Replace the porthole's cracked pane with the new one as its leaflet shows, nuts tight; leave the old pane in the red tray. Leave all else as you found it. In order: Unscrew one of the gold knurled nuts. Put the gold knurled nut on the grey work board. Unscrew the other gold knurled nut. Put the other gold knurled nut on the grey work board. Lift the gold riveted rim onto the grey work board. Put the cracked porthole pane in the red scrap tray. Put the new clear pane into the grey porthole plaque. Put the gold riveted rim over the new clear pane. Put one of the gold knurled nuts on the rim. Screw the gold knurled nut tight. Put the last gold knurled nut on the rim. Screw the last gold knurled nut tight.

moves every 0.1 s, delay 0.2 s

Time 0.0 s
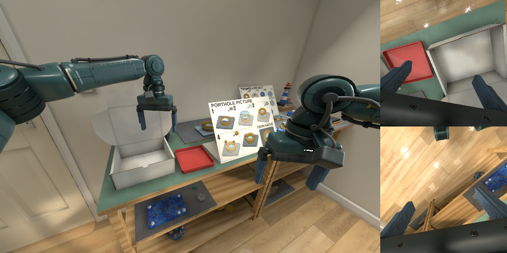C525 R555565306499600500401499517110e616523264 L469554359500600500401500516110e417512307 E508525

hold
E490504
E466512
E432525
E400537
E379545
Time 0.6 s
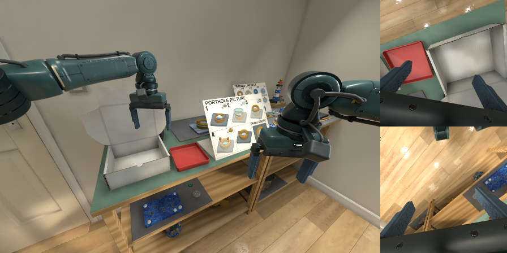C527 R549565310499600500400499509110e614522273 L459554357500600500400500509110e411511301 E504526

E374546
E385542
E414532
E449519
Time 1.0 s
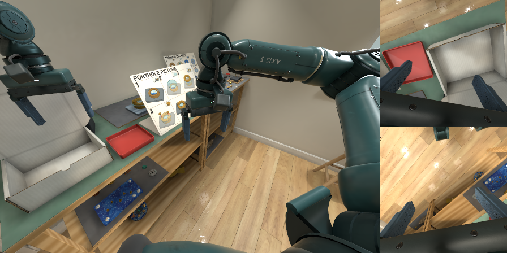C537 R504561326499600500408499461110e578518324 L402550324500600500408500460110e387507252 E476537

hold
hold
hold
hold
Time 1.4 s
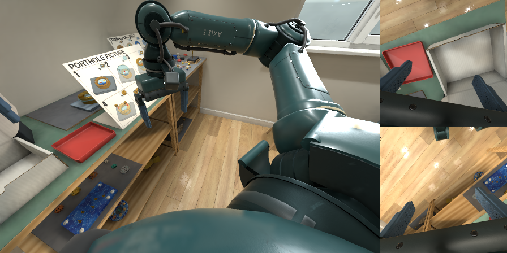C542 R481559326499600500420499440110e554517341 L383548300500600500420500440110e385506227 E462542

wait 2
R500499500 L500499500
R500496500e500496500 L500496500e500496500
R500492500e500491500 L500491500e500491500
R500486500e500486500 L500486500e500486500
R500481500e500482500 L500482500e500482500
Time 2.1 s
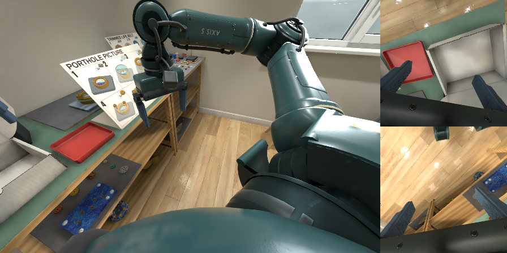C542 R480559326499600500420499440110e553516341 L383548300500600500420500439110e385505226 E462542

R500477500e500479500 L500477500e501479500
R500475500e499478500 L500474500e501478501
R500475500e500478500 L500475500e501478501
R500478500e500478500 L500478500e500479500
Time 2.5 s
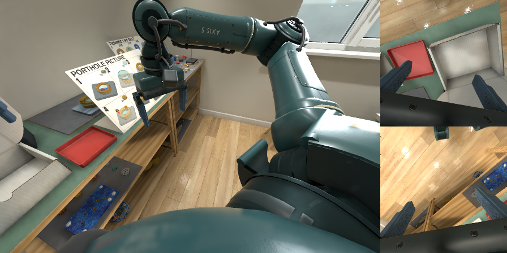C542 R480558326499600500420499440110e553516341 L383547300500600500420500439110e385505226 E462542

R500480500e500479500 L500480500e500479500
R500480500e500479500 L500481500e500479500
R500480500e500479500 L500480500e500479500
R500479500e500479500 L500479500e500479500
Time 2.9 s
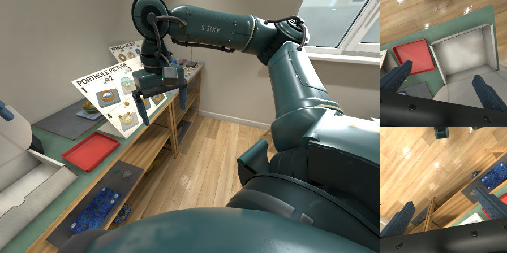C542 R481557326499600500420499440110e553516341 L383546300500600500420500439110e385505226 E462542

R500480500e500480500 L500480500e500480500
R500480500e500480500 L500480500e500480500
R500480500e500480500 L500480500e500480500
R500480500e500480500 L500480500e500480500
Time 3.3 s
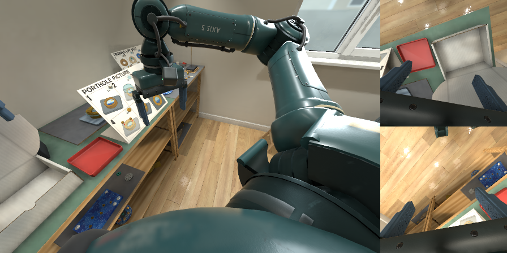C542 R481557326499600500420499440110e553516341 L383546300500600500420500439110e385505226 E462542

R500480500e500480500 L500480500e500480500
R500480500e500480500 L500480500e500480500
R500481500e500480500 L500481500e500480500
R500480500e500480500 L500480500e500480500
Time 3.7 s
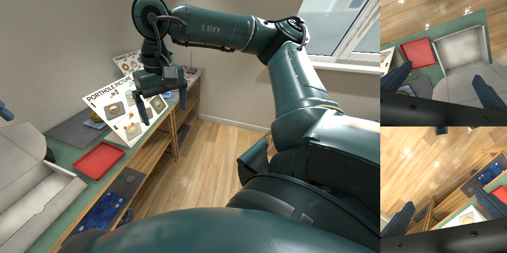C542 R481557326499600500420499440110e553516341 L383546300500600500420500439110e385505226 E462542

R500480500e500480500 L500481500e500480500
R500481500e500481500 L500481500e499481500
R500481500e500480500 L500481500e499480500
R500483500e500481501 L500484500e499480499
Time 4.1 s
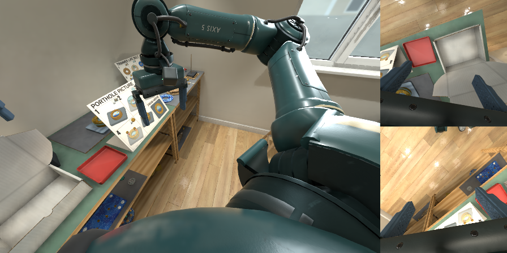C542 R481557326499600500420499440110e553516341 L383546300500600500420500439110e385505226 E462542

R500487500e500484501 L500487500e499483499
R500494500e500491500 L500493500e499491499
R500498500
hold
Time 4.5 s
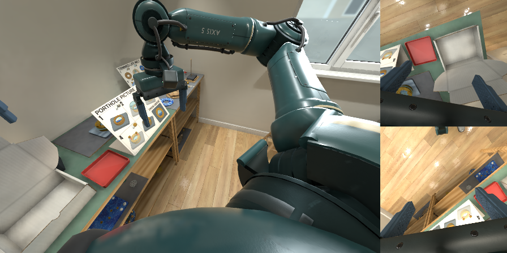C542 R480559326499600500420499440110e553517341 L383548300500600500420500439110e385505226 E462542

hold
hold
hold
hold
B500498502
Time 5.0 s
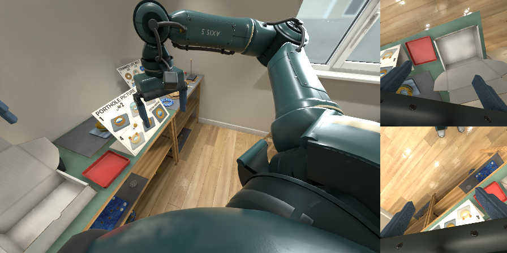C542 R480559326499600500420499440110e553517341 L383548300500600500420500439110e385506226 E462542

B500496505
B500494507
B501493509
B501491512
B501488514
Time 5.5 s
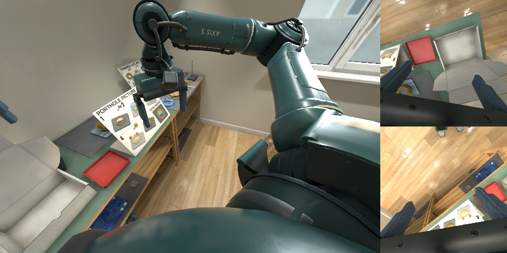C542 R480559326499600500420499440110e553517341 L383548300500600500420500439110e385506226 E462542

B501486516
B501484519
B501483522
B502481524
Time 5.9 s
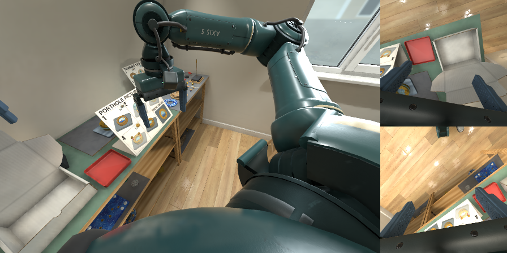C542 R481559326499600500420499440110e553517341 L383548300500600500420500439110e385506226 E462542

B502479525
B502477527
B502475530
B502474531
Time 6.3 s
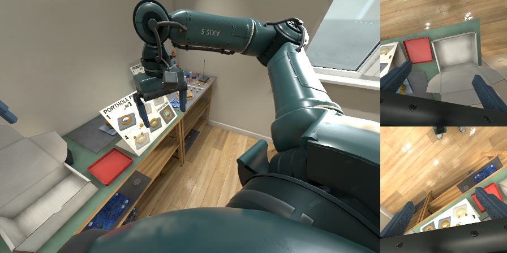C542 R481559326499600500420499440110e554517341 L383548300500600500420500439110e385506226 E462542

B502473533
B503471535
B503470537
B503468539
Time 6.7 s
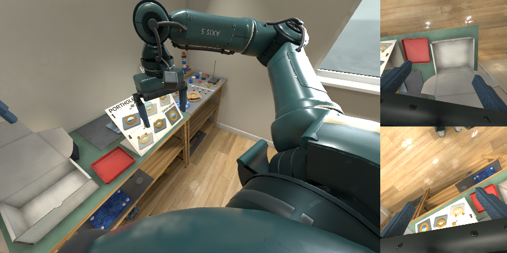C542 R480559326499600500420499440110e553517341 L383548300500600500420500439110e385506226 E462542

B503467540
B503466542
B504465543
L500500500 B504464544
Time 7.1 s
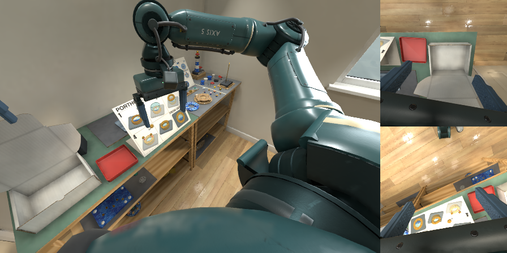C542 R480559326499600500420499440110e553517341 L383548300500600500420500439110e385506226 E462542

B504463545
B504462547
B504461547
B504461547
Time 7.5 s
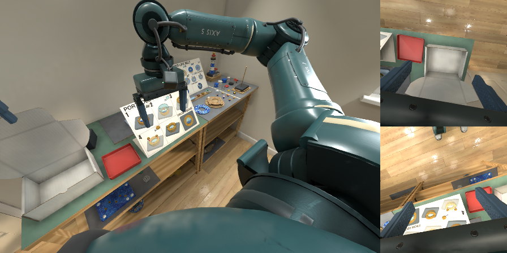C542 R481559326499600500420499440110e553517341 L383548300500600500420500439110e385506226 E462542

B504460549
B504460549
B504460549
B504460549
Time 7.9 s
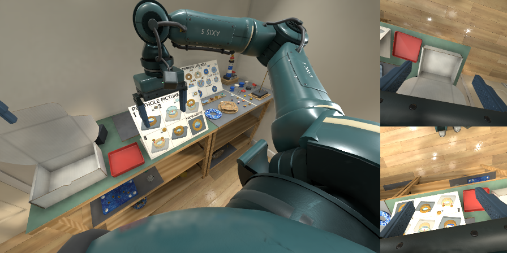C542 R480559326499600500420499440110e553517341 L383548300500600500420500439110e385506226 E462542

B504459551
B504459550
B505458550
B505459549
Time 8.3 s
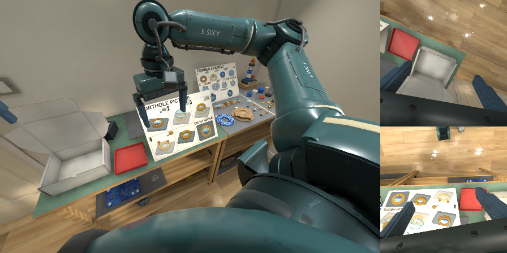C542 R480559326499600500420499440110e553517341 L383548300500600500420500439110e385506226 E462542

B504460549
B504460550
B504460549
B504461548
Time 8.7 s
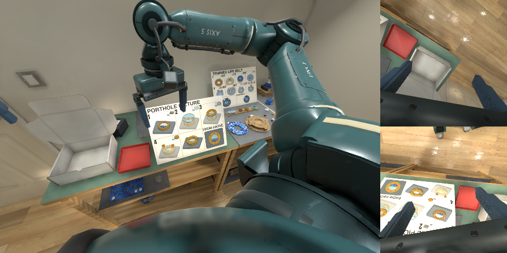C542 R480559326499600500420499440110e553517341 L383548300500600500420500439110e385506226 E462542

B504461547
B504462546
B504464544
B503465543
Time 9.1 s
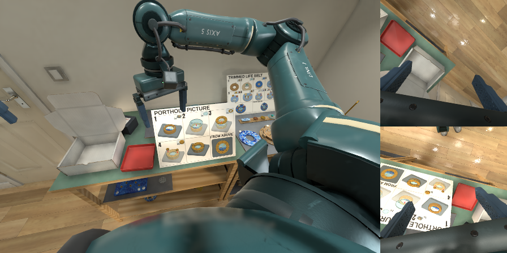C542 R480559326499600500420499440110e553517341 L383548300500600500420500439110e385506226 E462542

B503465542
B503466542
B503468540
B503469539
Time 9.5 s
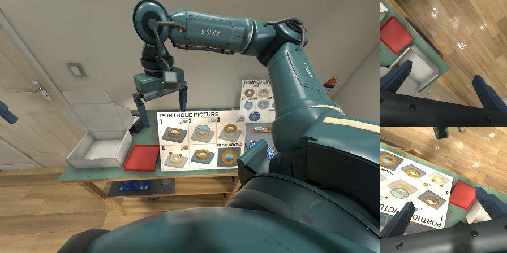C542 R481559326499600500420499440110e553517341 L383548300500600500420500439110e385506226 E462542

B503470536
B503471535
B502472533
B502474531
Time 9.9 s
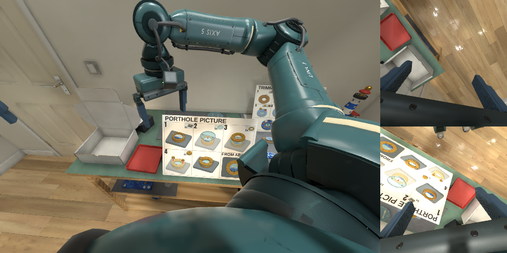C542 R480559326499600500420499440110e553517341 L383548300500600500420500439110e385506226 E462542

B502476529
B502478527
B502480525
B502481523
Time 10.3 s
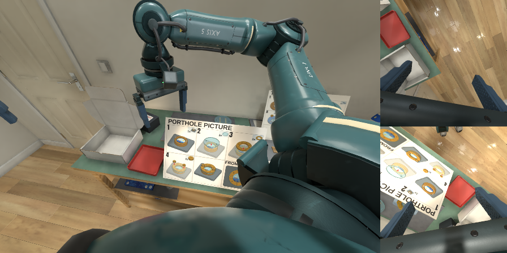C542 R480559326499600500420499440110e553517341 L383548300500600500420500439110e385506226 E462542

B501483521
B501485518
B501487516
B501489513
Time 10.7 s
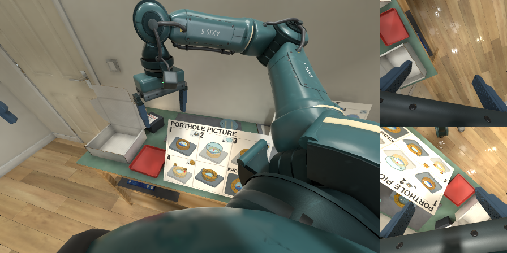C542 R480559326499600500420499440110e553517341 L383548300500600500420500439110e385506226 E462542

B501491511
B500493509
B500495507
B500497504
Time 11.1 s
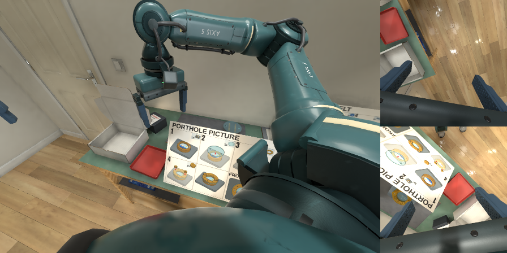C542 R480559326499600500420499440110e553517341 L383548300500600500420500439110e385506226 E462542

hold
hold
hold
R504503509500514500460
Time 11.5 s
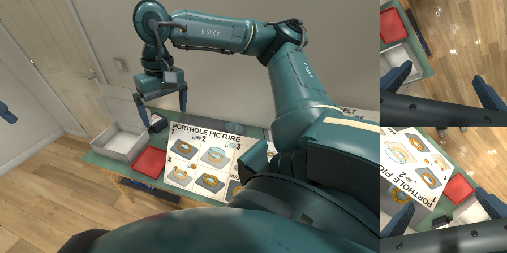C542 R480559326499600500420499440110e553517341 L383548300500600500420500439110e385506226 E462542

R509505519500530500460
R512507525500540500460
R513508527500544500460e516503497
R514509528500546500460e516502496
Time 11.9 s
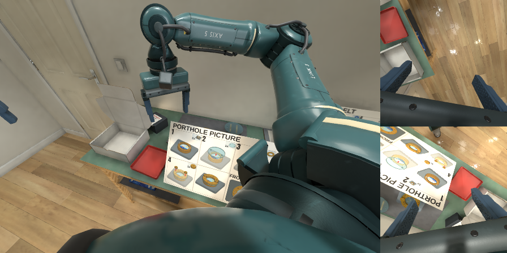C542 R483560331499600500406499465092e556518341 L383548300500600500420500439110e385506226 E462542

R514508529500546500460
R514508529500546500466
R514508529500546499500
R513508528501546499500
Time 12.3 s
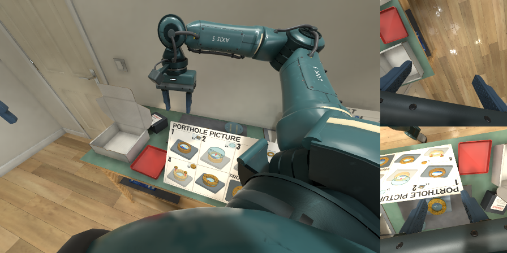C542 R489564343499600499405499533056e563519340 L383548300500600500420500439110e385506226 E462542

R513508528501547500500e509502497
R514509528501546500500e508501497
R514508528500546500500
R513510527500546500500
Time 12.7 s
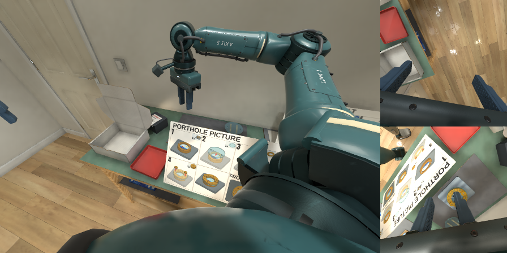C542 R495567355499600500448500585036e567522339 L383548300500600500420500439110e385505226 E462542

R512511526501546500500
R511511524501546499500
R511512522501546499500e501501500
R510514521501547500500e501501500
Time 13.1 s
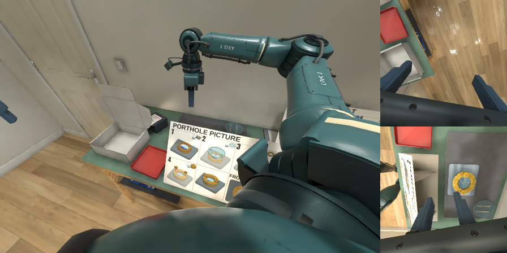C542 R500571367499600500514500599036e570524338 L383548300500600500420500439110e385505226 E462542

R510516520501546500500e501502500
R510520520500546500500
R510522519501546500500
R509525517501546500500
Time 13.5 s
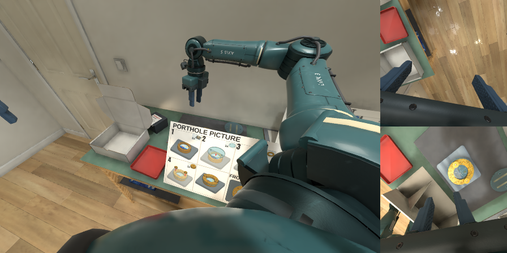C542 R505578376500600500574500567036e570525339 L383548300500600500420500439110e385505226 E462542

R507527514501545500500
R506529511501546500500
R505530509501546500500e497504502
R505532508501547500500
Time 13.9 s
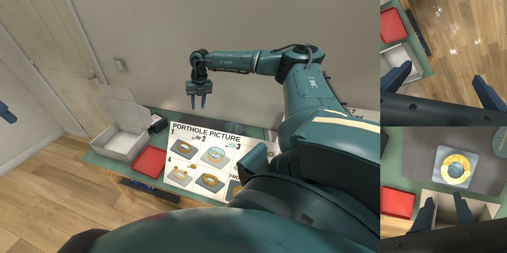C542 R508589383500600500600500504036e569528339 L383548300500600500420500439110e385505226 E462542

R504532507501546500500
R504533506501546500500
R503532505501546500500
R502531503500546500500
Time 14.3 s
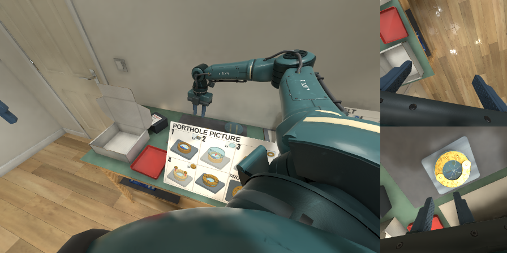C542 R510603386500600500580500439036e568531341 L383548300500600500420500439110e385506226 E462542

R501530502500546500500
R501530502501546500500e492507503
R501530501501545500500e491505503
R501526501501540500500
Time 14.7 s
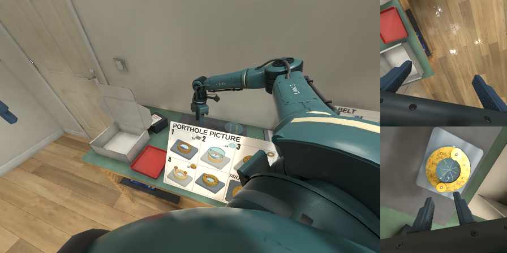C542 R511617388500600500523500403036e565536342 L383548300500600500420500439110e385506226 E462542

R500521500501532500500
R500513499501519500500
R500504500500507500500
R500500500
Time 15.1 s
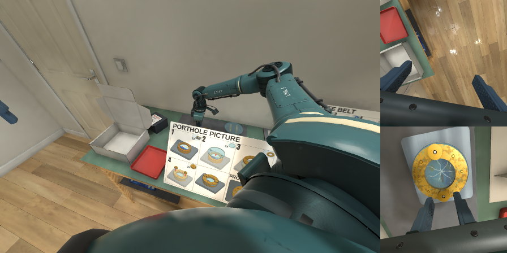C542 R511628388500600500469500405036e561539343 L383548300500600500420500439110e385506226 E462542

hold
R500502500
R497508502500502500500
R494515504500505500500
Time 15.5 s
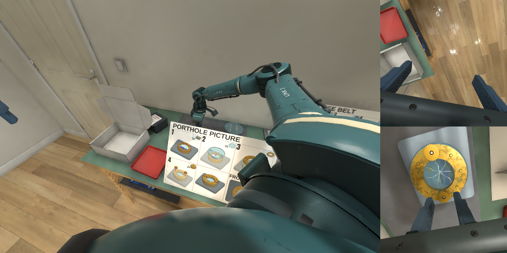C542 R511628388500600500467500406036e561539344 L383548300500600500420500439110e385506226 E462542

R494516503500505501500
R498514501500504500500
R500507500
R501502500501501500500
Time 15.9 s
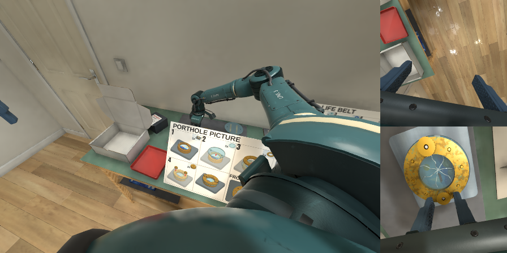C542 R509634389500600500461499408036e558542344 L383549300500600500420500439110e385506226 E462542

R500500500
hold
R500500500500500500477
hold
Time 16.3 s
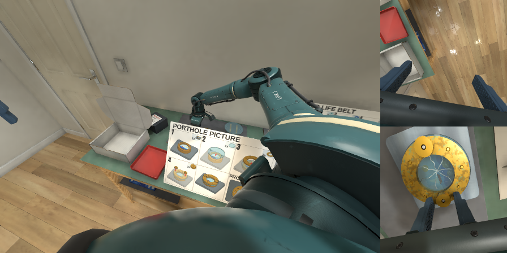C542 R509635389500600500460500408036e557543345 L383548300500600500420500439110e385506226 E462542

hold
hold
hold
R500502500
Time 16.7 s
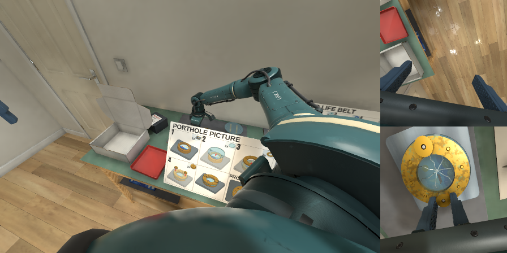C542 R509635389500600500460500408024e557543345 L383548300500600500420500439110e385506226 E462542

R500503500500496500500
R500504500499475500500
R500504500499453500500
R500504500499442500500
R500504500499439500500
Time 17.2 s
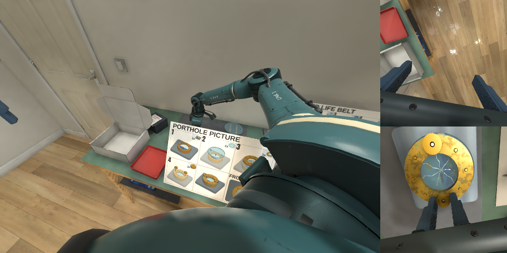C542 R509635390500600500483500402024e557544345 L383548300500600500420500439110e385506226 E462542

R500504501499439500500
R500504501499440500500e499501500
R500503501499439500500
R500503501499438499500
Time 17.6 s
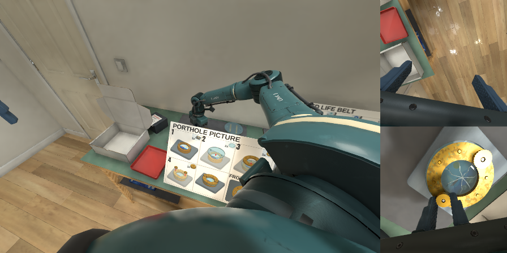C542 R509635389500600500564500423024e558545345 L383548300500600500420500439110e385506226 E462542

R500503501499439500500
R499503501500440500500
R499503502500440500500
R499503502499440500500
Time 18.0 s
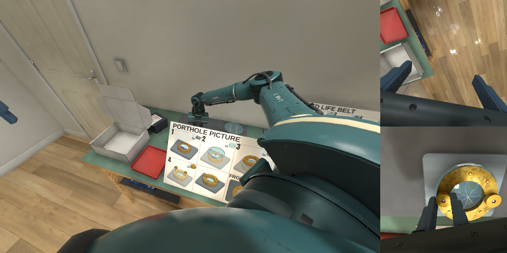C542 R509635389500600500600500503024e558545344 L383548300500600500420500439110e385506226 E462542

R499503501499440500500e499501500
R498503501500439500500
R498503501499439501500
R498503501499438501500
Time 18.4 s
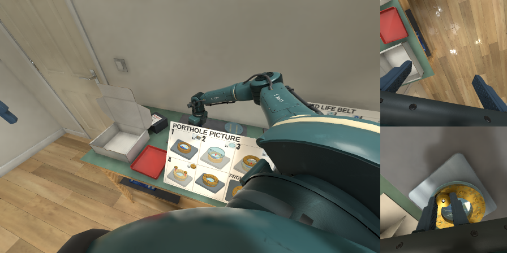C542 R509635389500600500562500578024e559546344 L383548300500600500420500439110e385506226 E462542

R498503501499439500500
R498503500499440500500e499501500
R498503500499439500500
R498502500498439500500
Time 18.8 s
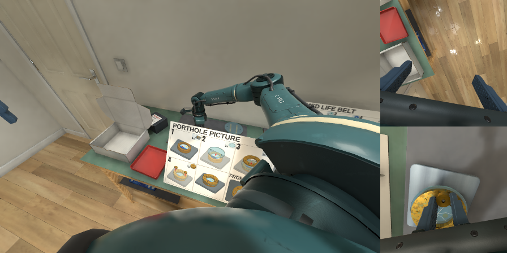C542 R509635389501600500478500598024e559547344 L383548300500600500420500439110e385506226 E462542

R498502500498440500500
R498501500498440500500
R498500499499439500500e500500500
R498500499499439500500
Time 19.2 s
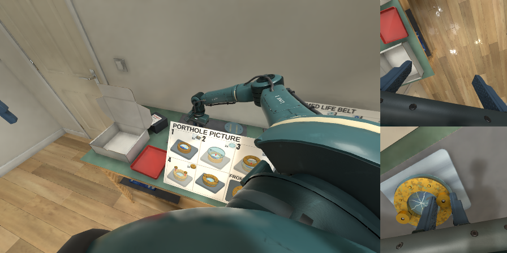C542 R509635390500600500411500545024e560548344 L383548300500600500420500439110e385506226 E462542

R499500499499439500500
R499500499499443500500
R499500499499465499500
R499500499499487499500
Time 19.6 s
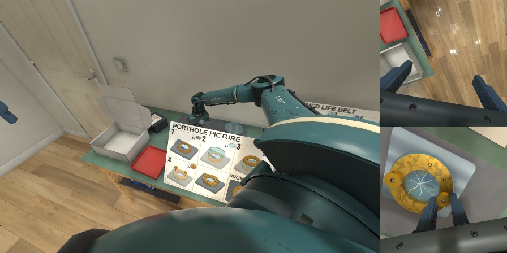C542 R509635389499600501409500458024e560548343 L383548300500600500420500439110e385506226 E462542

hold
R500500500500500500500
R500500500500504500510
R500500500500525500508e499495500
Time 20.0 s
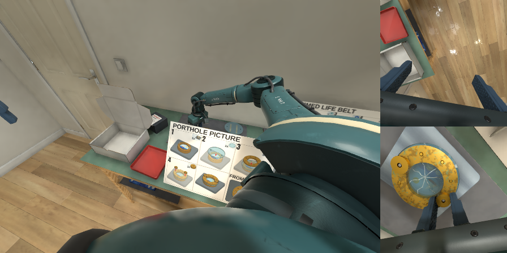C542 R509635389500600500420500440024e560549343 L383548300500600500420500439110e385506226 E462542

R500500500501547500500
R499499500501557500500
R500500500501559500500
R500500500501560500500
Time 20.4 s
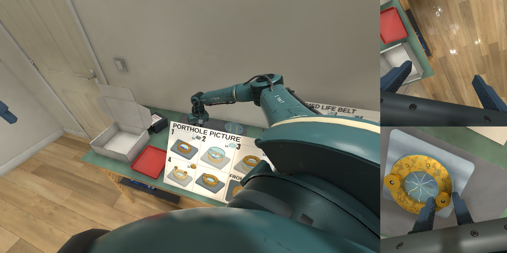C542 R509634389500600500402500482032e559547344 L383548300500600500420500439110e385506226 E462542

R500500500501560501500
R500500500501559501500e499497501
R501500500501560500500
R500500500501560500500
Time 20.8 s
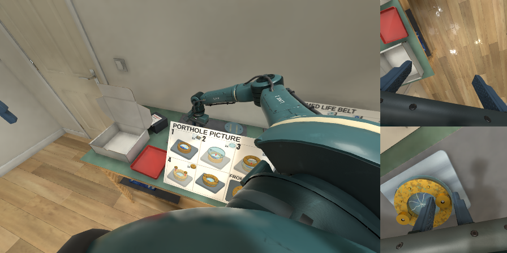C542 R509634389500600500424500565032e560548344 L383548300500600500420500439110e385505226 E462542

R500500500501559500500
R500500500501559500500
R500500500501559500500e499496500
R500500500501560500500
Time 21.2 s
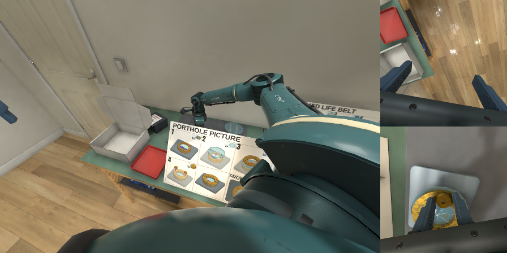C542 R509634389500600500502500600032e559547344 L383548300500600500420500439110e385505226 E462542

R500500500501560501500
R500500500501559501500
R500500500500560500500e497497501
R500500500500559500500
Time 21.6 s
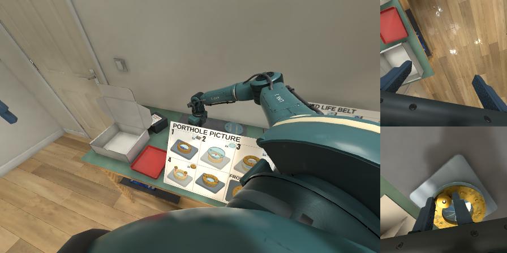C542 R509635389500600500579500561032e559546344 L383548300500600500420500439110e385506226 E462542

R500500500501560500500
R500500500501560500500
R500500500501559500500
R500500500501560500500e496496502
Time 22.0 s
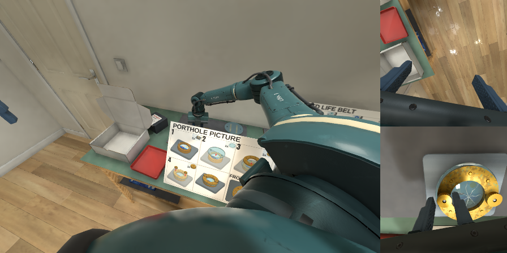C542 R509635389500600500598500478032e558545344 L383548300500600500420500439110e385506226 E462542

R500500500500560500500
R500500500500560500500
R500500500501559500500
R500500500501559500500
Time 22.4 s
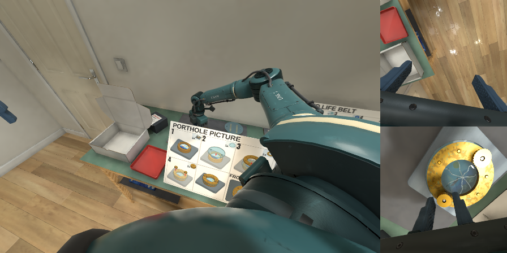C542 R509634389500600500544500410032e558544344 L383548300500600500420500439110e385505226 E462542

R500500500501555500500
R500500500500535500500
R500500500500513500500
hold
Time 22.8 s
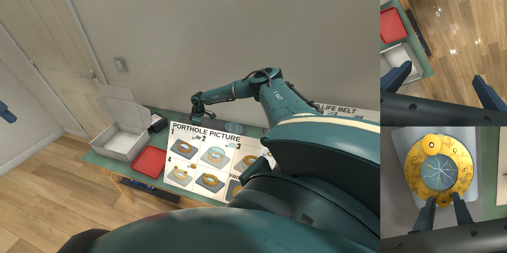C542 R509634389500600500465500406032e557543345 L383548300500600500420500439110e385505226 E462542

hold
R500500500500475500487e498498501
R500500500499450500500
R500500500499441500500
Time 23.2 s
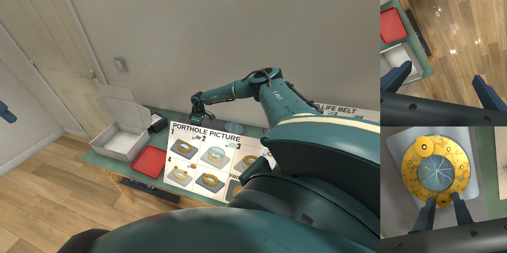C542 R509634389500600500464500407031e557543345 L383548300500600500420500439110e385505226 E462542

R500500500499440500500
R500500500499440500500
R500500501499440500493
R500500501499441500504
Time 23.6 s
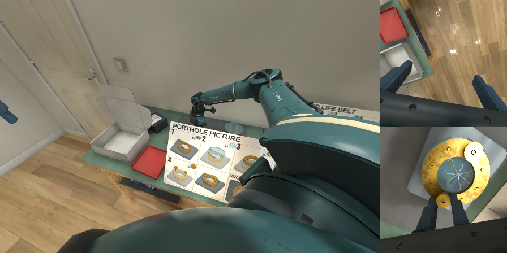C542 R509635389500600500549500413024e558544344 L383548300500600500420500439110e385506226 E462542

R500500501499440500500e500501500
R500500501500440500500
R499500501500440500500
R499500501499440500500
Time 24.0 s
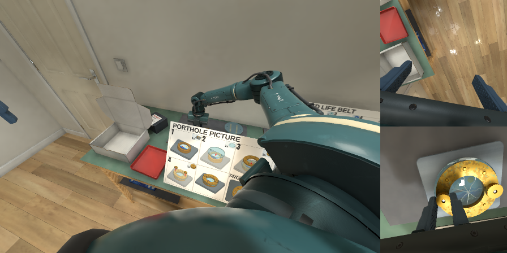C542 R509635389500600500598500482024e558545344 L383548300500600500420500439110e385506226 E462542

R499500501499439500500
R499500501500440500500e500499500
R499500501500441500500
R498500501499440500500
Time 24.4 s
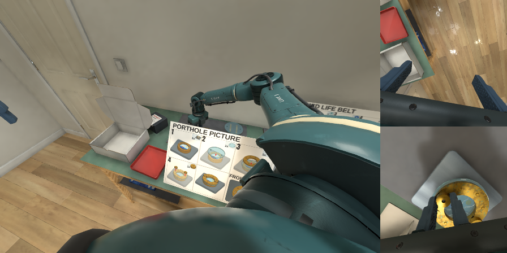C542 R509635389500600500576500565024e559546344 L383548300500600500420500439110e385506226 E462542

R498500501499440500500
R498500500499440501500
R499500500499441501500
R499500500499441500500e498499501
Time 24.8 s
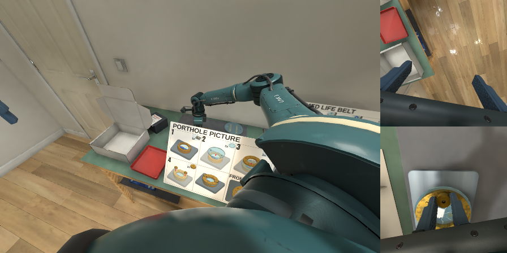C542 R509635389500600500497500600024e559547344 L383549300500600500420500439110e385506226 E462542

R499500500499440500500
R499500500499440500500
R499500500499440500500
R499500500499440500500
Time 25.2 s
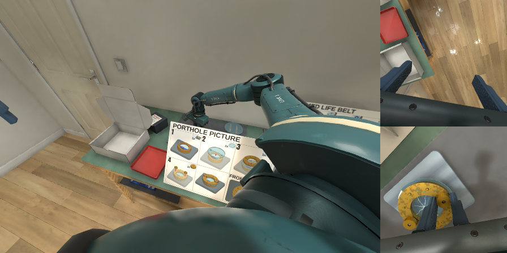C542 R509635389500600500422500562024e559547344 L383548300500600500420500439110e385506226 E462542

R499500500499440500500
R499500500499440499500
R499500500499444499500e497499501
R499500500499465500500
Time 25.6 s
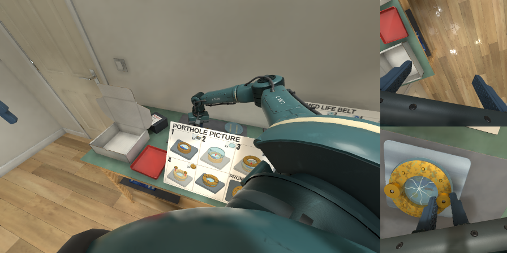C542 R509635389499600500402500478023e560548343 L383548300500600500420500439110e385506226 E462542

R499500500500487500500
hold
R499500500500500500500
hold
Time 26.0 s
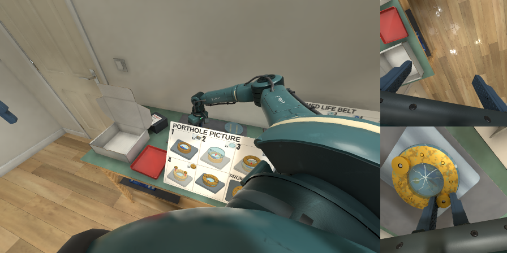C542 R509634389500600500420500440023e560548344 L383548300500600500420500439110e385506226 E462542

hold
R499500500500525500510
R499500500501550500509
R499500500501560500500
R500501500501560500500e498498501
R501501500501560500500
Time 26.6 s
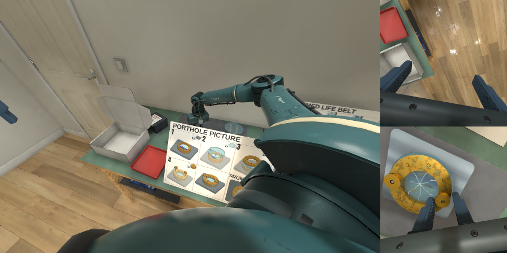C542 R509634389500600500402500481032e560548344 L383548300500600500420500439110e385506226 E462542

R500500500501560500500
R501500500501559500500
R500500500501559500500e499496500
R500500500501561501500
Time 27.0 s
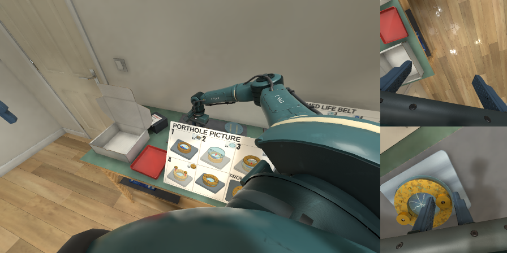C542 R509634389500600500423500564032e559547344 L383548300500600500420500439110e385505226 E462542

R500500501501561501500
R501500500500560500500
R500500500500560500500
R500500500501560500500e498497501
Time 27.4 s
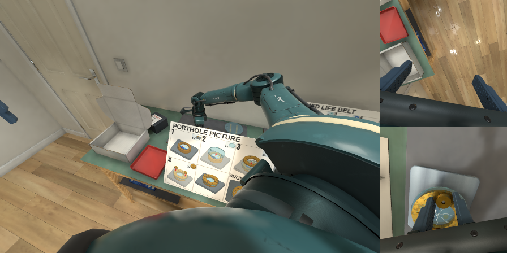C542 R509635389500600500502500600032e559547344 L383548300500600500420500439110e385506226 E462542

R500500500501560500500
R500499500501560500500
R500500500501560500500
R500500500501560500500e498497501
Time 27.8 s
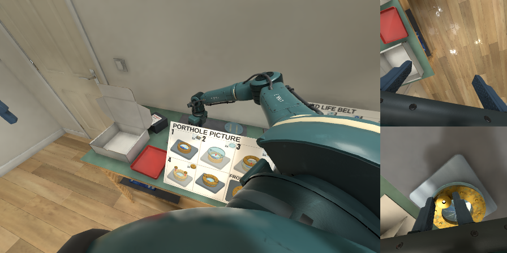C542 R509635389500600500578500562032e559546344 L383548300500600500420500439110e385506226 E462542

R500500500501559500500
R500500500501560500500
R500500499500560500500
R500500500500559500500e497498501
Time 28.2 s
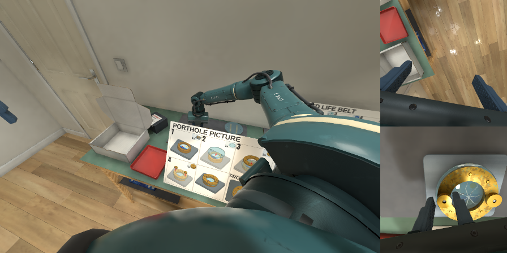C542 R509634389500600500598500478032e558545344 L383548300500600500420500439110e385506226 E462542

R500500500501560500500
R500500500501560500500
R500500500501559500500
R500500501501560500500e497496501
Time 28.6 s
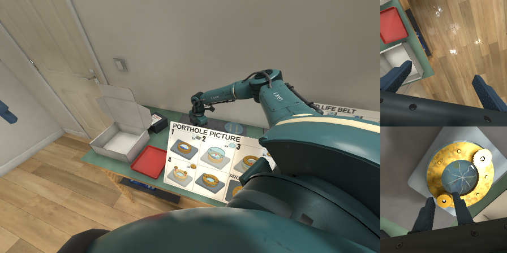C542 R509635389500600500545500411032e558544344 L383548300500600500420500439110e385506226 E462542

R500500500501555500500
R500500500500536500500
hold
R500500500
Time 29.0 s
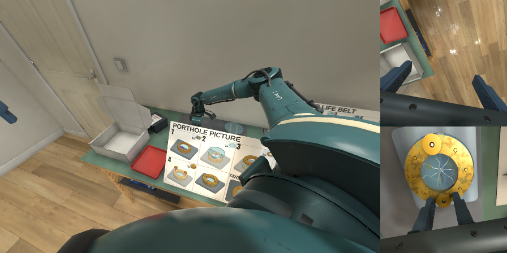C542 R509634389500600500466500406032e557543345 L383548300500600500420500439110e385505226 E462542

hold
R500500500500496500486
R500500500500476500500
R500500500500453500500
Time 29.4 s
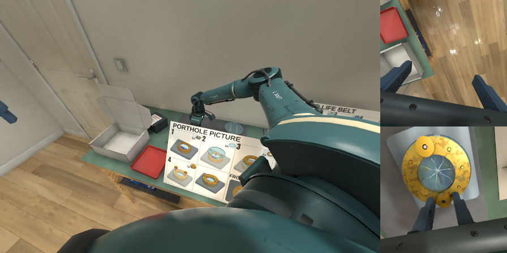C542 R509634389500600500462500408032e557543345 L383548300500600500420500439110e385505226 E462542

R500500500499442500500
R500500500499440500500e500500500
R500500500499441500493
R500500501499441500504
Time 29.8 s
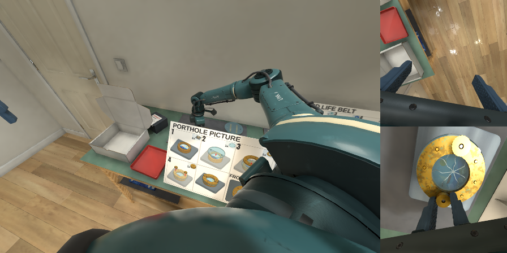C542 R509634389500600500528500404024e558544344 L383548300500600500420500439110e385506226 E462542

R500500501499441500500
R500500501500440500500
R500500501500440500500
R500500501499441500500
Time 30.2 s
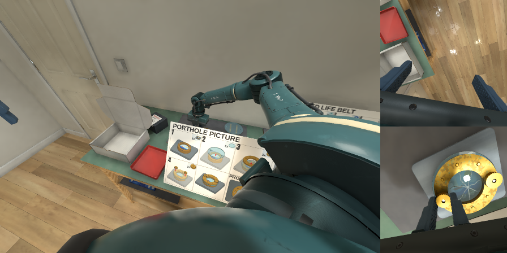C542 R509635389500600500592500460024e558545344 L383549300500600500420500439110e385506226 E462542

R499500501499440500500e499499500
R499500501500441500500
R499500501500440500500
R499500501500440500500
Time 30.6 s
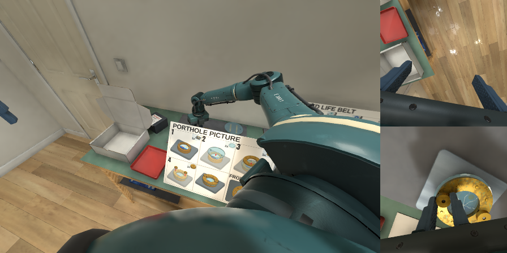C542 R509634389500600500589500546024e559546344 L383548300500600500420500439110e385505226 E462542

R499500501499440500500
R498500501499440500500
R498500500499440500500
R498500500499440501500e500498500
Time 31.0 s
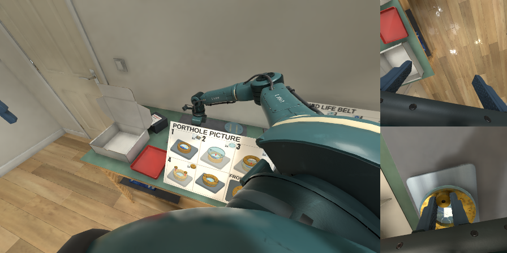C542 R509634389500600500521500598024e559546344 L383548300500600500420500439110e385506226 E462542

R498500500499441501500
R498500500499441500500
R498499500499441500500
R499499499499441500500
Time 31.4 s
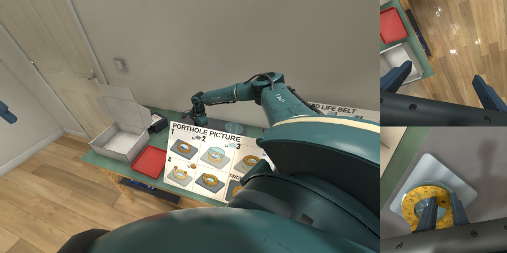C542 R509634389500600501438499578024e559546344 L383548300500600500420500439110e385505226 E462542

R499499499499440499500
R499499499499440499500
R499499499499441499500e496499502
R499499499499444499500
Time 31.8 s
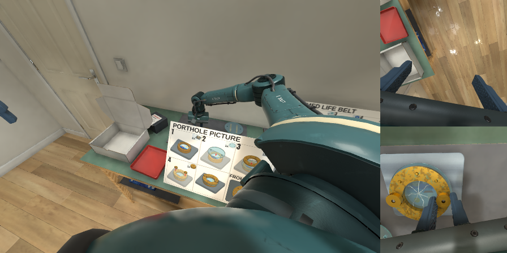C542 R509634389500600501400500502024e560547343 L383548300500600500420500439110e385505226 E462542

R499499499499464500500
hold
hold
hold
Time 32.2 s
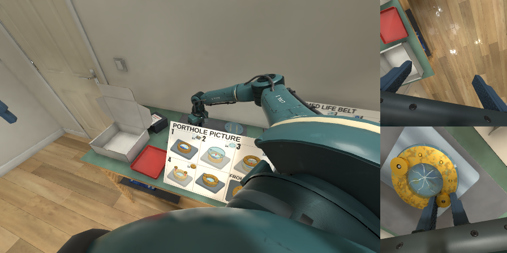C542 R509634389500600500419500441024e560547343 L383548300500600500420500439110e385505226 E462542

R500500500500524500510
R500499500500549500508
R500499499500559500500
R500500500501559500500
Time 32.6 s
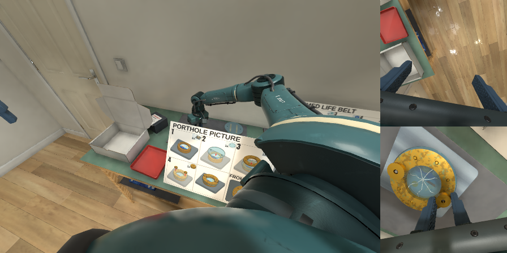C542 R509634389500600500407500462031e560547344 L383548300500600500420500439110e385505226 E462542

R501501500501559500500e498496501
R501500500501560500500
R500499500501560500500
R500500500501560500500
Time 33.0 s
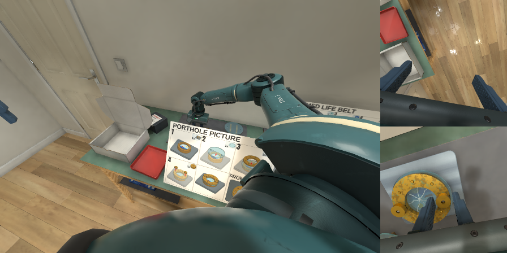C542 R509634389500600500411500546032e559547344 L383548300500600500420500439110e385506226 E462542

R500500500501560501500
R500500500501560501500
R500500500501559500500e498498501
R500500500500560500500
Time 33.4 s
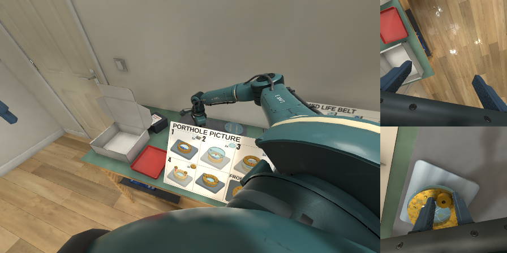C542 R509634389500600500480500598032e560547344 L383548300500600500420500439110e385506226 E462542

R500499501501559500500
R501500500501559500500e498496501
R500500500501560500500
R500500500501560500500
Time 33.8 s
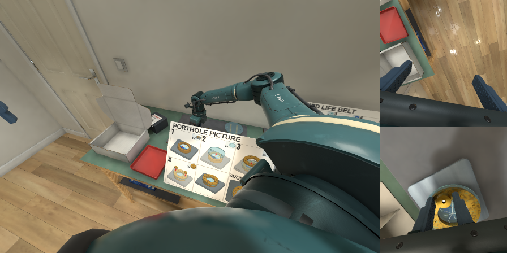C542 R509634389500600500563500578032e559546344 L383548300500600500420500439110e385506226 E462542

R500500500501559500500
R500500500501560500500
R500500500501560501500e497497502
R500500500501560501500
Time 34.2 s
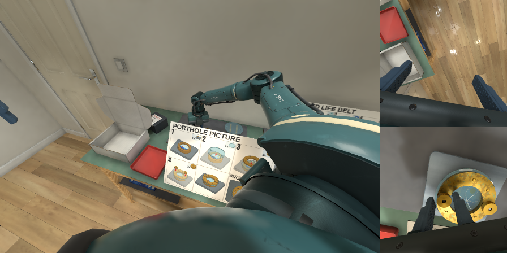C542 R509634389500600500600500501032e559545344 L383548300500600500420500439110e385506226 E462542

R500499500500559500500
R500500500500559500500
R500500500501559500500
R500500500501559500500
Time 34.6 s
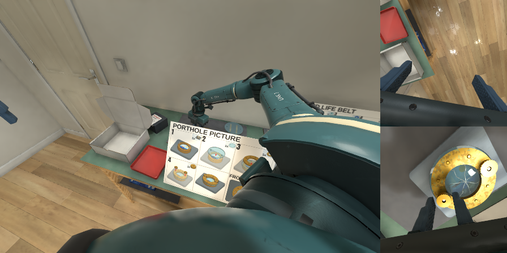C542 R509634389500600500564500423032e558544344 L383548300500600500420500439110e385506226 E462542

R500499500501560500500e497494501
R500500500500555500500
R500500500500535500500
R500500500500513500500
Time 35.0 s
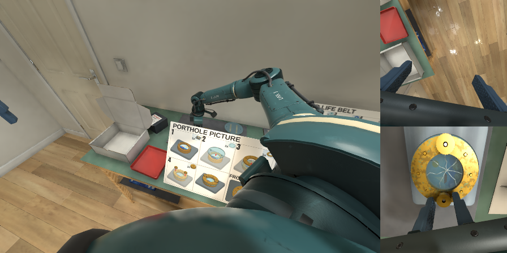C542 R509634389500600500481500402032e558543344 L383548300500600500420500439110e385506226 E462542

R500500500
hold
R500500500500496500487
R500500500500475500500
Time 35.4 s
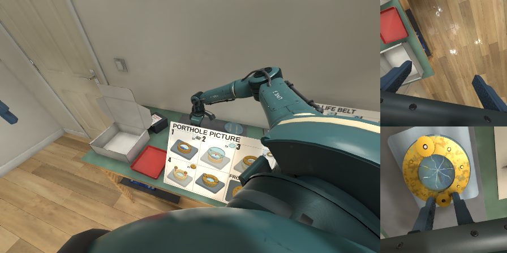C542 R509634389500600500461500408032e557543345 L383549300500600500420500439110e385506226 E462542

R500500500499453500500
R501500500499442500500
R500500500499441500500
R500500500500440500493
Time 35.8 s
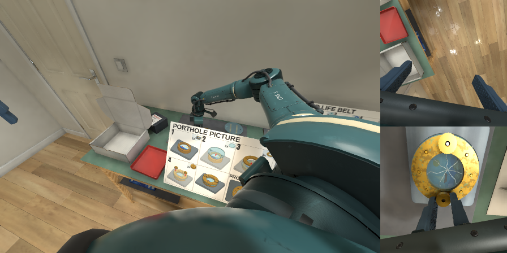C542 R509634389500600500507500400024e558544344 L383549300500600500420500439110e385506226 E462542

R500500501500440500504
R500500501499441500500e498500501
R500500501499441500500
R500500501500440500500
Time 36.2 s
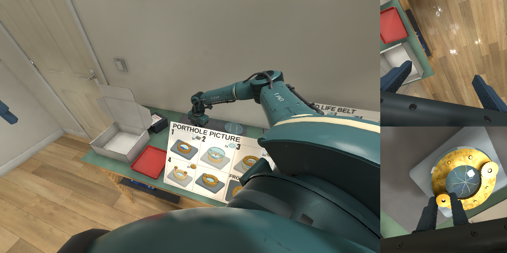C542 R509634389500600500581500442024e559545344 L383548300500600500420500439110e385506226 E462542

R500500501500440500500
R499500501500440500500
R499500501499440500500
R499501501499440500500
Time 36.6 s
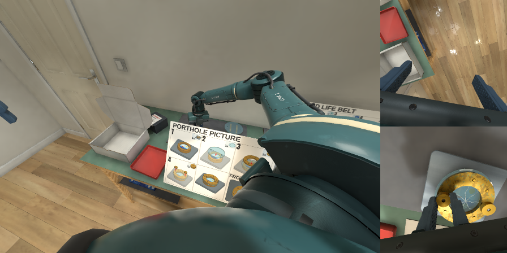C542 R509634389500600500597500526024e559545344 L383548300500600500420500439110e385505226 E462542

R499501501500440500500e498499501
R499501501500440501500
R499501501499440500500
R499501500499440500500
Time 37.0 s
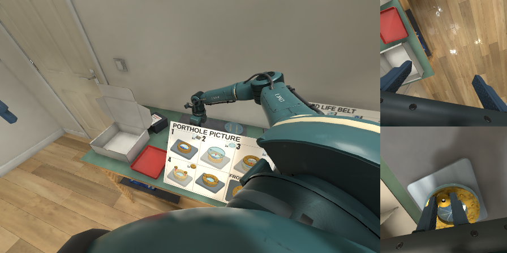C542 R509634389500600500541500591023e559546344 L383548300500600500420500439110e385506226 E462542

R499501500499440500500
R499501500499440500500
R499501500499441500500
R499501500499441500500e498499501
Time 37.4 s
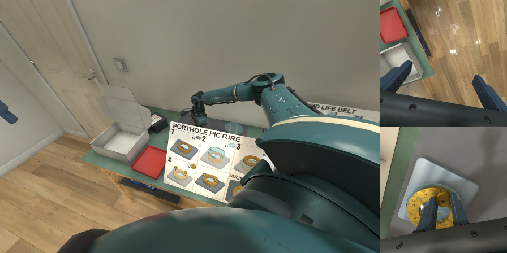C542 R509634389500600500455500590023e560547344 L383548300500600500420500439110e385506226 E462542

R499501500498440500500
R499501500498440500500
R499501500499441500500
R499501500500440500500
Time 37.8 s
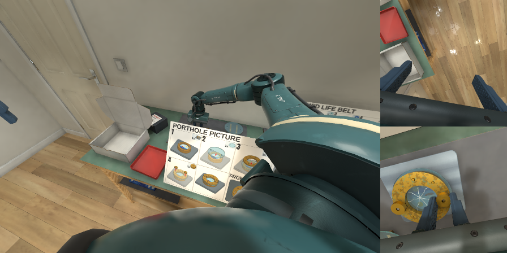C542 R509634389500600500403500523023e560547344 L383548300500600500420500439110e385506226 E462542

R499501500499444500500
R499501500499464500500
hold
hold
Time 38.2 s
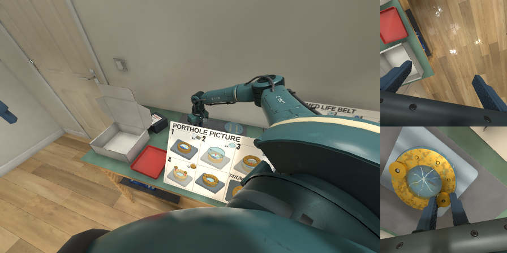C542 R509634389500600500417500444023e560548344 L383548300500600500420500439110e385506226 E462542

R500501500500500500500
R500501500500504500510
R500501500501524500509
R500501500501545500500e498496501
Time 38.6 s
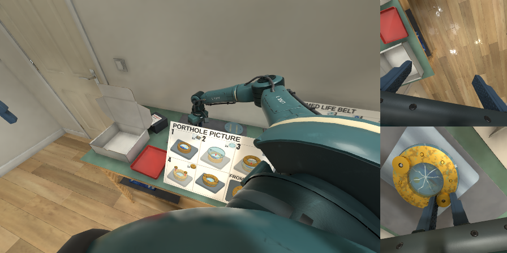C542 R509634389500600500420500441024e560548344 L383548300500600500420500439110e385505226 E462542

R500500500501555500500
R499499500501558500500
R500500500500558500500
R500500500500557500500
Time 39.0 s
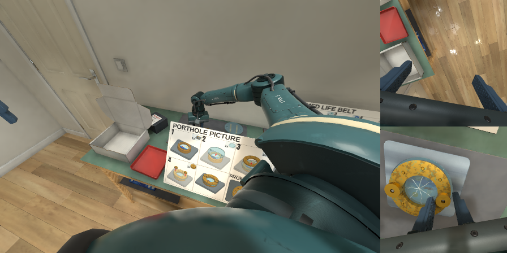C542 R509634389500600501400500501032e560547344 L383548300500600500420500439110e385506226 E462542

R500500500501557500500
R500500500501557500500e501496499
R501500500501557501500
R500500500501557500500
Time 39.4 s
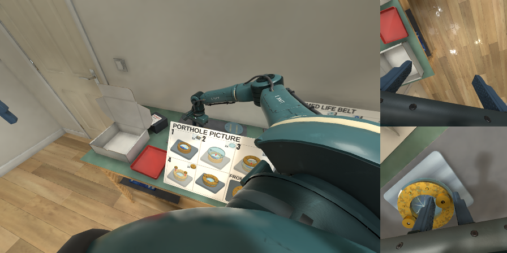C542 R509634389500600500435500576032e559548344 L383548300500600500420500439110e385506226 E462542

R500500500501557500500
R500500500501557500500e498496501
R500500500501557500500
R499499500501557500500
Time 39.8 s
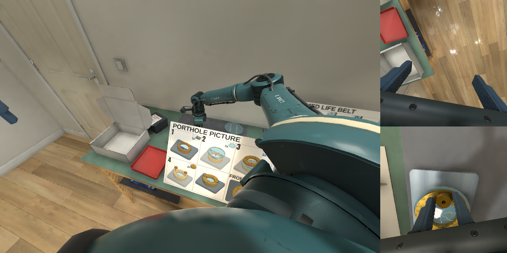C542 R509634389500600500514500599032e559547344 L383548300500600500420500439110e385506226 E462542

R500500500501557500500
R501500500501557500500
R501500500501557500500
R500500500501558501500e497496502
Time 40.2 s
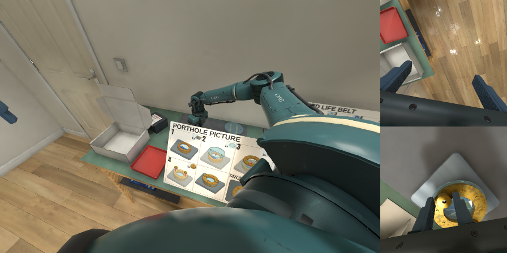C542 R509634389500600500583500556032e559546344 L383548300500600500420500439110e385506226 E462542

R500500500501557501500
R500500500501557500500
R500500500500557500500
R500500500500557500500
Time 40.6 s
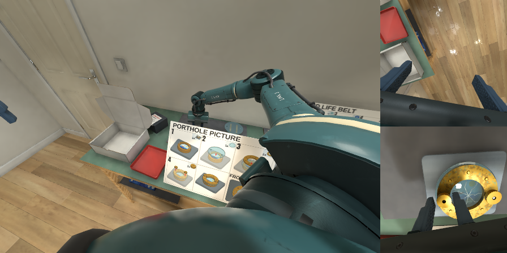C542 R509633389500600501597501474032e559544344 L383548300500600500420500439110e385505226 E462542

R500500500501557500500
R500500500501553500500
R500500500500534500500e497497501
R500500500500513500500
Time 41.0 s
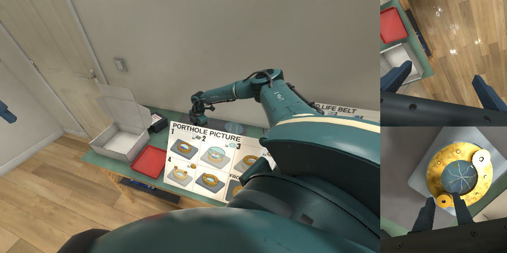C542 R509634389500600500545500411032e558544344 L383548300500600500420500439110e385505226 E462542

hold
hold
R500500500499476500485
R500500500499452500500
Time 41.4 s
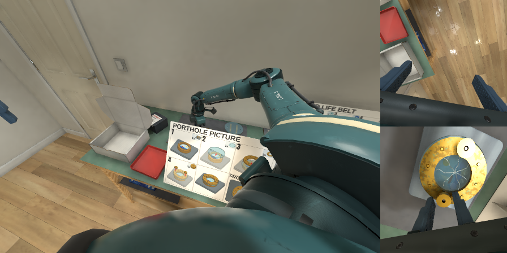C542 R509634389500600500526500403032e558543344 L383548300500600500420500439110e385505226 E462542

R500500500499443500500
R500500501500443500500
R500500501500443500500
R500500501499443500492e500501500
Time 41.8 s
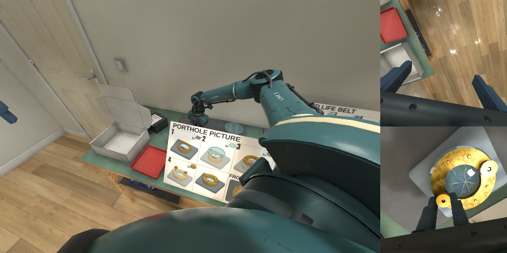C542 R509634389500600500580500440024e558544344 L383548300500600500420500439110e385505226 E462542

R500500501499443500500
R500500501500442500500
R499500501500442500500
R499500501499442500500e499500500
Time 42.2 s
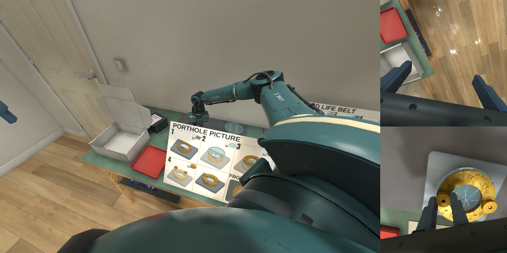C542 R509634389500600500598500519024e559545344 L383548300500600500420500439110e385505226 E462542

R499500501499443500500
R499500501500443500500
R499500501500443501500
R498500500499442500500
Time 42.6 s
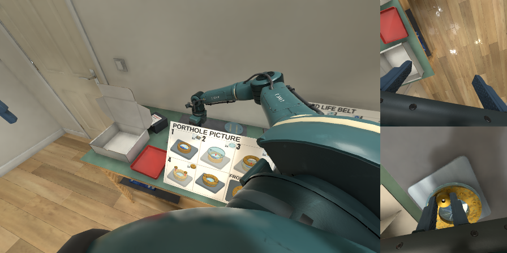C542 R509634389500600500551500586023e559546344 L383548300500600500420500439110e385505226 E462542

R498500500499443500500
R498500500499442500500e499499500
R499500500499442501500
R499500500499442500500
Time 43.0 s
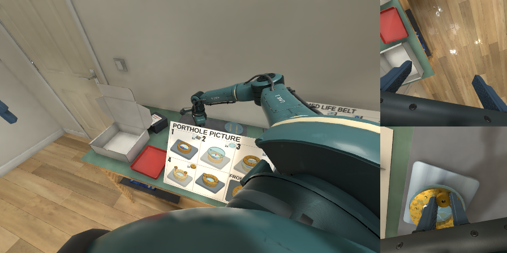C542 R509634389500600500469500595023e560547344 L383548300500600500420500439110e385506226 E462542

R499499500499443500500
R499499500499443500500
R499499500499443500500
R500499500499442500500e500498500
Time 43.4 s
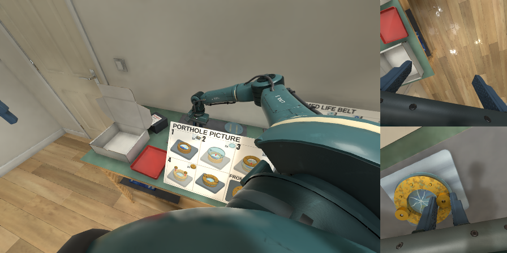C542 R509634389500600500408500539023e560547344 L383548300500600500420500439110e385506226 E462542

R500499500499443500500
R500499500499447500500
R500499499500466500500
R500500500500487500500
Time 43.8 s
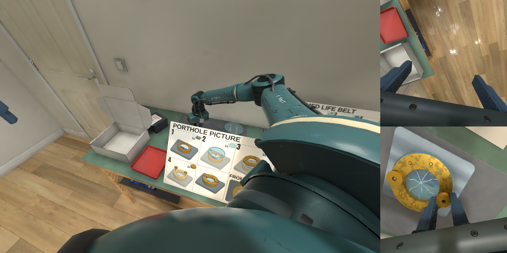C542 R509633389500600500409500458023e560547344 L383548300500600500420500439110e385506226 E462542

R500500500
hold
R500499500
R500494500
R501489500500502500500
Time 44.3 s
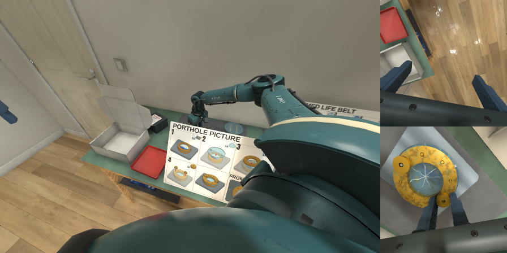C542 R509633389500600500420500440023e560548343 L383548300500600500420500439110e385506226 E462542

R505485498500509500500
R512484495500518500500
R521489491501534500500
R529496487500547500500
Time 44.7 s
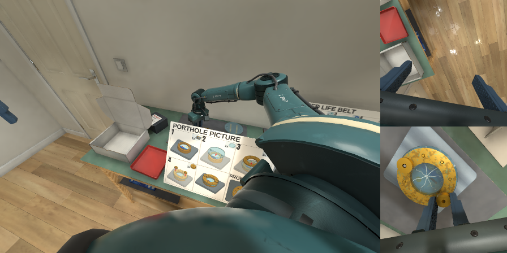C542 R510629389500600500417500445023e562546343 L383548300500600500420500439110e385506226 E462542

R533500485500554500500e531495487
R534500485500555500500e531495485
R533500485500554500500e530496484
R533500485500554500500
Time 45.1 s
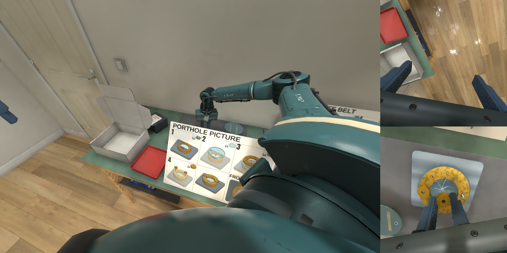C542 R521626384500600500400500504023e574543338 L383548300500600500420500439110e385506226 E462542

R533500485501555500500
R534500485500556500500
R532502486500555500500
R528506487500552500500
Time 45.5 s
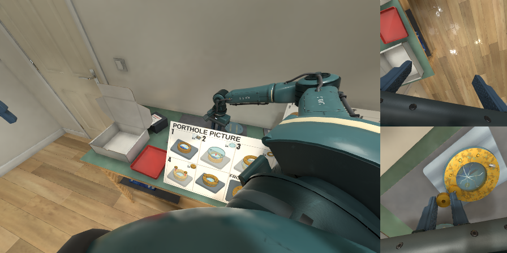C542 R535626377500600500434500575023e587543330 L383548300500600500420500439110e385505226 E462542

R521520490500536499500
R514534493500519499500
R507539497500508500500
R503537499
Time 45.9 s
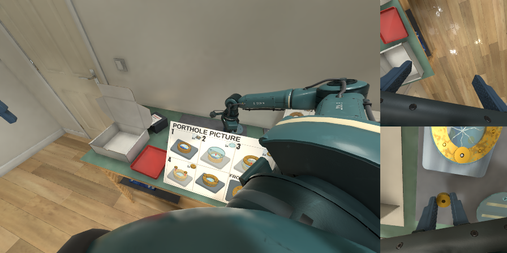C542 R547630372500600500498500600023e595543324 L383548300500600500420500439110e385505226 E462542

R500528500
R500518500501499500500
R500508500
hold
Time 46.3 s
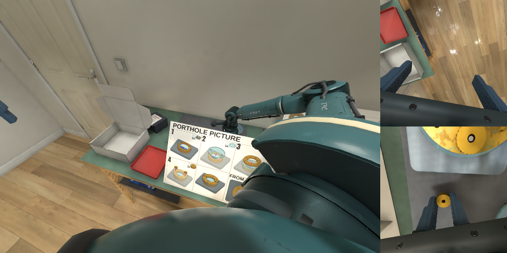C542 R549646371500600499506501600023e590546327 L383548300500600500420500439110e385505226 E462542

hold
R500500500500500500513
hold
hold
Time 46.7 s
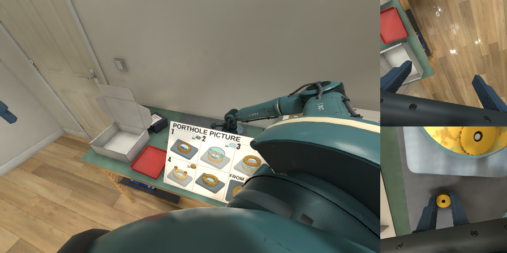C542 R549648371500600500505500600023e590547328 L383548300500600500420500439110e385505226 E462542

hold
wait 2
R500492500500517500500e502496499
R500485500500535500500e505493497
R500480500500547500500
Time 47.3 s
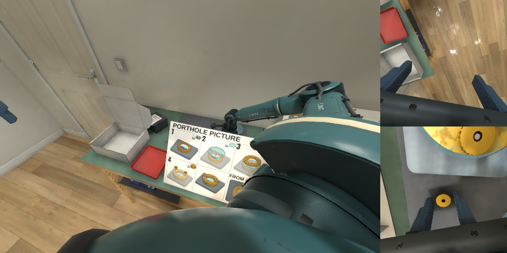C542 R549648371500600500505500600036e590547328 L383548300500600500420500439110e385505226 E462542

R500477500501552500500
R500476501501555500500
R499477501500556500500
R496480502500556500500
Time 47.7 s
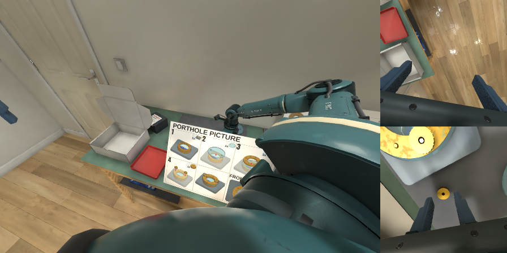C542 R549640371500600500563500577036e593544325 L383548300500600500420500439110e385506226 E462542

R494482503500556499500
R492485505500555499500
R489489506501555500500
R486492508501555500500
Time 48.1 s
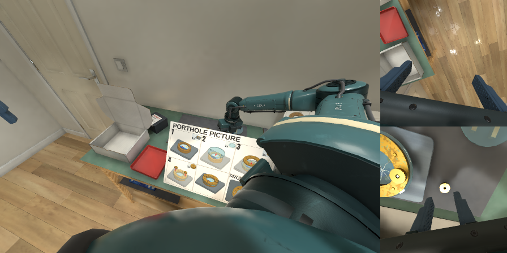C542 R548631372500600500600500505036e595544323 L383548300500600500420500439110e385506226 E462542

R484495509501555500500e489498512
R481497510500556500500e484498515
R480498512501556500500e482498515
R479500512501556499500
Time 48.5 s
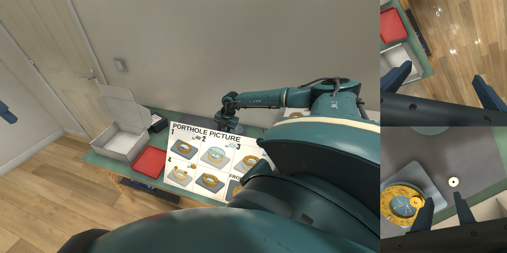C542 R542627375500600500572500431036e592543326 L383548300500600500420500439110e385506226 E462542

R480500511501554500500
R482500510500547500500
R486500508500538500500
R491500504501523500500
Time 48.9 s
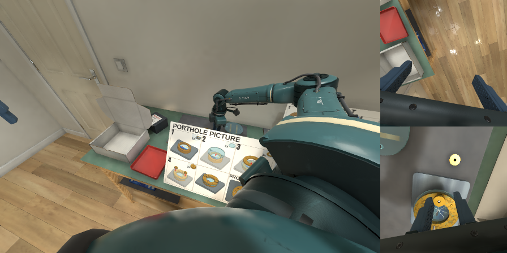C542 R533627380500600500498500400036e584543333 L383548300500600500420500439110e385506226 E462542

hold
R500500500
hold
R500502500
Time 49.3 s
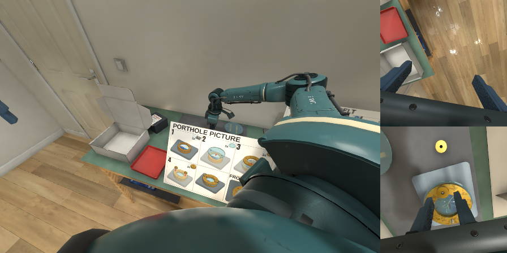C542 R529627382500600500463500407036e581544335 L383549300500600500420500439110e385506226 E462542

R501510500499502500500
R501519501499503500500
R501520501500503500500
R500516500501502500500e495501503
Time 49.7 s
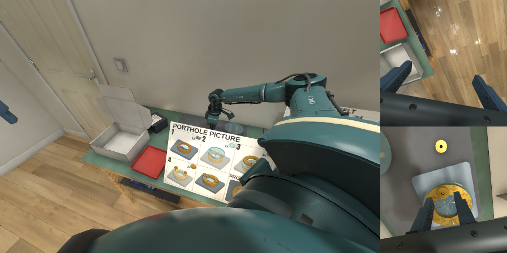C542 R530628382500600500462500408036e580544335 L383548300500600500420500439110e385506226 E462542

R500508500
hold
hold
hold
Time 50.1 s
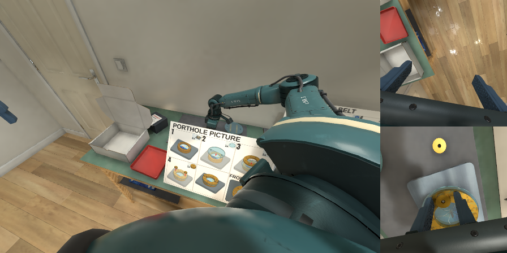C542 R530635383500600500459500409036e578545337 L383548300500600500420500439110e385505226 E462542

R500500500500500500477
hold
hold
hold
hold
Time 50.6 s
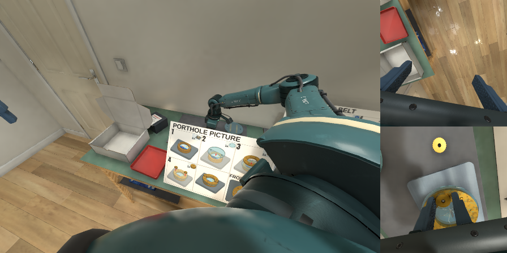C542 R530635383500600500459500409025e578545337 L383548300500600500420500439110e385505226 E462542

R500502500
R500504500499496500500
R500504500499476500500
R500504500499453500500
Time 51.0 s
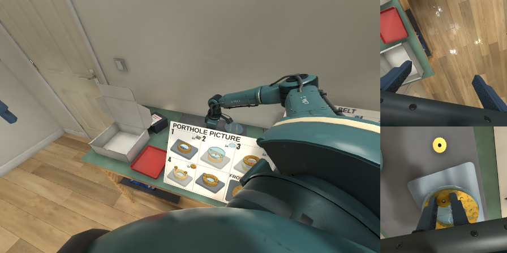C542 R530635383500600500459500409024e578545337 L383548300500600500420500439110e385505226 E462542

R500504500499442500500
R500504500499440500500
R500504500499439500500
R500504500498439500500e498499501
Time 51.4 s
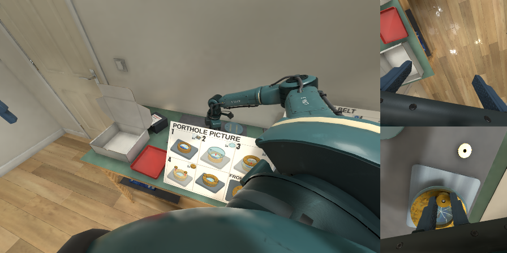C542 R530635383500600500525500403024e578546337 L383548300500600500420500439110e385506226 E462542

R500504500498440500500e498498501
R500504500499440500500e497500502
R500504500499439500500
R500504500499440500500
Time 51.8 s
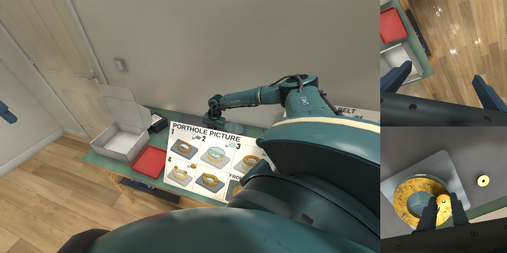C542 R530634383500600500591500458024e578545337 L383548300500600500420500439110e385505226 E462542

R500504500499440500500
R500504500499439500500
R500504500499440500500
R500504500499439500500e497499502
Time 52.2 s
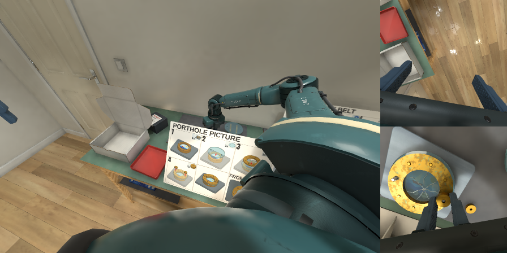C542 R530635383500600500590500543024e578546337 L383548300500600500420500439110e385506226 E462542

R499504500499438500500
R499504500499440500500
R499504500498440500500
R499504500498440500500
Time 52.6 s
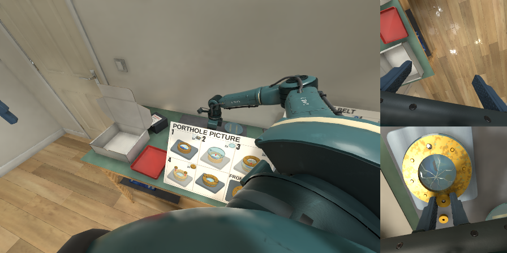C542 R530635383500600501523499597024e578546337 L383549300500600500420500439110e385506226 E462542

R499503500498439500500
R499502500499439500500
R499502499499439500500e499498501
R499501499498439500500
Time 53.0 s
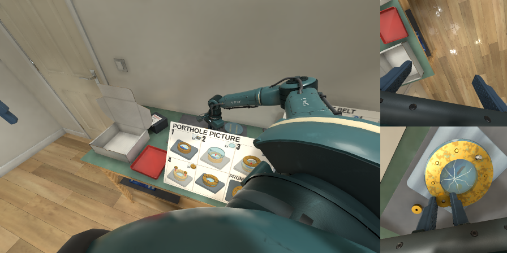C542 R530635383500600500440500580024e578547336 L383549300500600500420500439110e385506226 E462542

R499501499498439500500
R500500499498439500500
R500500499499439500500
R500500499499443500500
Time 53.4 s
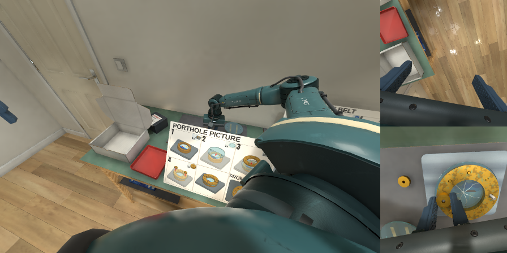C542 R530635383500600500400500504024e578546336 L383548300500600500420500439110e385505226 E462542

R500500499499465500500
R500500499499487500500
hold
hold
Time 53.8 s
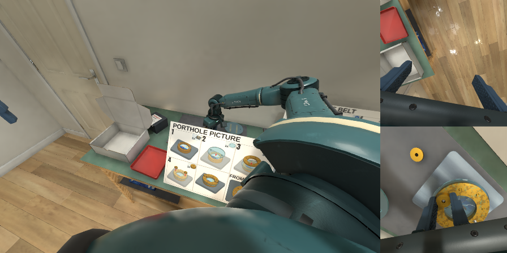C542 R530635383500600500418500442024e578546336 L383548300500600500420500439110e385505226 E462542

R500500499500525500510e499497501
R500500499500550500508
R500500500501560500500
R500500501501559500500
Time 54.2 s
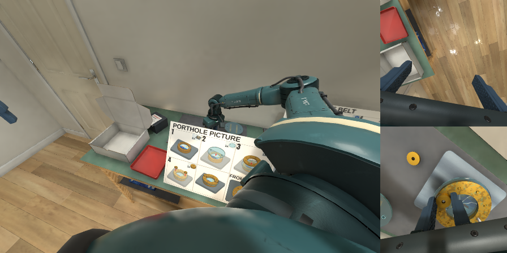C542 R530634382500600500407500463031e578546336 L383548300500600500420500439110e385505226 E462542

R500500501501560500500
R500500500500560500500e497498502
R500500500500560500500
R500500500501559500500
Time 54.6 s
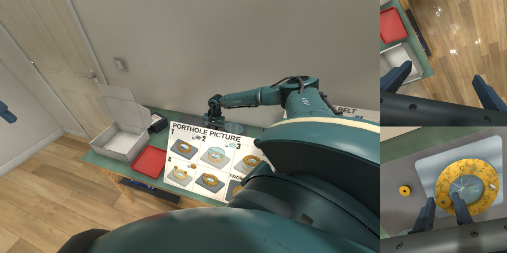C542 R530634383500600500413500549032e578546336 L383548300500600500420500439110e385505226 E462542

R500500500501560500500
R500500500501561500500
R500500500501560500500
R500500500501559500500e498497502
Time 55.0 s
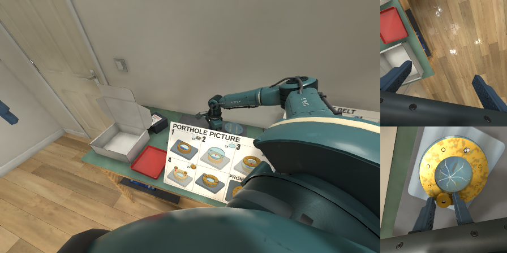C542 R530635383500600500482500598032e578547336 L383549300500600500420500439110e385506226 E462542

R500500500500559500500
R500500500501560500500
R500500500501560499500
R500500500500560500500
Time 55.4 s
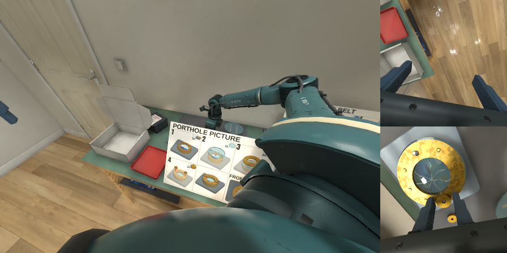C542 R530635383499600500565501576032e578546336 L383548300500600500420500439110e385506226 E462542

R500500500501560500500
R500500500501559499500e500498500
R500500500501559500500
R500500500501559500500
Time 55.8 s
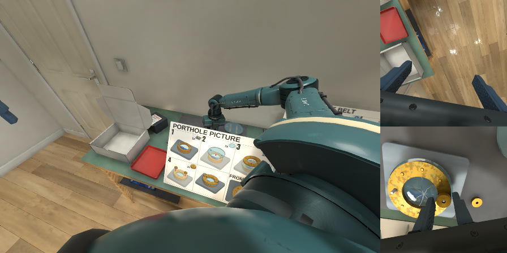C542 R530635383500600500600500497032e578546336 L383548300500600500420500439110e385506226 E462542

R500500500500560500500
R500500500500559500500e499498501
R500500500501560500500
R500500500501560500500
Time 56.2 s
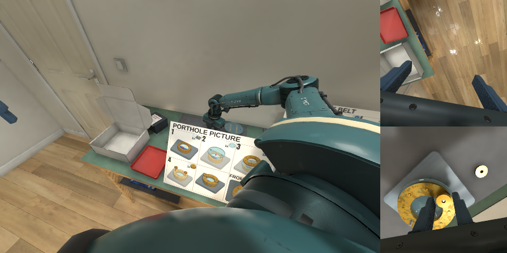C542 R530634383500600500561500421032e578546336 L383548300500600500420500439110e385505226 E462542

R500500500500561500500
R500500500500556500500
R500500500500535499500e498497501
R500500500500512499500
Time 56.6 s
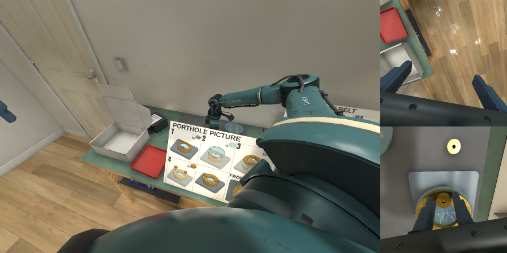C542 R530634383499600500478500403032e578545336 L383547300500600500420500439110e385505226 E462542

R499500500500502500500
hold
hold
hold
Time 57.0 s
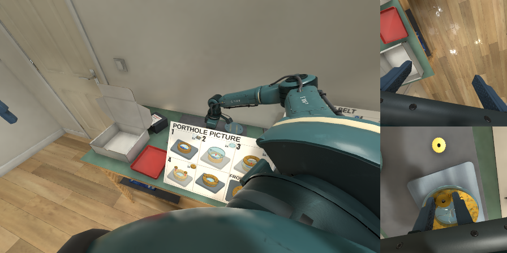C542 R529635383500600500458500409032e577545337 L383548300500600500420500439110e385505226 E462542

R500500500500475500487
R500500500500451500500
R500500500499442500500
R500500500499441500500
R500500500499440500500
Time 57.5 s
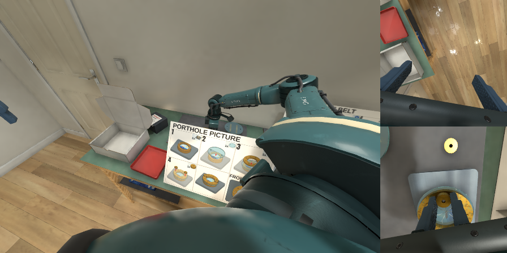C542 R530635383500600500493500400024e578545336 L383548300500600500420500439110e385506226 E462542

R500500500499440501493e499498501
R500500500499440500504
R500500500499441500500
R500500500499441500500
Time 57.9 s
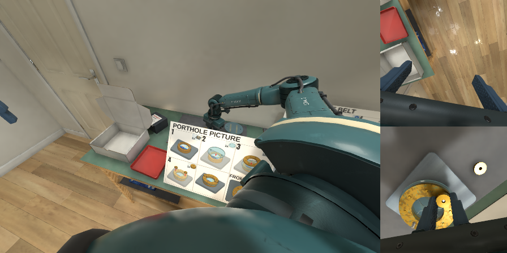C542 R530635383500600500572500431024e578546336 L383548300500600500420500439110e385506226 E462542

R500500500499440500500
R500500500499440500500
R500500500499440500500e500498500
R500500500499440500500
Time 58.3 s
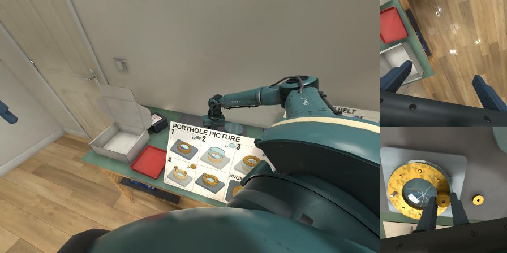C542 R530635383500600500599500512024e578546336 L383548300500600500420500439110e385506226 E462542

R499500500499440500500
R499500500499440501500
R499500500499440501500
R499500500499441501500e500498500
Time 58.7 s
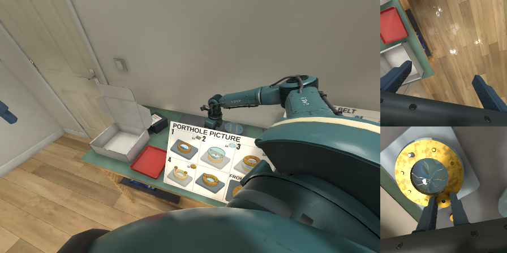C542 R530635383501600500554500584024e578546336 L383548300500600500420500439110e385506226 E462542

R500500500499441500500
R500500500499440500500
R500500500499440500500
R500500500499440500500
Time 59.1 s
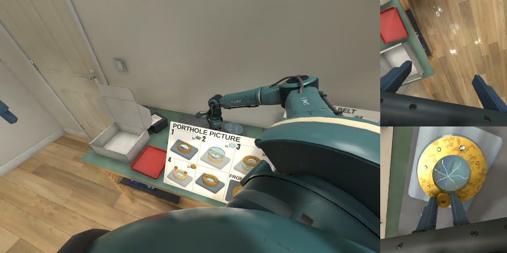C542 R530635383500600500468500595024e578546336 L383548300500600500420500439110e385506226 E462542

R500500500499441500500e499498501
R500500500498441500500
R500500500499440500500
R500500500499441500500
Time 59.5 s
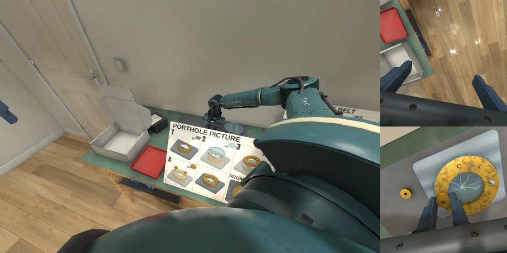C542 R530635383500600500407499536024e578546336 L383548300500600500420500439110e385506226 E462542

R500500500499444500500
R500501500500465500500
R500501500500487500500
hold
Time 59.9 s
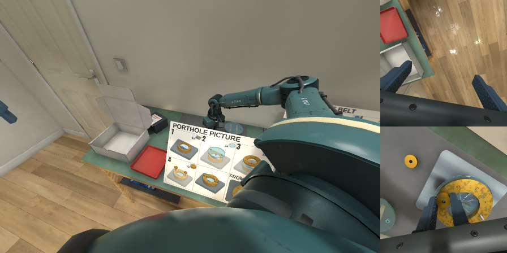C542 R530634383500600499412499452023e578546336 L383548300500600500420500439110e385505226 E462542

hold
R500501500500524500510
R500501500501549500509e499497501
R500500500501559499500
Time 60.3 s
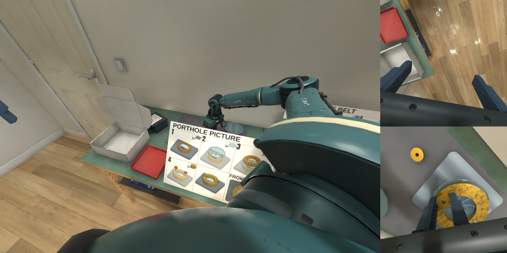C542 R530634383500600500418500442023e578546336 L383548300500600500420500439110e385505226 E462542

R499499500501560500500
R500500500501560500500
R501500500500560500500
R500500500500560500500
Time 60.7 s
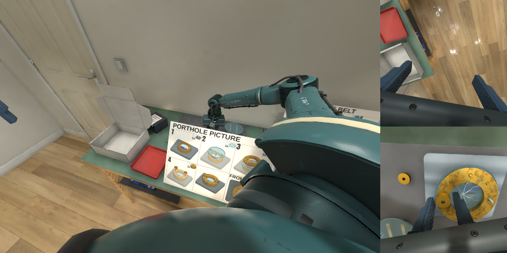C542 R529634383500600500402500518032e578546336 L383548300500600500420500439110e385505226 E462542

R500500500501560500500e499497501
R500500500501560500500
R500500500501559500500
R500500500501560500500
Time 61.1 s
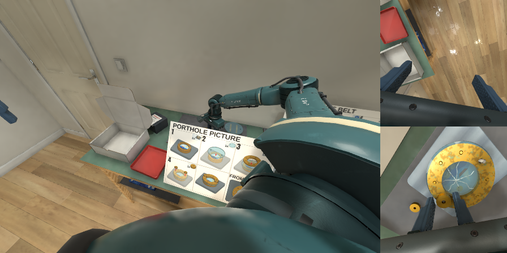C542 R530635383500600500452500588032e578546336 L383548300500600500420500439110e385505226 E462542

R500500500501560500500
R500500500500560500500
R500500500500560500500e499498501
R500500500501559499500
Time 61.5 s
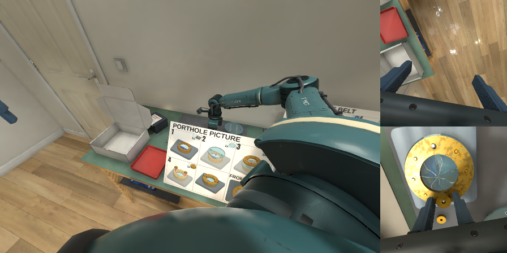C542 R530635383500600500537500593032e578546336 L383548300500600500420500439110e385506226 E462542

R500500500501559499500
R500500500501559500500
R500500500501560500500e500498500
R500500500501559500500
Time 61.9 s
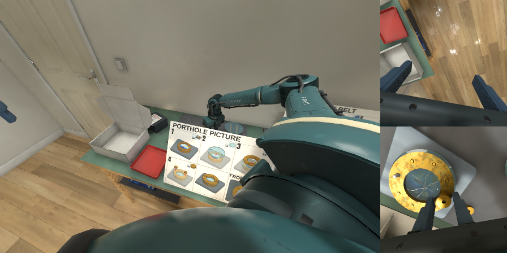C542 R530634383500600500595500530032e578545336 L383548300500600500420500439110e385505226 E462542

R500500500501560500500
R500500500500560500500
R500500500500559500500
R500500500501560500500e499497501
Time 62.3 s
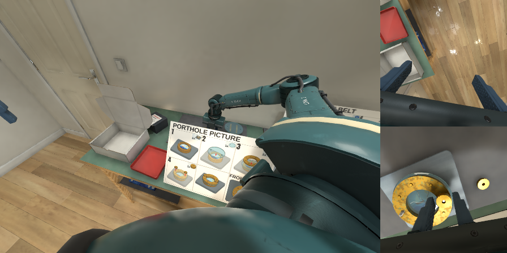C542 R530634383500600500583500445032e578545336 L383548300500600500420500439110e385505226 E462542

R500500500501560499500
R499500500501560500500
R500501499500556500500
R501500500500535500500
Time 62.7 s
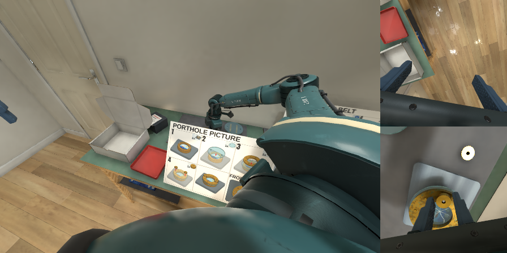C542 R530634383500600500511500401032e578545336 L383548300500600500420500439110e385505226 E462542

R500499500500514500500
hold
R500500500
R500500501500495500486
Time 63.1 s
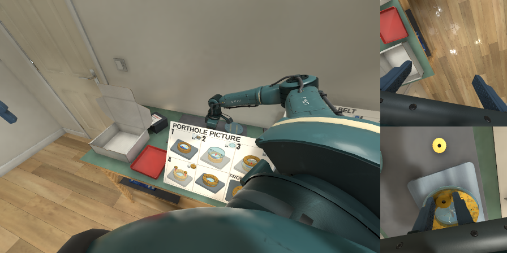C542 R530634383500600500458500409032e578545336 L383548300500600500420500439110e385505226 E462542

R500500500500475500500
R500500500499453500500
R500500500499443500500e500498500
R500500500499440500500
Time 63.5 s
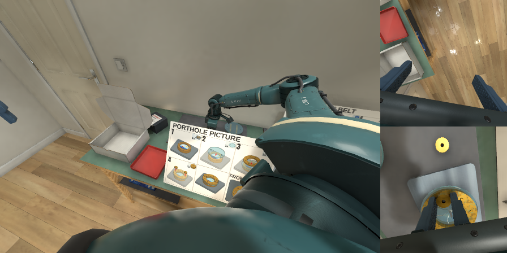C542 R530634383500600500472500404024e578546336 L383548300500600500420500439110e385505226 E462542

R500500500499439500494
R500500500499440500500
R500500500499441500500e501498499
R500500500499440500500
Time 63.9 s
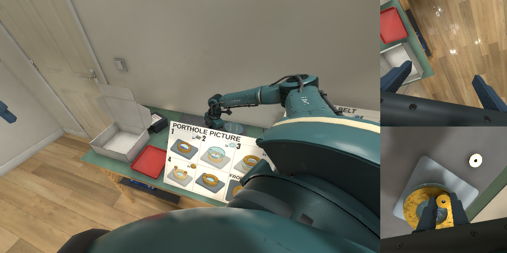C542 R530634383500600500555500417024e578545336 L383548300500600500420500439110e385505226 E462542

R500500500499440500500
R500500500499440500500
R500500500499439500500
R500500500499441501500e499498501
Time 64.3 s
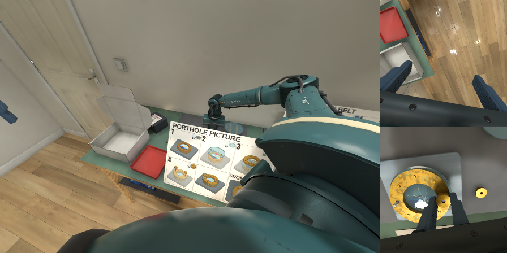C542 R530634383500600500599500489024e578546336 L383548300500600500420500439110e385505226 E462542

R500500500499441501500
R499500500499440500500
R499500500499440500500
R499500500499440501500
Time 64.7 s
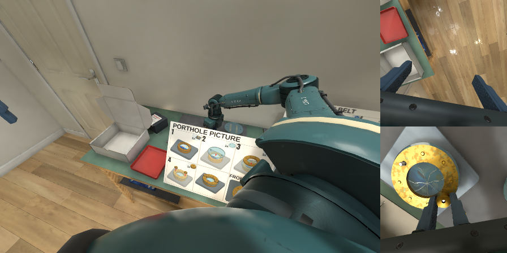C542 R530635383500600500571500571024e578545336 L383548300500600500420500439110e385506226 E462542

R499500500499440501500
R499500500499441500500e500498500
R499500500499440500500
R499500500498440500500
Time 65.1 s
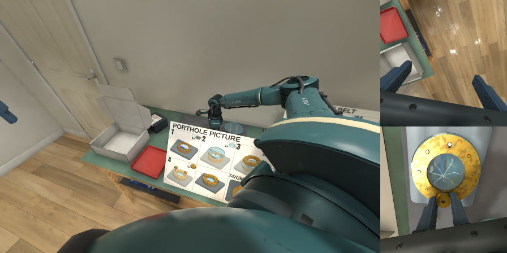C542 R530634383500600500490500599024e578546336 L383548300500600500420500439110e385506226 E462542

R500500500498440500500
R500500499499439500500
R500500499499440500500e500498500
R500500499499440500500
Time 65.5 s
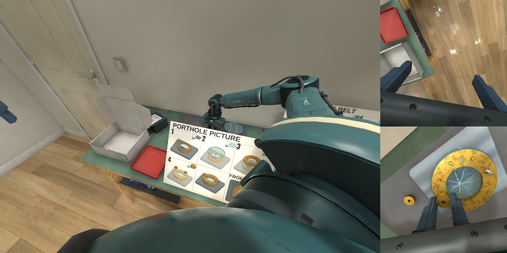C542 R530634383500600500417500555024e578546336 L383548300500600500420500439110e385505226 E462542

R500500499499440500500
R500500499499445500500
R500500499499465500500
R500500499499487499500
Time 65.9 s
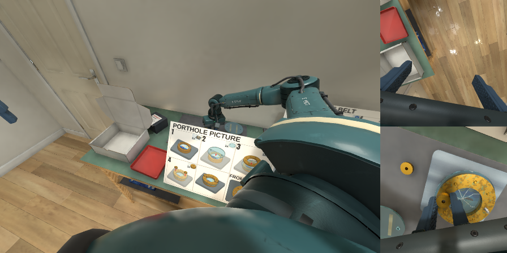C542 R530634383499600500405500470023e579546336 L383548300500600500420500439110e385505226 E462542

hold
hold
R500500500500525500510
R500500500501550500508e500497500
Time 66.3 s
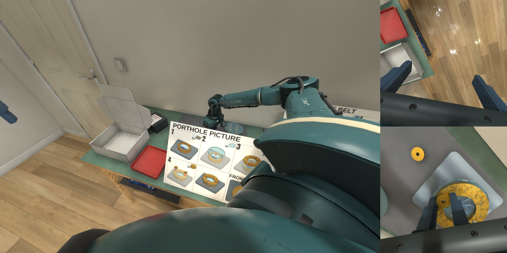C542 R530634383500600500419500441024e578546336 L383548300500600500420500439110e385505226 E462542

R500500500501560500500
R500499500501560500500
R500500500500560500500
R500500500501560500500e499498501
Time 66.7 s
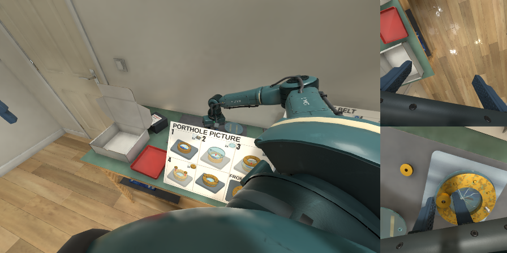C542 R529634383500600500400500494031e578546336 L383548300500600500420500439110e385506226 E462542

R500500500501560500500
R500500500501559500500
R501500500500560500500
R500500500501560500500
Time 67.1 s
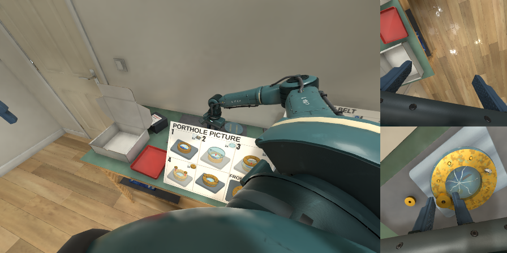C542 R529634383500600500433500574031e578546336 L383548300500600500420500439110e385506226 E462542

R500500500501560500500e499498501
R500500500501560500500
R500500500501560500500
R500500500500560500500
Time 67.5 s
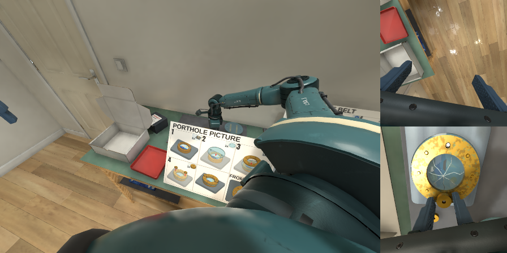C542 R530634382500600500515500599031e578546336 L383548300500600500420500439110e385506226 E462542

R500500500500560500500
R500500500501559499500e500498500
R500500500501559499500
R499499500501560500500
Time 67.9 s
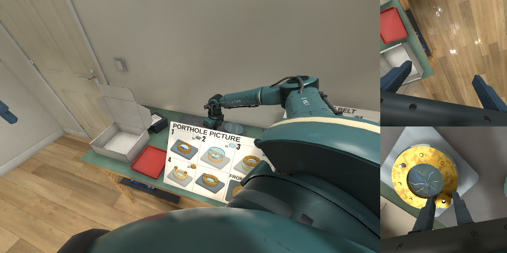C542 R530634383499600499587501550031e578546336 L383548300500600500420500439110e385506226 E462542

R500500500501560500500
R501501500501560500500e499498501
R500500500500560500500
R500499500500559500500
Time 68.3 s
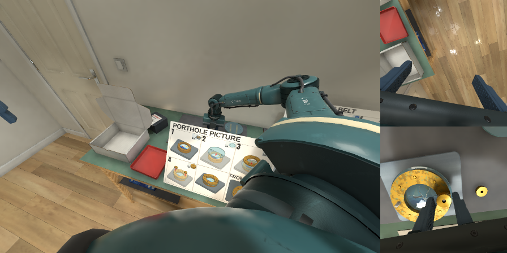C542 R529634383500600500594500465031e578546336 L383548300500600500420500439110e385505226 E462542

R500500500501560500500
R500500500501560499500
R500500500500560500500e499498501
R500500500501555500500
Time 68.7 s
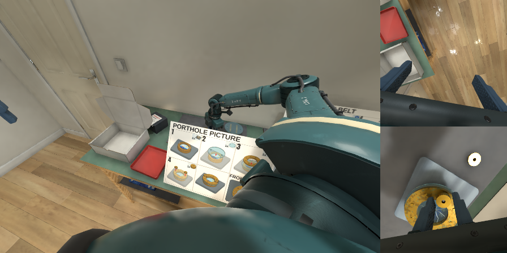C542 R530634383500600500532500405031e578545336 L383548300500600500420500439110e385505226 E462542

R500500500501535500500
R500500500500513500500
hold
hold
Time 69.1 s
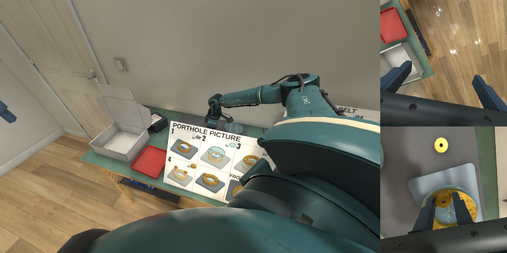C542 R530634383500600500460500408031e578545336 L383548300500600500420500439110e385505226 E462542

R500500500500475500487
R500500500499450500500
R500500500499441500500
R500500500499440500500e500498500
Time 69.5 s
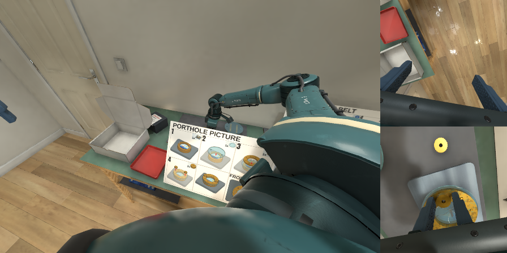C542 R530634383500600500471500404026e578545336 L383548300500600500420500439110e385505226 E462542

R500500500499440500500
R500500500499440500493
R500500500499440500504
R500500500499440500500
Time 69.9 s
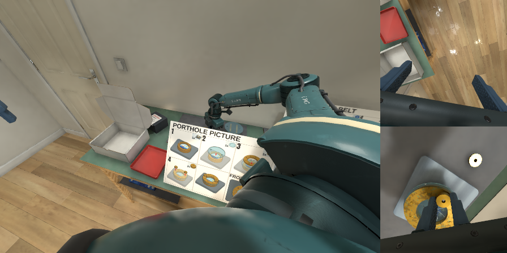C542 R530634383500600500555500416024e578545336 L383548300500600500420500439110e385505226 E462542

R500501500499440500500e498498501
R500501500499440500500
R500501500499440500500
R500501500499440500500
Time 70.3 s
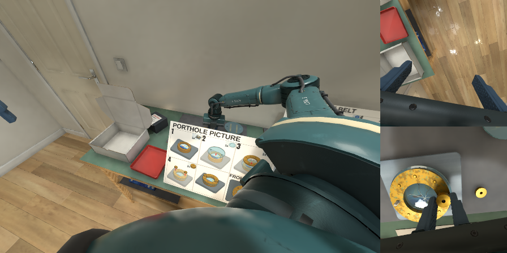C542 R530634383500600500599500490024e578545336 L383548300500600500420500439110e385505226 E462542

R500501500499439500500
R499501500499440500500
R499501500499440501500
R499501500499441501500e498498502
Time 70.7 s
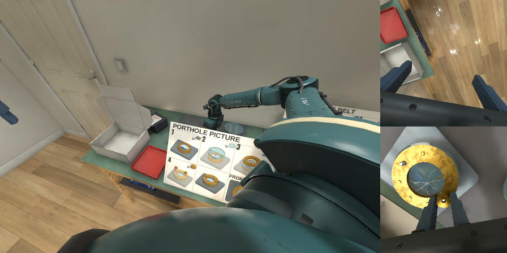C542 R530635383500600500571500571024e578546336 L383549300500600500420500439110e385506226 E462542

R499501500499439501500
R499501500499440500500
R499501500499440500500
R499501500499440500500
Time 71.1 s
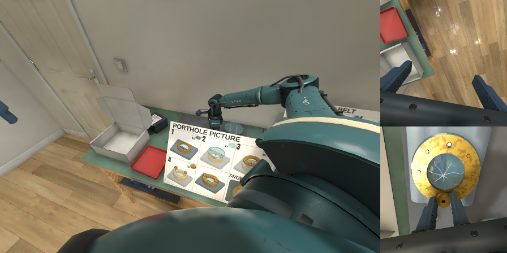C542 R530634383500600500490500599024e578545336 L383548300500600500420500439110e385506226 E462542

R499501499499439500500
R499501499498440500500
R500501499498440500500e497498502
R500501499499440500500
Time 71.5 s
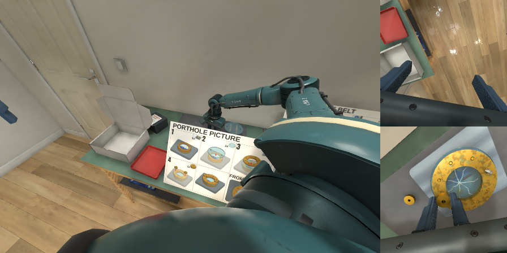C542 R530634383500600501416500555024e579546336 L383548300500600500420500439110e385506226 E462542

R500501499499441500500
R500501499499444500500
R500501499499464500500
hold
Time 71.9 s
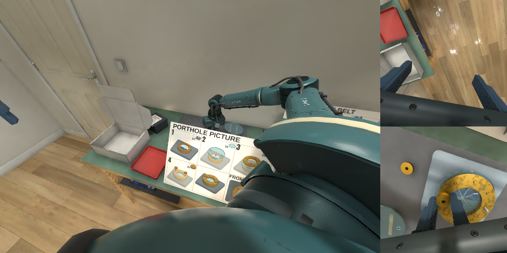C542 R530635383500600500405500470024e578546336 L383549300500600500420500439110e385506226 E462542

hold
hold
R500501499500523500510
R500501499500547500508
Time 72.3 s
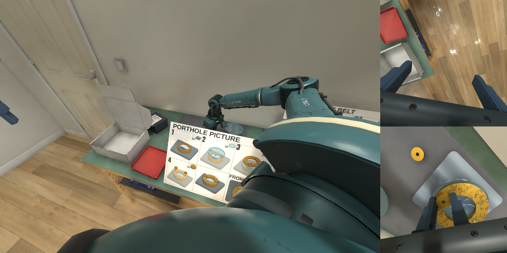C542 R530635383500600500419500442024e578547336 L383549300500600500420500439110e385506226 E462542

R500500500500556500500e499498501
R500499501501556500500
R499499501501557500500
R500500500500556500500
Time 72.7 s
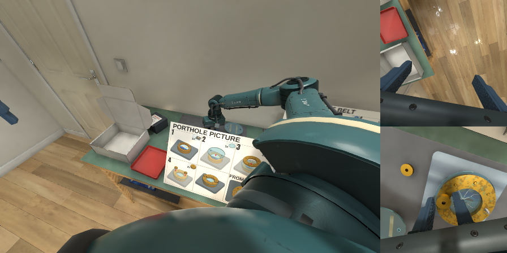C542 R530635382500600500400500492032e578546336 L383549300500600500420500439110e385506226 E462542

R501500500500557500500
R500500500501557500500e498498502
R500500500501557499500
R499500500501557500500
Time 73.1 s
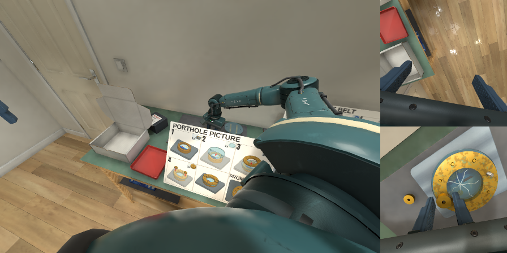C542 R530634383500600499428500569032e578546336 L383548300500600500420500439110e385506226 E462542

R500500500501557500500
R501500500501556500500
R500500500501556500500
R500500500500557500500e499498501
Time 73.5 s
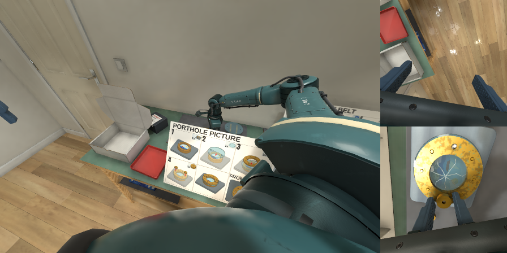C542 R530634383500600500504500600032e578546336 L383548300500600500420500439110e385505226 E462542

R500500500500557500500
R500500501501557500500
R500500500501556499500
R500500500501556499500
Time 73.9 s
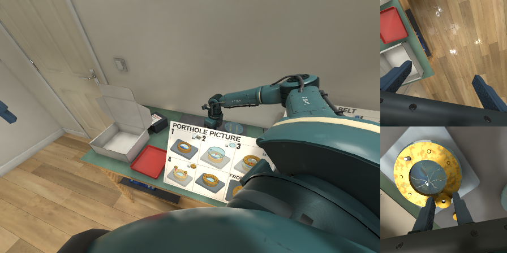C542 R530634383500600500577501564032e578545336 L383548300500600500420500439110e385505226 E462542

R500500500501557500500e500498500
R500500500501557500500
R500500500501556500500
R500501500500556500500
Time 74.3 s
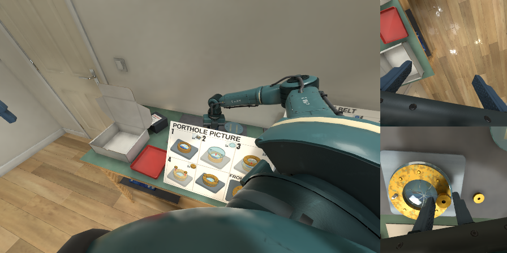C542 R530634383500600500599500485032e578545336 L383548300500600500420500439110e385505226 E462542

R500500500500556500500e500498500
R500500500501553500500
R499500500501533500500
R500500500500512500500
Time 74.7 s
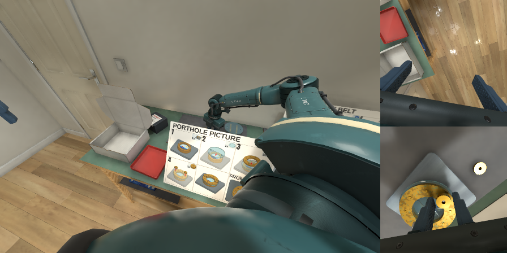C542 R530634383500600500555500417032e578545336 L383548300500600500420500439110e385506226 E462542

hold
hold
R500500500499477500485
R500500500499454500500
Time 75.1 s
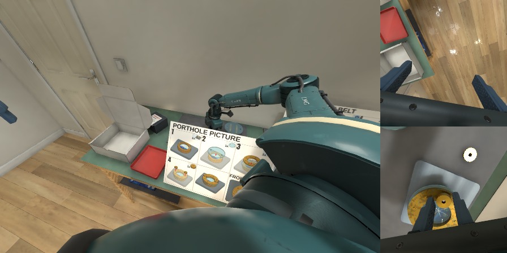C542 R530634383500600500528500404032e578545336 L383548300500600500420500439110e385505226 E462542

R500500499500444500500
R500500500500443500500e499498501
R500500500499444500500
R500500500499443500492
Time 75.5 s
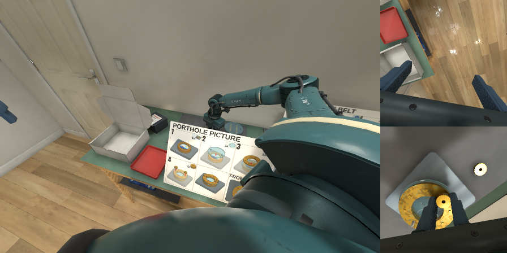C542 R530634383500600500574500432024e578546336 L383548300500600500420500439110e385505226 E462542

R500500500499443500500
R500500500499444500500
R500500500499443500500
R500500500499442500500e500498500
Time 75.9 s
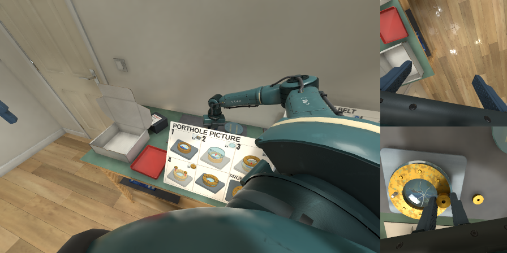C542 R530634383500600500600500509024e578546336 L383548300500600500420500439110e385506226 E462542

R500500500499443500500
R500500500499443500500
R500500500499443500500
R500500500499444500500
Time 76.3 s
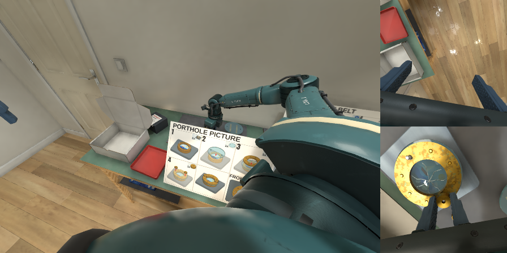C542 R530634383500600500559500580024e578545336 L383548300500600500420500439110e385506226 E462542

R500500500498443500500
R500500500498443500500e497498502
R499499500498443500500
R499499500499443501500
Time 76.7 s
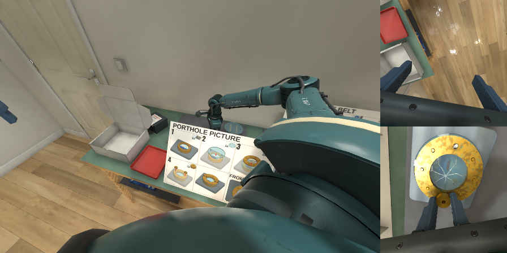C542 R530634383500600500479500598024e578546336 L383548300500600500420500439110e385505226 E462542

R500499500499443501500
R500499500500444500500
R500499500500443500500
R500499500499444500500
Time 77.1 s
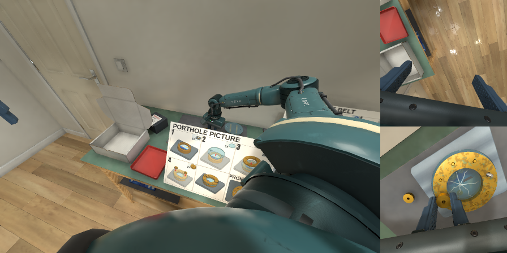C542 R530634383500600499413500550024e578546336 L383549300500600500420500439110e385506226 E462542

R500499500499444500500e498497502
R500499500499448500500
R500499500500467500500
R501500500500487500500
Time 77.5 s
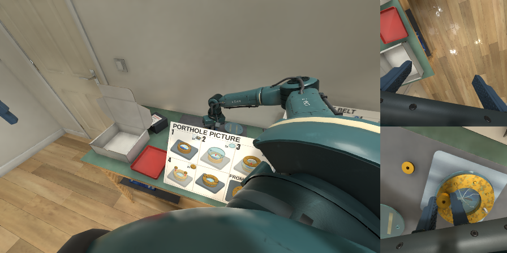C542 R530634383500600500405500468024e578546336 L383548300500600500420500439110e385506226 E462542

R500500500
hold
R500499500
R500494500
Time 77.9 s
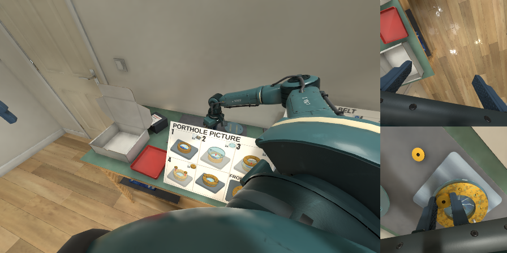C542 R530633383500600500419500442024e578545336 L383548300500600500420500439110e385505226 E462542

R502488501500502500500
R512484502500508500500
R525485503500514500500
R540490505500522500500
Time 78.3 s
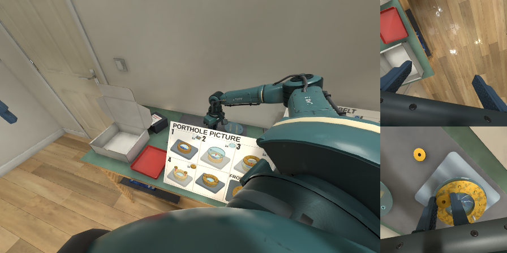C542 R530630383500600500417500444024e579545335 L383548300500600500420500439110e385505226 E462542

R548500506500527500500
R543517505500524499500
R531532504500518499500
R516540502
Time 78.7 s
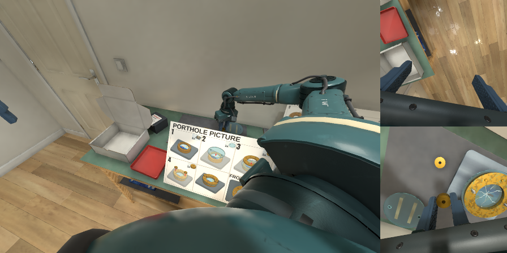C542 R548628385500600500403499474024e588544330 L383548300500600500420500439110e385506226 E462542

R506541500501503500500
R500531500
R500519499
R500509499
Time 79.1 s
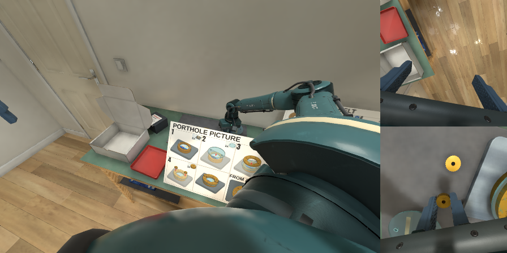C542 R554644385500600500401500486024e586547331 L383548300500600500420500439110e385505226 E462542

hold
R500500500
hold
R500500500500500500512
hold
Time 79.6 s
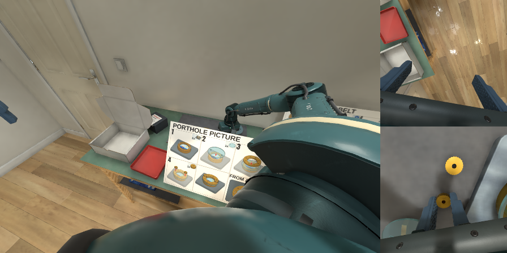C542 R553648385500600500401500486024e584549332 L383548300500600500420500439110e385505226 E462542

hold
hold
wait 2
R500487501499500500504
R500473501
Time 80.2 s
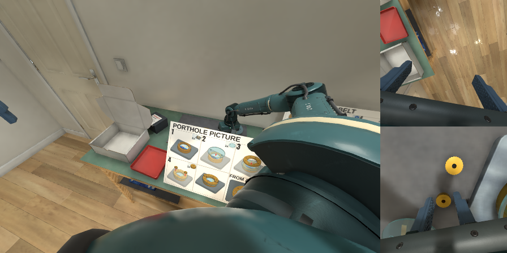C542 R553648385500600500401500486036e584549332 L383548300500600500420500439110e385505226 E462542

R499463500
R495461500500502500500
R482468498500509500500
R469479497500518500500e494493506
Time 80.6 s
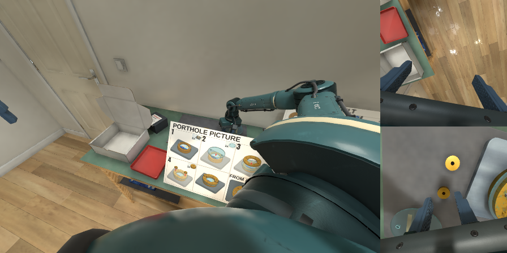C542 R553638386500600500401500486040e587546330 L383548300500600500420500439110e385505226 E462542

R461490496500523500500
R458497495500524500500
R464501495500521500500
R472501496501516500500
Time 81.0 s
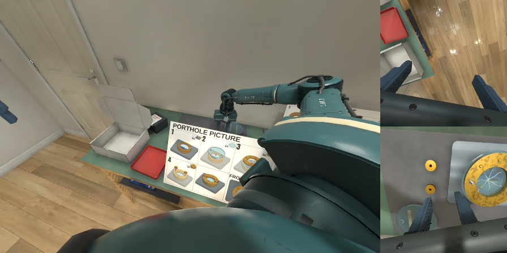C542 R542628385500600500400500509040e586544331 L383548300500600500420500439110e385505226 E462542

R484500498500509500500
R494500499500503500500
hold
hold
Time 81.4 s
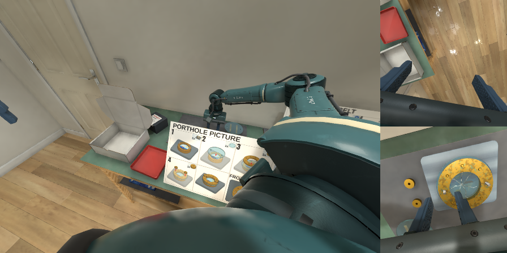C542 R530628383500600500405500532040e580544335 L383548300500600500420500439110e385506226 E462542

R501512500
R501523500500501500500
R501523500
R501517500
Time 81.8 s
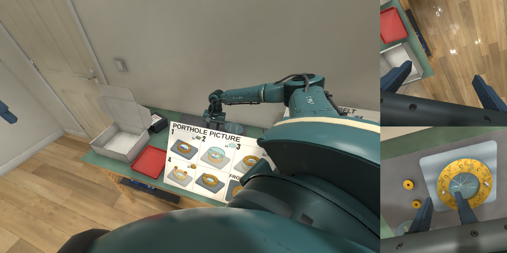C542 R530630383500600500405500532040e579545336 L383548300500600500420500439110e385506226 E462542

R500509500
R500503500
hold
hold
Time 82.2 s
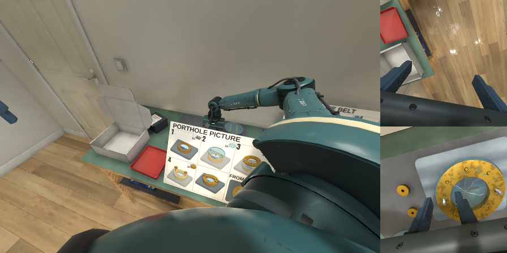C542 R530638383500600500406500533040e577547337 L383548300500600500420500439110e385506226 E462542

R500500500500500500474
hold
R500500500
hold
hold
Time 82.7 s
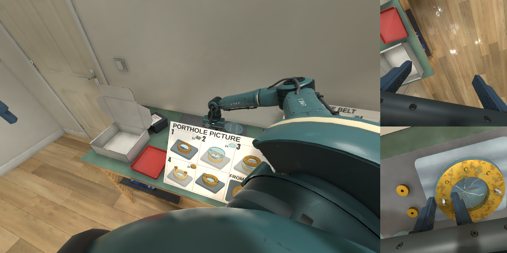C542 R530638383500600500406500533026e577547337 L383548300500600500420500439110e385506226 E462542

hold
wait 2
R500493500
R500487501
R498481501
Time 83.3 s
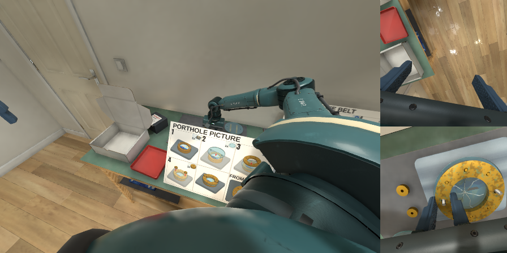C542 R530638383500600499406500533024e577547337 L383548300500600500420500439110e385506226 E462542

R493479502
R476484506
R459493510e469497515
R448498512e456500519
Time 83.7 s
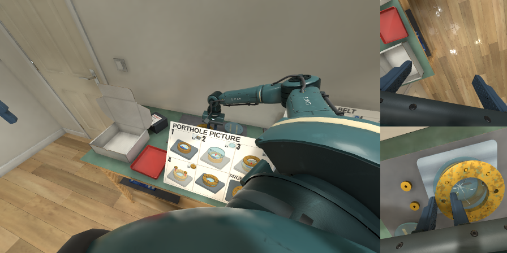C542 R528630383500600500406500533024e578545336 L383548300500600500420500439110e385506226 E462542

R447499512501500500500e455504516
R447500512e454505512
R449502512e450506510
R457514510
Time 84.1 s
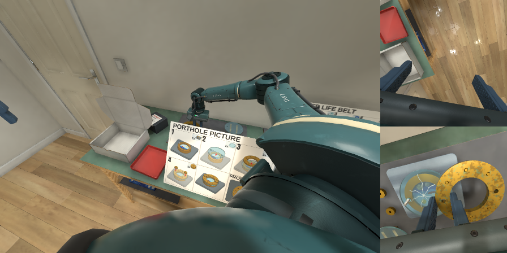C542 R506629388501600500406501533024e562546343 L383548300500600500420500439110e385506226 E462542

R468527507
R483537503
R495538501
R501532500
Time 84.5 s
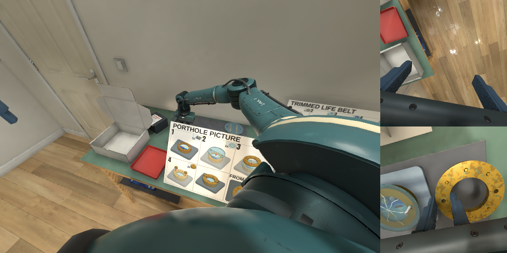C542 R489637392501600499406501533024e542551346 L383548300500600500420500439110e385506226 E462542

R502521500
R501510500
hold
hold
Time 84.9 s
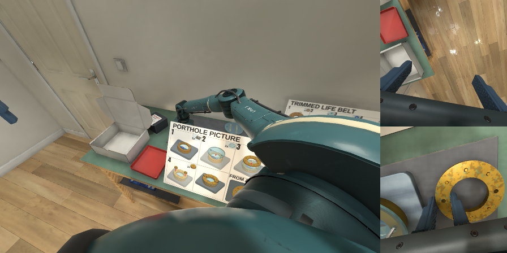C542 R489649392500600500406500533024e536559344 L383548300500600500420500439110e385506226 E462542

R500500501500500500514
hold
R500500500
hold
R500497500
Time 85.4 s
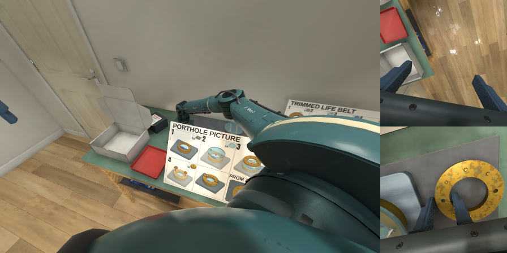C542 R489649393500600500406500533035e535560344 L383548300500600500420500439110e385506226 E462542

R500484500
R500470500
R500465500
R500468500
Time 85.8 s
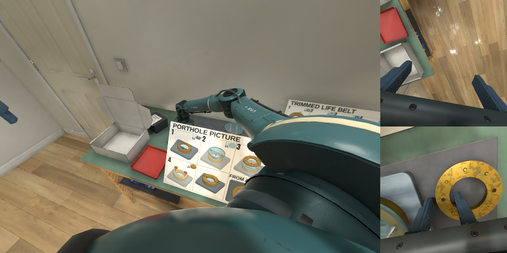C542 R489646392500600500406500533038e537558345 L383548300500600500420500439110e385506226 E462542

R500481500
R500493500
hold
hold
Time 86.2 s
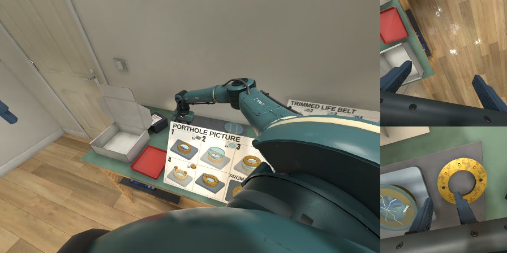C542 R489633393500600500406500533038e541551346 L383548300500600500420500439110e385506226 E462542

R510493494500501500540
R522487487500503500540
R530489483500504500540
R532495481500504500540
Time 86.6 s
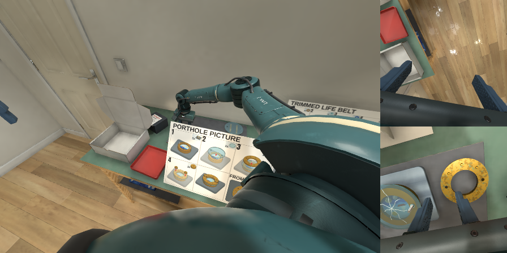C542 R492631391500600500406500534046e544550346 L383548300500600500420500439110e385506226 E462542

R533499480500504500540
R533500480500503500540e537492490
R531500482499503500532e531494490
R527500484499503500500e527495490
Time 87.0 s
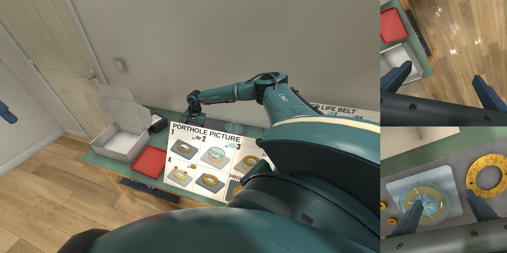C542 R506629382500600501408500540082e561546343 L383548300500600500420500439110e385506226 E462542

R516500490e518498492
Re505500498
R500500500
hold
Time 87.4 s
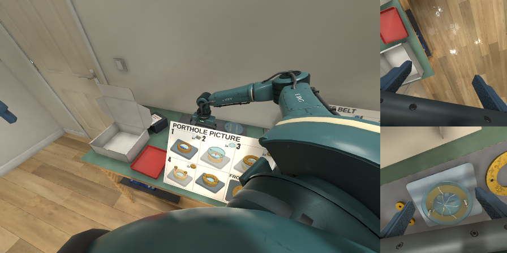C542 R515629377500600500409500542110e573544339 L383548300500600500420500439110e385506226 E462542

R500502500
R501513500
R501525500
R501524500
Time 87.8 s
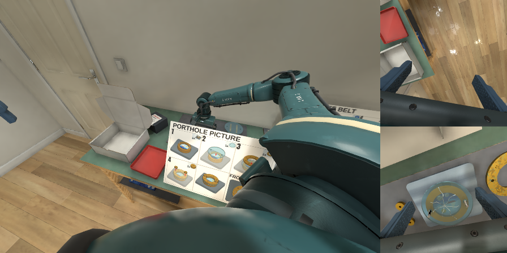C542 R515630377500600500409500542110e572543339 L383548300500600500420500439110e385505226 E462542

R501517500
R502511503
R503507505
R501503504
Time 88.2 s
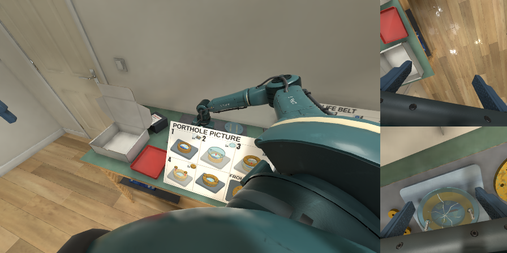C542 R516639377500600500410500543110e570547340 L383548300500600500420500439110e385505226 E462542

hold
R500500500
hold
R500500500500500500493
hold
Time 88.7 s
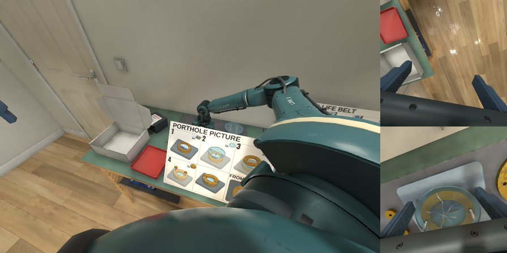C542 R516640378500600500409500543110e569548341 L383548300500600500420500439110e385505226 E462542

R500500500
hold
hold
R500500500500500500493
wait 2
R500493500
R500487500
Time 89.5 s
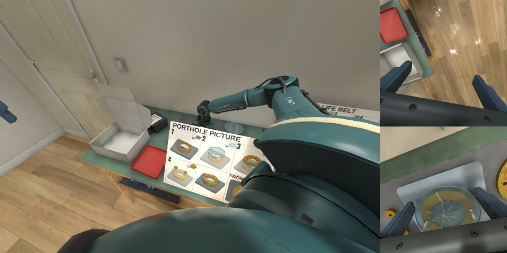C542 R516640378500600500409500543108e569548340 L383548300500600500420500439110e385505226 E462542

R500483501
R499481501
R492475503500501500500
R483469505
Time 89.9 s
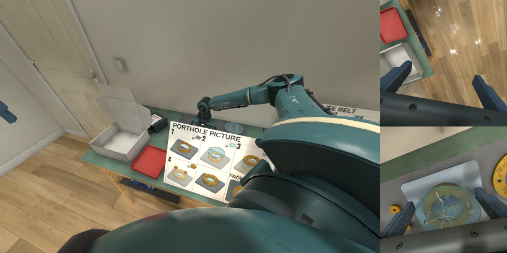C542 R516634378500600500409500542108e571546340 L383548300500600500420500439110e385505226 E462542

R470468507500502500500
R461469509500502500500
R457469506500502500500e468489509
R456467501e467485509
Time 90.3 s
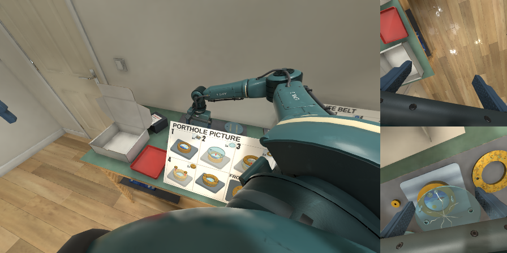C542 R507622381500600500410500544108e568543341 L383548300500600500420500439110e385505226 E462542

R459467496501498500500e472486506
R460466493501495500500
R460466491500494500500
R460466490500494500500
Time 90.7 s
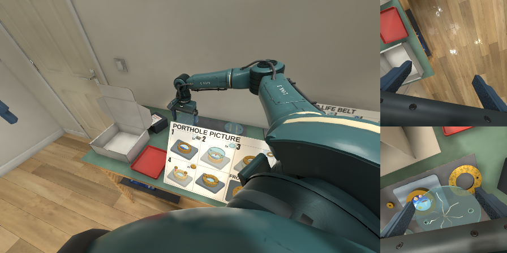C542 R489608381500600500410500543108e555538345 L383548300500600500420500439110e385506226 E462542

R460465488500494500500
R460467486500495500500
R460470483500494500500
R460475478500494500500
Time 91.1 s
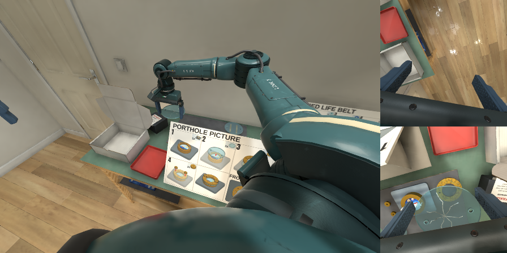C542 R472593376500600500406500535108e542533346 L383549300500600500420500439110e385506226 E462542

R461486471e469491495
R465500466500500501500e474495495
R473517465500502501500
R481532466
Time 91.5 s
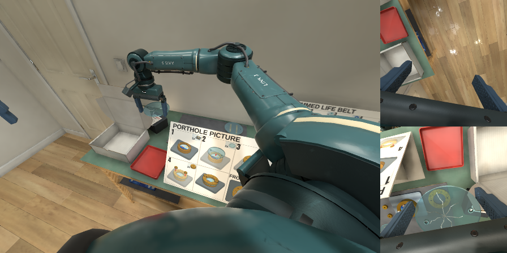C542 R455585365500600500404500529108e528528345 L383548300500600500420500439110e385506226 E462542

R487542470500502500500
R490546475500502500500
R492548479500502501500
R494549481500503501500
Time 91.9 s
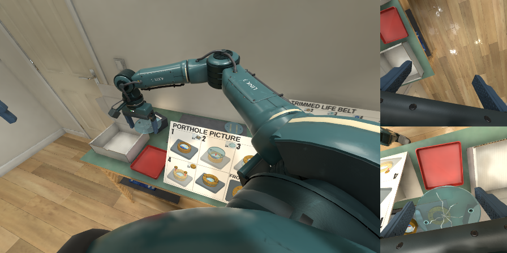C542 R447599352500600500405500532108e521532344 L383548300500600500420500439110e385505226 E462542

R495551482500503500500
R495549484500502500500
R496544486500502500500e489521495
R497535489e490515495
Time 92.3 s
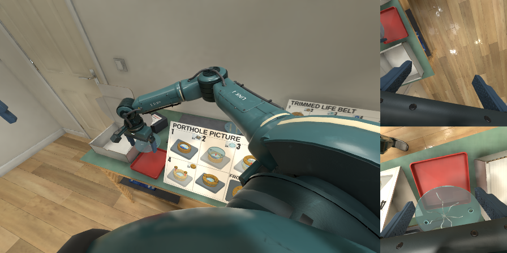C542 R444620344500600500407500536108e516542343 L383548300500600500420500439110e385505226 E462542

R498519494500501501500
R499506499
R500500500500500500500
hold
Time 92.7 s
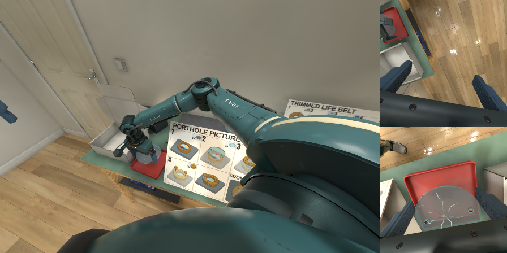C542 R443633340499600500408499538108e512549341 L383548300500600500420500439110e385505226 E462542

R500502500
R501512499
R502523497500501500500
R501529497
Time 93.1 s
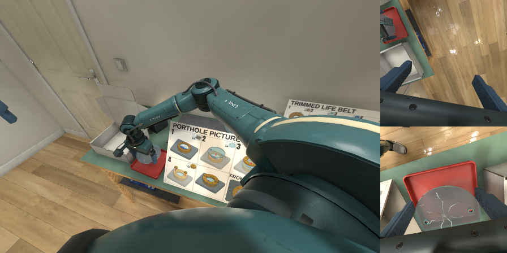C542 R442634340500600500408500538108e512549341 L383548300500600500420500439110e385505226 E462542

R500529499
R501522500
R501515500
R500510500
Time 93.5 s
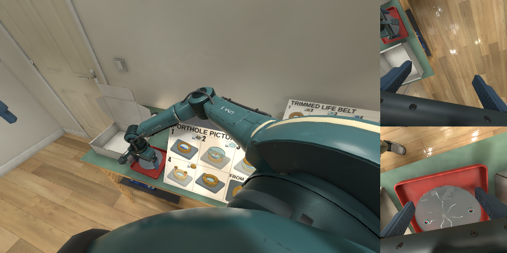C542 R443646339500600500408500539108e510556339 L383548300500600500420500439110e385505226 E462542

R500508500
R500504500
hold
R500500500
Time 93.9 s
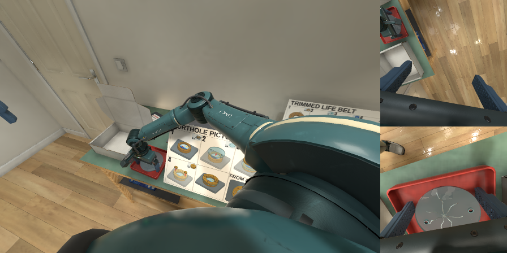C542 R443650339500600500408500539108e509559338 L383548300500600500420500439110e385505226 E462542

hold
R500500500500500500510
hold
hold
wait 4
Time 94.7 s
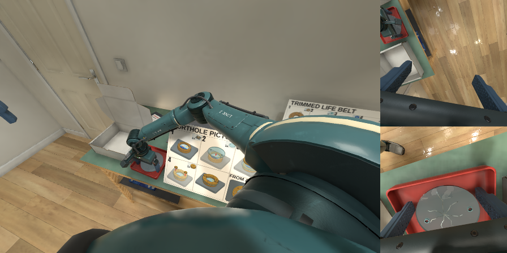C542 R443650339500600500408500539110e509559338 L383548300500600500420500439110e385505226 E462542

R500494500
R500487500
R500477500
R500468502
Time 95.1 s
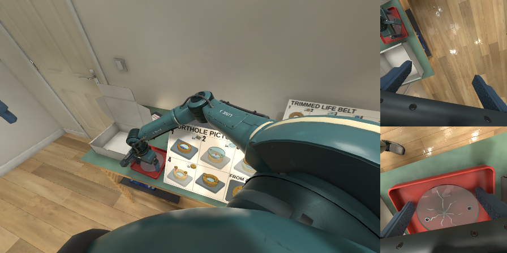C542 R443648339500600500408500539110e509559338 L383548300500600500420500439110e385505226 E462542

R502460510
R505457520
R508459529500499499500
R509461534
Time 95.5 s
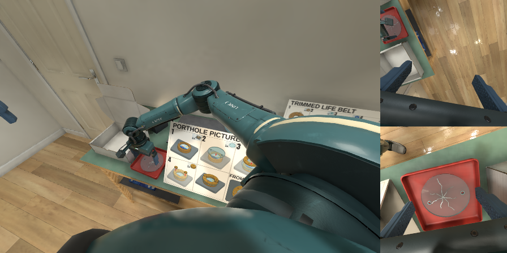C542 R444634342499600500408499539110e513551341 L383548300500600500420500439110e385505226 E462542

R511462536
R512463536500499500500
R516466538500497500500
R521472536500494499500
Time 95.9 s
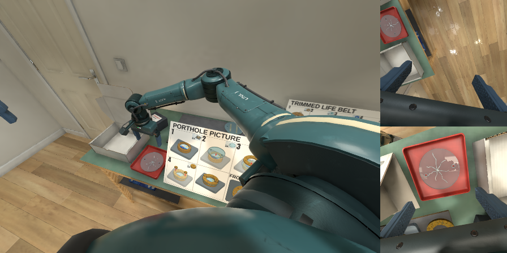C542 R448616356500600500407500538110e519543344 L383548300500600500420500439110e385505226 E462542

R532484532500490499500e523491505
R542497527500488500500e532495506
R548504522500495500500
R550504518500503500500
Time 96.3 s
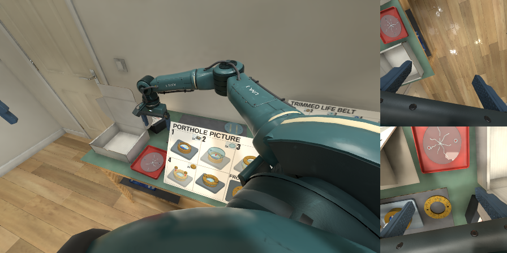C542 R460608371500600500404500527110e527539346 L383549300500600500420500439110e385506226 E462542

R550503516500508500500
R551504515500508499500
R551505514500508499500
R550507513499507500500
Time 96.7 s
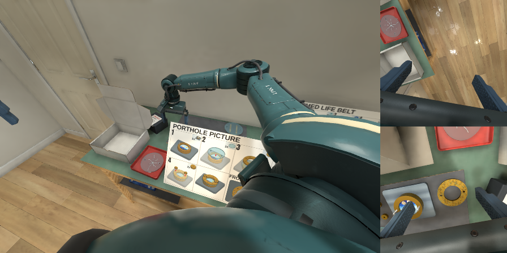C542 R481609379500600500405500531110e545538346 L383549300500600500420500439110e385506226 E462542

R551509512
R551511511
R551513511500499499500
R550514511500498499500
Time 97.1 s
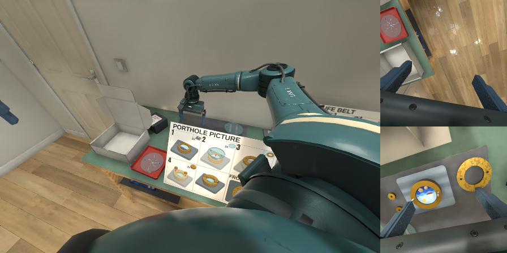C542 R503613384500600500408500538110e562540343 L383549300500600500420500439110e385506226 E462542

R550514510500498500500
R550515510500498500500
R549515510
R550516510500498499500
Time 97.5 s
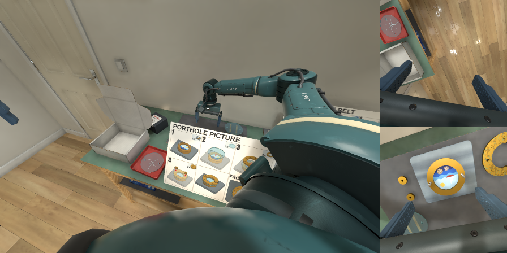C542 R525619388500600500407500536110e575542338 L383549300500600500420500439110e385506226 E462542

R550516509
R551516510500498500500
R550515510500498500500
R548515509500498500500
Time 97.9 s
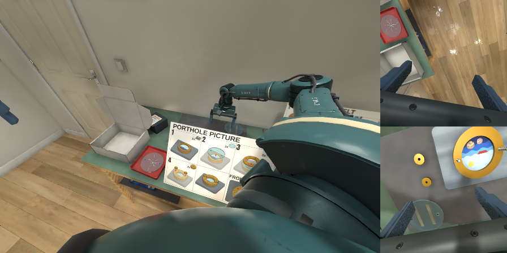C542 R547626392500600500406500533110e583544333 L383549300500600500420500439110e385506226 E462542

R543513508500498500500
R535511507
R520506505500499499500
hold
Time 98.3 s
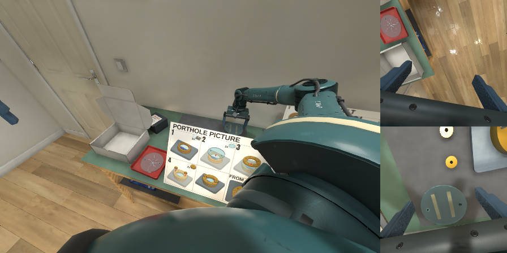C542 R566632396500600500405500530110e586546331 L383549300500600500420500439110e385506226 E462542

hold
hold
R499512501500497500500
R499524501500495500500
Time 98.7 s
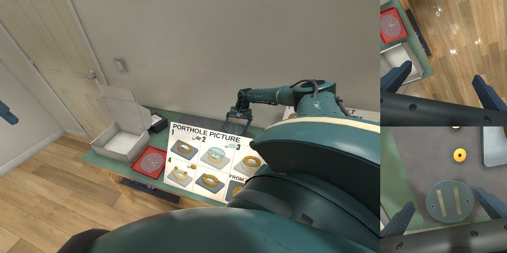C542 R569633397500600500405501530110e586547331 L383549300500600500420500439110e385506226 E462542

R499526501500495500500
R499522501
R500516500500499500500
R500511501
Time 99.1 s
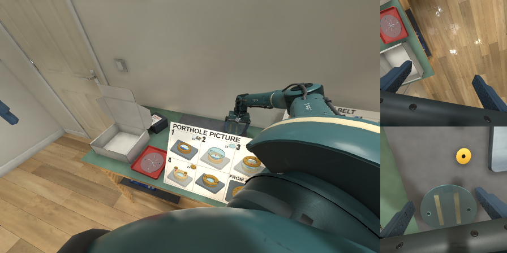C542 R569642397500600500403500524110e583550333 L383549300500600500420500439110e385506226 E462542

R500506504
R501504506
R501502504
hold
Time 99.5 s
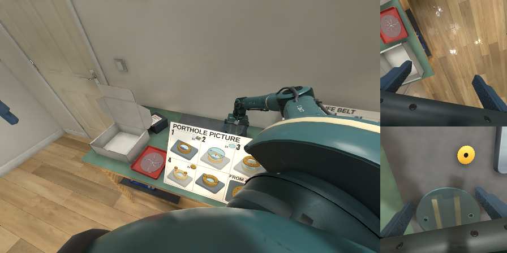C542 R569646399500600500403500524110e579553334 L383549300500600500420500439110e385506226 E462542

hold
R501500500501500500493
hold
R500500500500500500493
hold
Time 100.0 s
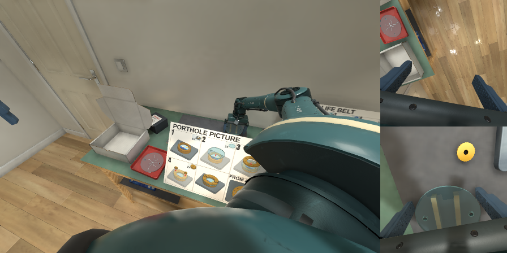C542 R569647399500600500403500524109e579554335 L383549300500600500420500439110e385506226 E462542

hold
R500500500500500500493
hold
hold
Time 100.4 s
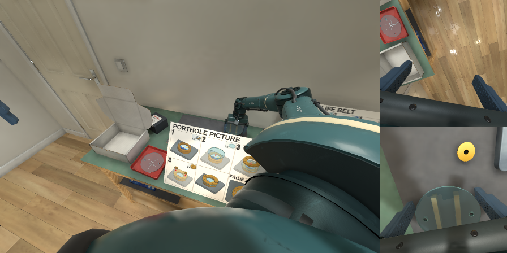C542 R569647399500600500403500524107e579554335 L383549300500600500420500439110e385506226 E462542

R500493500
R499483500
R496471499
R489464496
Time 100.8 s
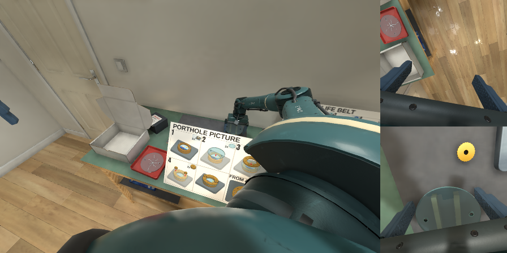C542 R569646399500600500403500524107e579553335 L383549300500600500420500439110e385506226 E462542

R474471489
R460484483
R452494480
R451500479
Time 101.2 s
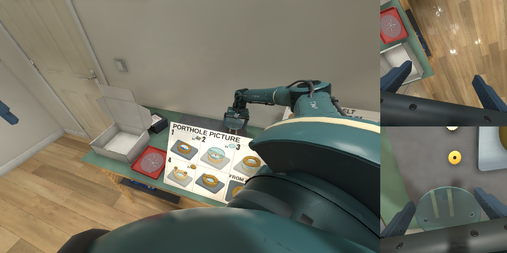C542 R564633397500600500403500524107e585547332 L383549300500600500420500439110e385506226 E462542

R452502479500499501500e491498507
R452502479
R450502479
R451503478
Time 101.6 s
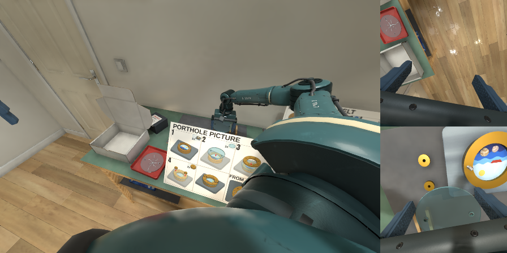C542 R543632388501600500403501523107e583546333 L383549300500600500420500439110e385506226 E462542

R458502481
R467501485
R480501491
hold
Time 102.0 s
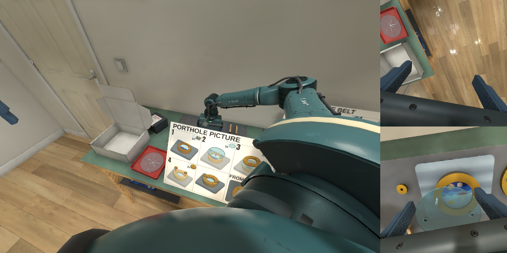C542 R523632380501600500403501523107e577547337 L383549300500600500420500439110e385506226 E462542

hold
hold
hold
hold
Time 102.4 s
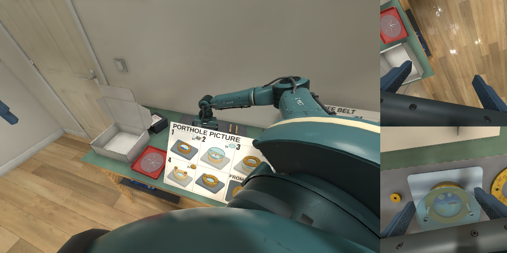C542 R518633377500600500403500523107e574547338 L383549300500600500420500439110e385506226 E462542

R499501500500502500500
R498503499500503500500
R498505499
R500506500
R500506500
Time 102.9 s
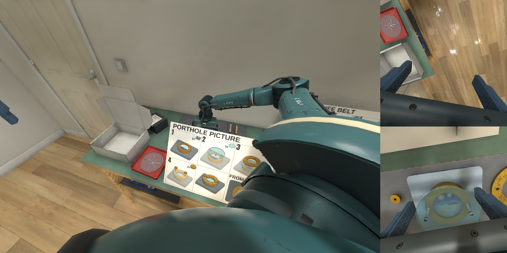C542 R517633377500600500403500525107e574548338 L383549300500600500420500439110e385506226 E462542

R500505500
R500505499
R500505499
R500506499
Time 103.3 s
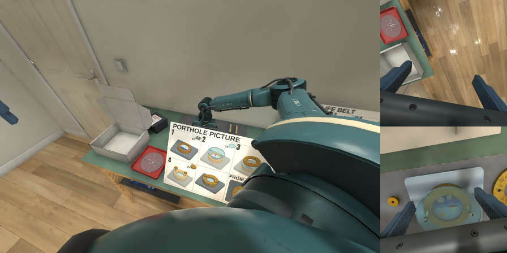C542 R517636377500600500403500525107e573548339 L383549300500600500420500439110e385506226 E462542

R500506500
R500506500
R500505500500500500494
R501506500
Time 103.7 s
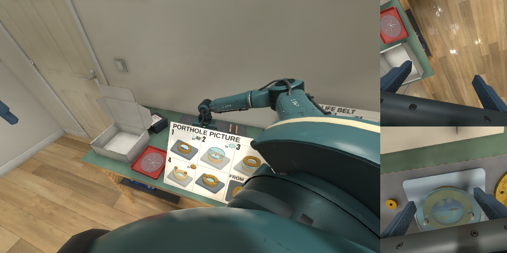C542 R517638377500600500403500526105e572549339 L383549300500600500420500439110e385506226 E462542

R501505500
R500503500
hold
hold
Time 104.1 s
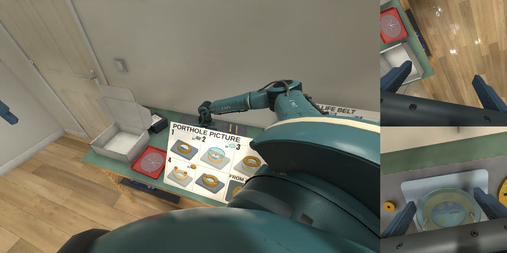C542 R518640377500600500403500526104e572550339 L383549300500600500420500439110e385506226 E462542

R500500500500500501510
hold
hold
hold
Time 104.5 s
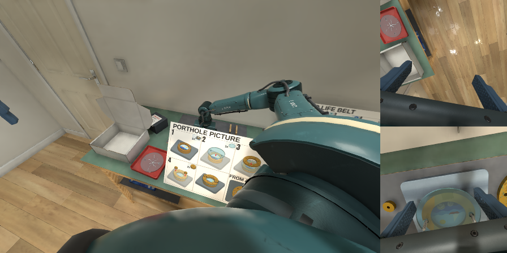C542 R517641377500600500403500526109e572550339 L383549300500600500420500439110e385506226 E462542

R499498499
R499493496
R498485495
R499478496
R500480498e506490498
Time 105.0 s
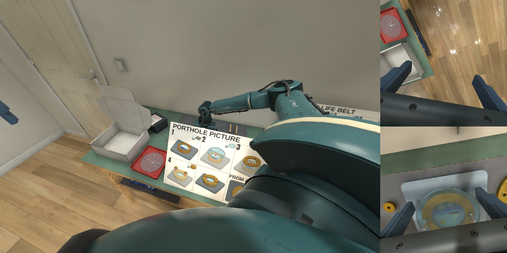C542 R517639376500600500403500526110e572550339 L383549300500600500420500439110e385506226 E462542

hold
hold
R500501500
hold
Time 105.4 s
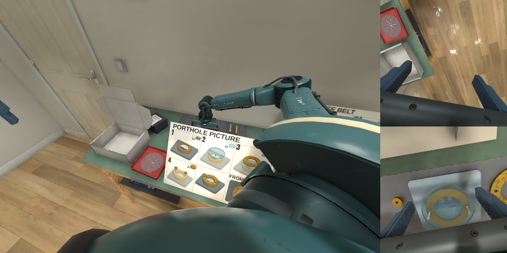C542 R517632375500600500403500526110e575547338 L383549300500600500420500439110e385506226 E462542

R493500503500500500460
R482500508501501500460
R474500513501502500460
R471500514500502500460
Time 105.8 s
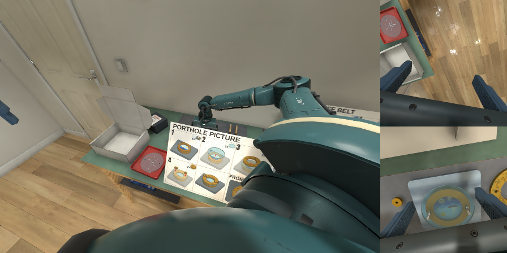C542 R516633376500600500403500526104e574547339 L383549300500600500420500439110e385506226 E462542

R470500515500502500460
R469500515500502500461
R470501516500502500500
R470503516500502500500
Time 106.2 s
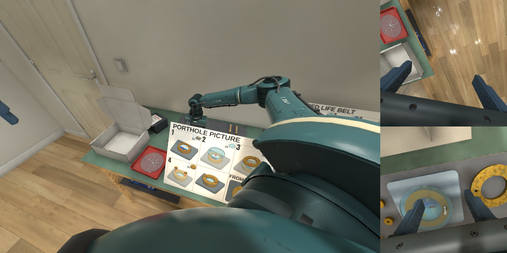C542 R504632381500600500404500528068e562549343 L383549300500600500420500439110e385506226 E462542

R475508517501502500500
R482513518501502500500
R490512515
R496506507
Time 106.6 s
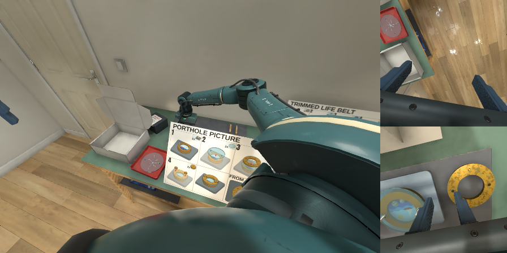C542 R492634388500600500405500531038e547552345 L383549300500600500420500439110e385506226 E462542

R499501502
hold
hold
R500511500
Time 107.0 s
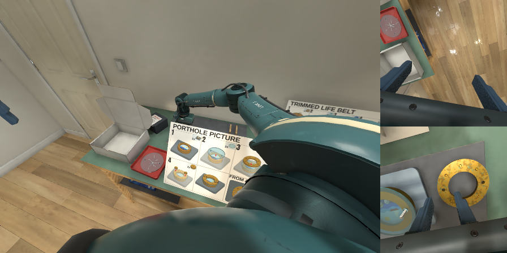C542 R489637392500600500405500532038e541555345 L383549300500600500420500439110e385506226 E462542

R500521500
R500523500
R500519501500501500500
R500515500
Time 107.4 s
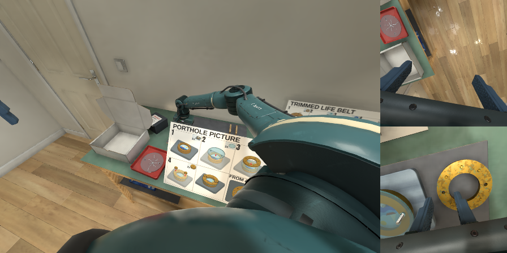C542 R489642392500600500405500532038e539558345 L383549300500600500420500439110e385506226 E462542

R501512500
R500507500
hold
hold
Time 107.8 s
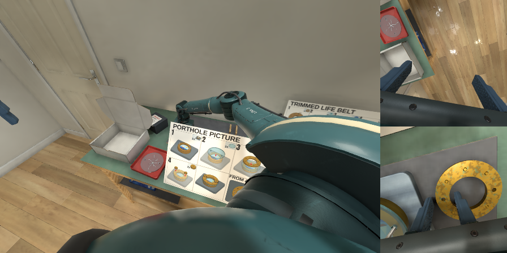C542 R489649393500600500406500533038e537562344 L383549300500600500420500439110e385506226 E462542

hold
R501500500500500500476
hold
hold
hold
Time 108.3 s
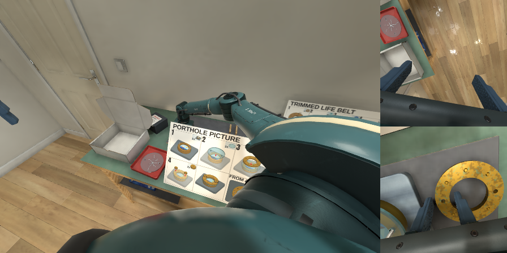C542 R489649392500600500406500533034e536562344 L383549300500600500420500439110e385506226 E462542

hold
hold
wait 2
R500493500
R500485500
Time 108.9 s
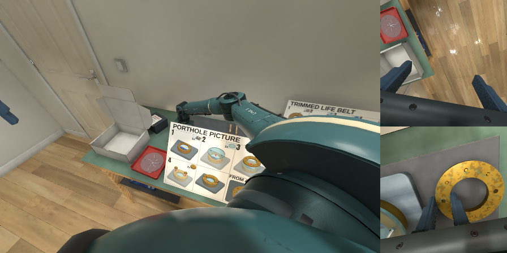C542 R489649392500600500406500533024e537562344 L383549300500600500420500439110e385506226 E462542

R499473501
R500464500
R507459499e521474504
R517462496e527473503
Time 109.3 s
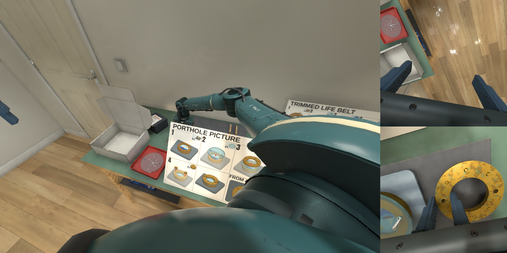C542 R489641393500600500406500533024e539558345 L383549300500600500420500439110e385506226 E462542

R530477493e536482499
R542492491
R548501490
R548502489499499500500
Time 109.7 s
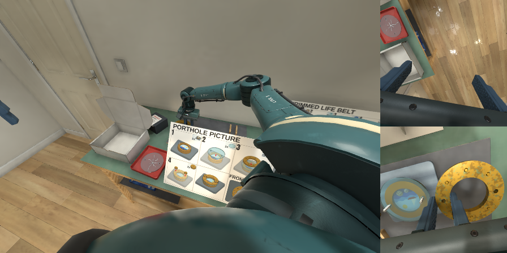C542 R499628390500600501406500533024e551548346 L383549300500600500420500439110e385506226 E462542

R547503489
R547502489
R540502491
R531502493
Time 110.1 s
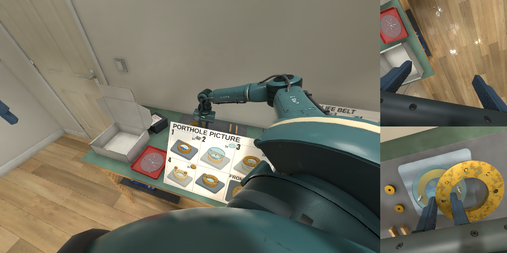C542 R520629386500600500405500532024e570547340 L383549300500600500420500439110e385506226 E462542

R518501496
hold
hold
hold
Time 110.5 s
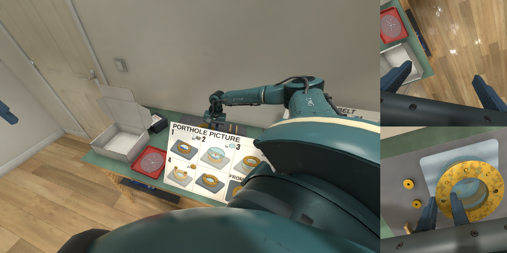C542 R531630383500600500405500532024e580546335 L383549300500600500420500439110e385506226 E462542

R499504500500499500500
R499508500
R499506500500499500500
R499502500
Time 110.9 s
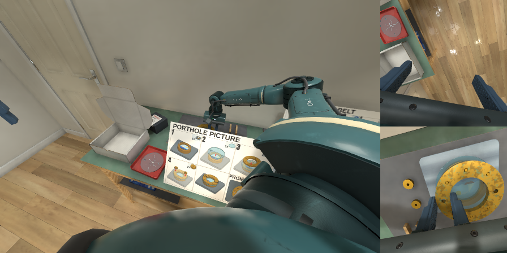C542 R530631383500600500405500531024e580546335 L383549300500600500420500439110e385506226 E462542

hold
hold
R500501500
R500503500
R500504500
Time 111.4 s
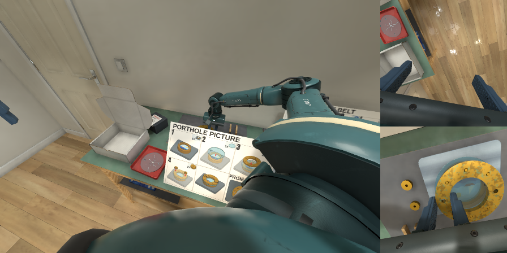C542 R530632383500600500405500531024e579547335 L383549300500600500420500439110e385506226 E462542

R500504500
R501505500
R501505500
R500505500
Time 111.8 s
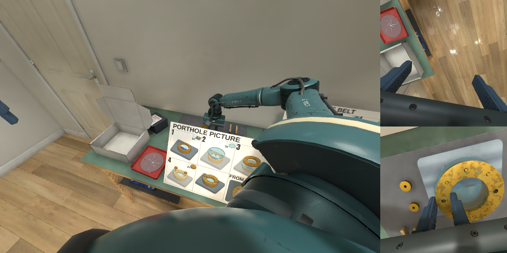C542 R530634383500600500405500531024e579547336 L383549300500600500420500439110e385506226 E462542

R500505500
R500504500
R500504500
R500505500
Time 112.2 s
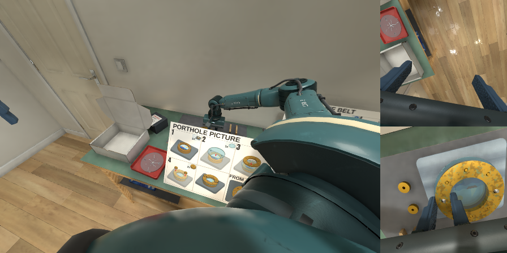C542 R530636383500600500405500531024e578548336 L383549300500600500420500439110e385506226 E462542

R500505500
R500504500
hold
R500499500
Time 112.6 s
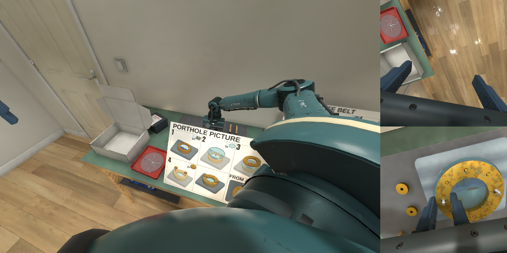C542 R530638383500600500405500531024e577549336 L383549300500600500420500439110e385506226 E462542

hold
hold
R500500500
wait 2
R500500500500500500514
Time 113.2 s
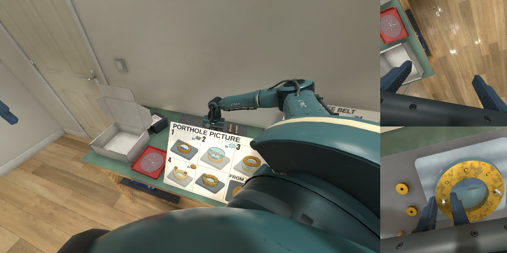C542 R530638383500600500405500531024e577549336 L383549300500600500420500439110e385506226 E462542

hold
hold
hold
hold
hold
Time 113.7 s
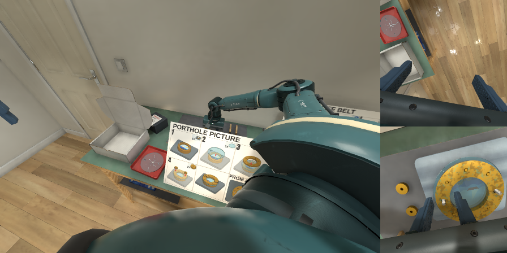C542 R530638383500600500405500531038e577549336 L383549300500600500420500439110e385506226 E462542

R503485498
R508471494500498500500
R522475486500491500500
R535489478500483500500
R541504475500479500500
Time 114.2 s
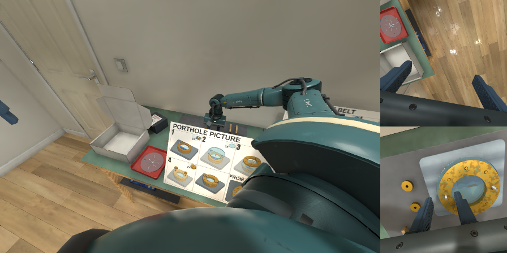C542 R532632382500600500405500530038e581546334 L383549300500600500420500439110e385506226 E462542

R537515477499478500500
R523525485499481500500
R508529495500486500500
R501520499500492499500
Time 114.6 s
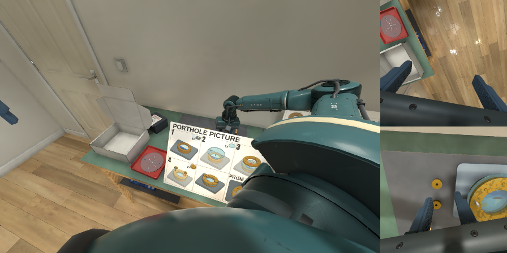C542 R547632372500600500400500502038e594544324 L383549300500600500420500439110e385506226 E462542

R500507500
hold
hold
R500510500
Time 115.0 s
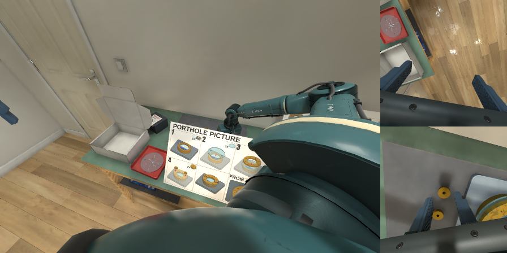C542 R549640371501600501401501488038e593546325 L383549300500600500420500439110e385506226 E462542

R500520501
R500521500
R500516500500500501500
R501508500
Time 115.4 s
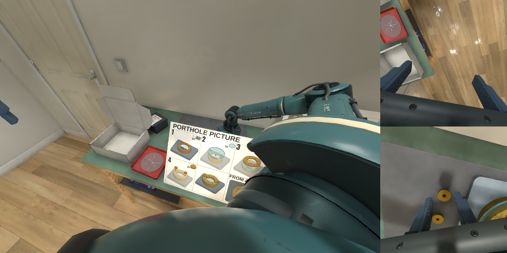C542 R549645371501600500401501489038e592547326 L383549300500600500420500439110e385506226 E462542

hold
hold
R500500500500500500478
hold
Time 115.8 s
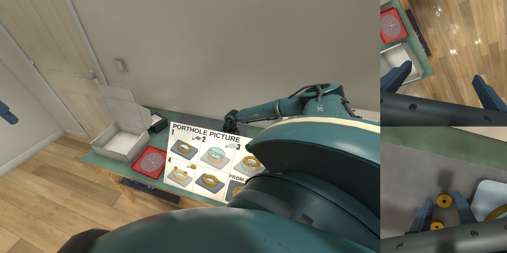C542 R549649371500600500401500488038e590548328 L383549300500600500420500439110e385506226 E462542

hold
hold
hold
hold
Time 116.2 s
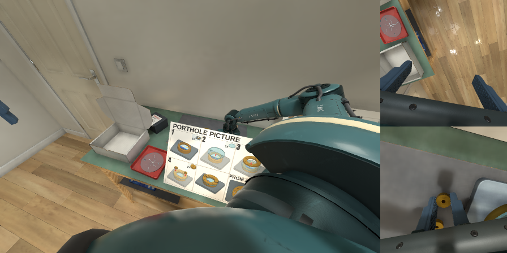C542 R549649371500600501401500488024e590548328 L383549300500600500420500439110e385506226 E462542

R500486500500500500490
R499472500
R498462501
R496459503499499499500
R486463510499492499500
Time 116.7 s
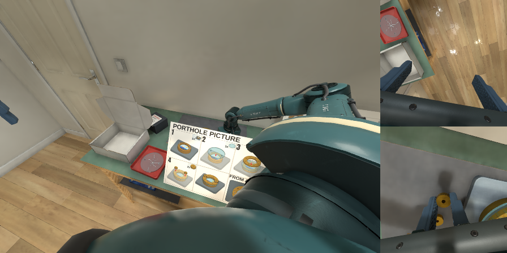C542 R549643371500600501401500488023e593546325 L383549300500600500420500439110e385506226 E462542

R476471516499484500500
R468484521500478500500e478499521
R465494523500476500500
R469499522500478500500
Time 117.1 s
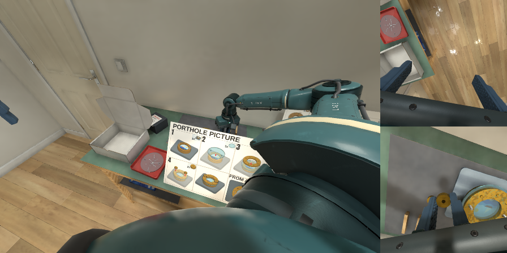C542 R543627375500600500403500476023e593545326 L383549300500600500420500439110e385506226 E462542

R476501516500483500500
R486500509500491500500
R495500503500497500500
hold
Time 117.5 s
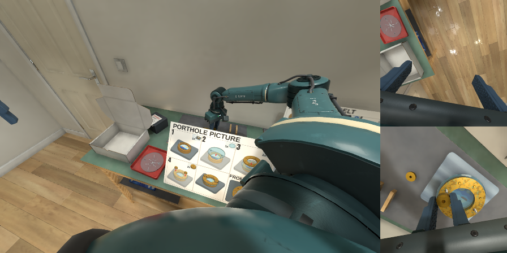C542 R531626384500600500415500447023e581545334 L383549300500600500420500439110e385506226 E462542

hold
R501507497
R502514495
R501515496
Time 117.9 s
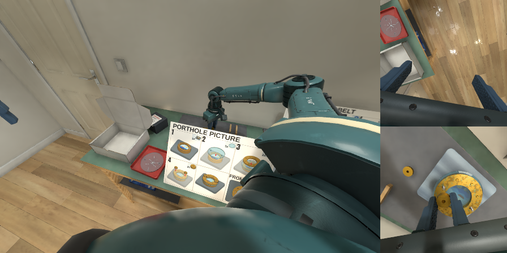C542 R529626385500600500417500445023e580545335 L383549300500600500420500439110e385506226 E462542

R500511498
hold
R501501500
hold
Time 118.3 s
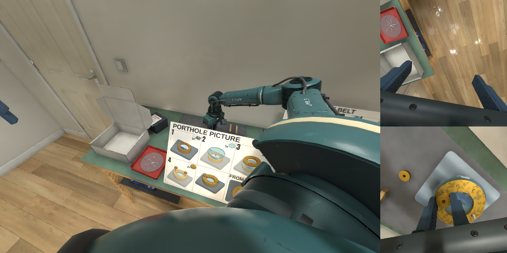C542 R529631383500600500416500445023e579547335 L383549300500600500420500439110e385506226 E462542

hold
R500501500
R500502500
R500503500
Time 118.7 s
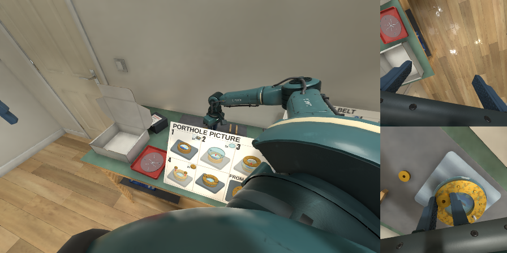C542 R530632383500600500416500445023e579547335 L383549300500600500420500439110e385506226 E462542

R500504500
R500505500
R500505500
R500504500
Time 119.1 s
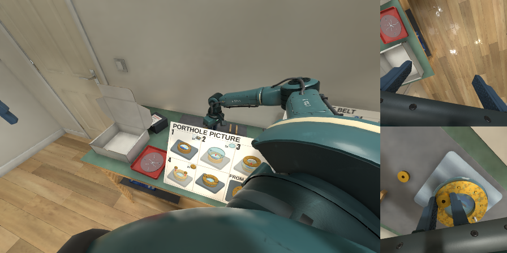C542 R530633383500600500416500445023e579547336 L383549300500600500420500439110e385506226 E462542

R499504500
R499505500
R500500500
hold
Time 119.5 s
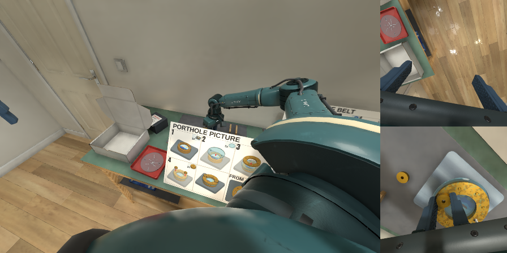C542 R530634383500600500416500445023e578548336 L383549300500600500420500439110e385506226 E462542

hold
hold
hold
hold
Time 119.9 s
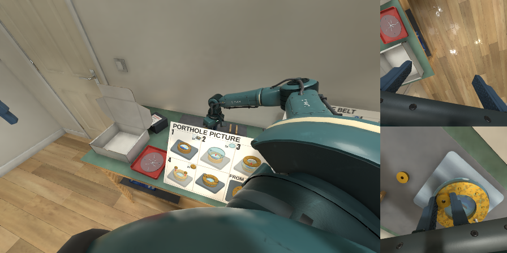C542 R530634383500600500416500445023e579548336 L383549300500600500420500439110e385506226 E462542

R499500500501524500500
R499500500501549500500
R499500500501559500500
R499500500501559500500
R499501500501559500500
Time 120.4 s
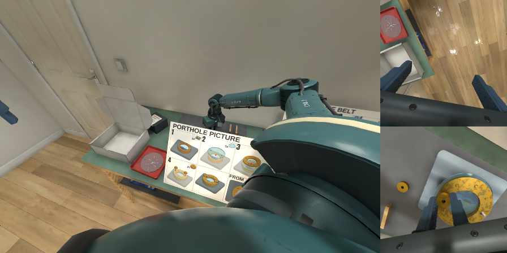C542 R530634383500600500403500478023e579548336 L383549300500600500420500439110e385506226 E462542

R499501500501560500500e499498501
R499501500501559500500
R498501500501559500500
R498501500501559500500
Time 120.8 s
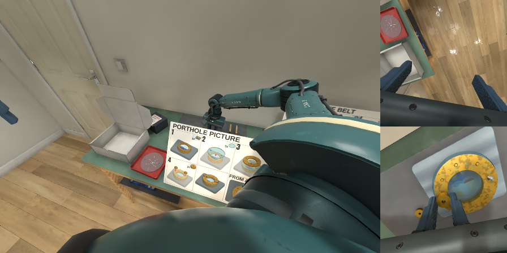C542 R530634383500600500421500561023e579548336 L383549300500600500420500439110e385506226 E462542

R498501500501559500500
R498501501501559500500e498498501
R498501501501560500500
R499501501501559500500
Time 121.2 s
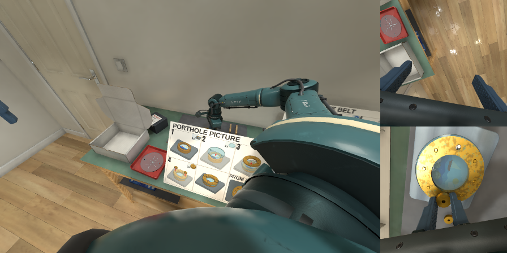C542 R530634383500600500496500600023e579548336 L383548300500600500420500439110e385506226 E462542

R499501501502559500500
R499501501502560500500
R499501501502559500500
R499501501502559500500e499498501
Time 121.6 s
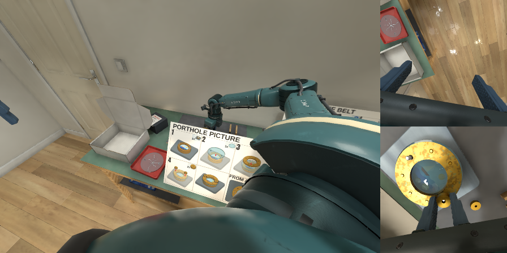C542 R530635383500600499575500567023e578548336 L383549300500600500420500439110e385506226 E462542

R499501501501560500500
R499501501501560500500
R499501501501559499500
R499501501501559499500
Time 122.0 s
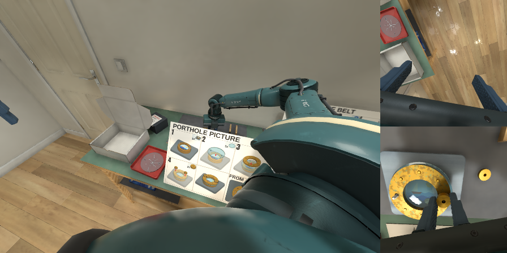C542 R530635383500600499599500485023e578548336 L383549300500600500420500439110e385506226 E462542

R499501501501560500500
R499500500501560500500e499498501
R499500500501559500500
R499500500502560500500
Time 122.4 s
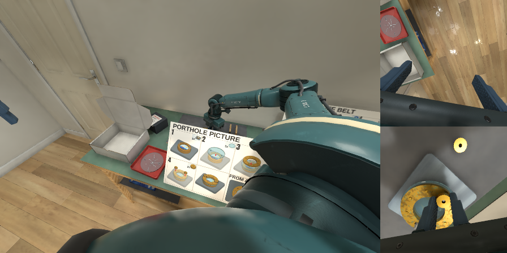C542 R530635383500600499551500414023e579549336 L383549300500600500420500439110e385506226 E462542

R499500500501556500500
R499500501501535500500
R499500501501513500500
hold
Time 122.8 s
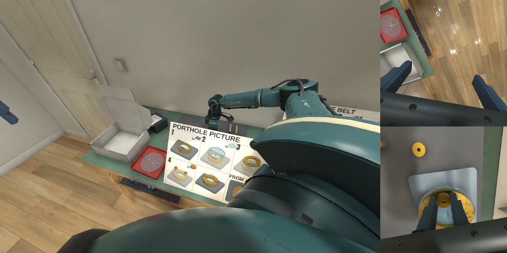C542 R530635383500600500468500405023e579548336 L383549300500600500420500439110e385506226 E462542

hold
R499500500500475500510
R499500500500450500509
R500500500499440500500e499498501
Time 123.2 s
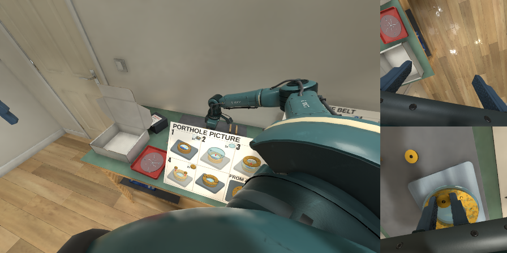C542 R530635383500600500457500410023e579548336 L383549300500600500420500439110e385506226 E462542

R501500501499440500500
R500500501499441501500
R501501500499440500500
R501500500500440500500
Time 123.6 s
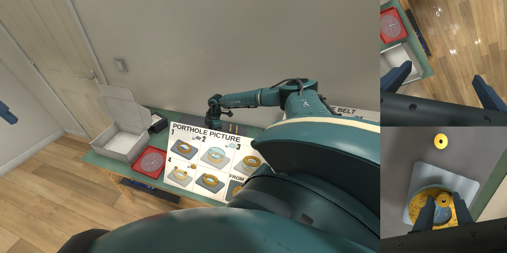C542 R530634383500600500535500406032e578548336 L383549300500600500420500439110e385506226 E462542

R500500500499440500500
R500500500499440500500e500497500
R499500500499441500500
R500500500499440500500
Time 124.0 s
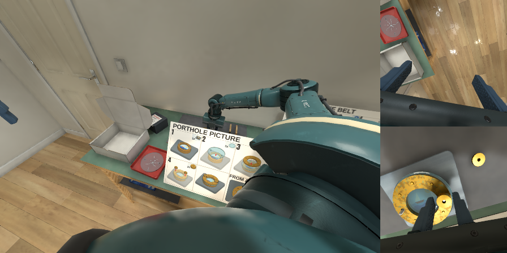C542 R530634383500600500595500469032e579548336 L383548300500600500420500439110e385506226 E462542

R500500500499440500500
R500500500499440501500
R500500500499440501500
R501500500499440500500e499497501
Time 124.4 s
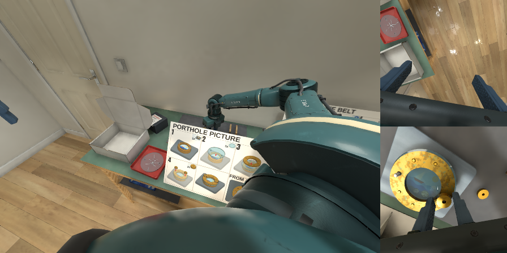C542 R530634383501600500585500553032e578548336 L383549300500600500420500439110e385506226 E462542

R500500500499440500500
R499500500499440500500
R500500500499439500500
R500500500499440500500
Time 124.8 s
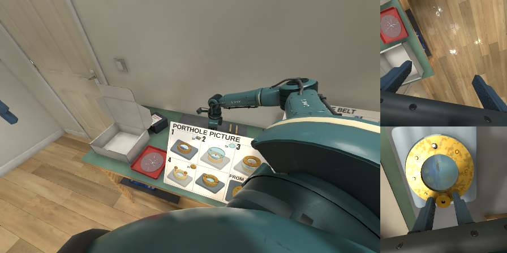C542 R530634383500600500513500599032e578548336 L383549300500600500420500439110e385506226 E462542

R500500500499441500500
R500500500499440500500
R500500500499439500500e500498500
R500500500499441500500
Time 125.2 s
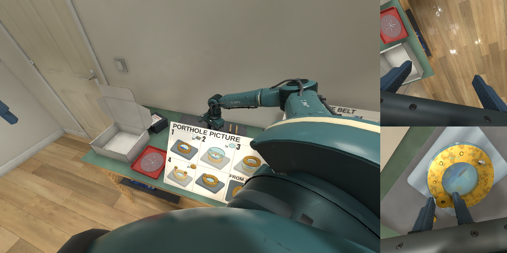C542 R530634383500600500431500573032e578548336 L383549300500600500420500439110e385506226 E462542

R500500500499440500500
R500501500499441500500
R500500500499444500500
R500500500499464500500
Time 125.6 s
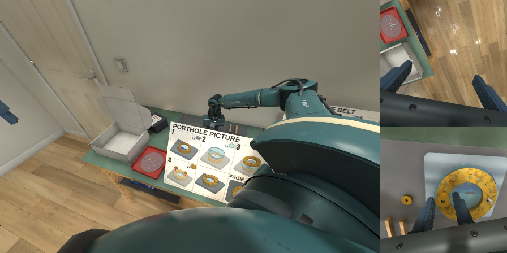C542 R530635383500600500400500492032e579548336 L383549300500600500420500439110e385506226 E462542

hold
R500500500500498500500
hold
R500500500500504500486
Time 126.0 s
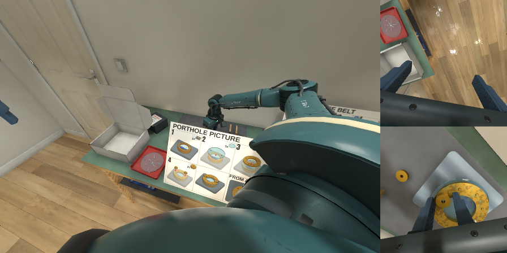C542 R530635383500600500418500442032e579549336 L383549300500600500420500439110e385506226 E462542

R500500500500525500500e500497500
R500500500501547500500
R500500500501558500500
R500500500501560500500
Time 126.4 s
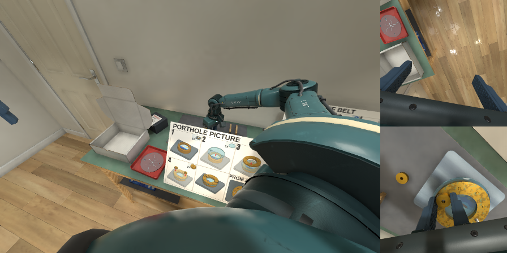C542 R530635383500600500411500454024e579548336 L383549300500600500420500439110e385506226 E462542

R499500500501560500494
R499500500501560500500e500497500
R499500500501559500500
R499500500501559500500
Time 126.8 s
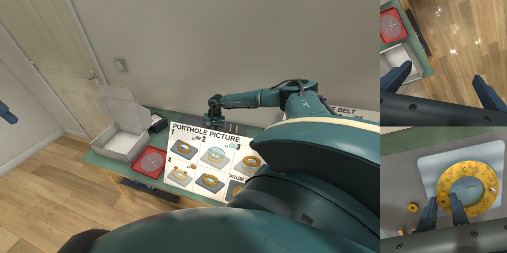C542 R530635383500600500408500539024e579548336 L383549300500600500420500439110e385506226 E462542

R499500500501560500500
R499500500501559500500
R499500500502560500500
R499500500502560500500e499497501
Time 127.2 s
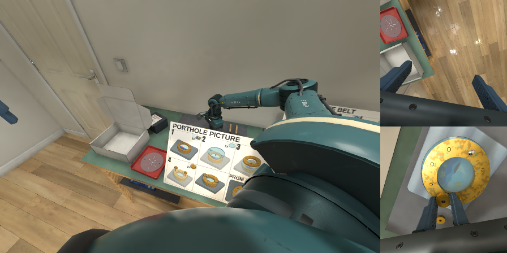C542 R530635383500600499472501596024e578548336 L383549300500600500420500439110e385506226 E462542

R499500501502559500500
R499499501501559500500
R499499501502560500500
R499499501502560500500
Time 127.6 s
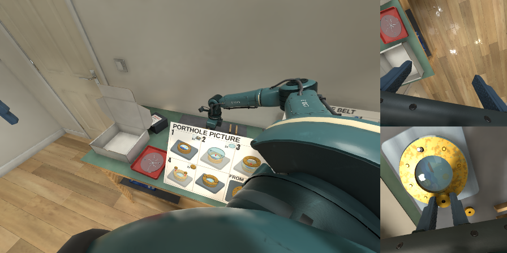C542 R530635383500600499556500583023e578548336 L383549300500600500420500439110e385506226 E462542

R499499501502560500500
R499499501501560500500
R499499501501560500500e499498501
R499499501501560499500
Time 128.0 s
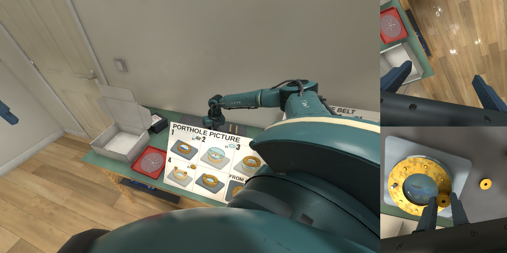C542 R530635383500600500600500508023e579549336 L383549300500600500420500439110e385506226 E462542

R500499501501560499500
R500500501501559500500
R500499501501560500500
R500499501501560499500e500498500
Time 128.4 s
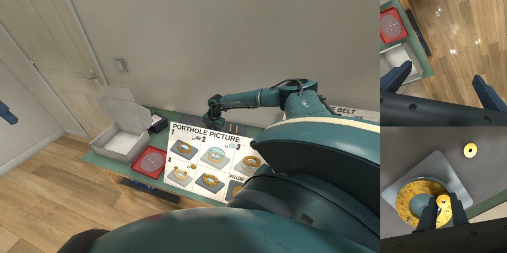C542 R530635383500600500569500428023e578548336 L383549300500600500420500439110e385506226 E462542

R500499500502560499500
R500499500502555500500
R500499500501535500500
R500499500500513500500
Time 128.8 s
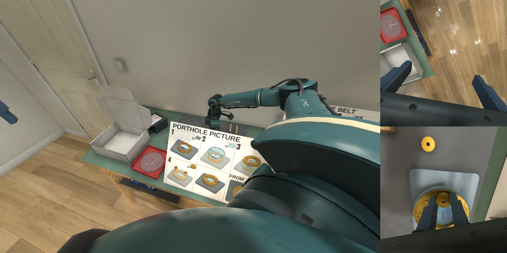C542 R530634383500600500488500401023e578548336 L383548300500600500420500439110e385506226 E462542

hold
hold
R500499500500500500500
R500499500500496500510
R500499500500476500509
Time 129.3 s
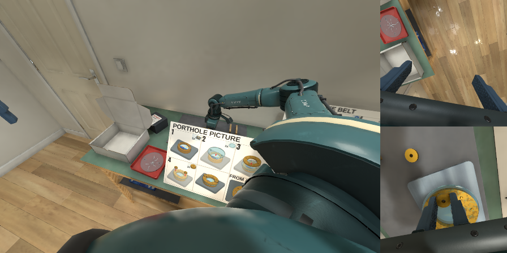C542 R530635383500600500458500409023e579548336 L383548300500600500420500439110e385506226 E462542

R500500500499453500500e500497500
R500501499499442500500
R500500500499441500500
R501500500499441500500
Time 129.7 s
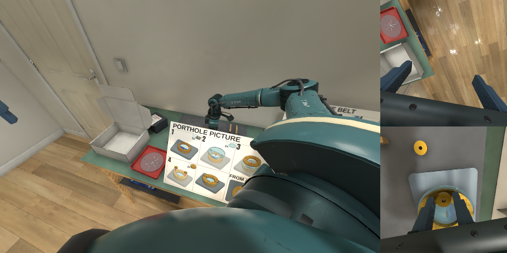C542 R530634383500600500492500400032e579548336 L383548300500600500420500439110e385506226 E462542

R501500500499440500500
R500500500499440500500
R500500500499440500500e500498500
R500500500499441500500
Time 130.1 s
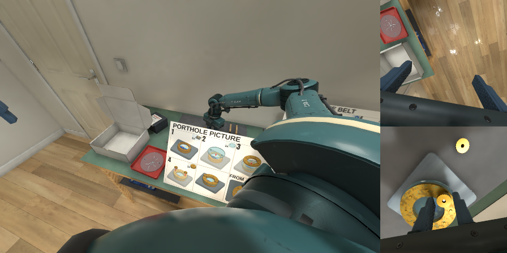C542 R530634383500600500571500430032e579548336 L383548300500600500420500439110e385506226 E462542

R499500500499441500500
R500500500499440500500
R500500500499440501500
R500500500499440501500e500497500
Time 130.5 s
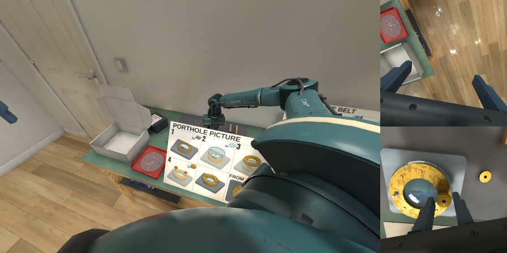C542 R530634383501600500599500512032e578548336 L383548300500600500420500439110e385505226 E462542

R500500500499440500500
R500500500500440500500
R500501500499440500500
R500500500499440500500
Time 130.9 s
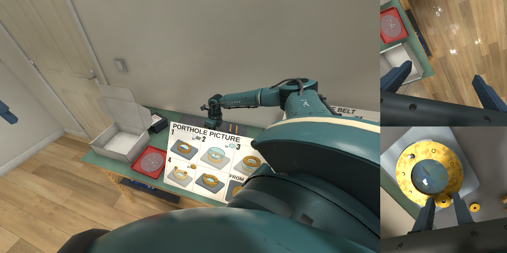C542 R530635383500600500554500584032e578548336 L383549300500600500420500439110e385506226 E462542

R500500500499440500500
R500500500499440500500
R500500500499440500500e499497501
R500500500499439500500
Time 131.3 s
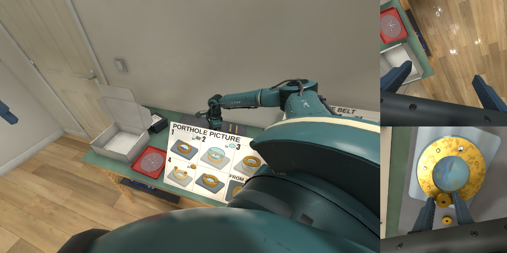C542 R530635383500600500469500595032e579548336 L383549300500600500420500439110e385506226 E462542

R500499500499439500500
R500500500499441500500
R500500500499441500500
R500500500499441500500
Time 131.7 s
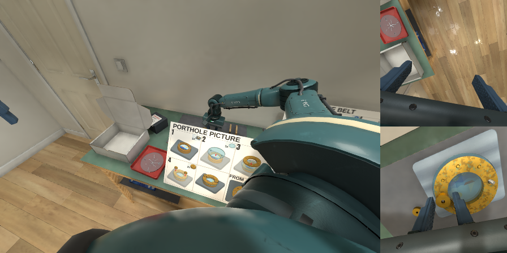C542 R530635383500600500407500536032e579548336 L383549300500600500420500439110e385506226 E462542

R500500500499445500500
R500500500499464500500
R500500500500486500500
R500500500500498500500
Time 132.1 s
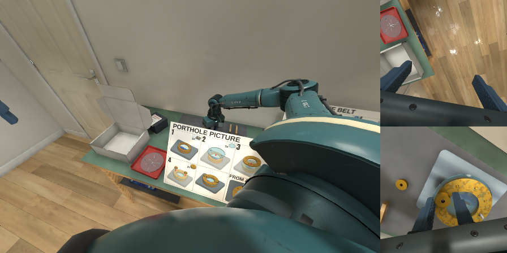C542 R530635383500600500412500453032e579548336 L383549300500600500420500439110e385506226 E462542

hold
R500500500500505500486
R500500500500525500500e499497501
R500500500501547500500
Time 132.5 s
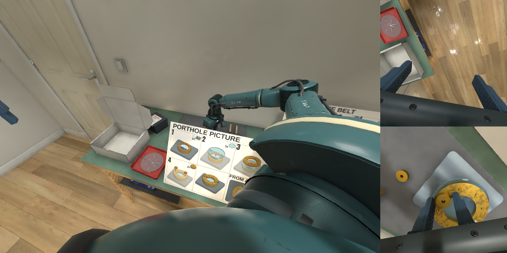C542 R530635383500600500418500443032e579549336 L383549300500600500420500439110e385506226 E462542

R500500500501557500500
R500500500501559500500
R500500500501560500493
R499500500501560500504e500498500
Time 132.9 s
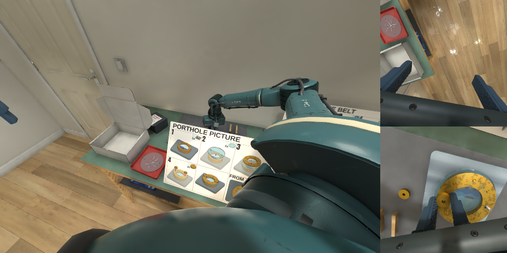C542 R530634383500600500400500496024e579548336 L383548300500600500420500439110e385506226 E462542

R499500500501559500500
R499500500501560500500
R499500500501560500500
R499500500501560500500
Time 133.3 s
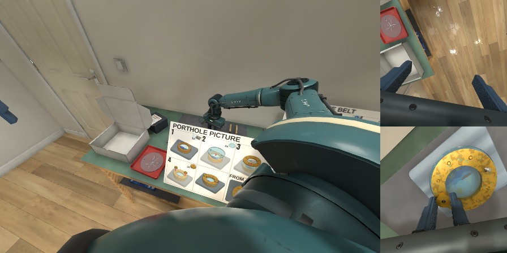C542 R530634383500600500434500575024e578548336 L383548300500600500420500439110e385506226 E462542

R499500500501560500500e501498499
R499500500502560500500
R499500500502559500500
R499500500501559500500
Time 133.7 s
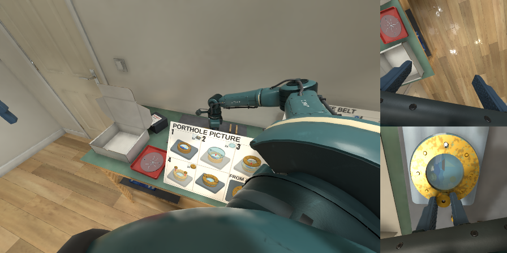C542 R530634383500600499516501599024e578548336 L383548300500600500420500439110e385506226 E462542

R500500500501559500500e499498501
R500500500501560500500
R499500500501560499500
R499500500501560499500
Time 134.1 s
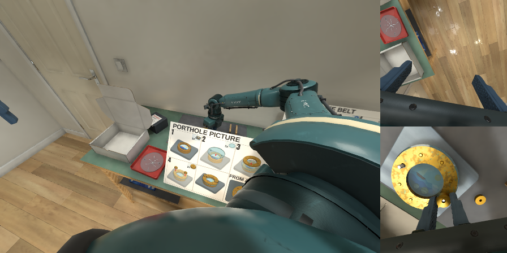C542 R530635383500600499587500550024e578548336 L383549300500600500420500439110e385506226 E462542

R499500500501560499500
R500499500501560500500
R500499500501559500500e498498502
R500499500501559500500
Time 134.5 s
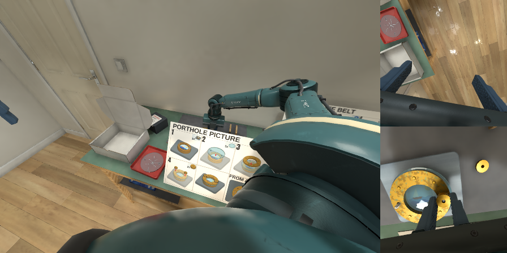C542 R530635383500600500593500464024e578548336 L383549300500600500420500439110e385506226 E462542

R499499500501561500500
R499499500501561500500
R500499500501560500500
R500499500501555500500
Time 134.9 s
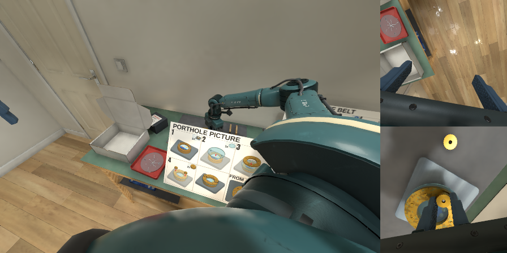C542 R530635383500600500531500405024e579548336 L383549300500600500420500439110e385506226 E462542

R500499500501536500500
R500499500500513500500
hold
hold
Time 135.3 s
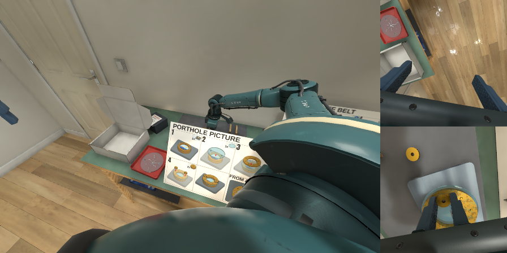C542 R530635383500600500459500409024e579549335 L383549300500600500420500439110e385506226 E462542

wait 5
R500498500500475500510e498496502
R500498500500451500508
R500499500499442500500
R501501499499441500500
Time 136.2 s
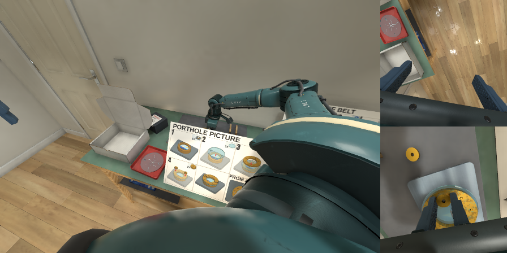C542 R530635383500600500471500404029e579548336 L383549300500600500420500439110e385506226 E462542

R500501500499439500500
R500501500499440500500
R500500500499440500500
R500500500499440500500
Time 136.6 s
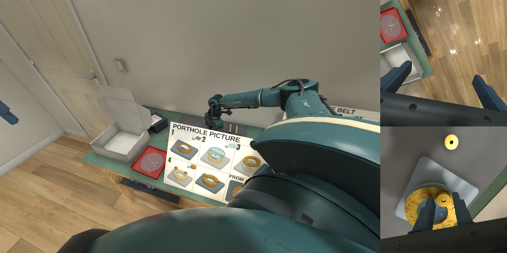C542 R530635383500600500554500416032e579548336 L383549300500600500420500439110e385506226 E462542

R500500500500439500500e498497502
R500500500500440500500
R500499500499440500500
R500500500499441500500
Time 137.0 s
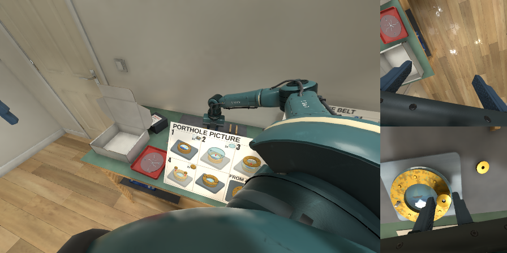C542 R530635383500600500599500489032e578548336 L383549300500600500420500439110e385506226 E462542

R500500500499441500500
R500500500499440500500
R500500500499440500500
R500500500499440500500
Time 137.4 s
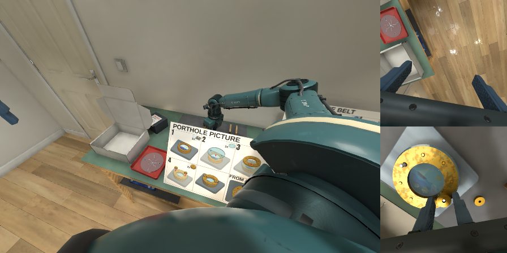C542 R530635383500600500571500570032e579548336 L383549300500600500420500439110e385506226 E462542

R500500500499440500500e499498501
R500500500499441500500
R500500500499440500500
R501500500498441500500
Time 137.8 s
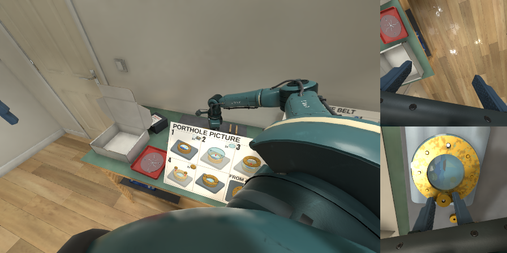C542 R530635383501600500491500600032e579548336 L383549300500600500420500439110e385506226 E462542

R500500500498441500500
R499500500499441500500
R500500500499441500500e500498500
R500500500499440500500
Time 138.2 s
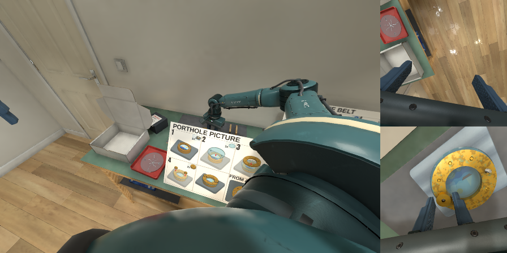C542 R530635383500600499417501556032e579548336 L383549300500600500420500439110e385506226 E462542

R500500500499440501500
R500500500499444500500
R500500500500465500500
hold
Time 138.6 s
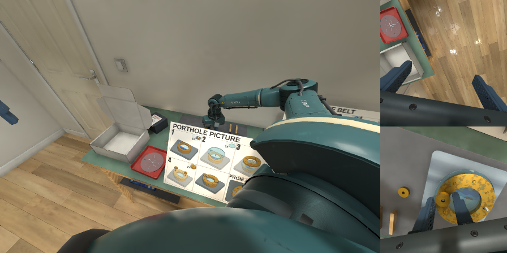C542 R530635383500600500404500470032e579548336 L383549300500600500420500439110e385506226 E462542

R500500500500498500500
hold
R500500500500504500487
R500500500500525500500
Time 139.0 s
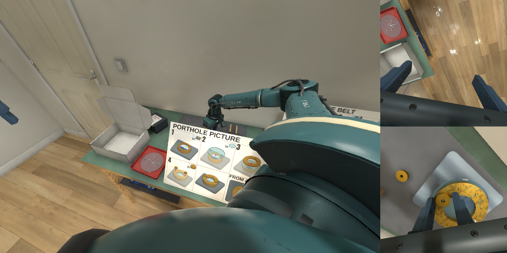C542 R530635383500600500418500443032e579548336 L383549300500600500420500439110e385506226 E462542

R500500500500547500500e500497500
R500500500501558500500
R500500500501560500500
R500500500501560500493
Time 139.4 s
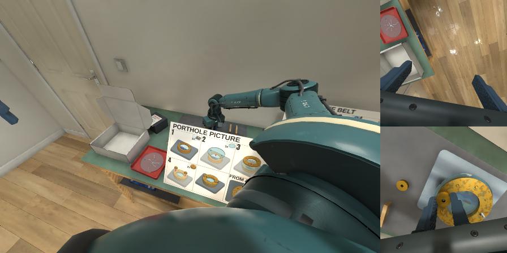C542 R530634383500600500403500474024e579548336 L383549300500600500420500439110e385506226 E462542

R500500500501559500504
R499500500501559500500e500498500
R499500500501560500500
R499500500501560500500
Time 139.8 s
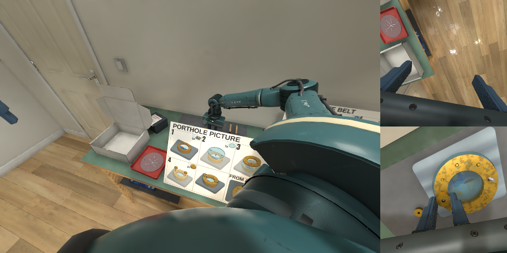C542 R530634383500600500419500558024e579548336 L383549300500600500420500439110e385506226 E462542

R499500500502560500500
R499500500502559500500
R499500500502560500500e500498500
R499500500501560500500
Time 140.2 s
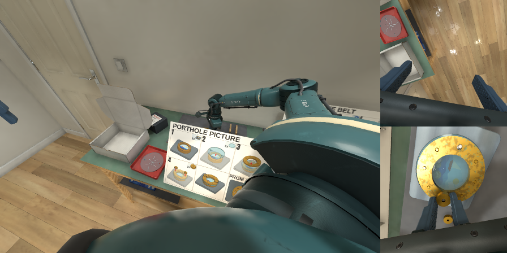C542 R530634383501600499493501600024e578548336 L383548300500600500420500439110e385506226 E462542

R499500500501560500500
R499500500502560500500
R499500501502559500500
R499500501501560500500e499498501
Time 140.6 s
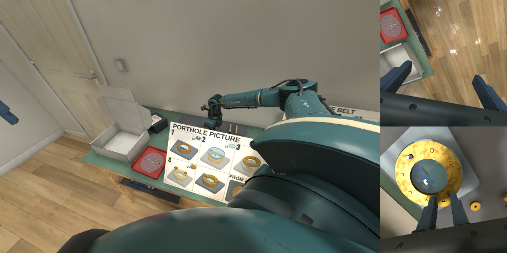C542 R530635383500600499574500568024e578548336 L383549300500600500420500439110e385506226 E462542

R500500501501561500500
R500500501501559500500
R500500501501559500500
R500500501501560499500
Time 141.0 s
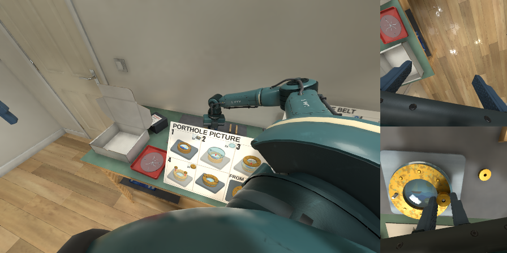C542 R530634383500600499599500486024e579548336 L383549300500600500420500439110e385506226 E462542

R500501501501560499500
R500501500501560500500e499497501
R500501500502560500500
R500501500501560500500
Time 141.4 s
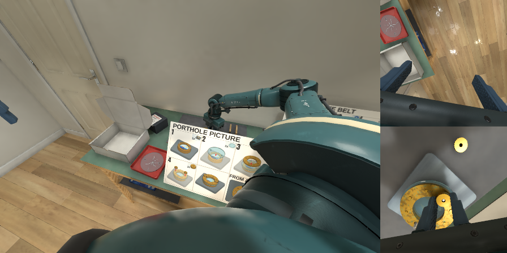C542 R530634383500600499552499415024e579548336 L383548300500600500420500439110e385506226 E462542

R500500500501556500500
R500500500501535500500
hold
R500500500500502500500
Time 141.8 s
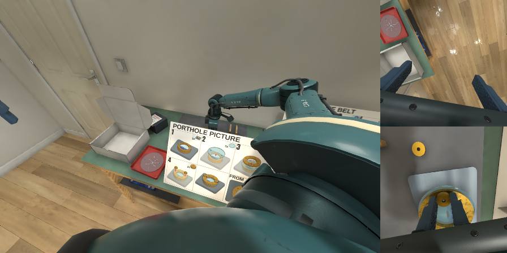C542 R530635383500600500468500405024e579548336 L383549300500600500420500439110e385506226 E462542

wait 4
R500501500
hold
hold
R500501500500476500510
R500501500499451500508
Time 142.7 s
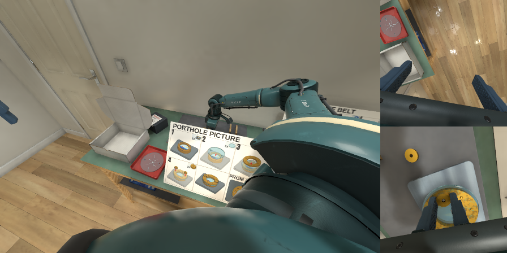C542 R530635383500600500458500409024e579548336 L383549300500600500420500439110e385506226 E462542

R500501500499442500500
R500500500499441500500e500498500
R500500500499440500500
R499500501499441500500
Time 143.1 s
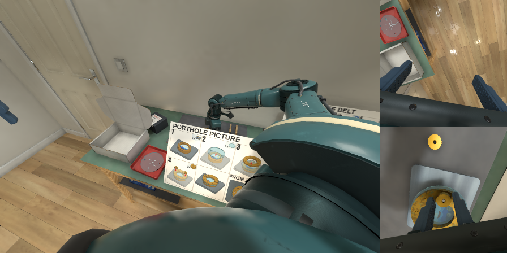C542 R530635383500600500524500403032e579548336 L383549300500600500420500439110e385506226 E462542

R500501500499442500500
R500500500500441500500
R500500500500440500500e499497501
R500500500499441500500
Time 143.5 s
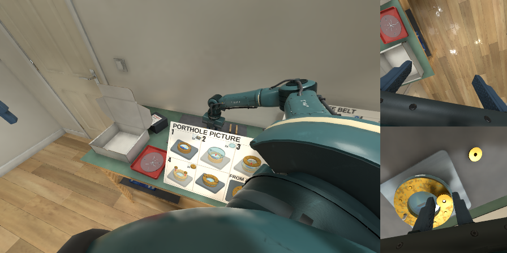C542 R530635383500600499590499456032e578548336 L383548300500600500420500439110e385506226 E462542

R500500500499441500500
R500500500499442500500
R501500500499441500500
R500500500499440500500
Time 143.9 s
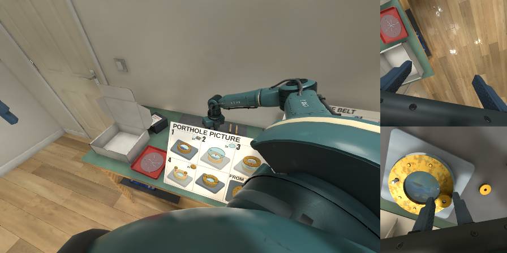C542 R530635383500600500591499541032e578548336 L383549300500600500420500439110e385506226 E462542

R500500500499440500500
R500500500499441500500
R500500500499441500500e499497501
R500500500498441500500
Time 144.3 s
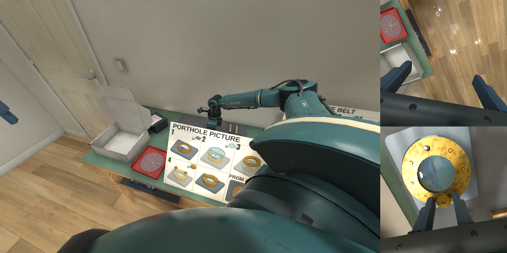C542 R530635383500600500526500596032e579549336 L383549300500600500420500439110e385506226 E462542

R500500500499441500500
R500501500499441500500
R500500500499441500500
R500500500499440500500
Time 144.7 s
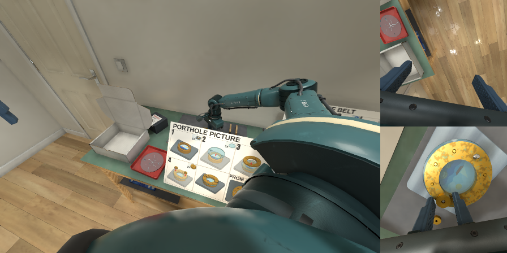C542 R530635383500600500443500582032e578548336 L383549300500600500420500439110e385506226 E462542

R500500500499441500500
R500500500499445500500e499498501
R500500500499465500500
R500500500500487500500
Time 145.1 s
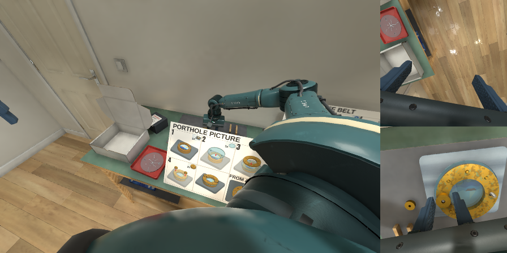C542 R530635383500600500400500509032e579549336 L383549300500600500420500439110e385506226 E462542

R500500500500498500500
hold
R500500500500504500468
R500500500500523500500
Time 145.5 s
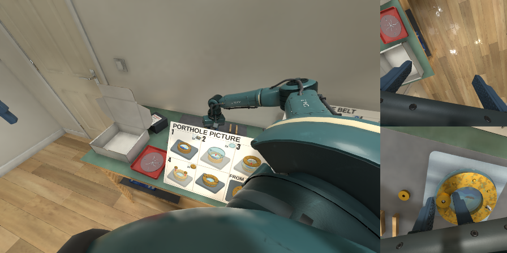C542 R530635383500600500401500488032e578548336 L383548300500600500420500439110e385506226 E462542

R500500500500543500500
R500500500501552500500
R500500500501554500500
R500501500501555500500
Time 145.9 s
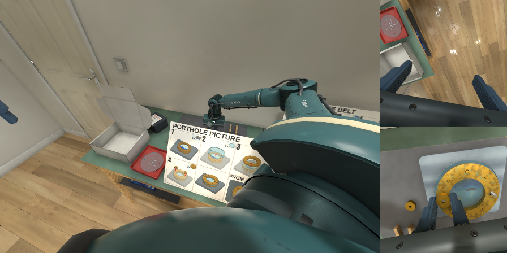C542 R530635383500600500405500530024e578548336 L383548300500600500420500439110e385506226 E462542

R500501500501554500500e499498501
R500501500501555500500
R500501500501555500500
R500502500501555500500
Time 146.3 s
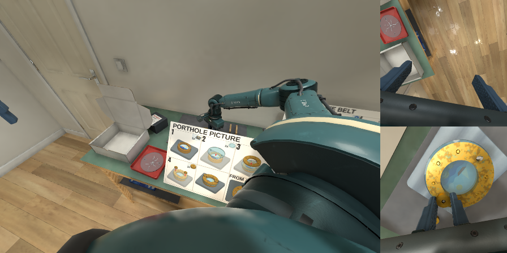C542 R530635383500600500456500590024e578548336 L383548300500600500420500439110e385506226 E462542

R500502500501554500500
R500502500502555499500
R500502500502555499500e499498501
R500503500501555500500
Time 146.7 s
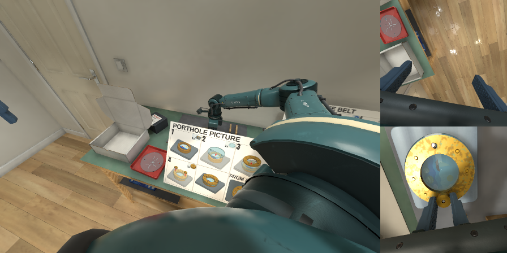C542 R530635383500600499534501594024e578548336 L383548300500600500420500439110e385506226 E462542

R500503500501555500500
R500503500501555500500
R500503500501555499500
R500502500501556499500
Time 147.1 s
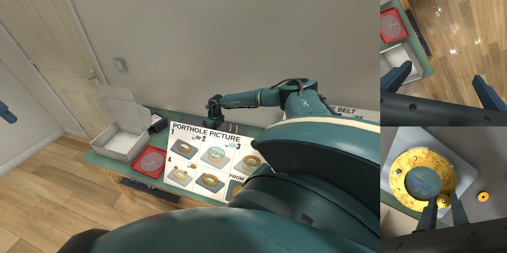C542 R530635383500600500592500540024e578548336 L383548300500600500420500439110e385505226 E462542

R500502500501553500500e497498502
R500500500500500500500
hold
hold
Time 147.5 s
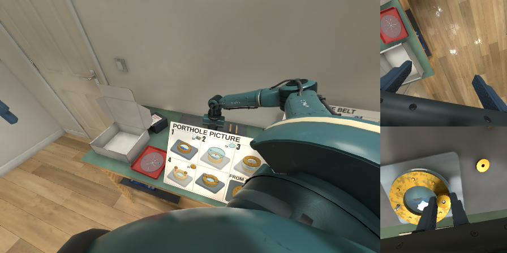C542 R530636383500600500596500471024e578549336 L383549300500600500420500439110e385506226 E462542

hold
hold
R500500500500499500515
hold
hold
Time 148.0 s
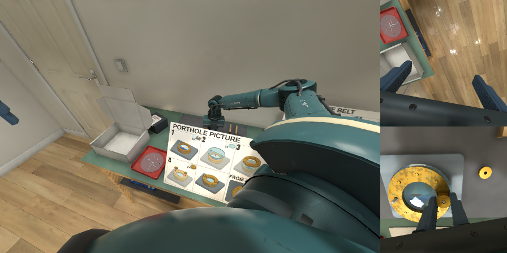C542 R530636383500600500599500490023e578548336 L383549300500600500420500439110e385506226 E462542

hold
hold
hold
R504489501500497500500
R509479502500491500500
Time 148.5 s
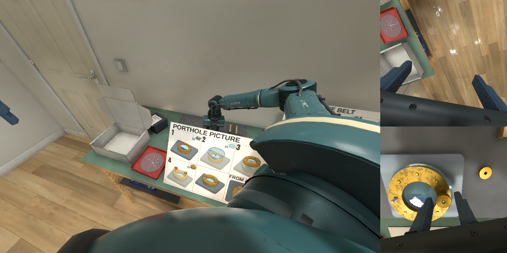C542 R530636383500600500600500490038e578548336 L383549300500600500420500439110e385506226 E462542

R518481502500475500500
R526491503499459500500
R532497504499451500500
R533500504499450500500
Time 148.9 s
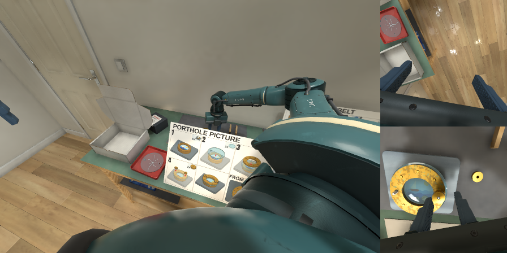C542 R534630384500600500600500508038e582546334 L383549300500600500420500439110e385506226 E462542

R531502503499450500500
R528506502499450500500
R520514502499450500500
R513522502499450500500
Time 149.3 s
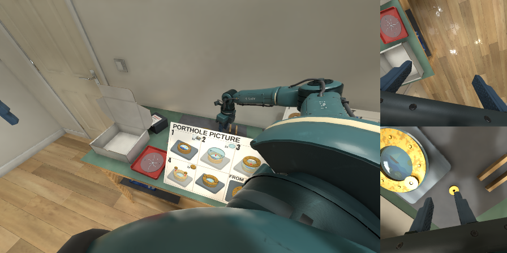C542 R547629385500600500569500573038e588546329 L383549300500600500420500439110e385506226 E462542

R505524501500457500500
R502521500500467500500e494503504
R500512499500481500500e495500504
R499504500500493500500
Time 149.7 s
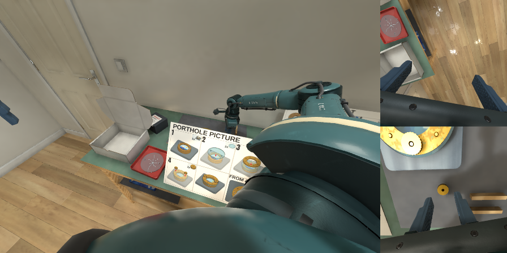C542 R553638386500600500506500600038e588548329 L383549300500600500420500439110e385506226 E462542

R500500500
hold
R500501500
R501510500
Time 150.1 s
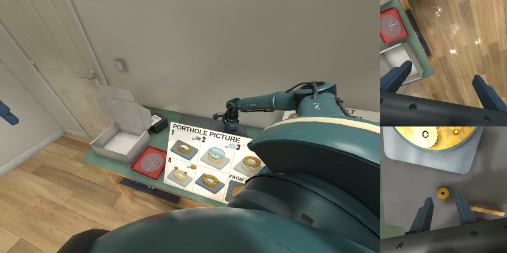C542 R553641386500600500488500599038e587548330 L383549300500600500420500439110e385506226 E462542

R501519499
R501520499
R501516500
R500509500
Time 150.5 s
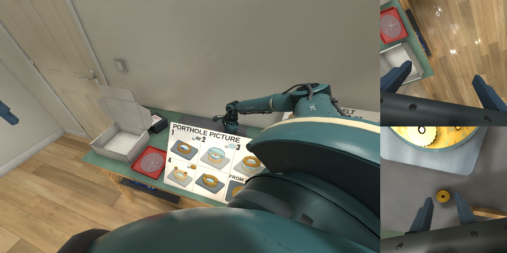C542 R554646386500600500489500599038e585549331 L383549300500600500420500439110e385506226 E462542

hold
hold
R500500499500500500478
hold
hold
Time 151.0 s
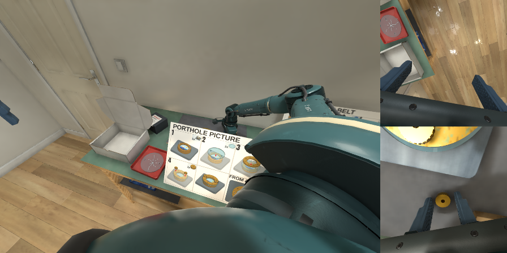C542 R554649386500600500489500599038e584551332 L383549300500600500420500439110e385506226 E462542

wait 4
R500499500500500500490
hold
hold
hold
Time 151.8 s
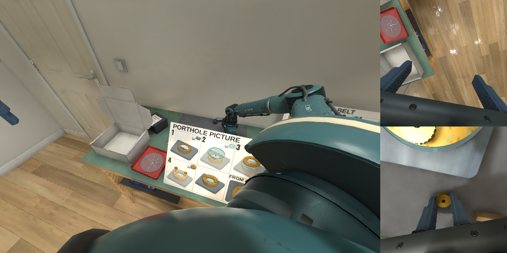C542 R554649385500600500489500599024e584551332 L383549300500600500420500439110e385506226 E462542

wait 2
R500486501
R499470501
R497459501
R494456501500497500500
R486464502499484500500
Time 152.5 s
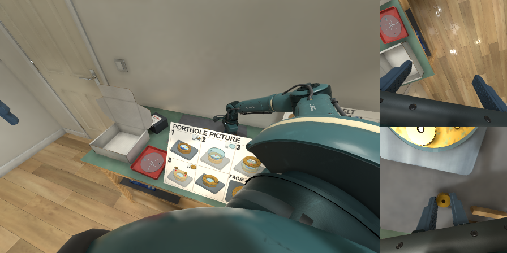C542 R554643386500600500489500599024e586549330 L383549300500600500420500439110e385506226 E462542

R477475503499470500500
R469487504499458500500
R465495504499451500500
R462499504499448500500e477501516
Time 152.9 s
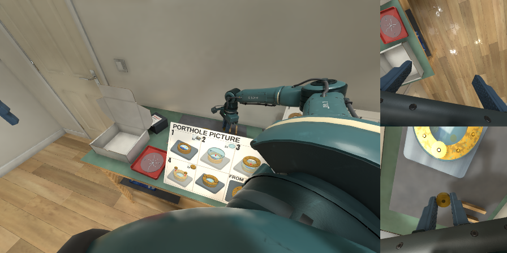C542 R548627386500600500466500594024e588545329 L383549300500600500420500439110e385506226 E462542

R461500504500448500500e475500516
R460499505500447500500
R461500505499448500500
R461501505499448500500
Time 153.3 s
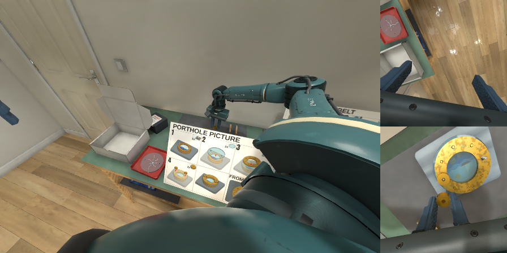C542 R532626388500600500411500546024e579546335 L383549300500600500420500439110e385506226 E462542

R462501504500450500500
R466500504500455500500
R474499503500464500500
R486500501500480500500
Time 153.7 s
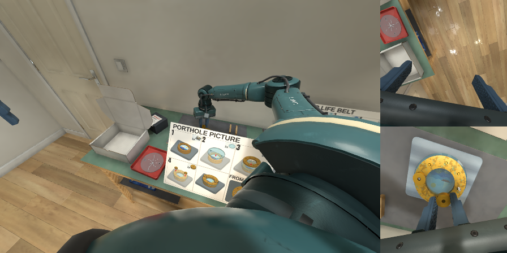C542 R515626390500600500404500471024e567548341 L383549300500600500420500439110e385506226 E462542

R496500500
R500500500500499501500
hold
hold
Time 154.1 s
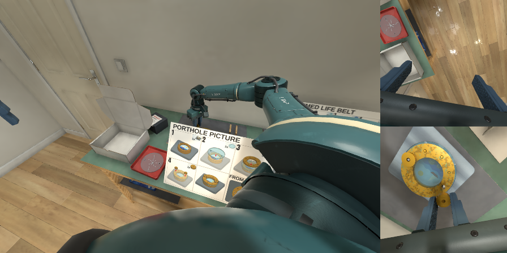C542 R508626391500600500419501441024e562549343 L383549300500600500420500439110e385506226 E462542

R501507497
R502514495
R502515496
R501511498
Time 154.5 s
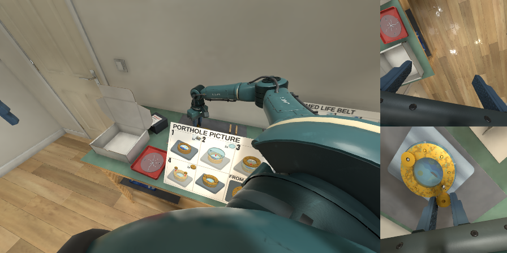C542 R508627391500600500419500441024e562549343 L383549300500600500420500439110e385506226 E462542

hold
R500502499
hold
R500500500
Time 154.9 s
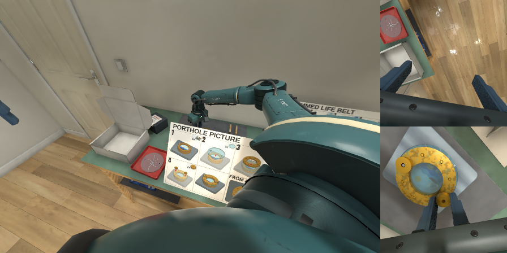C542 R509632389500600500419500441024e562551343 L383549300500600500420500439110e385506226 E462542

hold
R500502501
R500504500
R500506500
R500506500499500499500
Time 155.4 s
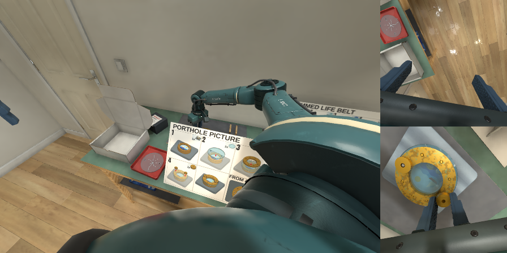C542 R509632390500600500419500441024e562551343 L383549300500600500420500439110e385506226 E462542

R500506500
R500505500500500500500
hold
R500504500
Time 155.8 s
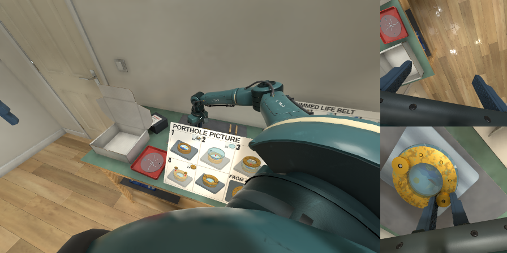C542 R509635390500600499419500441024e561552343 L383549300500600500420500439110e385506226 E462542

R500500500
hold
hold
hold
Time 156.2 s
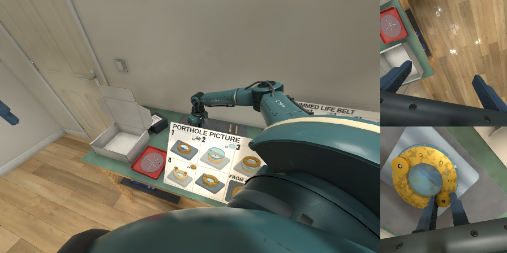C542 R509635390500600500419500441024e561552343 L383549300500600500420500439110e385506226 E462542

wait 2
R499501500501524500500
R499501500501549500500
R499501500501559500500
R499501500501560500500
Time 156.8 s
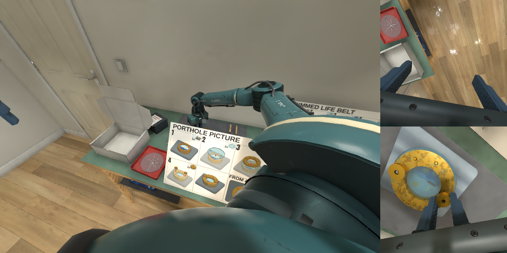C542 R509635390500600500408500462024e561553343 L383549300500600500420500439110e385506226 E462542

R499501500501559500500
R499501500501559500500e498498501
R499501500501559500500
R498501500501560500500
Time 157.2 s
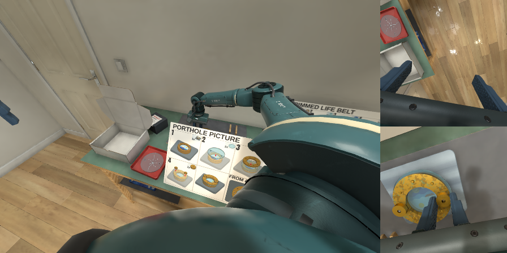C542 R509635390500600500412500547024e561553343 L383549300500600500420500439110e385506226 E462542

R498501500501560500500
R498501501502560500500
R498501501502560500500
R498501501502560501500
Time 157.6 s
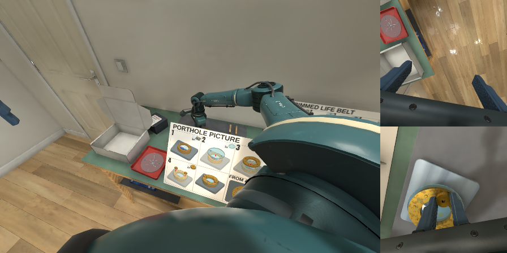C542 R509635390501600499480501598023e561553343 L383550300500600500420500439110e384506226 E462542

R498501501502560501500e499498501
R498501501502559500500
R498501502502560500500
R498501502502560500500
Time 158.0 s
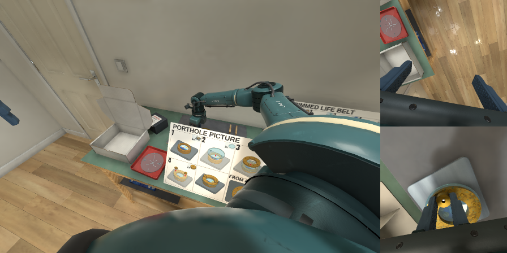C542 R509635389500600499563500577023e561553343 L383549300500600500420500439110e384506226 E462542

R499501502502559501500
R499501502502559500500
R499501502502560500500e500497500
R499501502502559500500
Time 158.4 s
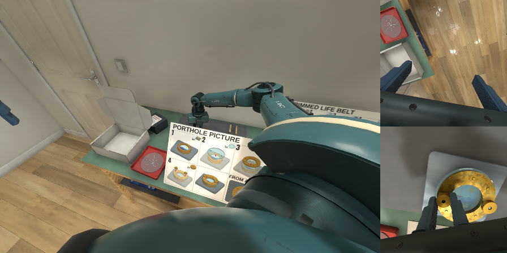C542 R509635389500600499600500499023e561553343 L383550300500600500420500439110e384506226 E462542

R499501501501559500500
R499501501501560500500
R499501501501560500500
R499500501502559500500
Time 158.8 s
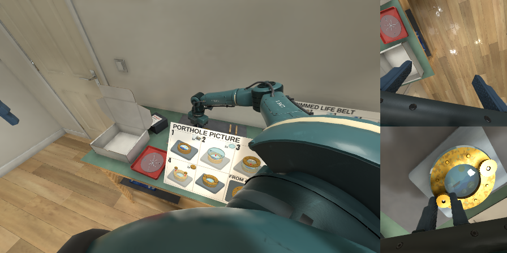C542 R509635389500600499563499423023e561553343 L383549300500600500420500439110e385506226 E462542

R499500501502559500500e499498501
R499500501501556500500
R499500501501535501500
R499500501501513501500
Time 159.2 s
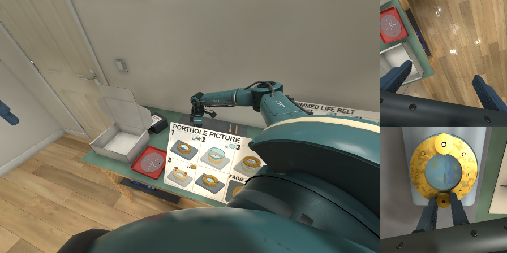C542 R509635389501600499481500402023e561553343 L383549300500600500420500439110e385506226 E462542

hold
hold
R499500501500475500510
R499500501500450500509
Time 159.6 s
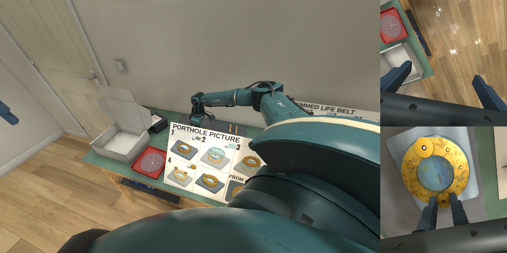C542 R509635389500600499461499408023e561553343 L383549300500600500420500439110e385506226 E462542

R500501500500441500500
R501500500499440500500
R501500500499440500500
R500500500499440500500e500497500
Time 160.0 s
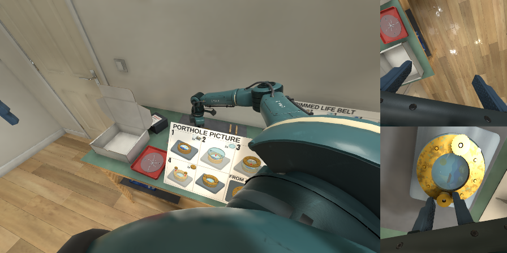C542 R509635390500600500528500404032e561553343 L383549300500600500420500439110e385506226 E462542

R500500500499441500500
R500500500499441500500
R500501500499440500500
R500500500499440500500
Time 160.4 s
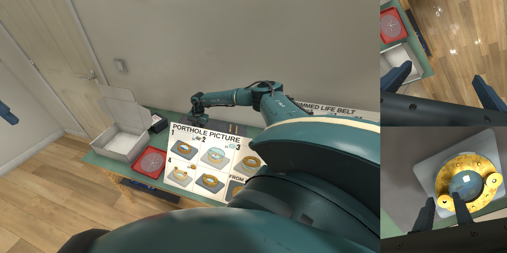C542 R509635390500600500592500461032e561552343 L383549300500600500420500439110e385506226 E462542

R500500500499441500500
R500500500499441500500
R500500500499440500500e500497500
R500500500499440501500
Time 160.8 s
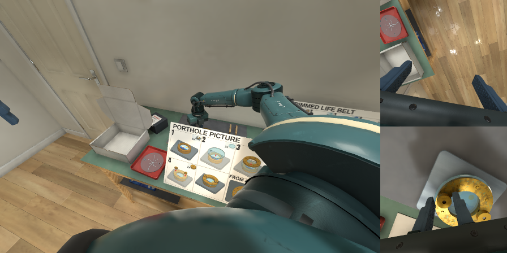C542 R509635390501600499589500546032e561553343 L383549300500600500420500439110e385506226 E462542

R500500500499441501500
R500500500499440500500
R500500500499440500500
R500500500499440500500
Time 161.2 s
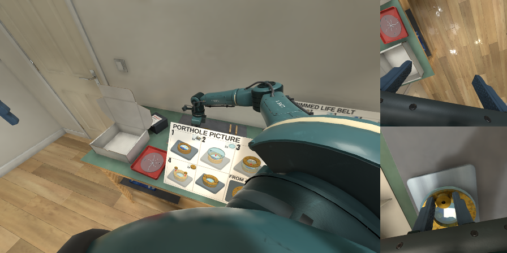C542 R509635390500600500520500598032e561553343 L383549300500600500420500439110e385506226 E462542

R500500500499440500500
R500500500499440500500
R500500500499441500500e500497500
R500500500499441500500
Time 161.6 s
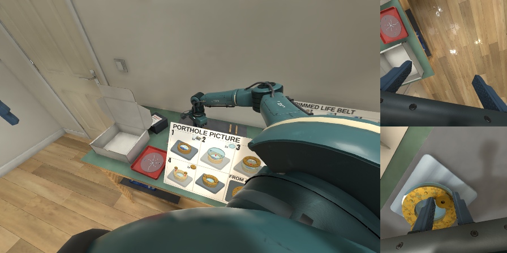C542 R509635390500600500436500577032e561553343 L383549300500600500420500439110e385506226 E462542

R500500500499441500500
R500500500499440500500
R500500501499440500500
R500500500499445500500
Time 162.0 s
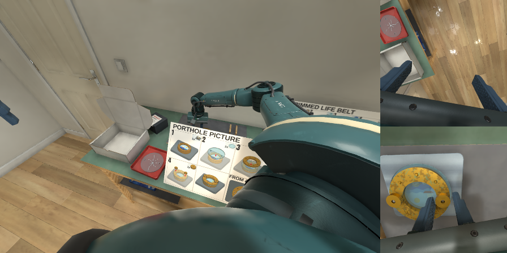C542 R509635390500600500400500500032e561553343 L383549300500600500420500439110e385506226 E462542

R500500500500465500500
R500500500500487500500
hold
hold
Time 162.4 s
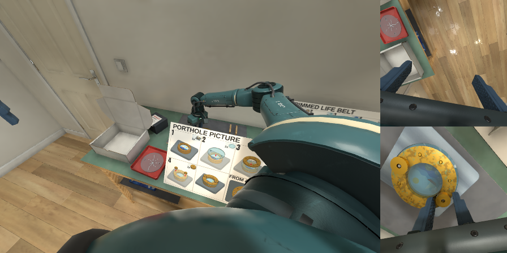C542 R509635390500600500420500440032e561553343 L383549300500600500420500439110e385506226 E462542

R500500500500525500486
R500500500501549500500e499496501
R500500500501559500500
R500500500501560500500
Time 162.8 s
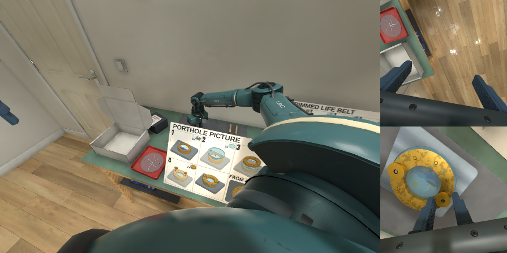C542 R509635390500600500408500461026e561553343 L383549300500600500420500439110e385506226 E462542

R499500500501560500500
R499500500501560500493
R499500500501560500504
R498500500501560500500
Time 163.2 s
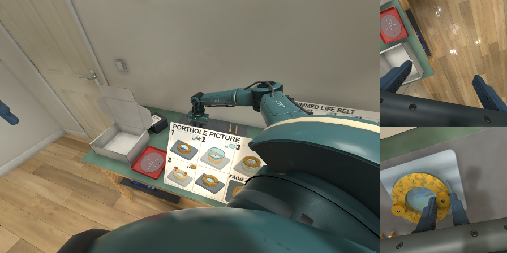C542 R509635390500600500411500546024e561553343 L383549300500600500420500439110e385506226 E462542

R498500500501559500500
R498500500502559501500e501497500
R498500501502560501500
R498500501502560500500
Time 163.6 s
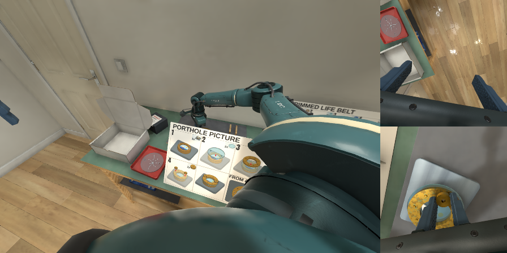C542 R509635390501600499480501598024e561553343 L383549300500600500420500439110e384506226 E462542

R498500501502560500500
R498500501502560500500
R498500502502560501500
R498499502502560500500e498497501
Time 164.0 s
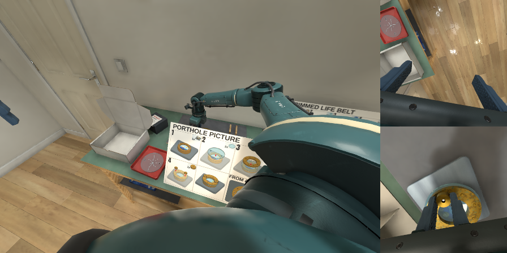C542 R509635389501600499563500577024e561553343 L383549300500600500420500439110e385506226 E462542

R498499502502559500500
R499499502502559500500
R499499502502560500500
R500499502502560500500
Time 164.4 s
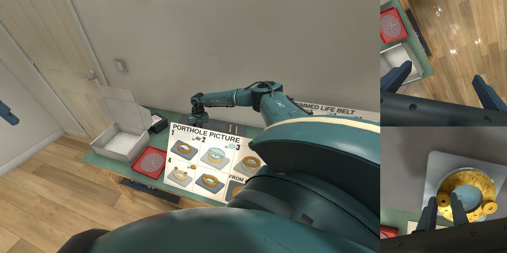C542 R509636389500600499600500500024e561553343 L383549300500600500420500439110e385506226 E462542

R500499502502559500500
R500499502501560500500
R500499501501560500500e499497501
R500499501501560500500
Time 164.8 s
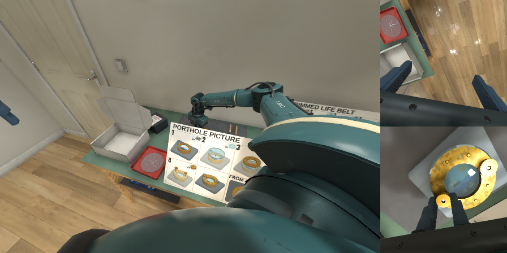C542 R509636389500600500563500423024e561553343 L383550300500600500420500439110e385506226 E462542

R501499500501560500500
R501499500501556500500
R501499500501535500500
R501499500500513499500
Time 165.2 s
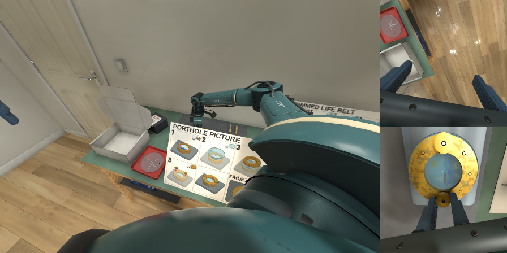C542 R509635390500600500480500402024e561553343 L383549300500600500420500439110e385506226 E462542

hold
R500499499
R500499499500500500500
hold
R500499499500496500510
R500499499500475500508
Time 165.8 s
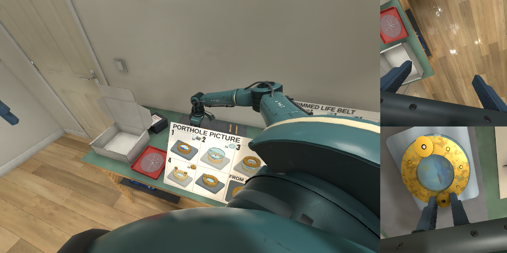C542 R509635390500600500460500408024e561553343 L383549300500600500420500439110e385506226 E462542

R500499499500453500500
R500500500499443500500
R500501500499440500500e500498500
R500501500499440500500
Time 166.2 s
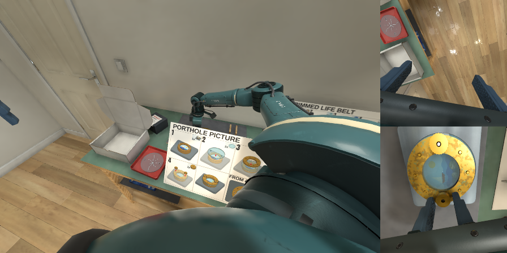C542 R509635390500600500494500400032e561553343 L383549300500600500420500439110e385506226 E462542

R500500500499441500500
R500500500499440500500
R500500500499440500500
R500500500500441500500
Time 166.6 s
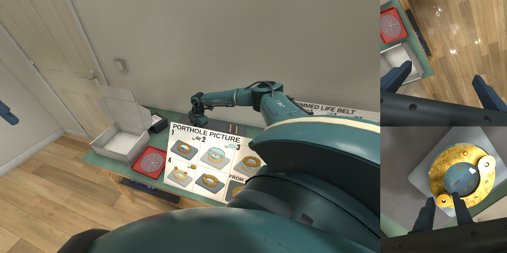C542 R509635390500600500574500432032e561553343 L383549300500600500420500439110e385506226 E462542

R500500500500441500500
R500500500499440500500e498497501
R500500500499440500500
R500499501499441500500
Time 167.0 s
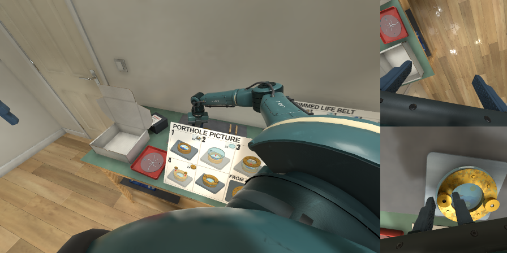C542 R509635390500600500599500514032e561553343 L383549300500600500420500439110e385506226 E462542

R501500500499440500500
R500500500499440500500
R500500500499441500500
R500500500499441500500
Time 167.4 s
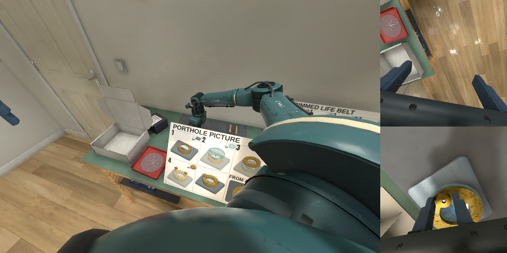C542 R509635390500600500551500586032e561553343 L383550300500600500420500439110e385506226 E462542

R500500500499440500500
R500500500499440500500
R500500500499440500500e499497501
R500500500499440500500
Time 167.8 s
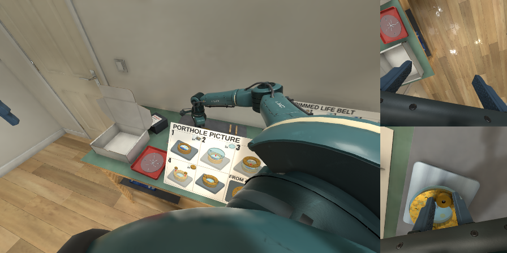C542 R509635390500600500467500594032e561553343 L383550300500600500420500439110e385506226 E462542

R500500500499440500500
R500500500499440500500
R500500500499441500500
R500500500499441500500
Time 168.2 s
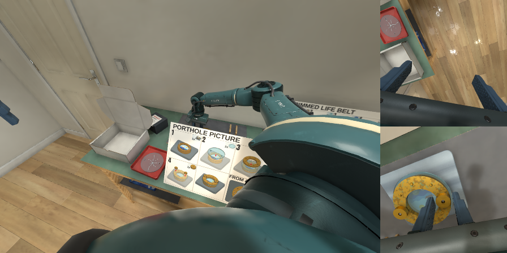C542 R509635390500600500406500533032e561553343 L383549300500600500420500439110e385506226 E462542

R500500500499444500500
R500500500500464500500
R500500500500486500500
hold
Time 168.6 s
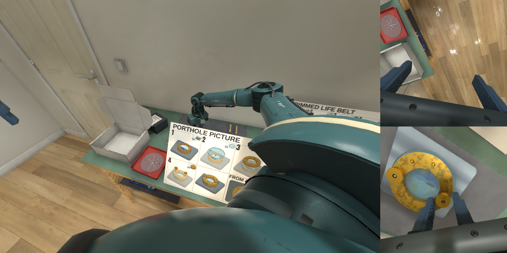C542 R509635390500600500413500450032e561553343 L383549300500600500420500439110e385506226 E462542

hold
R500500500500525500487
R500500500501550500500e499496501
R500500500501559500500
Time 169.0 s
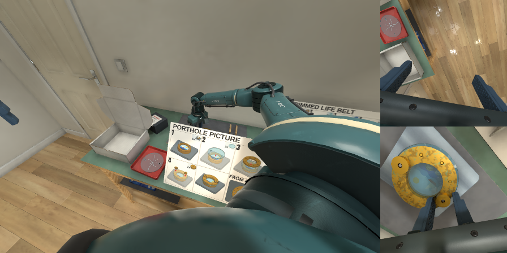C542 R509635390500600500420500440032e561553343 L383549300500600500420500439110e385506226 E462542

R499500500501559500500
R499500500501560500500
R499500500501560500494
R499500500501561500500
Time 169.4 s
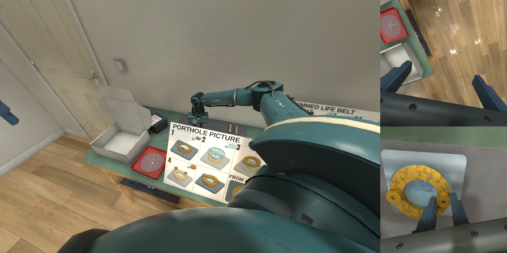C542 R509635390500600500401500515024e561552343 L383549300500600500420500439110e385506226 E462542

R499500500501561500500
R499500500501560501500
R499500500502560501500e500497501
R499500500502560500500
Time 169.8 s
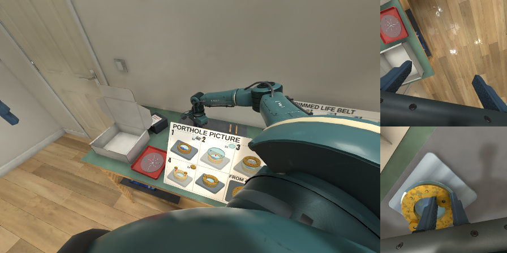C542 R509635390501600499449501586023e560553343 L383549300500600500420500439110e385506226 E462542

R499500500501560500500
R499500500501559500500
R499500500502560500500
R499500500502559500500
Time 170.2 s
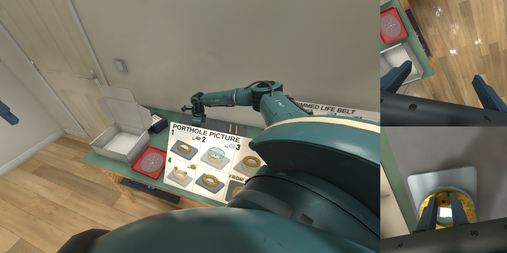C542 R509635390500600499535501594023e560553343 L383549300500600500420500439110e385506226 E462542

R499500500501560500500
R499500500501560500500e498498501
R499500500501560500500
R499500500501560500500
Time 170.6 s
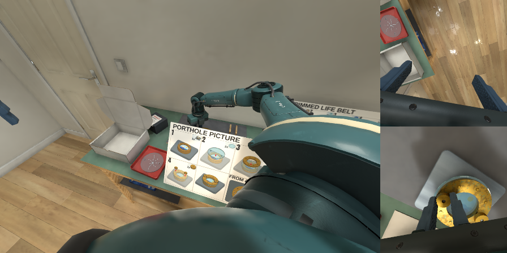C542 R509635390500600499595500532023e561553343 L383549300500600500420500439110e385506226 E462542

R499500500501559500500
R500499500501560500500
R500499500501560500500
R499499500501561500500
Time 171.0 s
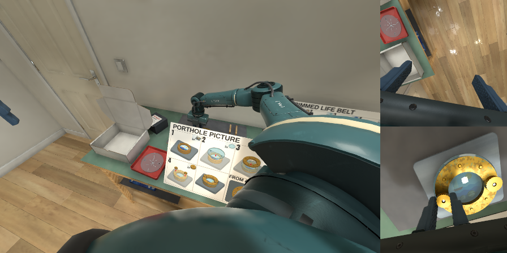C542 R509635390500600500585500448023e560553343 L383549300500600500420500439110e384506226 E462542

R499499500501560500500e499497501
R499499500502560500500
R500499500501555500500
R500499500501535500500
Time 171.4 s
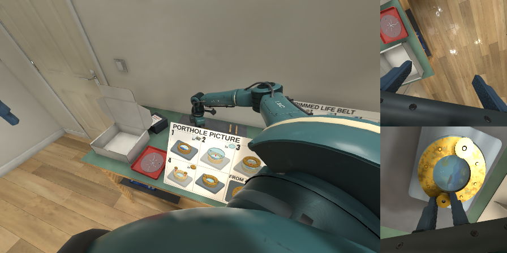C542 R509635390500600499512499401023e560553343 L383549300500600500420500439110e385506226 E462542

hold
hold
R500499500500500500500
R500499500500496500510
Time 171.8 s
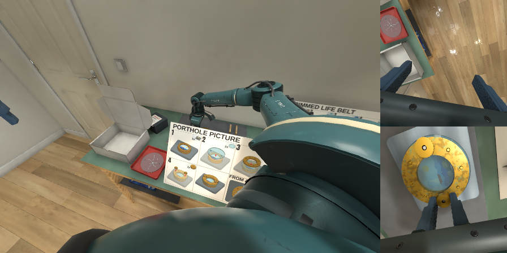C542 R509635390500600500460500408023e561553343 L383549300500600500420500439110e385506226 E462542

R500499500500476500509
R500500500499453500500
R500501499499442500500
R500500500499441500500
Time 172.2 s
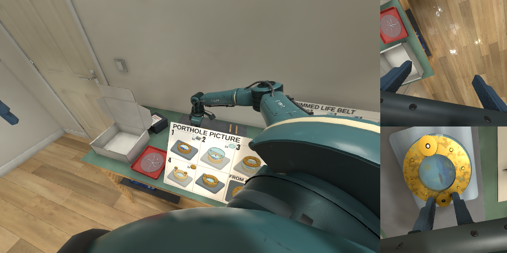C542 R509635390500600500474500403033e561553343 L383549300500600500420500439110e385506226 E462542

R500500500499441500500
R500500500499441500500e498497501
R500501500499440500500
R500500500499440500500
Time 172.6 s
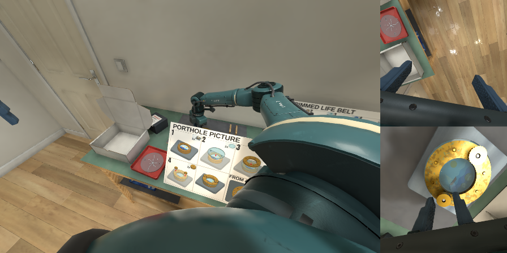C542 R509635390500600500557500418032e561553343 L383549300500600500420500439110e385506226 E462542

R501500500499441500500
R500500500500441500500
R500500500500440500500
R500500500499440500500
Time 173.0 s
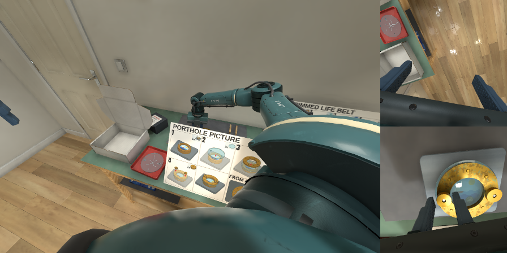C542 R509635390500600499600500492032e560553343 L383550300500600500420500439110e385506226 E462542

R500500500499440500500
R500500500499440500500
R500500500499441500500e499497501
R500500500499440500500
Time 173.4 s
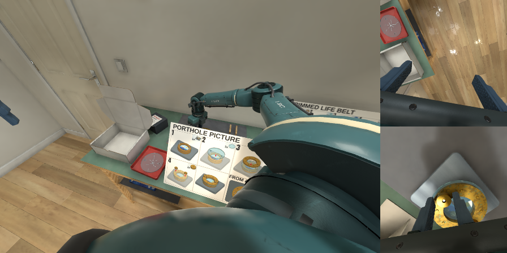C542 R509635390500600500569500573032e561553343 L383550300500600500420500439110e385506226 E462542

R500500500499440500500
R501500500499440500500
R500500500499440500500
R500500500499440500500
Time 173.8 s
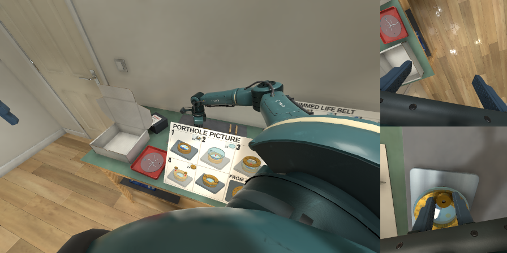C542 R509635390500600500487500599032e561553343 L383549300500600500420500439110e385506226 E462542

R500500500499440500500
R500500500499440500500
R500500500499440500500
R500500500499441500500e498497501
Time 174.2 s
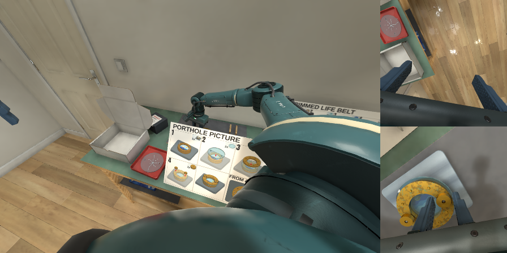C542 R509635390500600500415500553032e561553343 L383549300500600500420500439110e385506226 E462542

R500500500499441500500
R500500500500445500500
R500500500500464500500
hold
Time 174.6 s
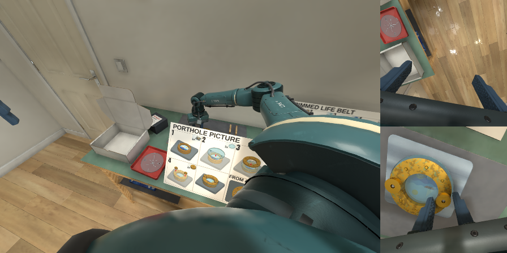C542 R509635390500600500405500468032e561553343 L383549300500600500420500439110e385506226 E462542

R500500500500498500500
hold
hold
R500500500500525500486
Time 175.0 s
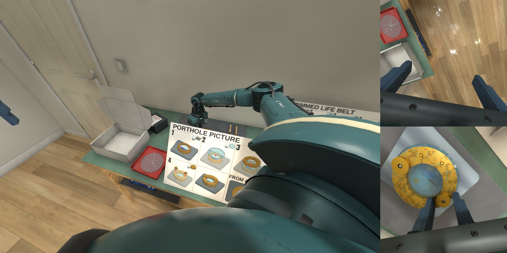C542 R509635390500600500420500440032e561553343 L383550300500600500420500439110e385506226 E462542

R500500500500549500500
R500500500501560500500
R500500500501560500500
R500500500501560500500e499497501
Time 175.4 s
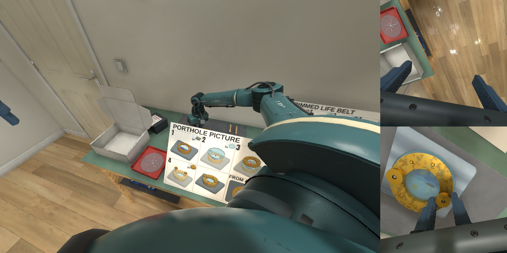C542 R509635390500600500404500471025e561553343 L383549300500600500420500439110e385506226 E462542

R500500500501560500493
R500501500501560500504
R499501500501561500500
R499501500501560500500
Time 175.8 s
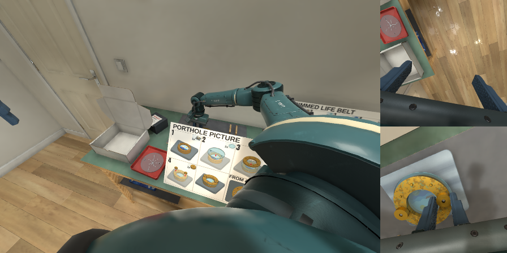C542 R509635390500600500417500555024e561553343 L383549300500600500420500439110e385506226 E462542

R499501500501559500500
R500501500501560501500
R500501500502560500500e502497499
R500501500502560500500
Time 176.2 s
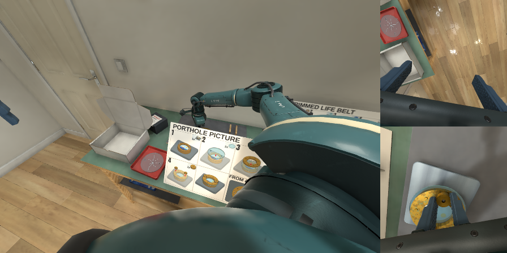C542 R509635390501600499491501600024e560553343 L383549300500600500420500439110e385506226 E462542

R500500500501560500500
R500500500501560500500
R500500500501560500500
R500500500501560500500e499498501
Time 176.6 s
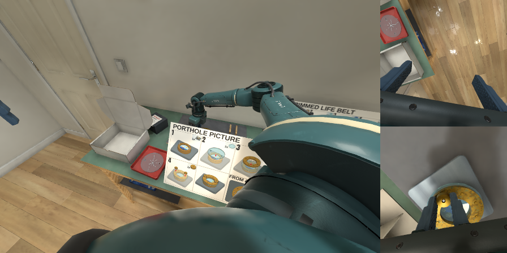C542 R509635390500600500571500570024e561553343 L383549300500600500420500439110e385506226 E462542

R500500500501559500500
R500500500501559499500
R500500500501560499500
R500500500501560500500
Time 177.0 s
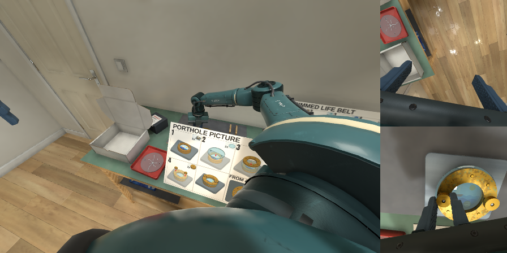C542 R509635390500600500599500489024e561552343 L383549300500600500420500439110e385506226 E462542

R500500500501560500500
R500501500501560500500e498498501
R500501500501560500500
R500501500501560500500
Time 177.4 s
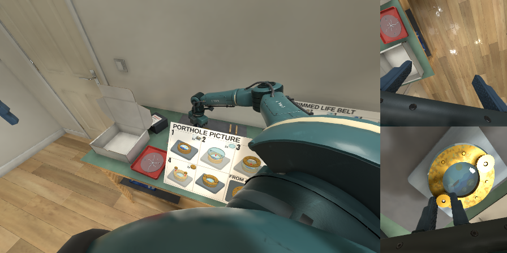C542 R509635390500600500555500416024e561553343 L383549300500600500420500439110e385506226 E462542

R500500500501555500500
R500500500501535500500
R500500500501513500500
hold
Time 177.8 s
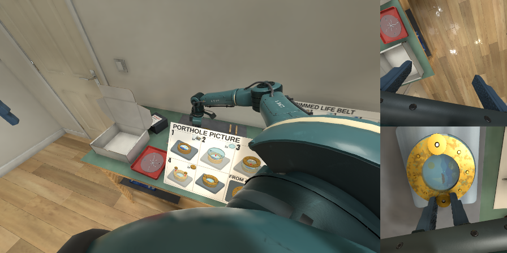C542 R509636390500600500471500404024e560553343 L383549300500600500420500439110e385506226 E462542

R500500500500500500500
hold
R500500500500496500510
R500500500500476500508
R500500500499454500500
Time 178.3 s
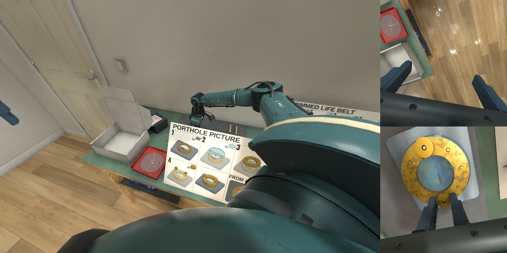C542 R509636390500600500460500408024e561553343 L383549300500600500420500439110e385506226 E462542

R500500500499443500500
R500500500499441500500
R500501500499441500500e498498501
R500501500499441500500
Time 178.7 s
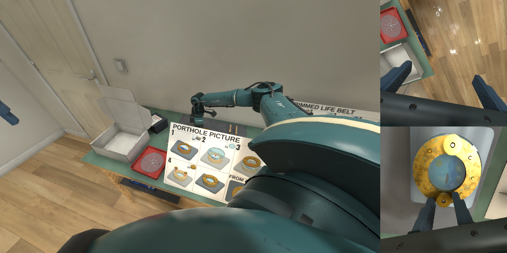C542 R509636390500600500516500401032e561553343 L383549300500600500420500439110e385506226 E462542

R499500500499441500500
R500500500499441500500
R500500500499441500500
R500500500499442500500
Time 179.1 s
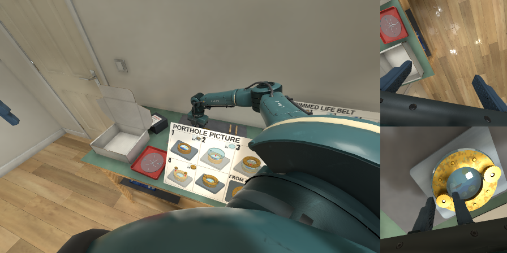C542 R509636390500600500586500449032e560553343 L383550300500600500420500439110e385506226 E462542

R500500500499441500500
R500500500499442500500
R500500500499442500500
R500500500499441501500e500497501
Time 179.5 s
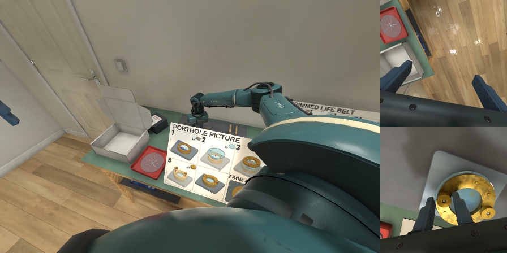C542 R509636390500600500594500533032e560554343 L383550300500600500420500439110e385506226 E462542

R500500500499441501500
R501500500499441500500
R500500500499442500500
R500501500499441500500
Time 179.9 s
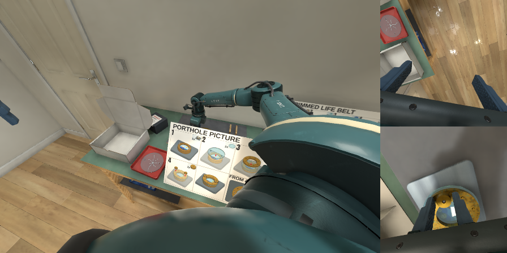C542 R509635390500600500535500594032e560553343 L383549300500600500420500439110e385506226 E462542

R500500500499440500500
R500500500499441500500
R500500500499442500500
R500500500499441500500
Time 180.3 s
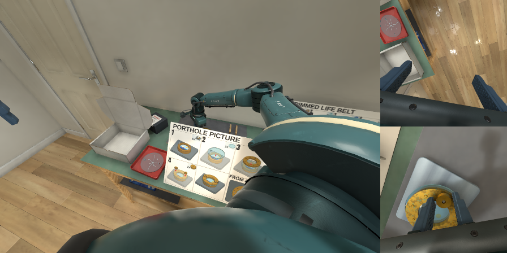C542 R509636390500600500451500587032e561553343 L383549300500600500420500439110e385506226 E462542

R500500500499441500500e500497500
R500501500499446500500
R500500500500465500500
R500500500
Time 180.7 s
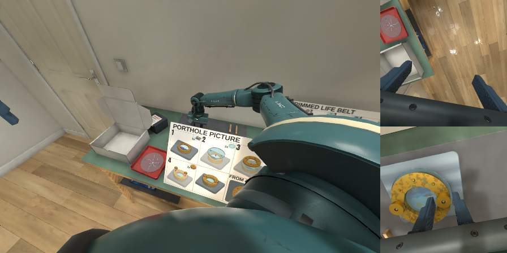C542 R509636390500600500402500519032e561553343 L383549300500600500420500439110e385506226 E462542

R500500500500498500500
hold
hold
R500500500500523500468
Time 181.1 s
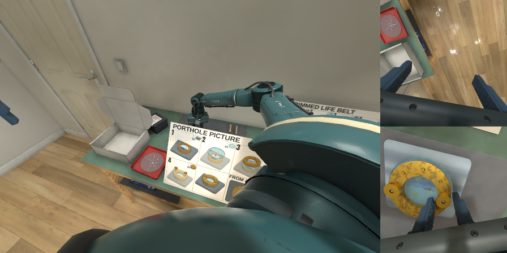C542 R509636390500600500401500487032e561553343 L383549300500600500420500439110e385506226 E462542

R500500500501545500500
R500500500501554500500
R500500500501554500500
R500500500501554500500e500498500
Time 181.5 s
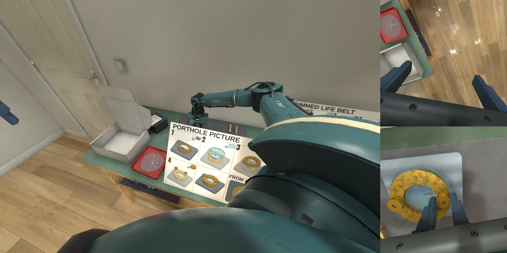C542 R509636390500600500404500529024e561553343 L383549300500600500420500439110e385506226 E462542

R500501500501555500500
R500501500501554500500
R500501500501554500500
R500501500501555500500
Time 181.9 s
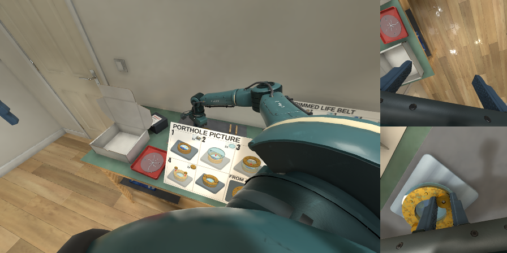C542 R509636390500600500455501589023e560553343 L383549300500600500420500439110e385506226 E462542

R500502500502555500500e500498500
R500502500502554500500
R500502500501554500500
R500502500501554500500
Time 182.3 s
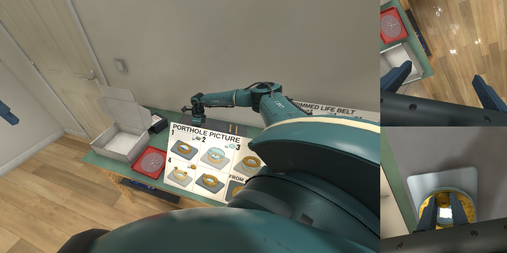C542 R509636390500600500534500594023e560554343 L383549300500600500420500439110e385506226 E462542

R500502500501554500500
R500502500501554500500
R500502499501554499500
R500502499501554499500e500497500
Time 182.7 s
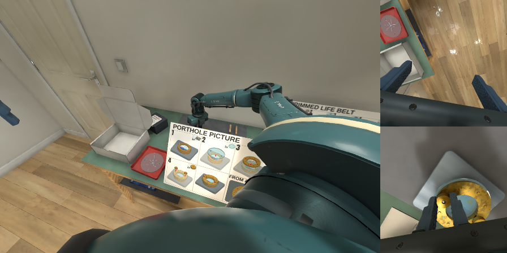C542 R509636390500600499591501542023e560554343 L383550300500600500420500439110e384506226 E462542

R500502499501555499500
R500502499501555499500
R500502499501553500500
R500502499500540500500
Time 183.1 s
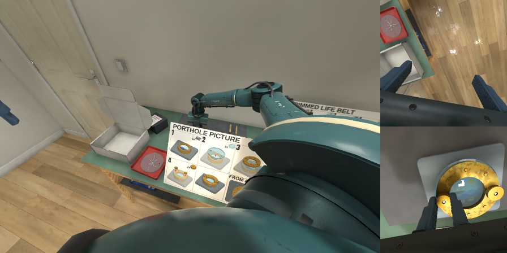C542 R509636390500600500593500463023e560553343 L383549300500600500420500439110e385506226 E462542

R500500500500483500500
hold
hold
hold
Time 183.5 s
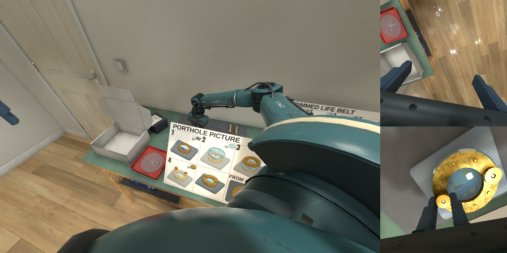C542 R509636390500600500586500449023e561553343 L383549300500600500420500439110e385506226 E462542

hold
R500500501500500500515
hold
hold
hold
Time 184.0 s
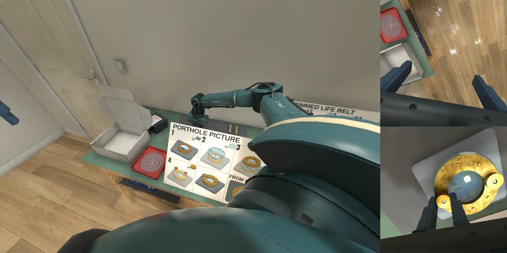C542 R509636390500600500587501451028e561553343 L383549300500600500420500439110e385506226 E462542

hold
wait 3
R500483500500500500540
R499466500500500500540
R497454499500500500540
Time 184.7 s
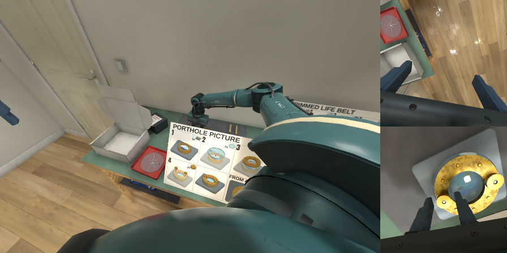C542 R509636390500600500587500451038e561554343 L383549300500600500420500439110e385506226 E462542

R494450496499500499540
R490448495499500499540
R486450493500500500540e499480502
R484450491500500500533
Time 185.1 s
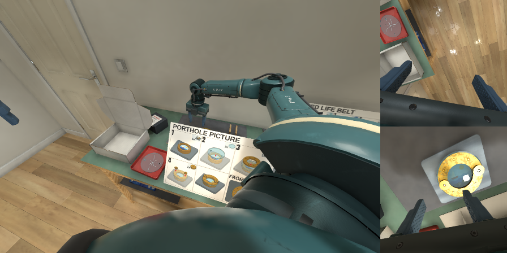C542 R507616389500600500587500451072e564547342 L383549300500600500420500439110e385506226 E462542

R483450490
R483451490
R483452490
R485457491
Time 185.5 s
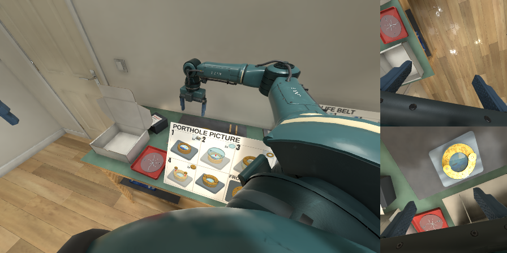C542 R501594385500600500587500451108e563539343 L383549300500600500420500439110e385506226 E462542

R488466494
R494481497499501500500
hold
R500500500500500500500
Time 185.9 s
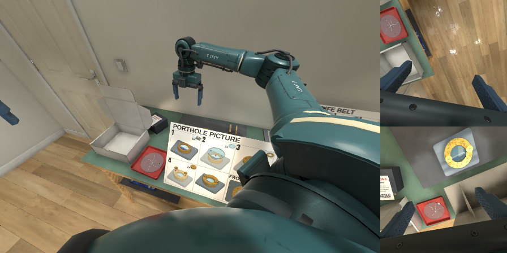C542 R495577381500600500587500451110e559533344 L383549300500600500420500439110e385506226 E462542

hold
hold
hold
hold
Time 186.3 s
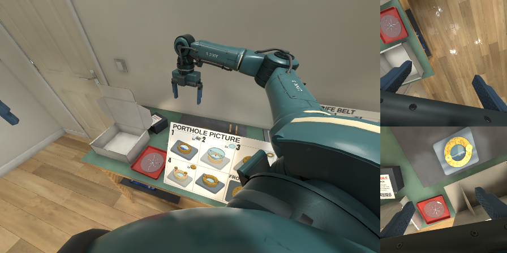C542 R495576381500600500587499451110e559533344 L383549300500600500420500439110e385506226 E462542

hold
hold
hold
hold
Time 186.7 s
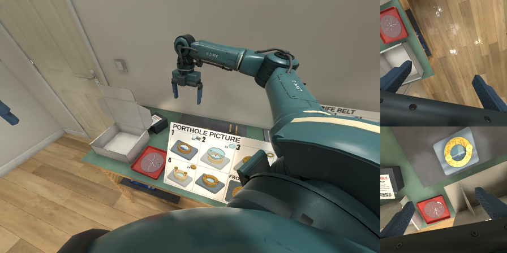C542 R495576381500600500587499451110e559533344 L383549300500600500420500439110e385506226 E462542

hold
hold
hold
hold
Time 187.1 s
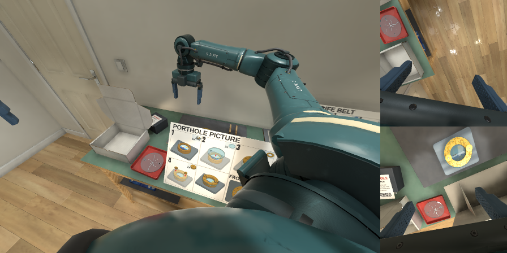C542 R495577381500600500587499451110e559533344 L383549300500600500420500439110e385506226 E462542

done
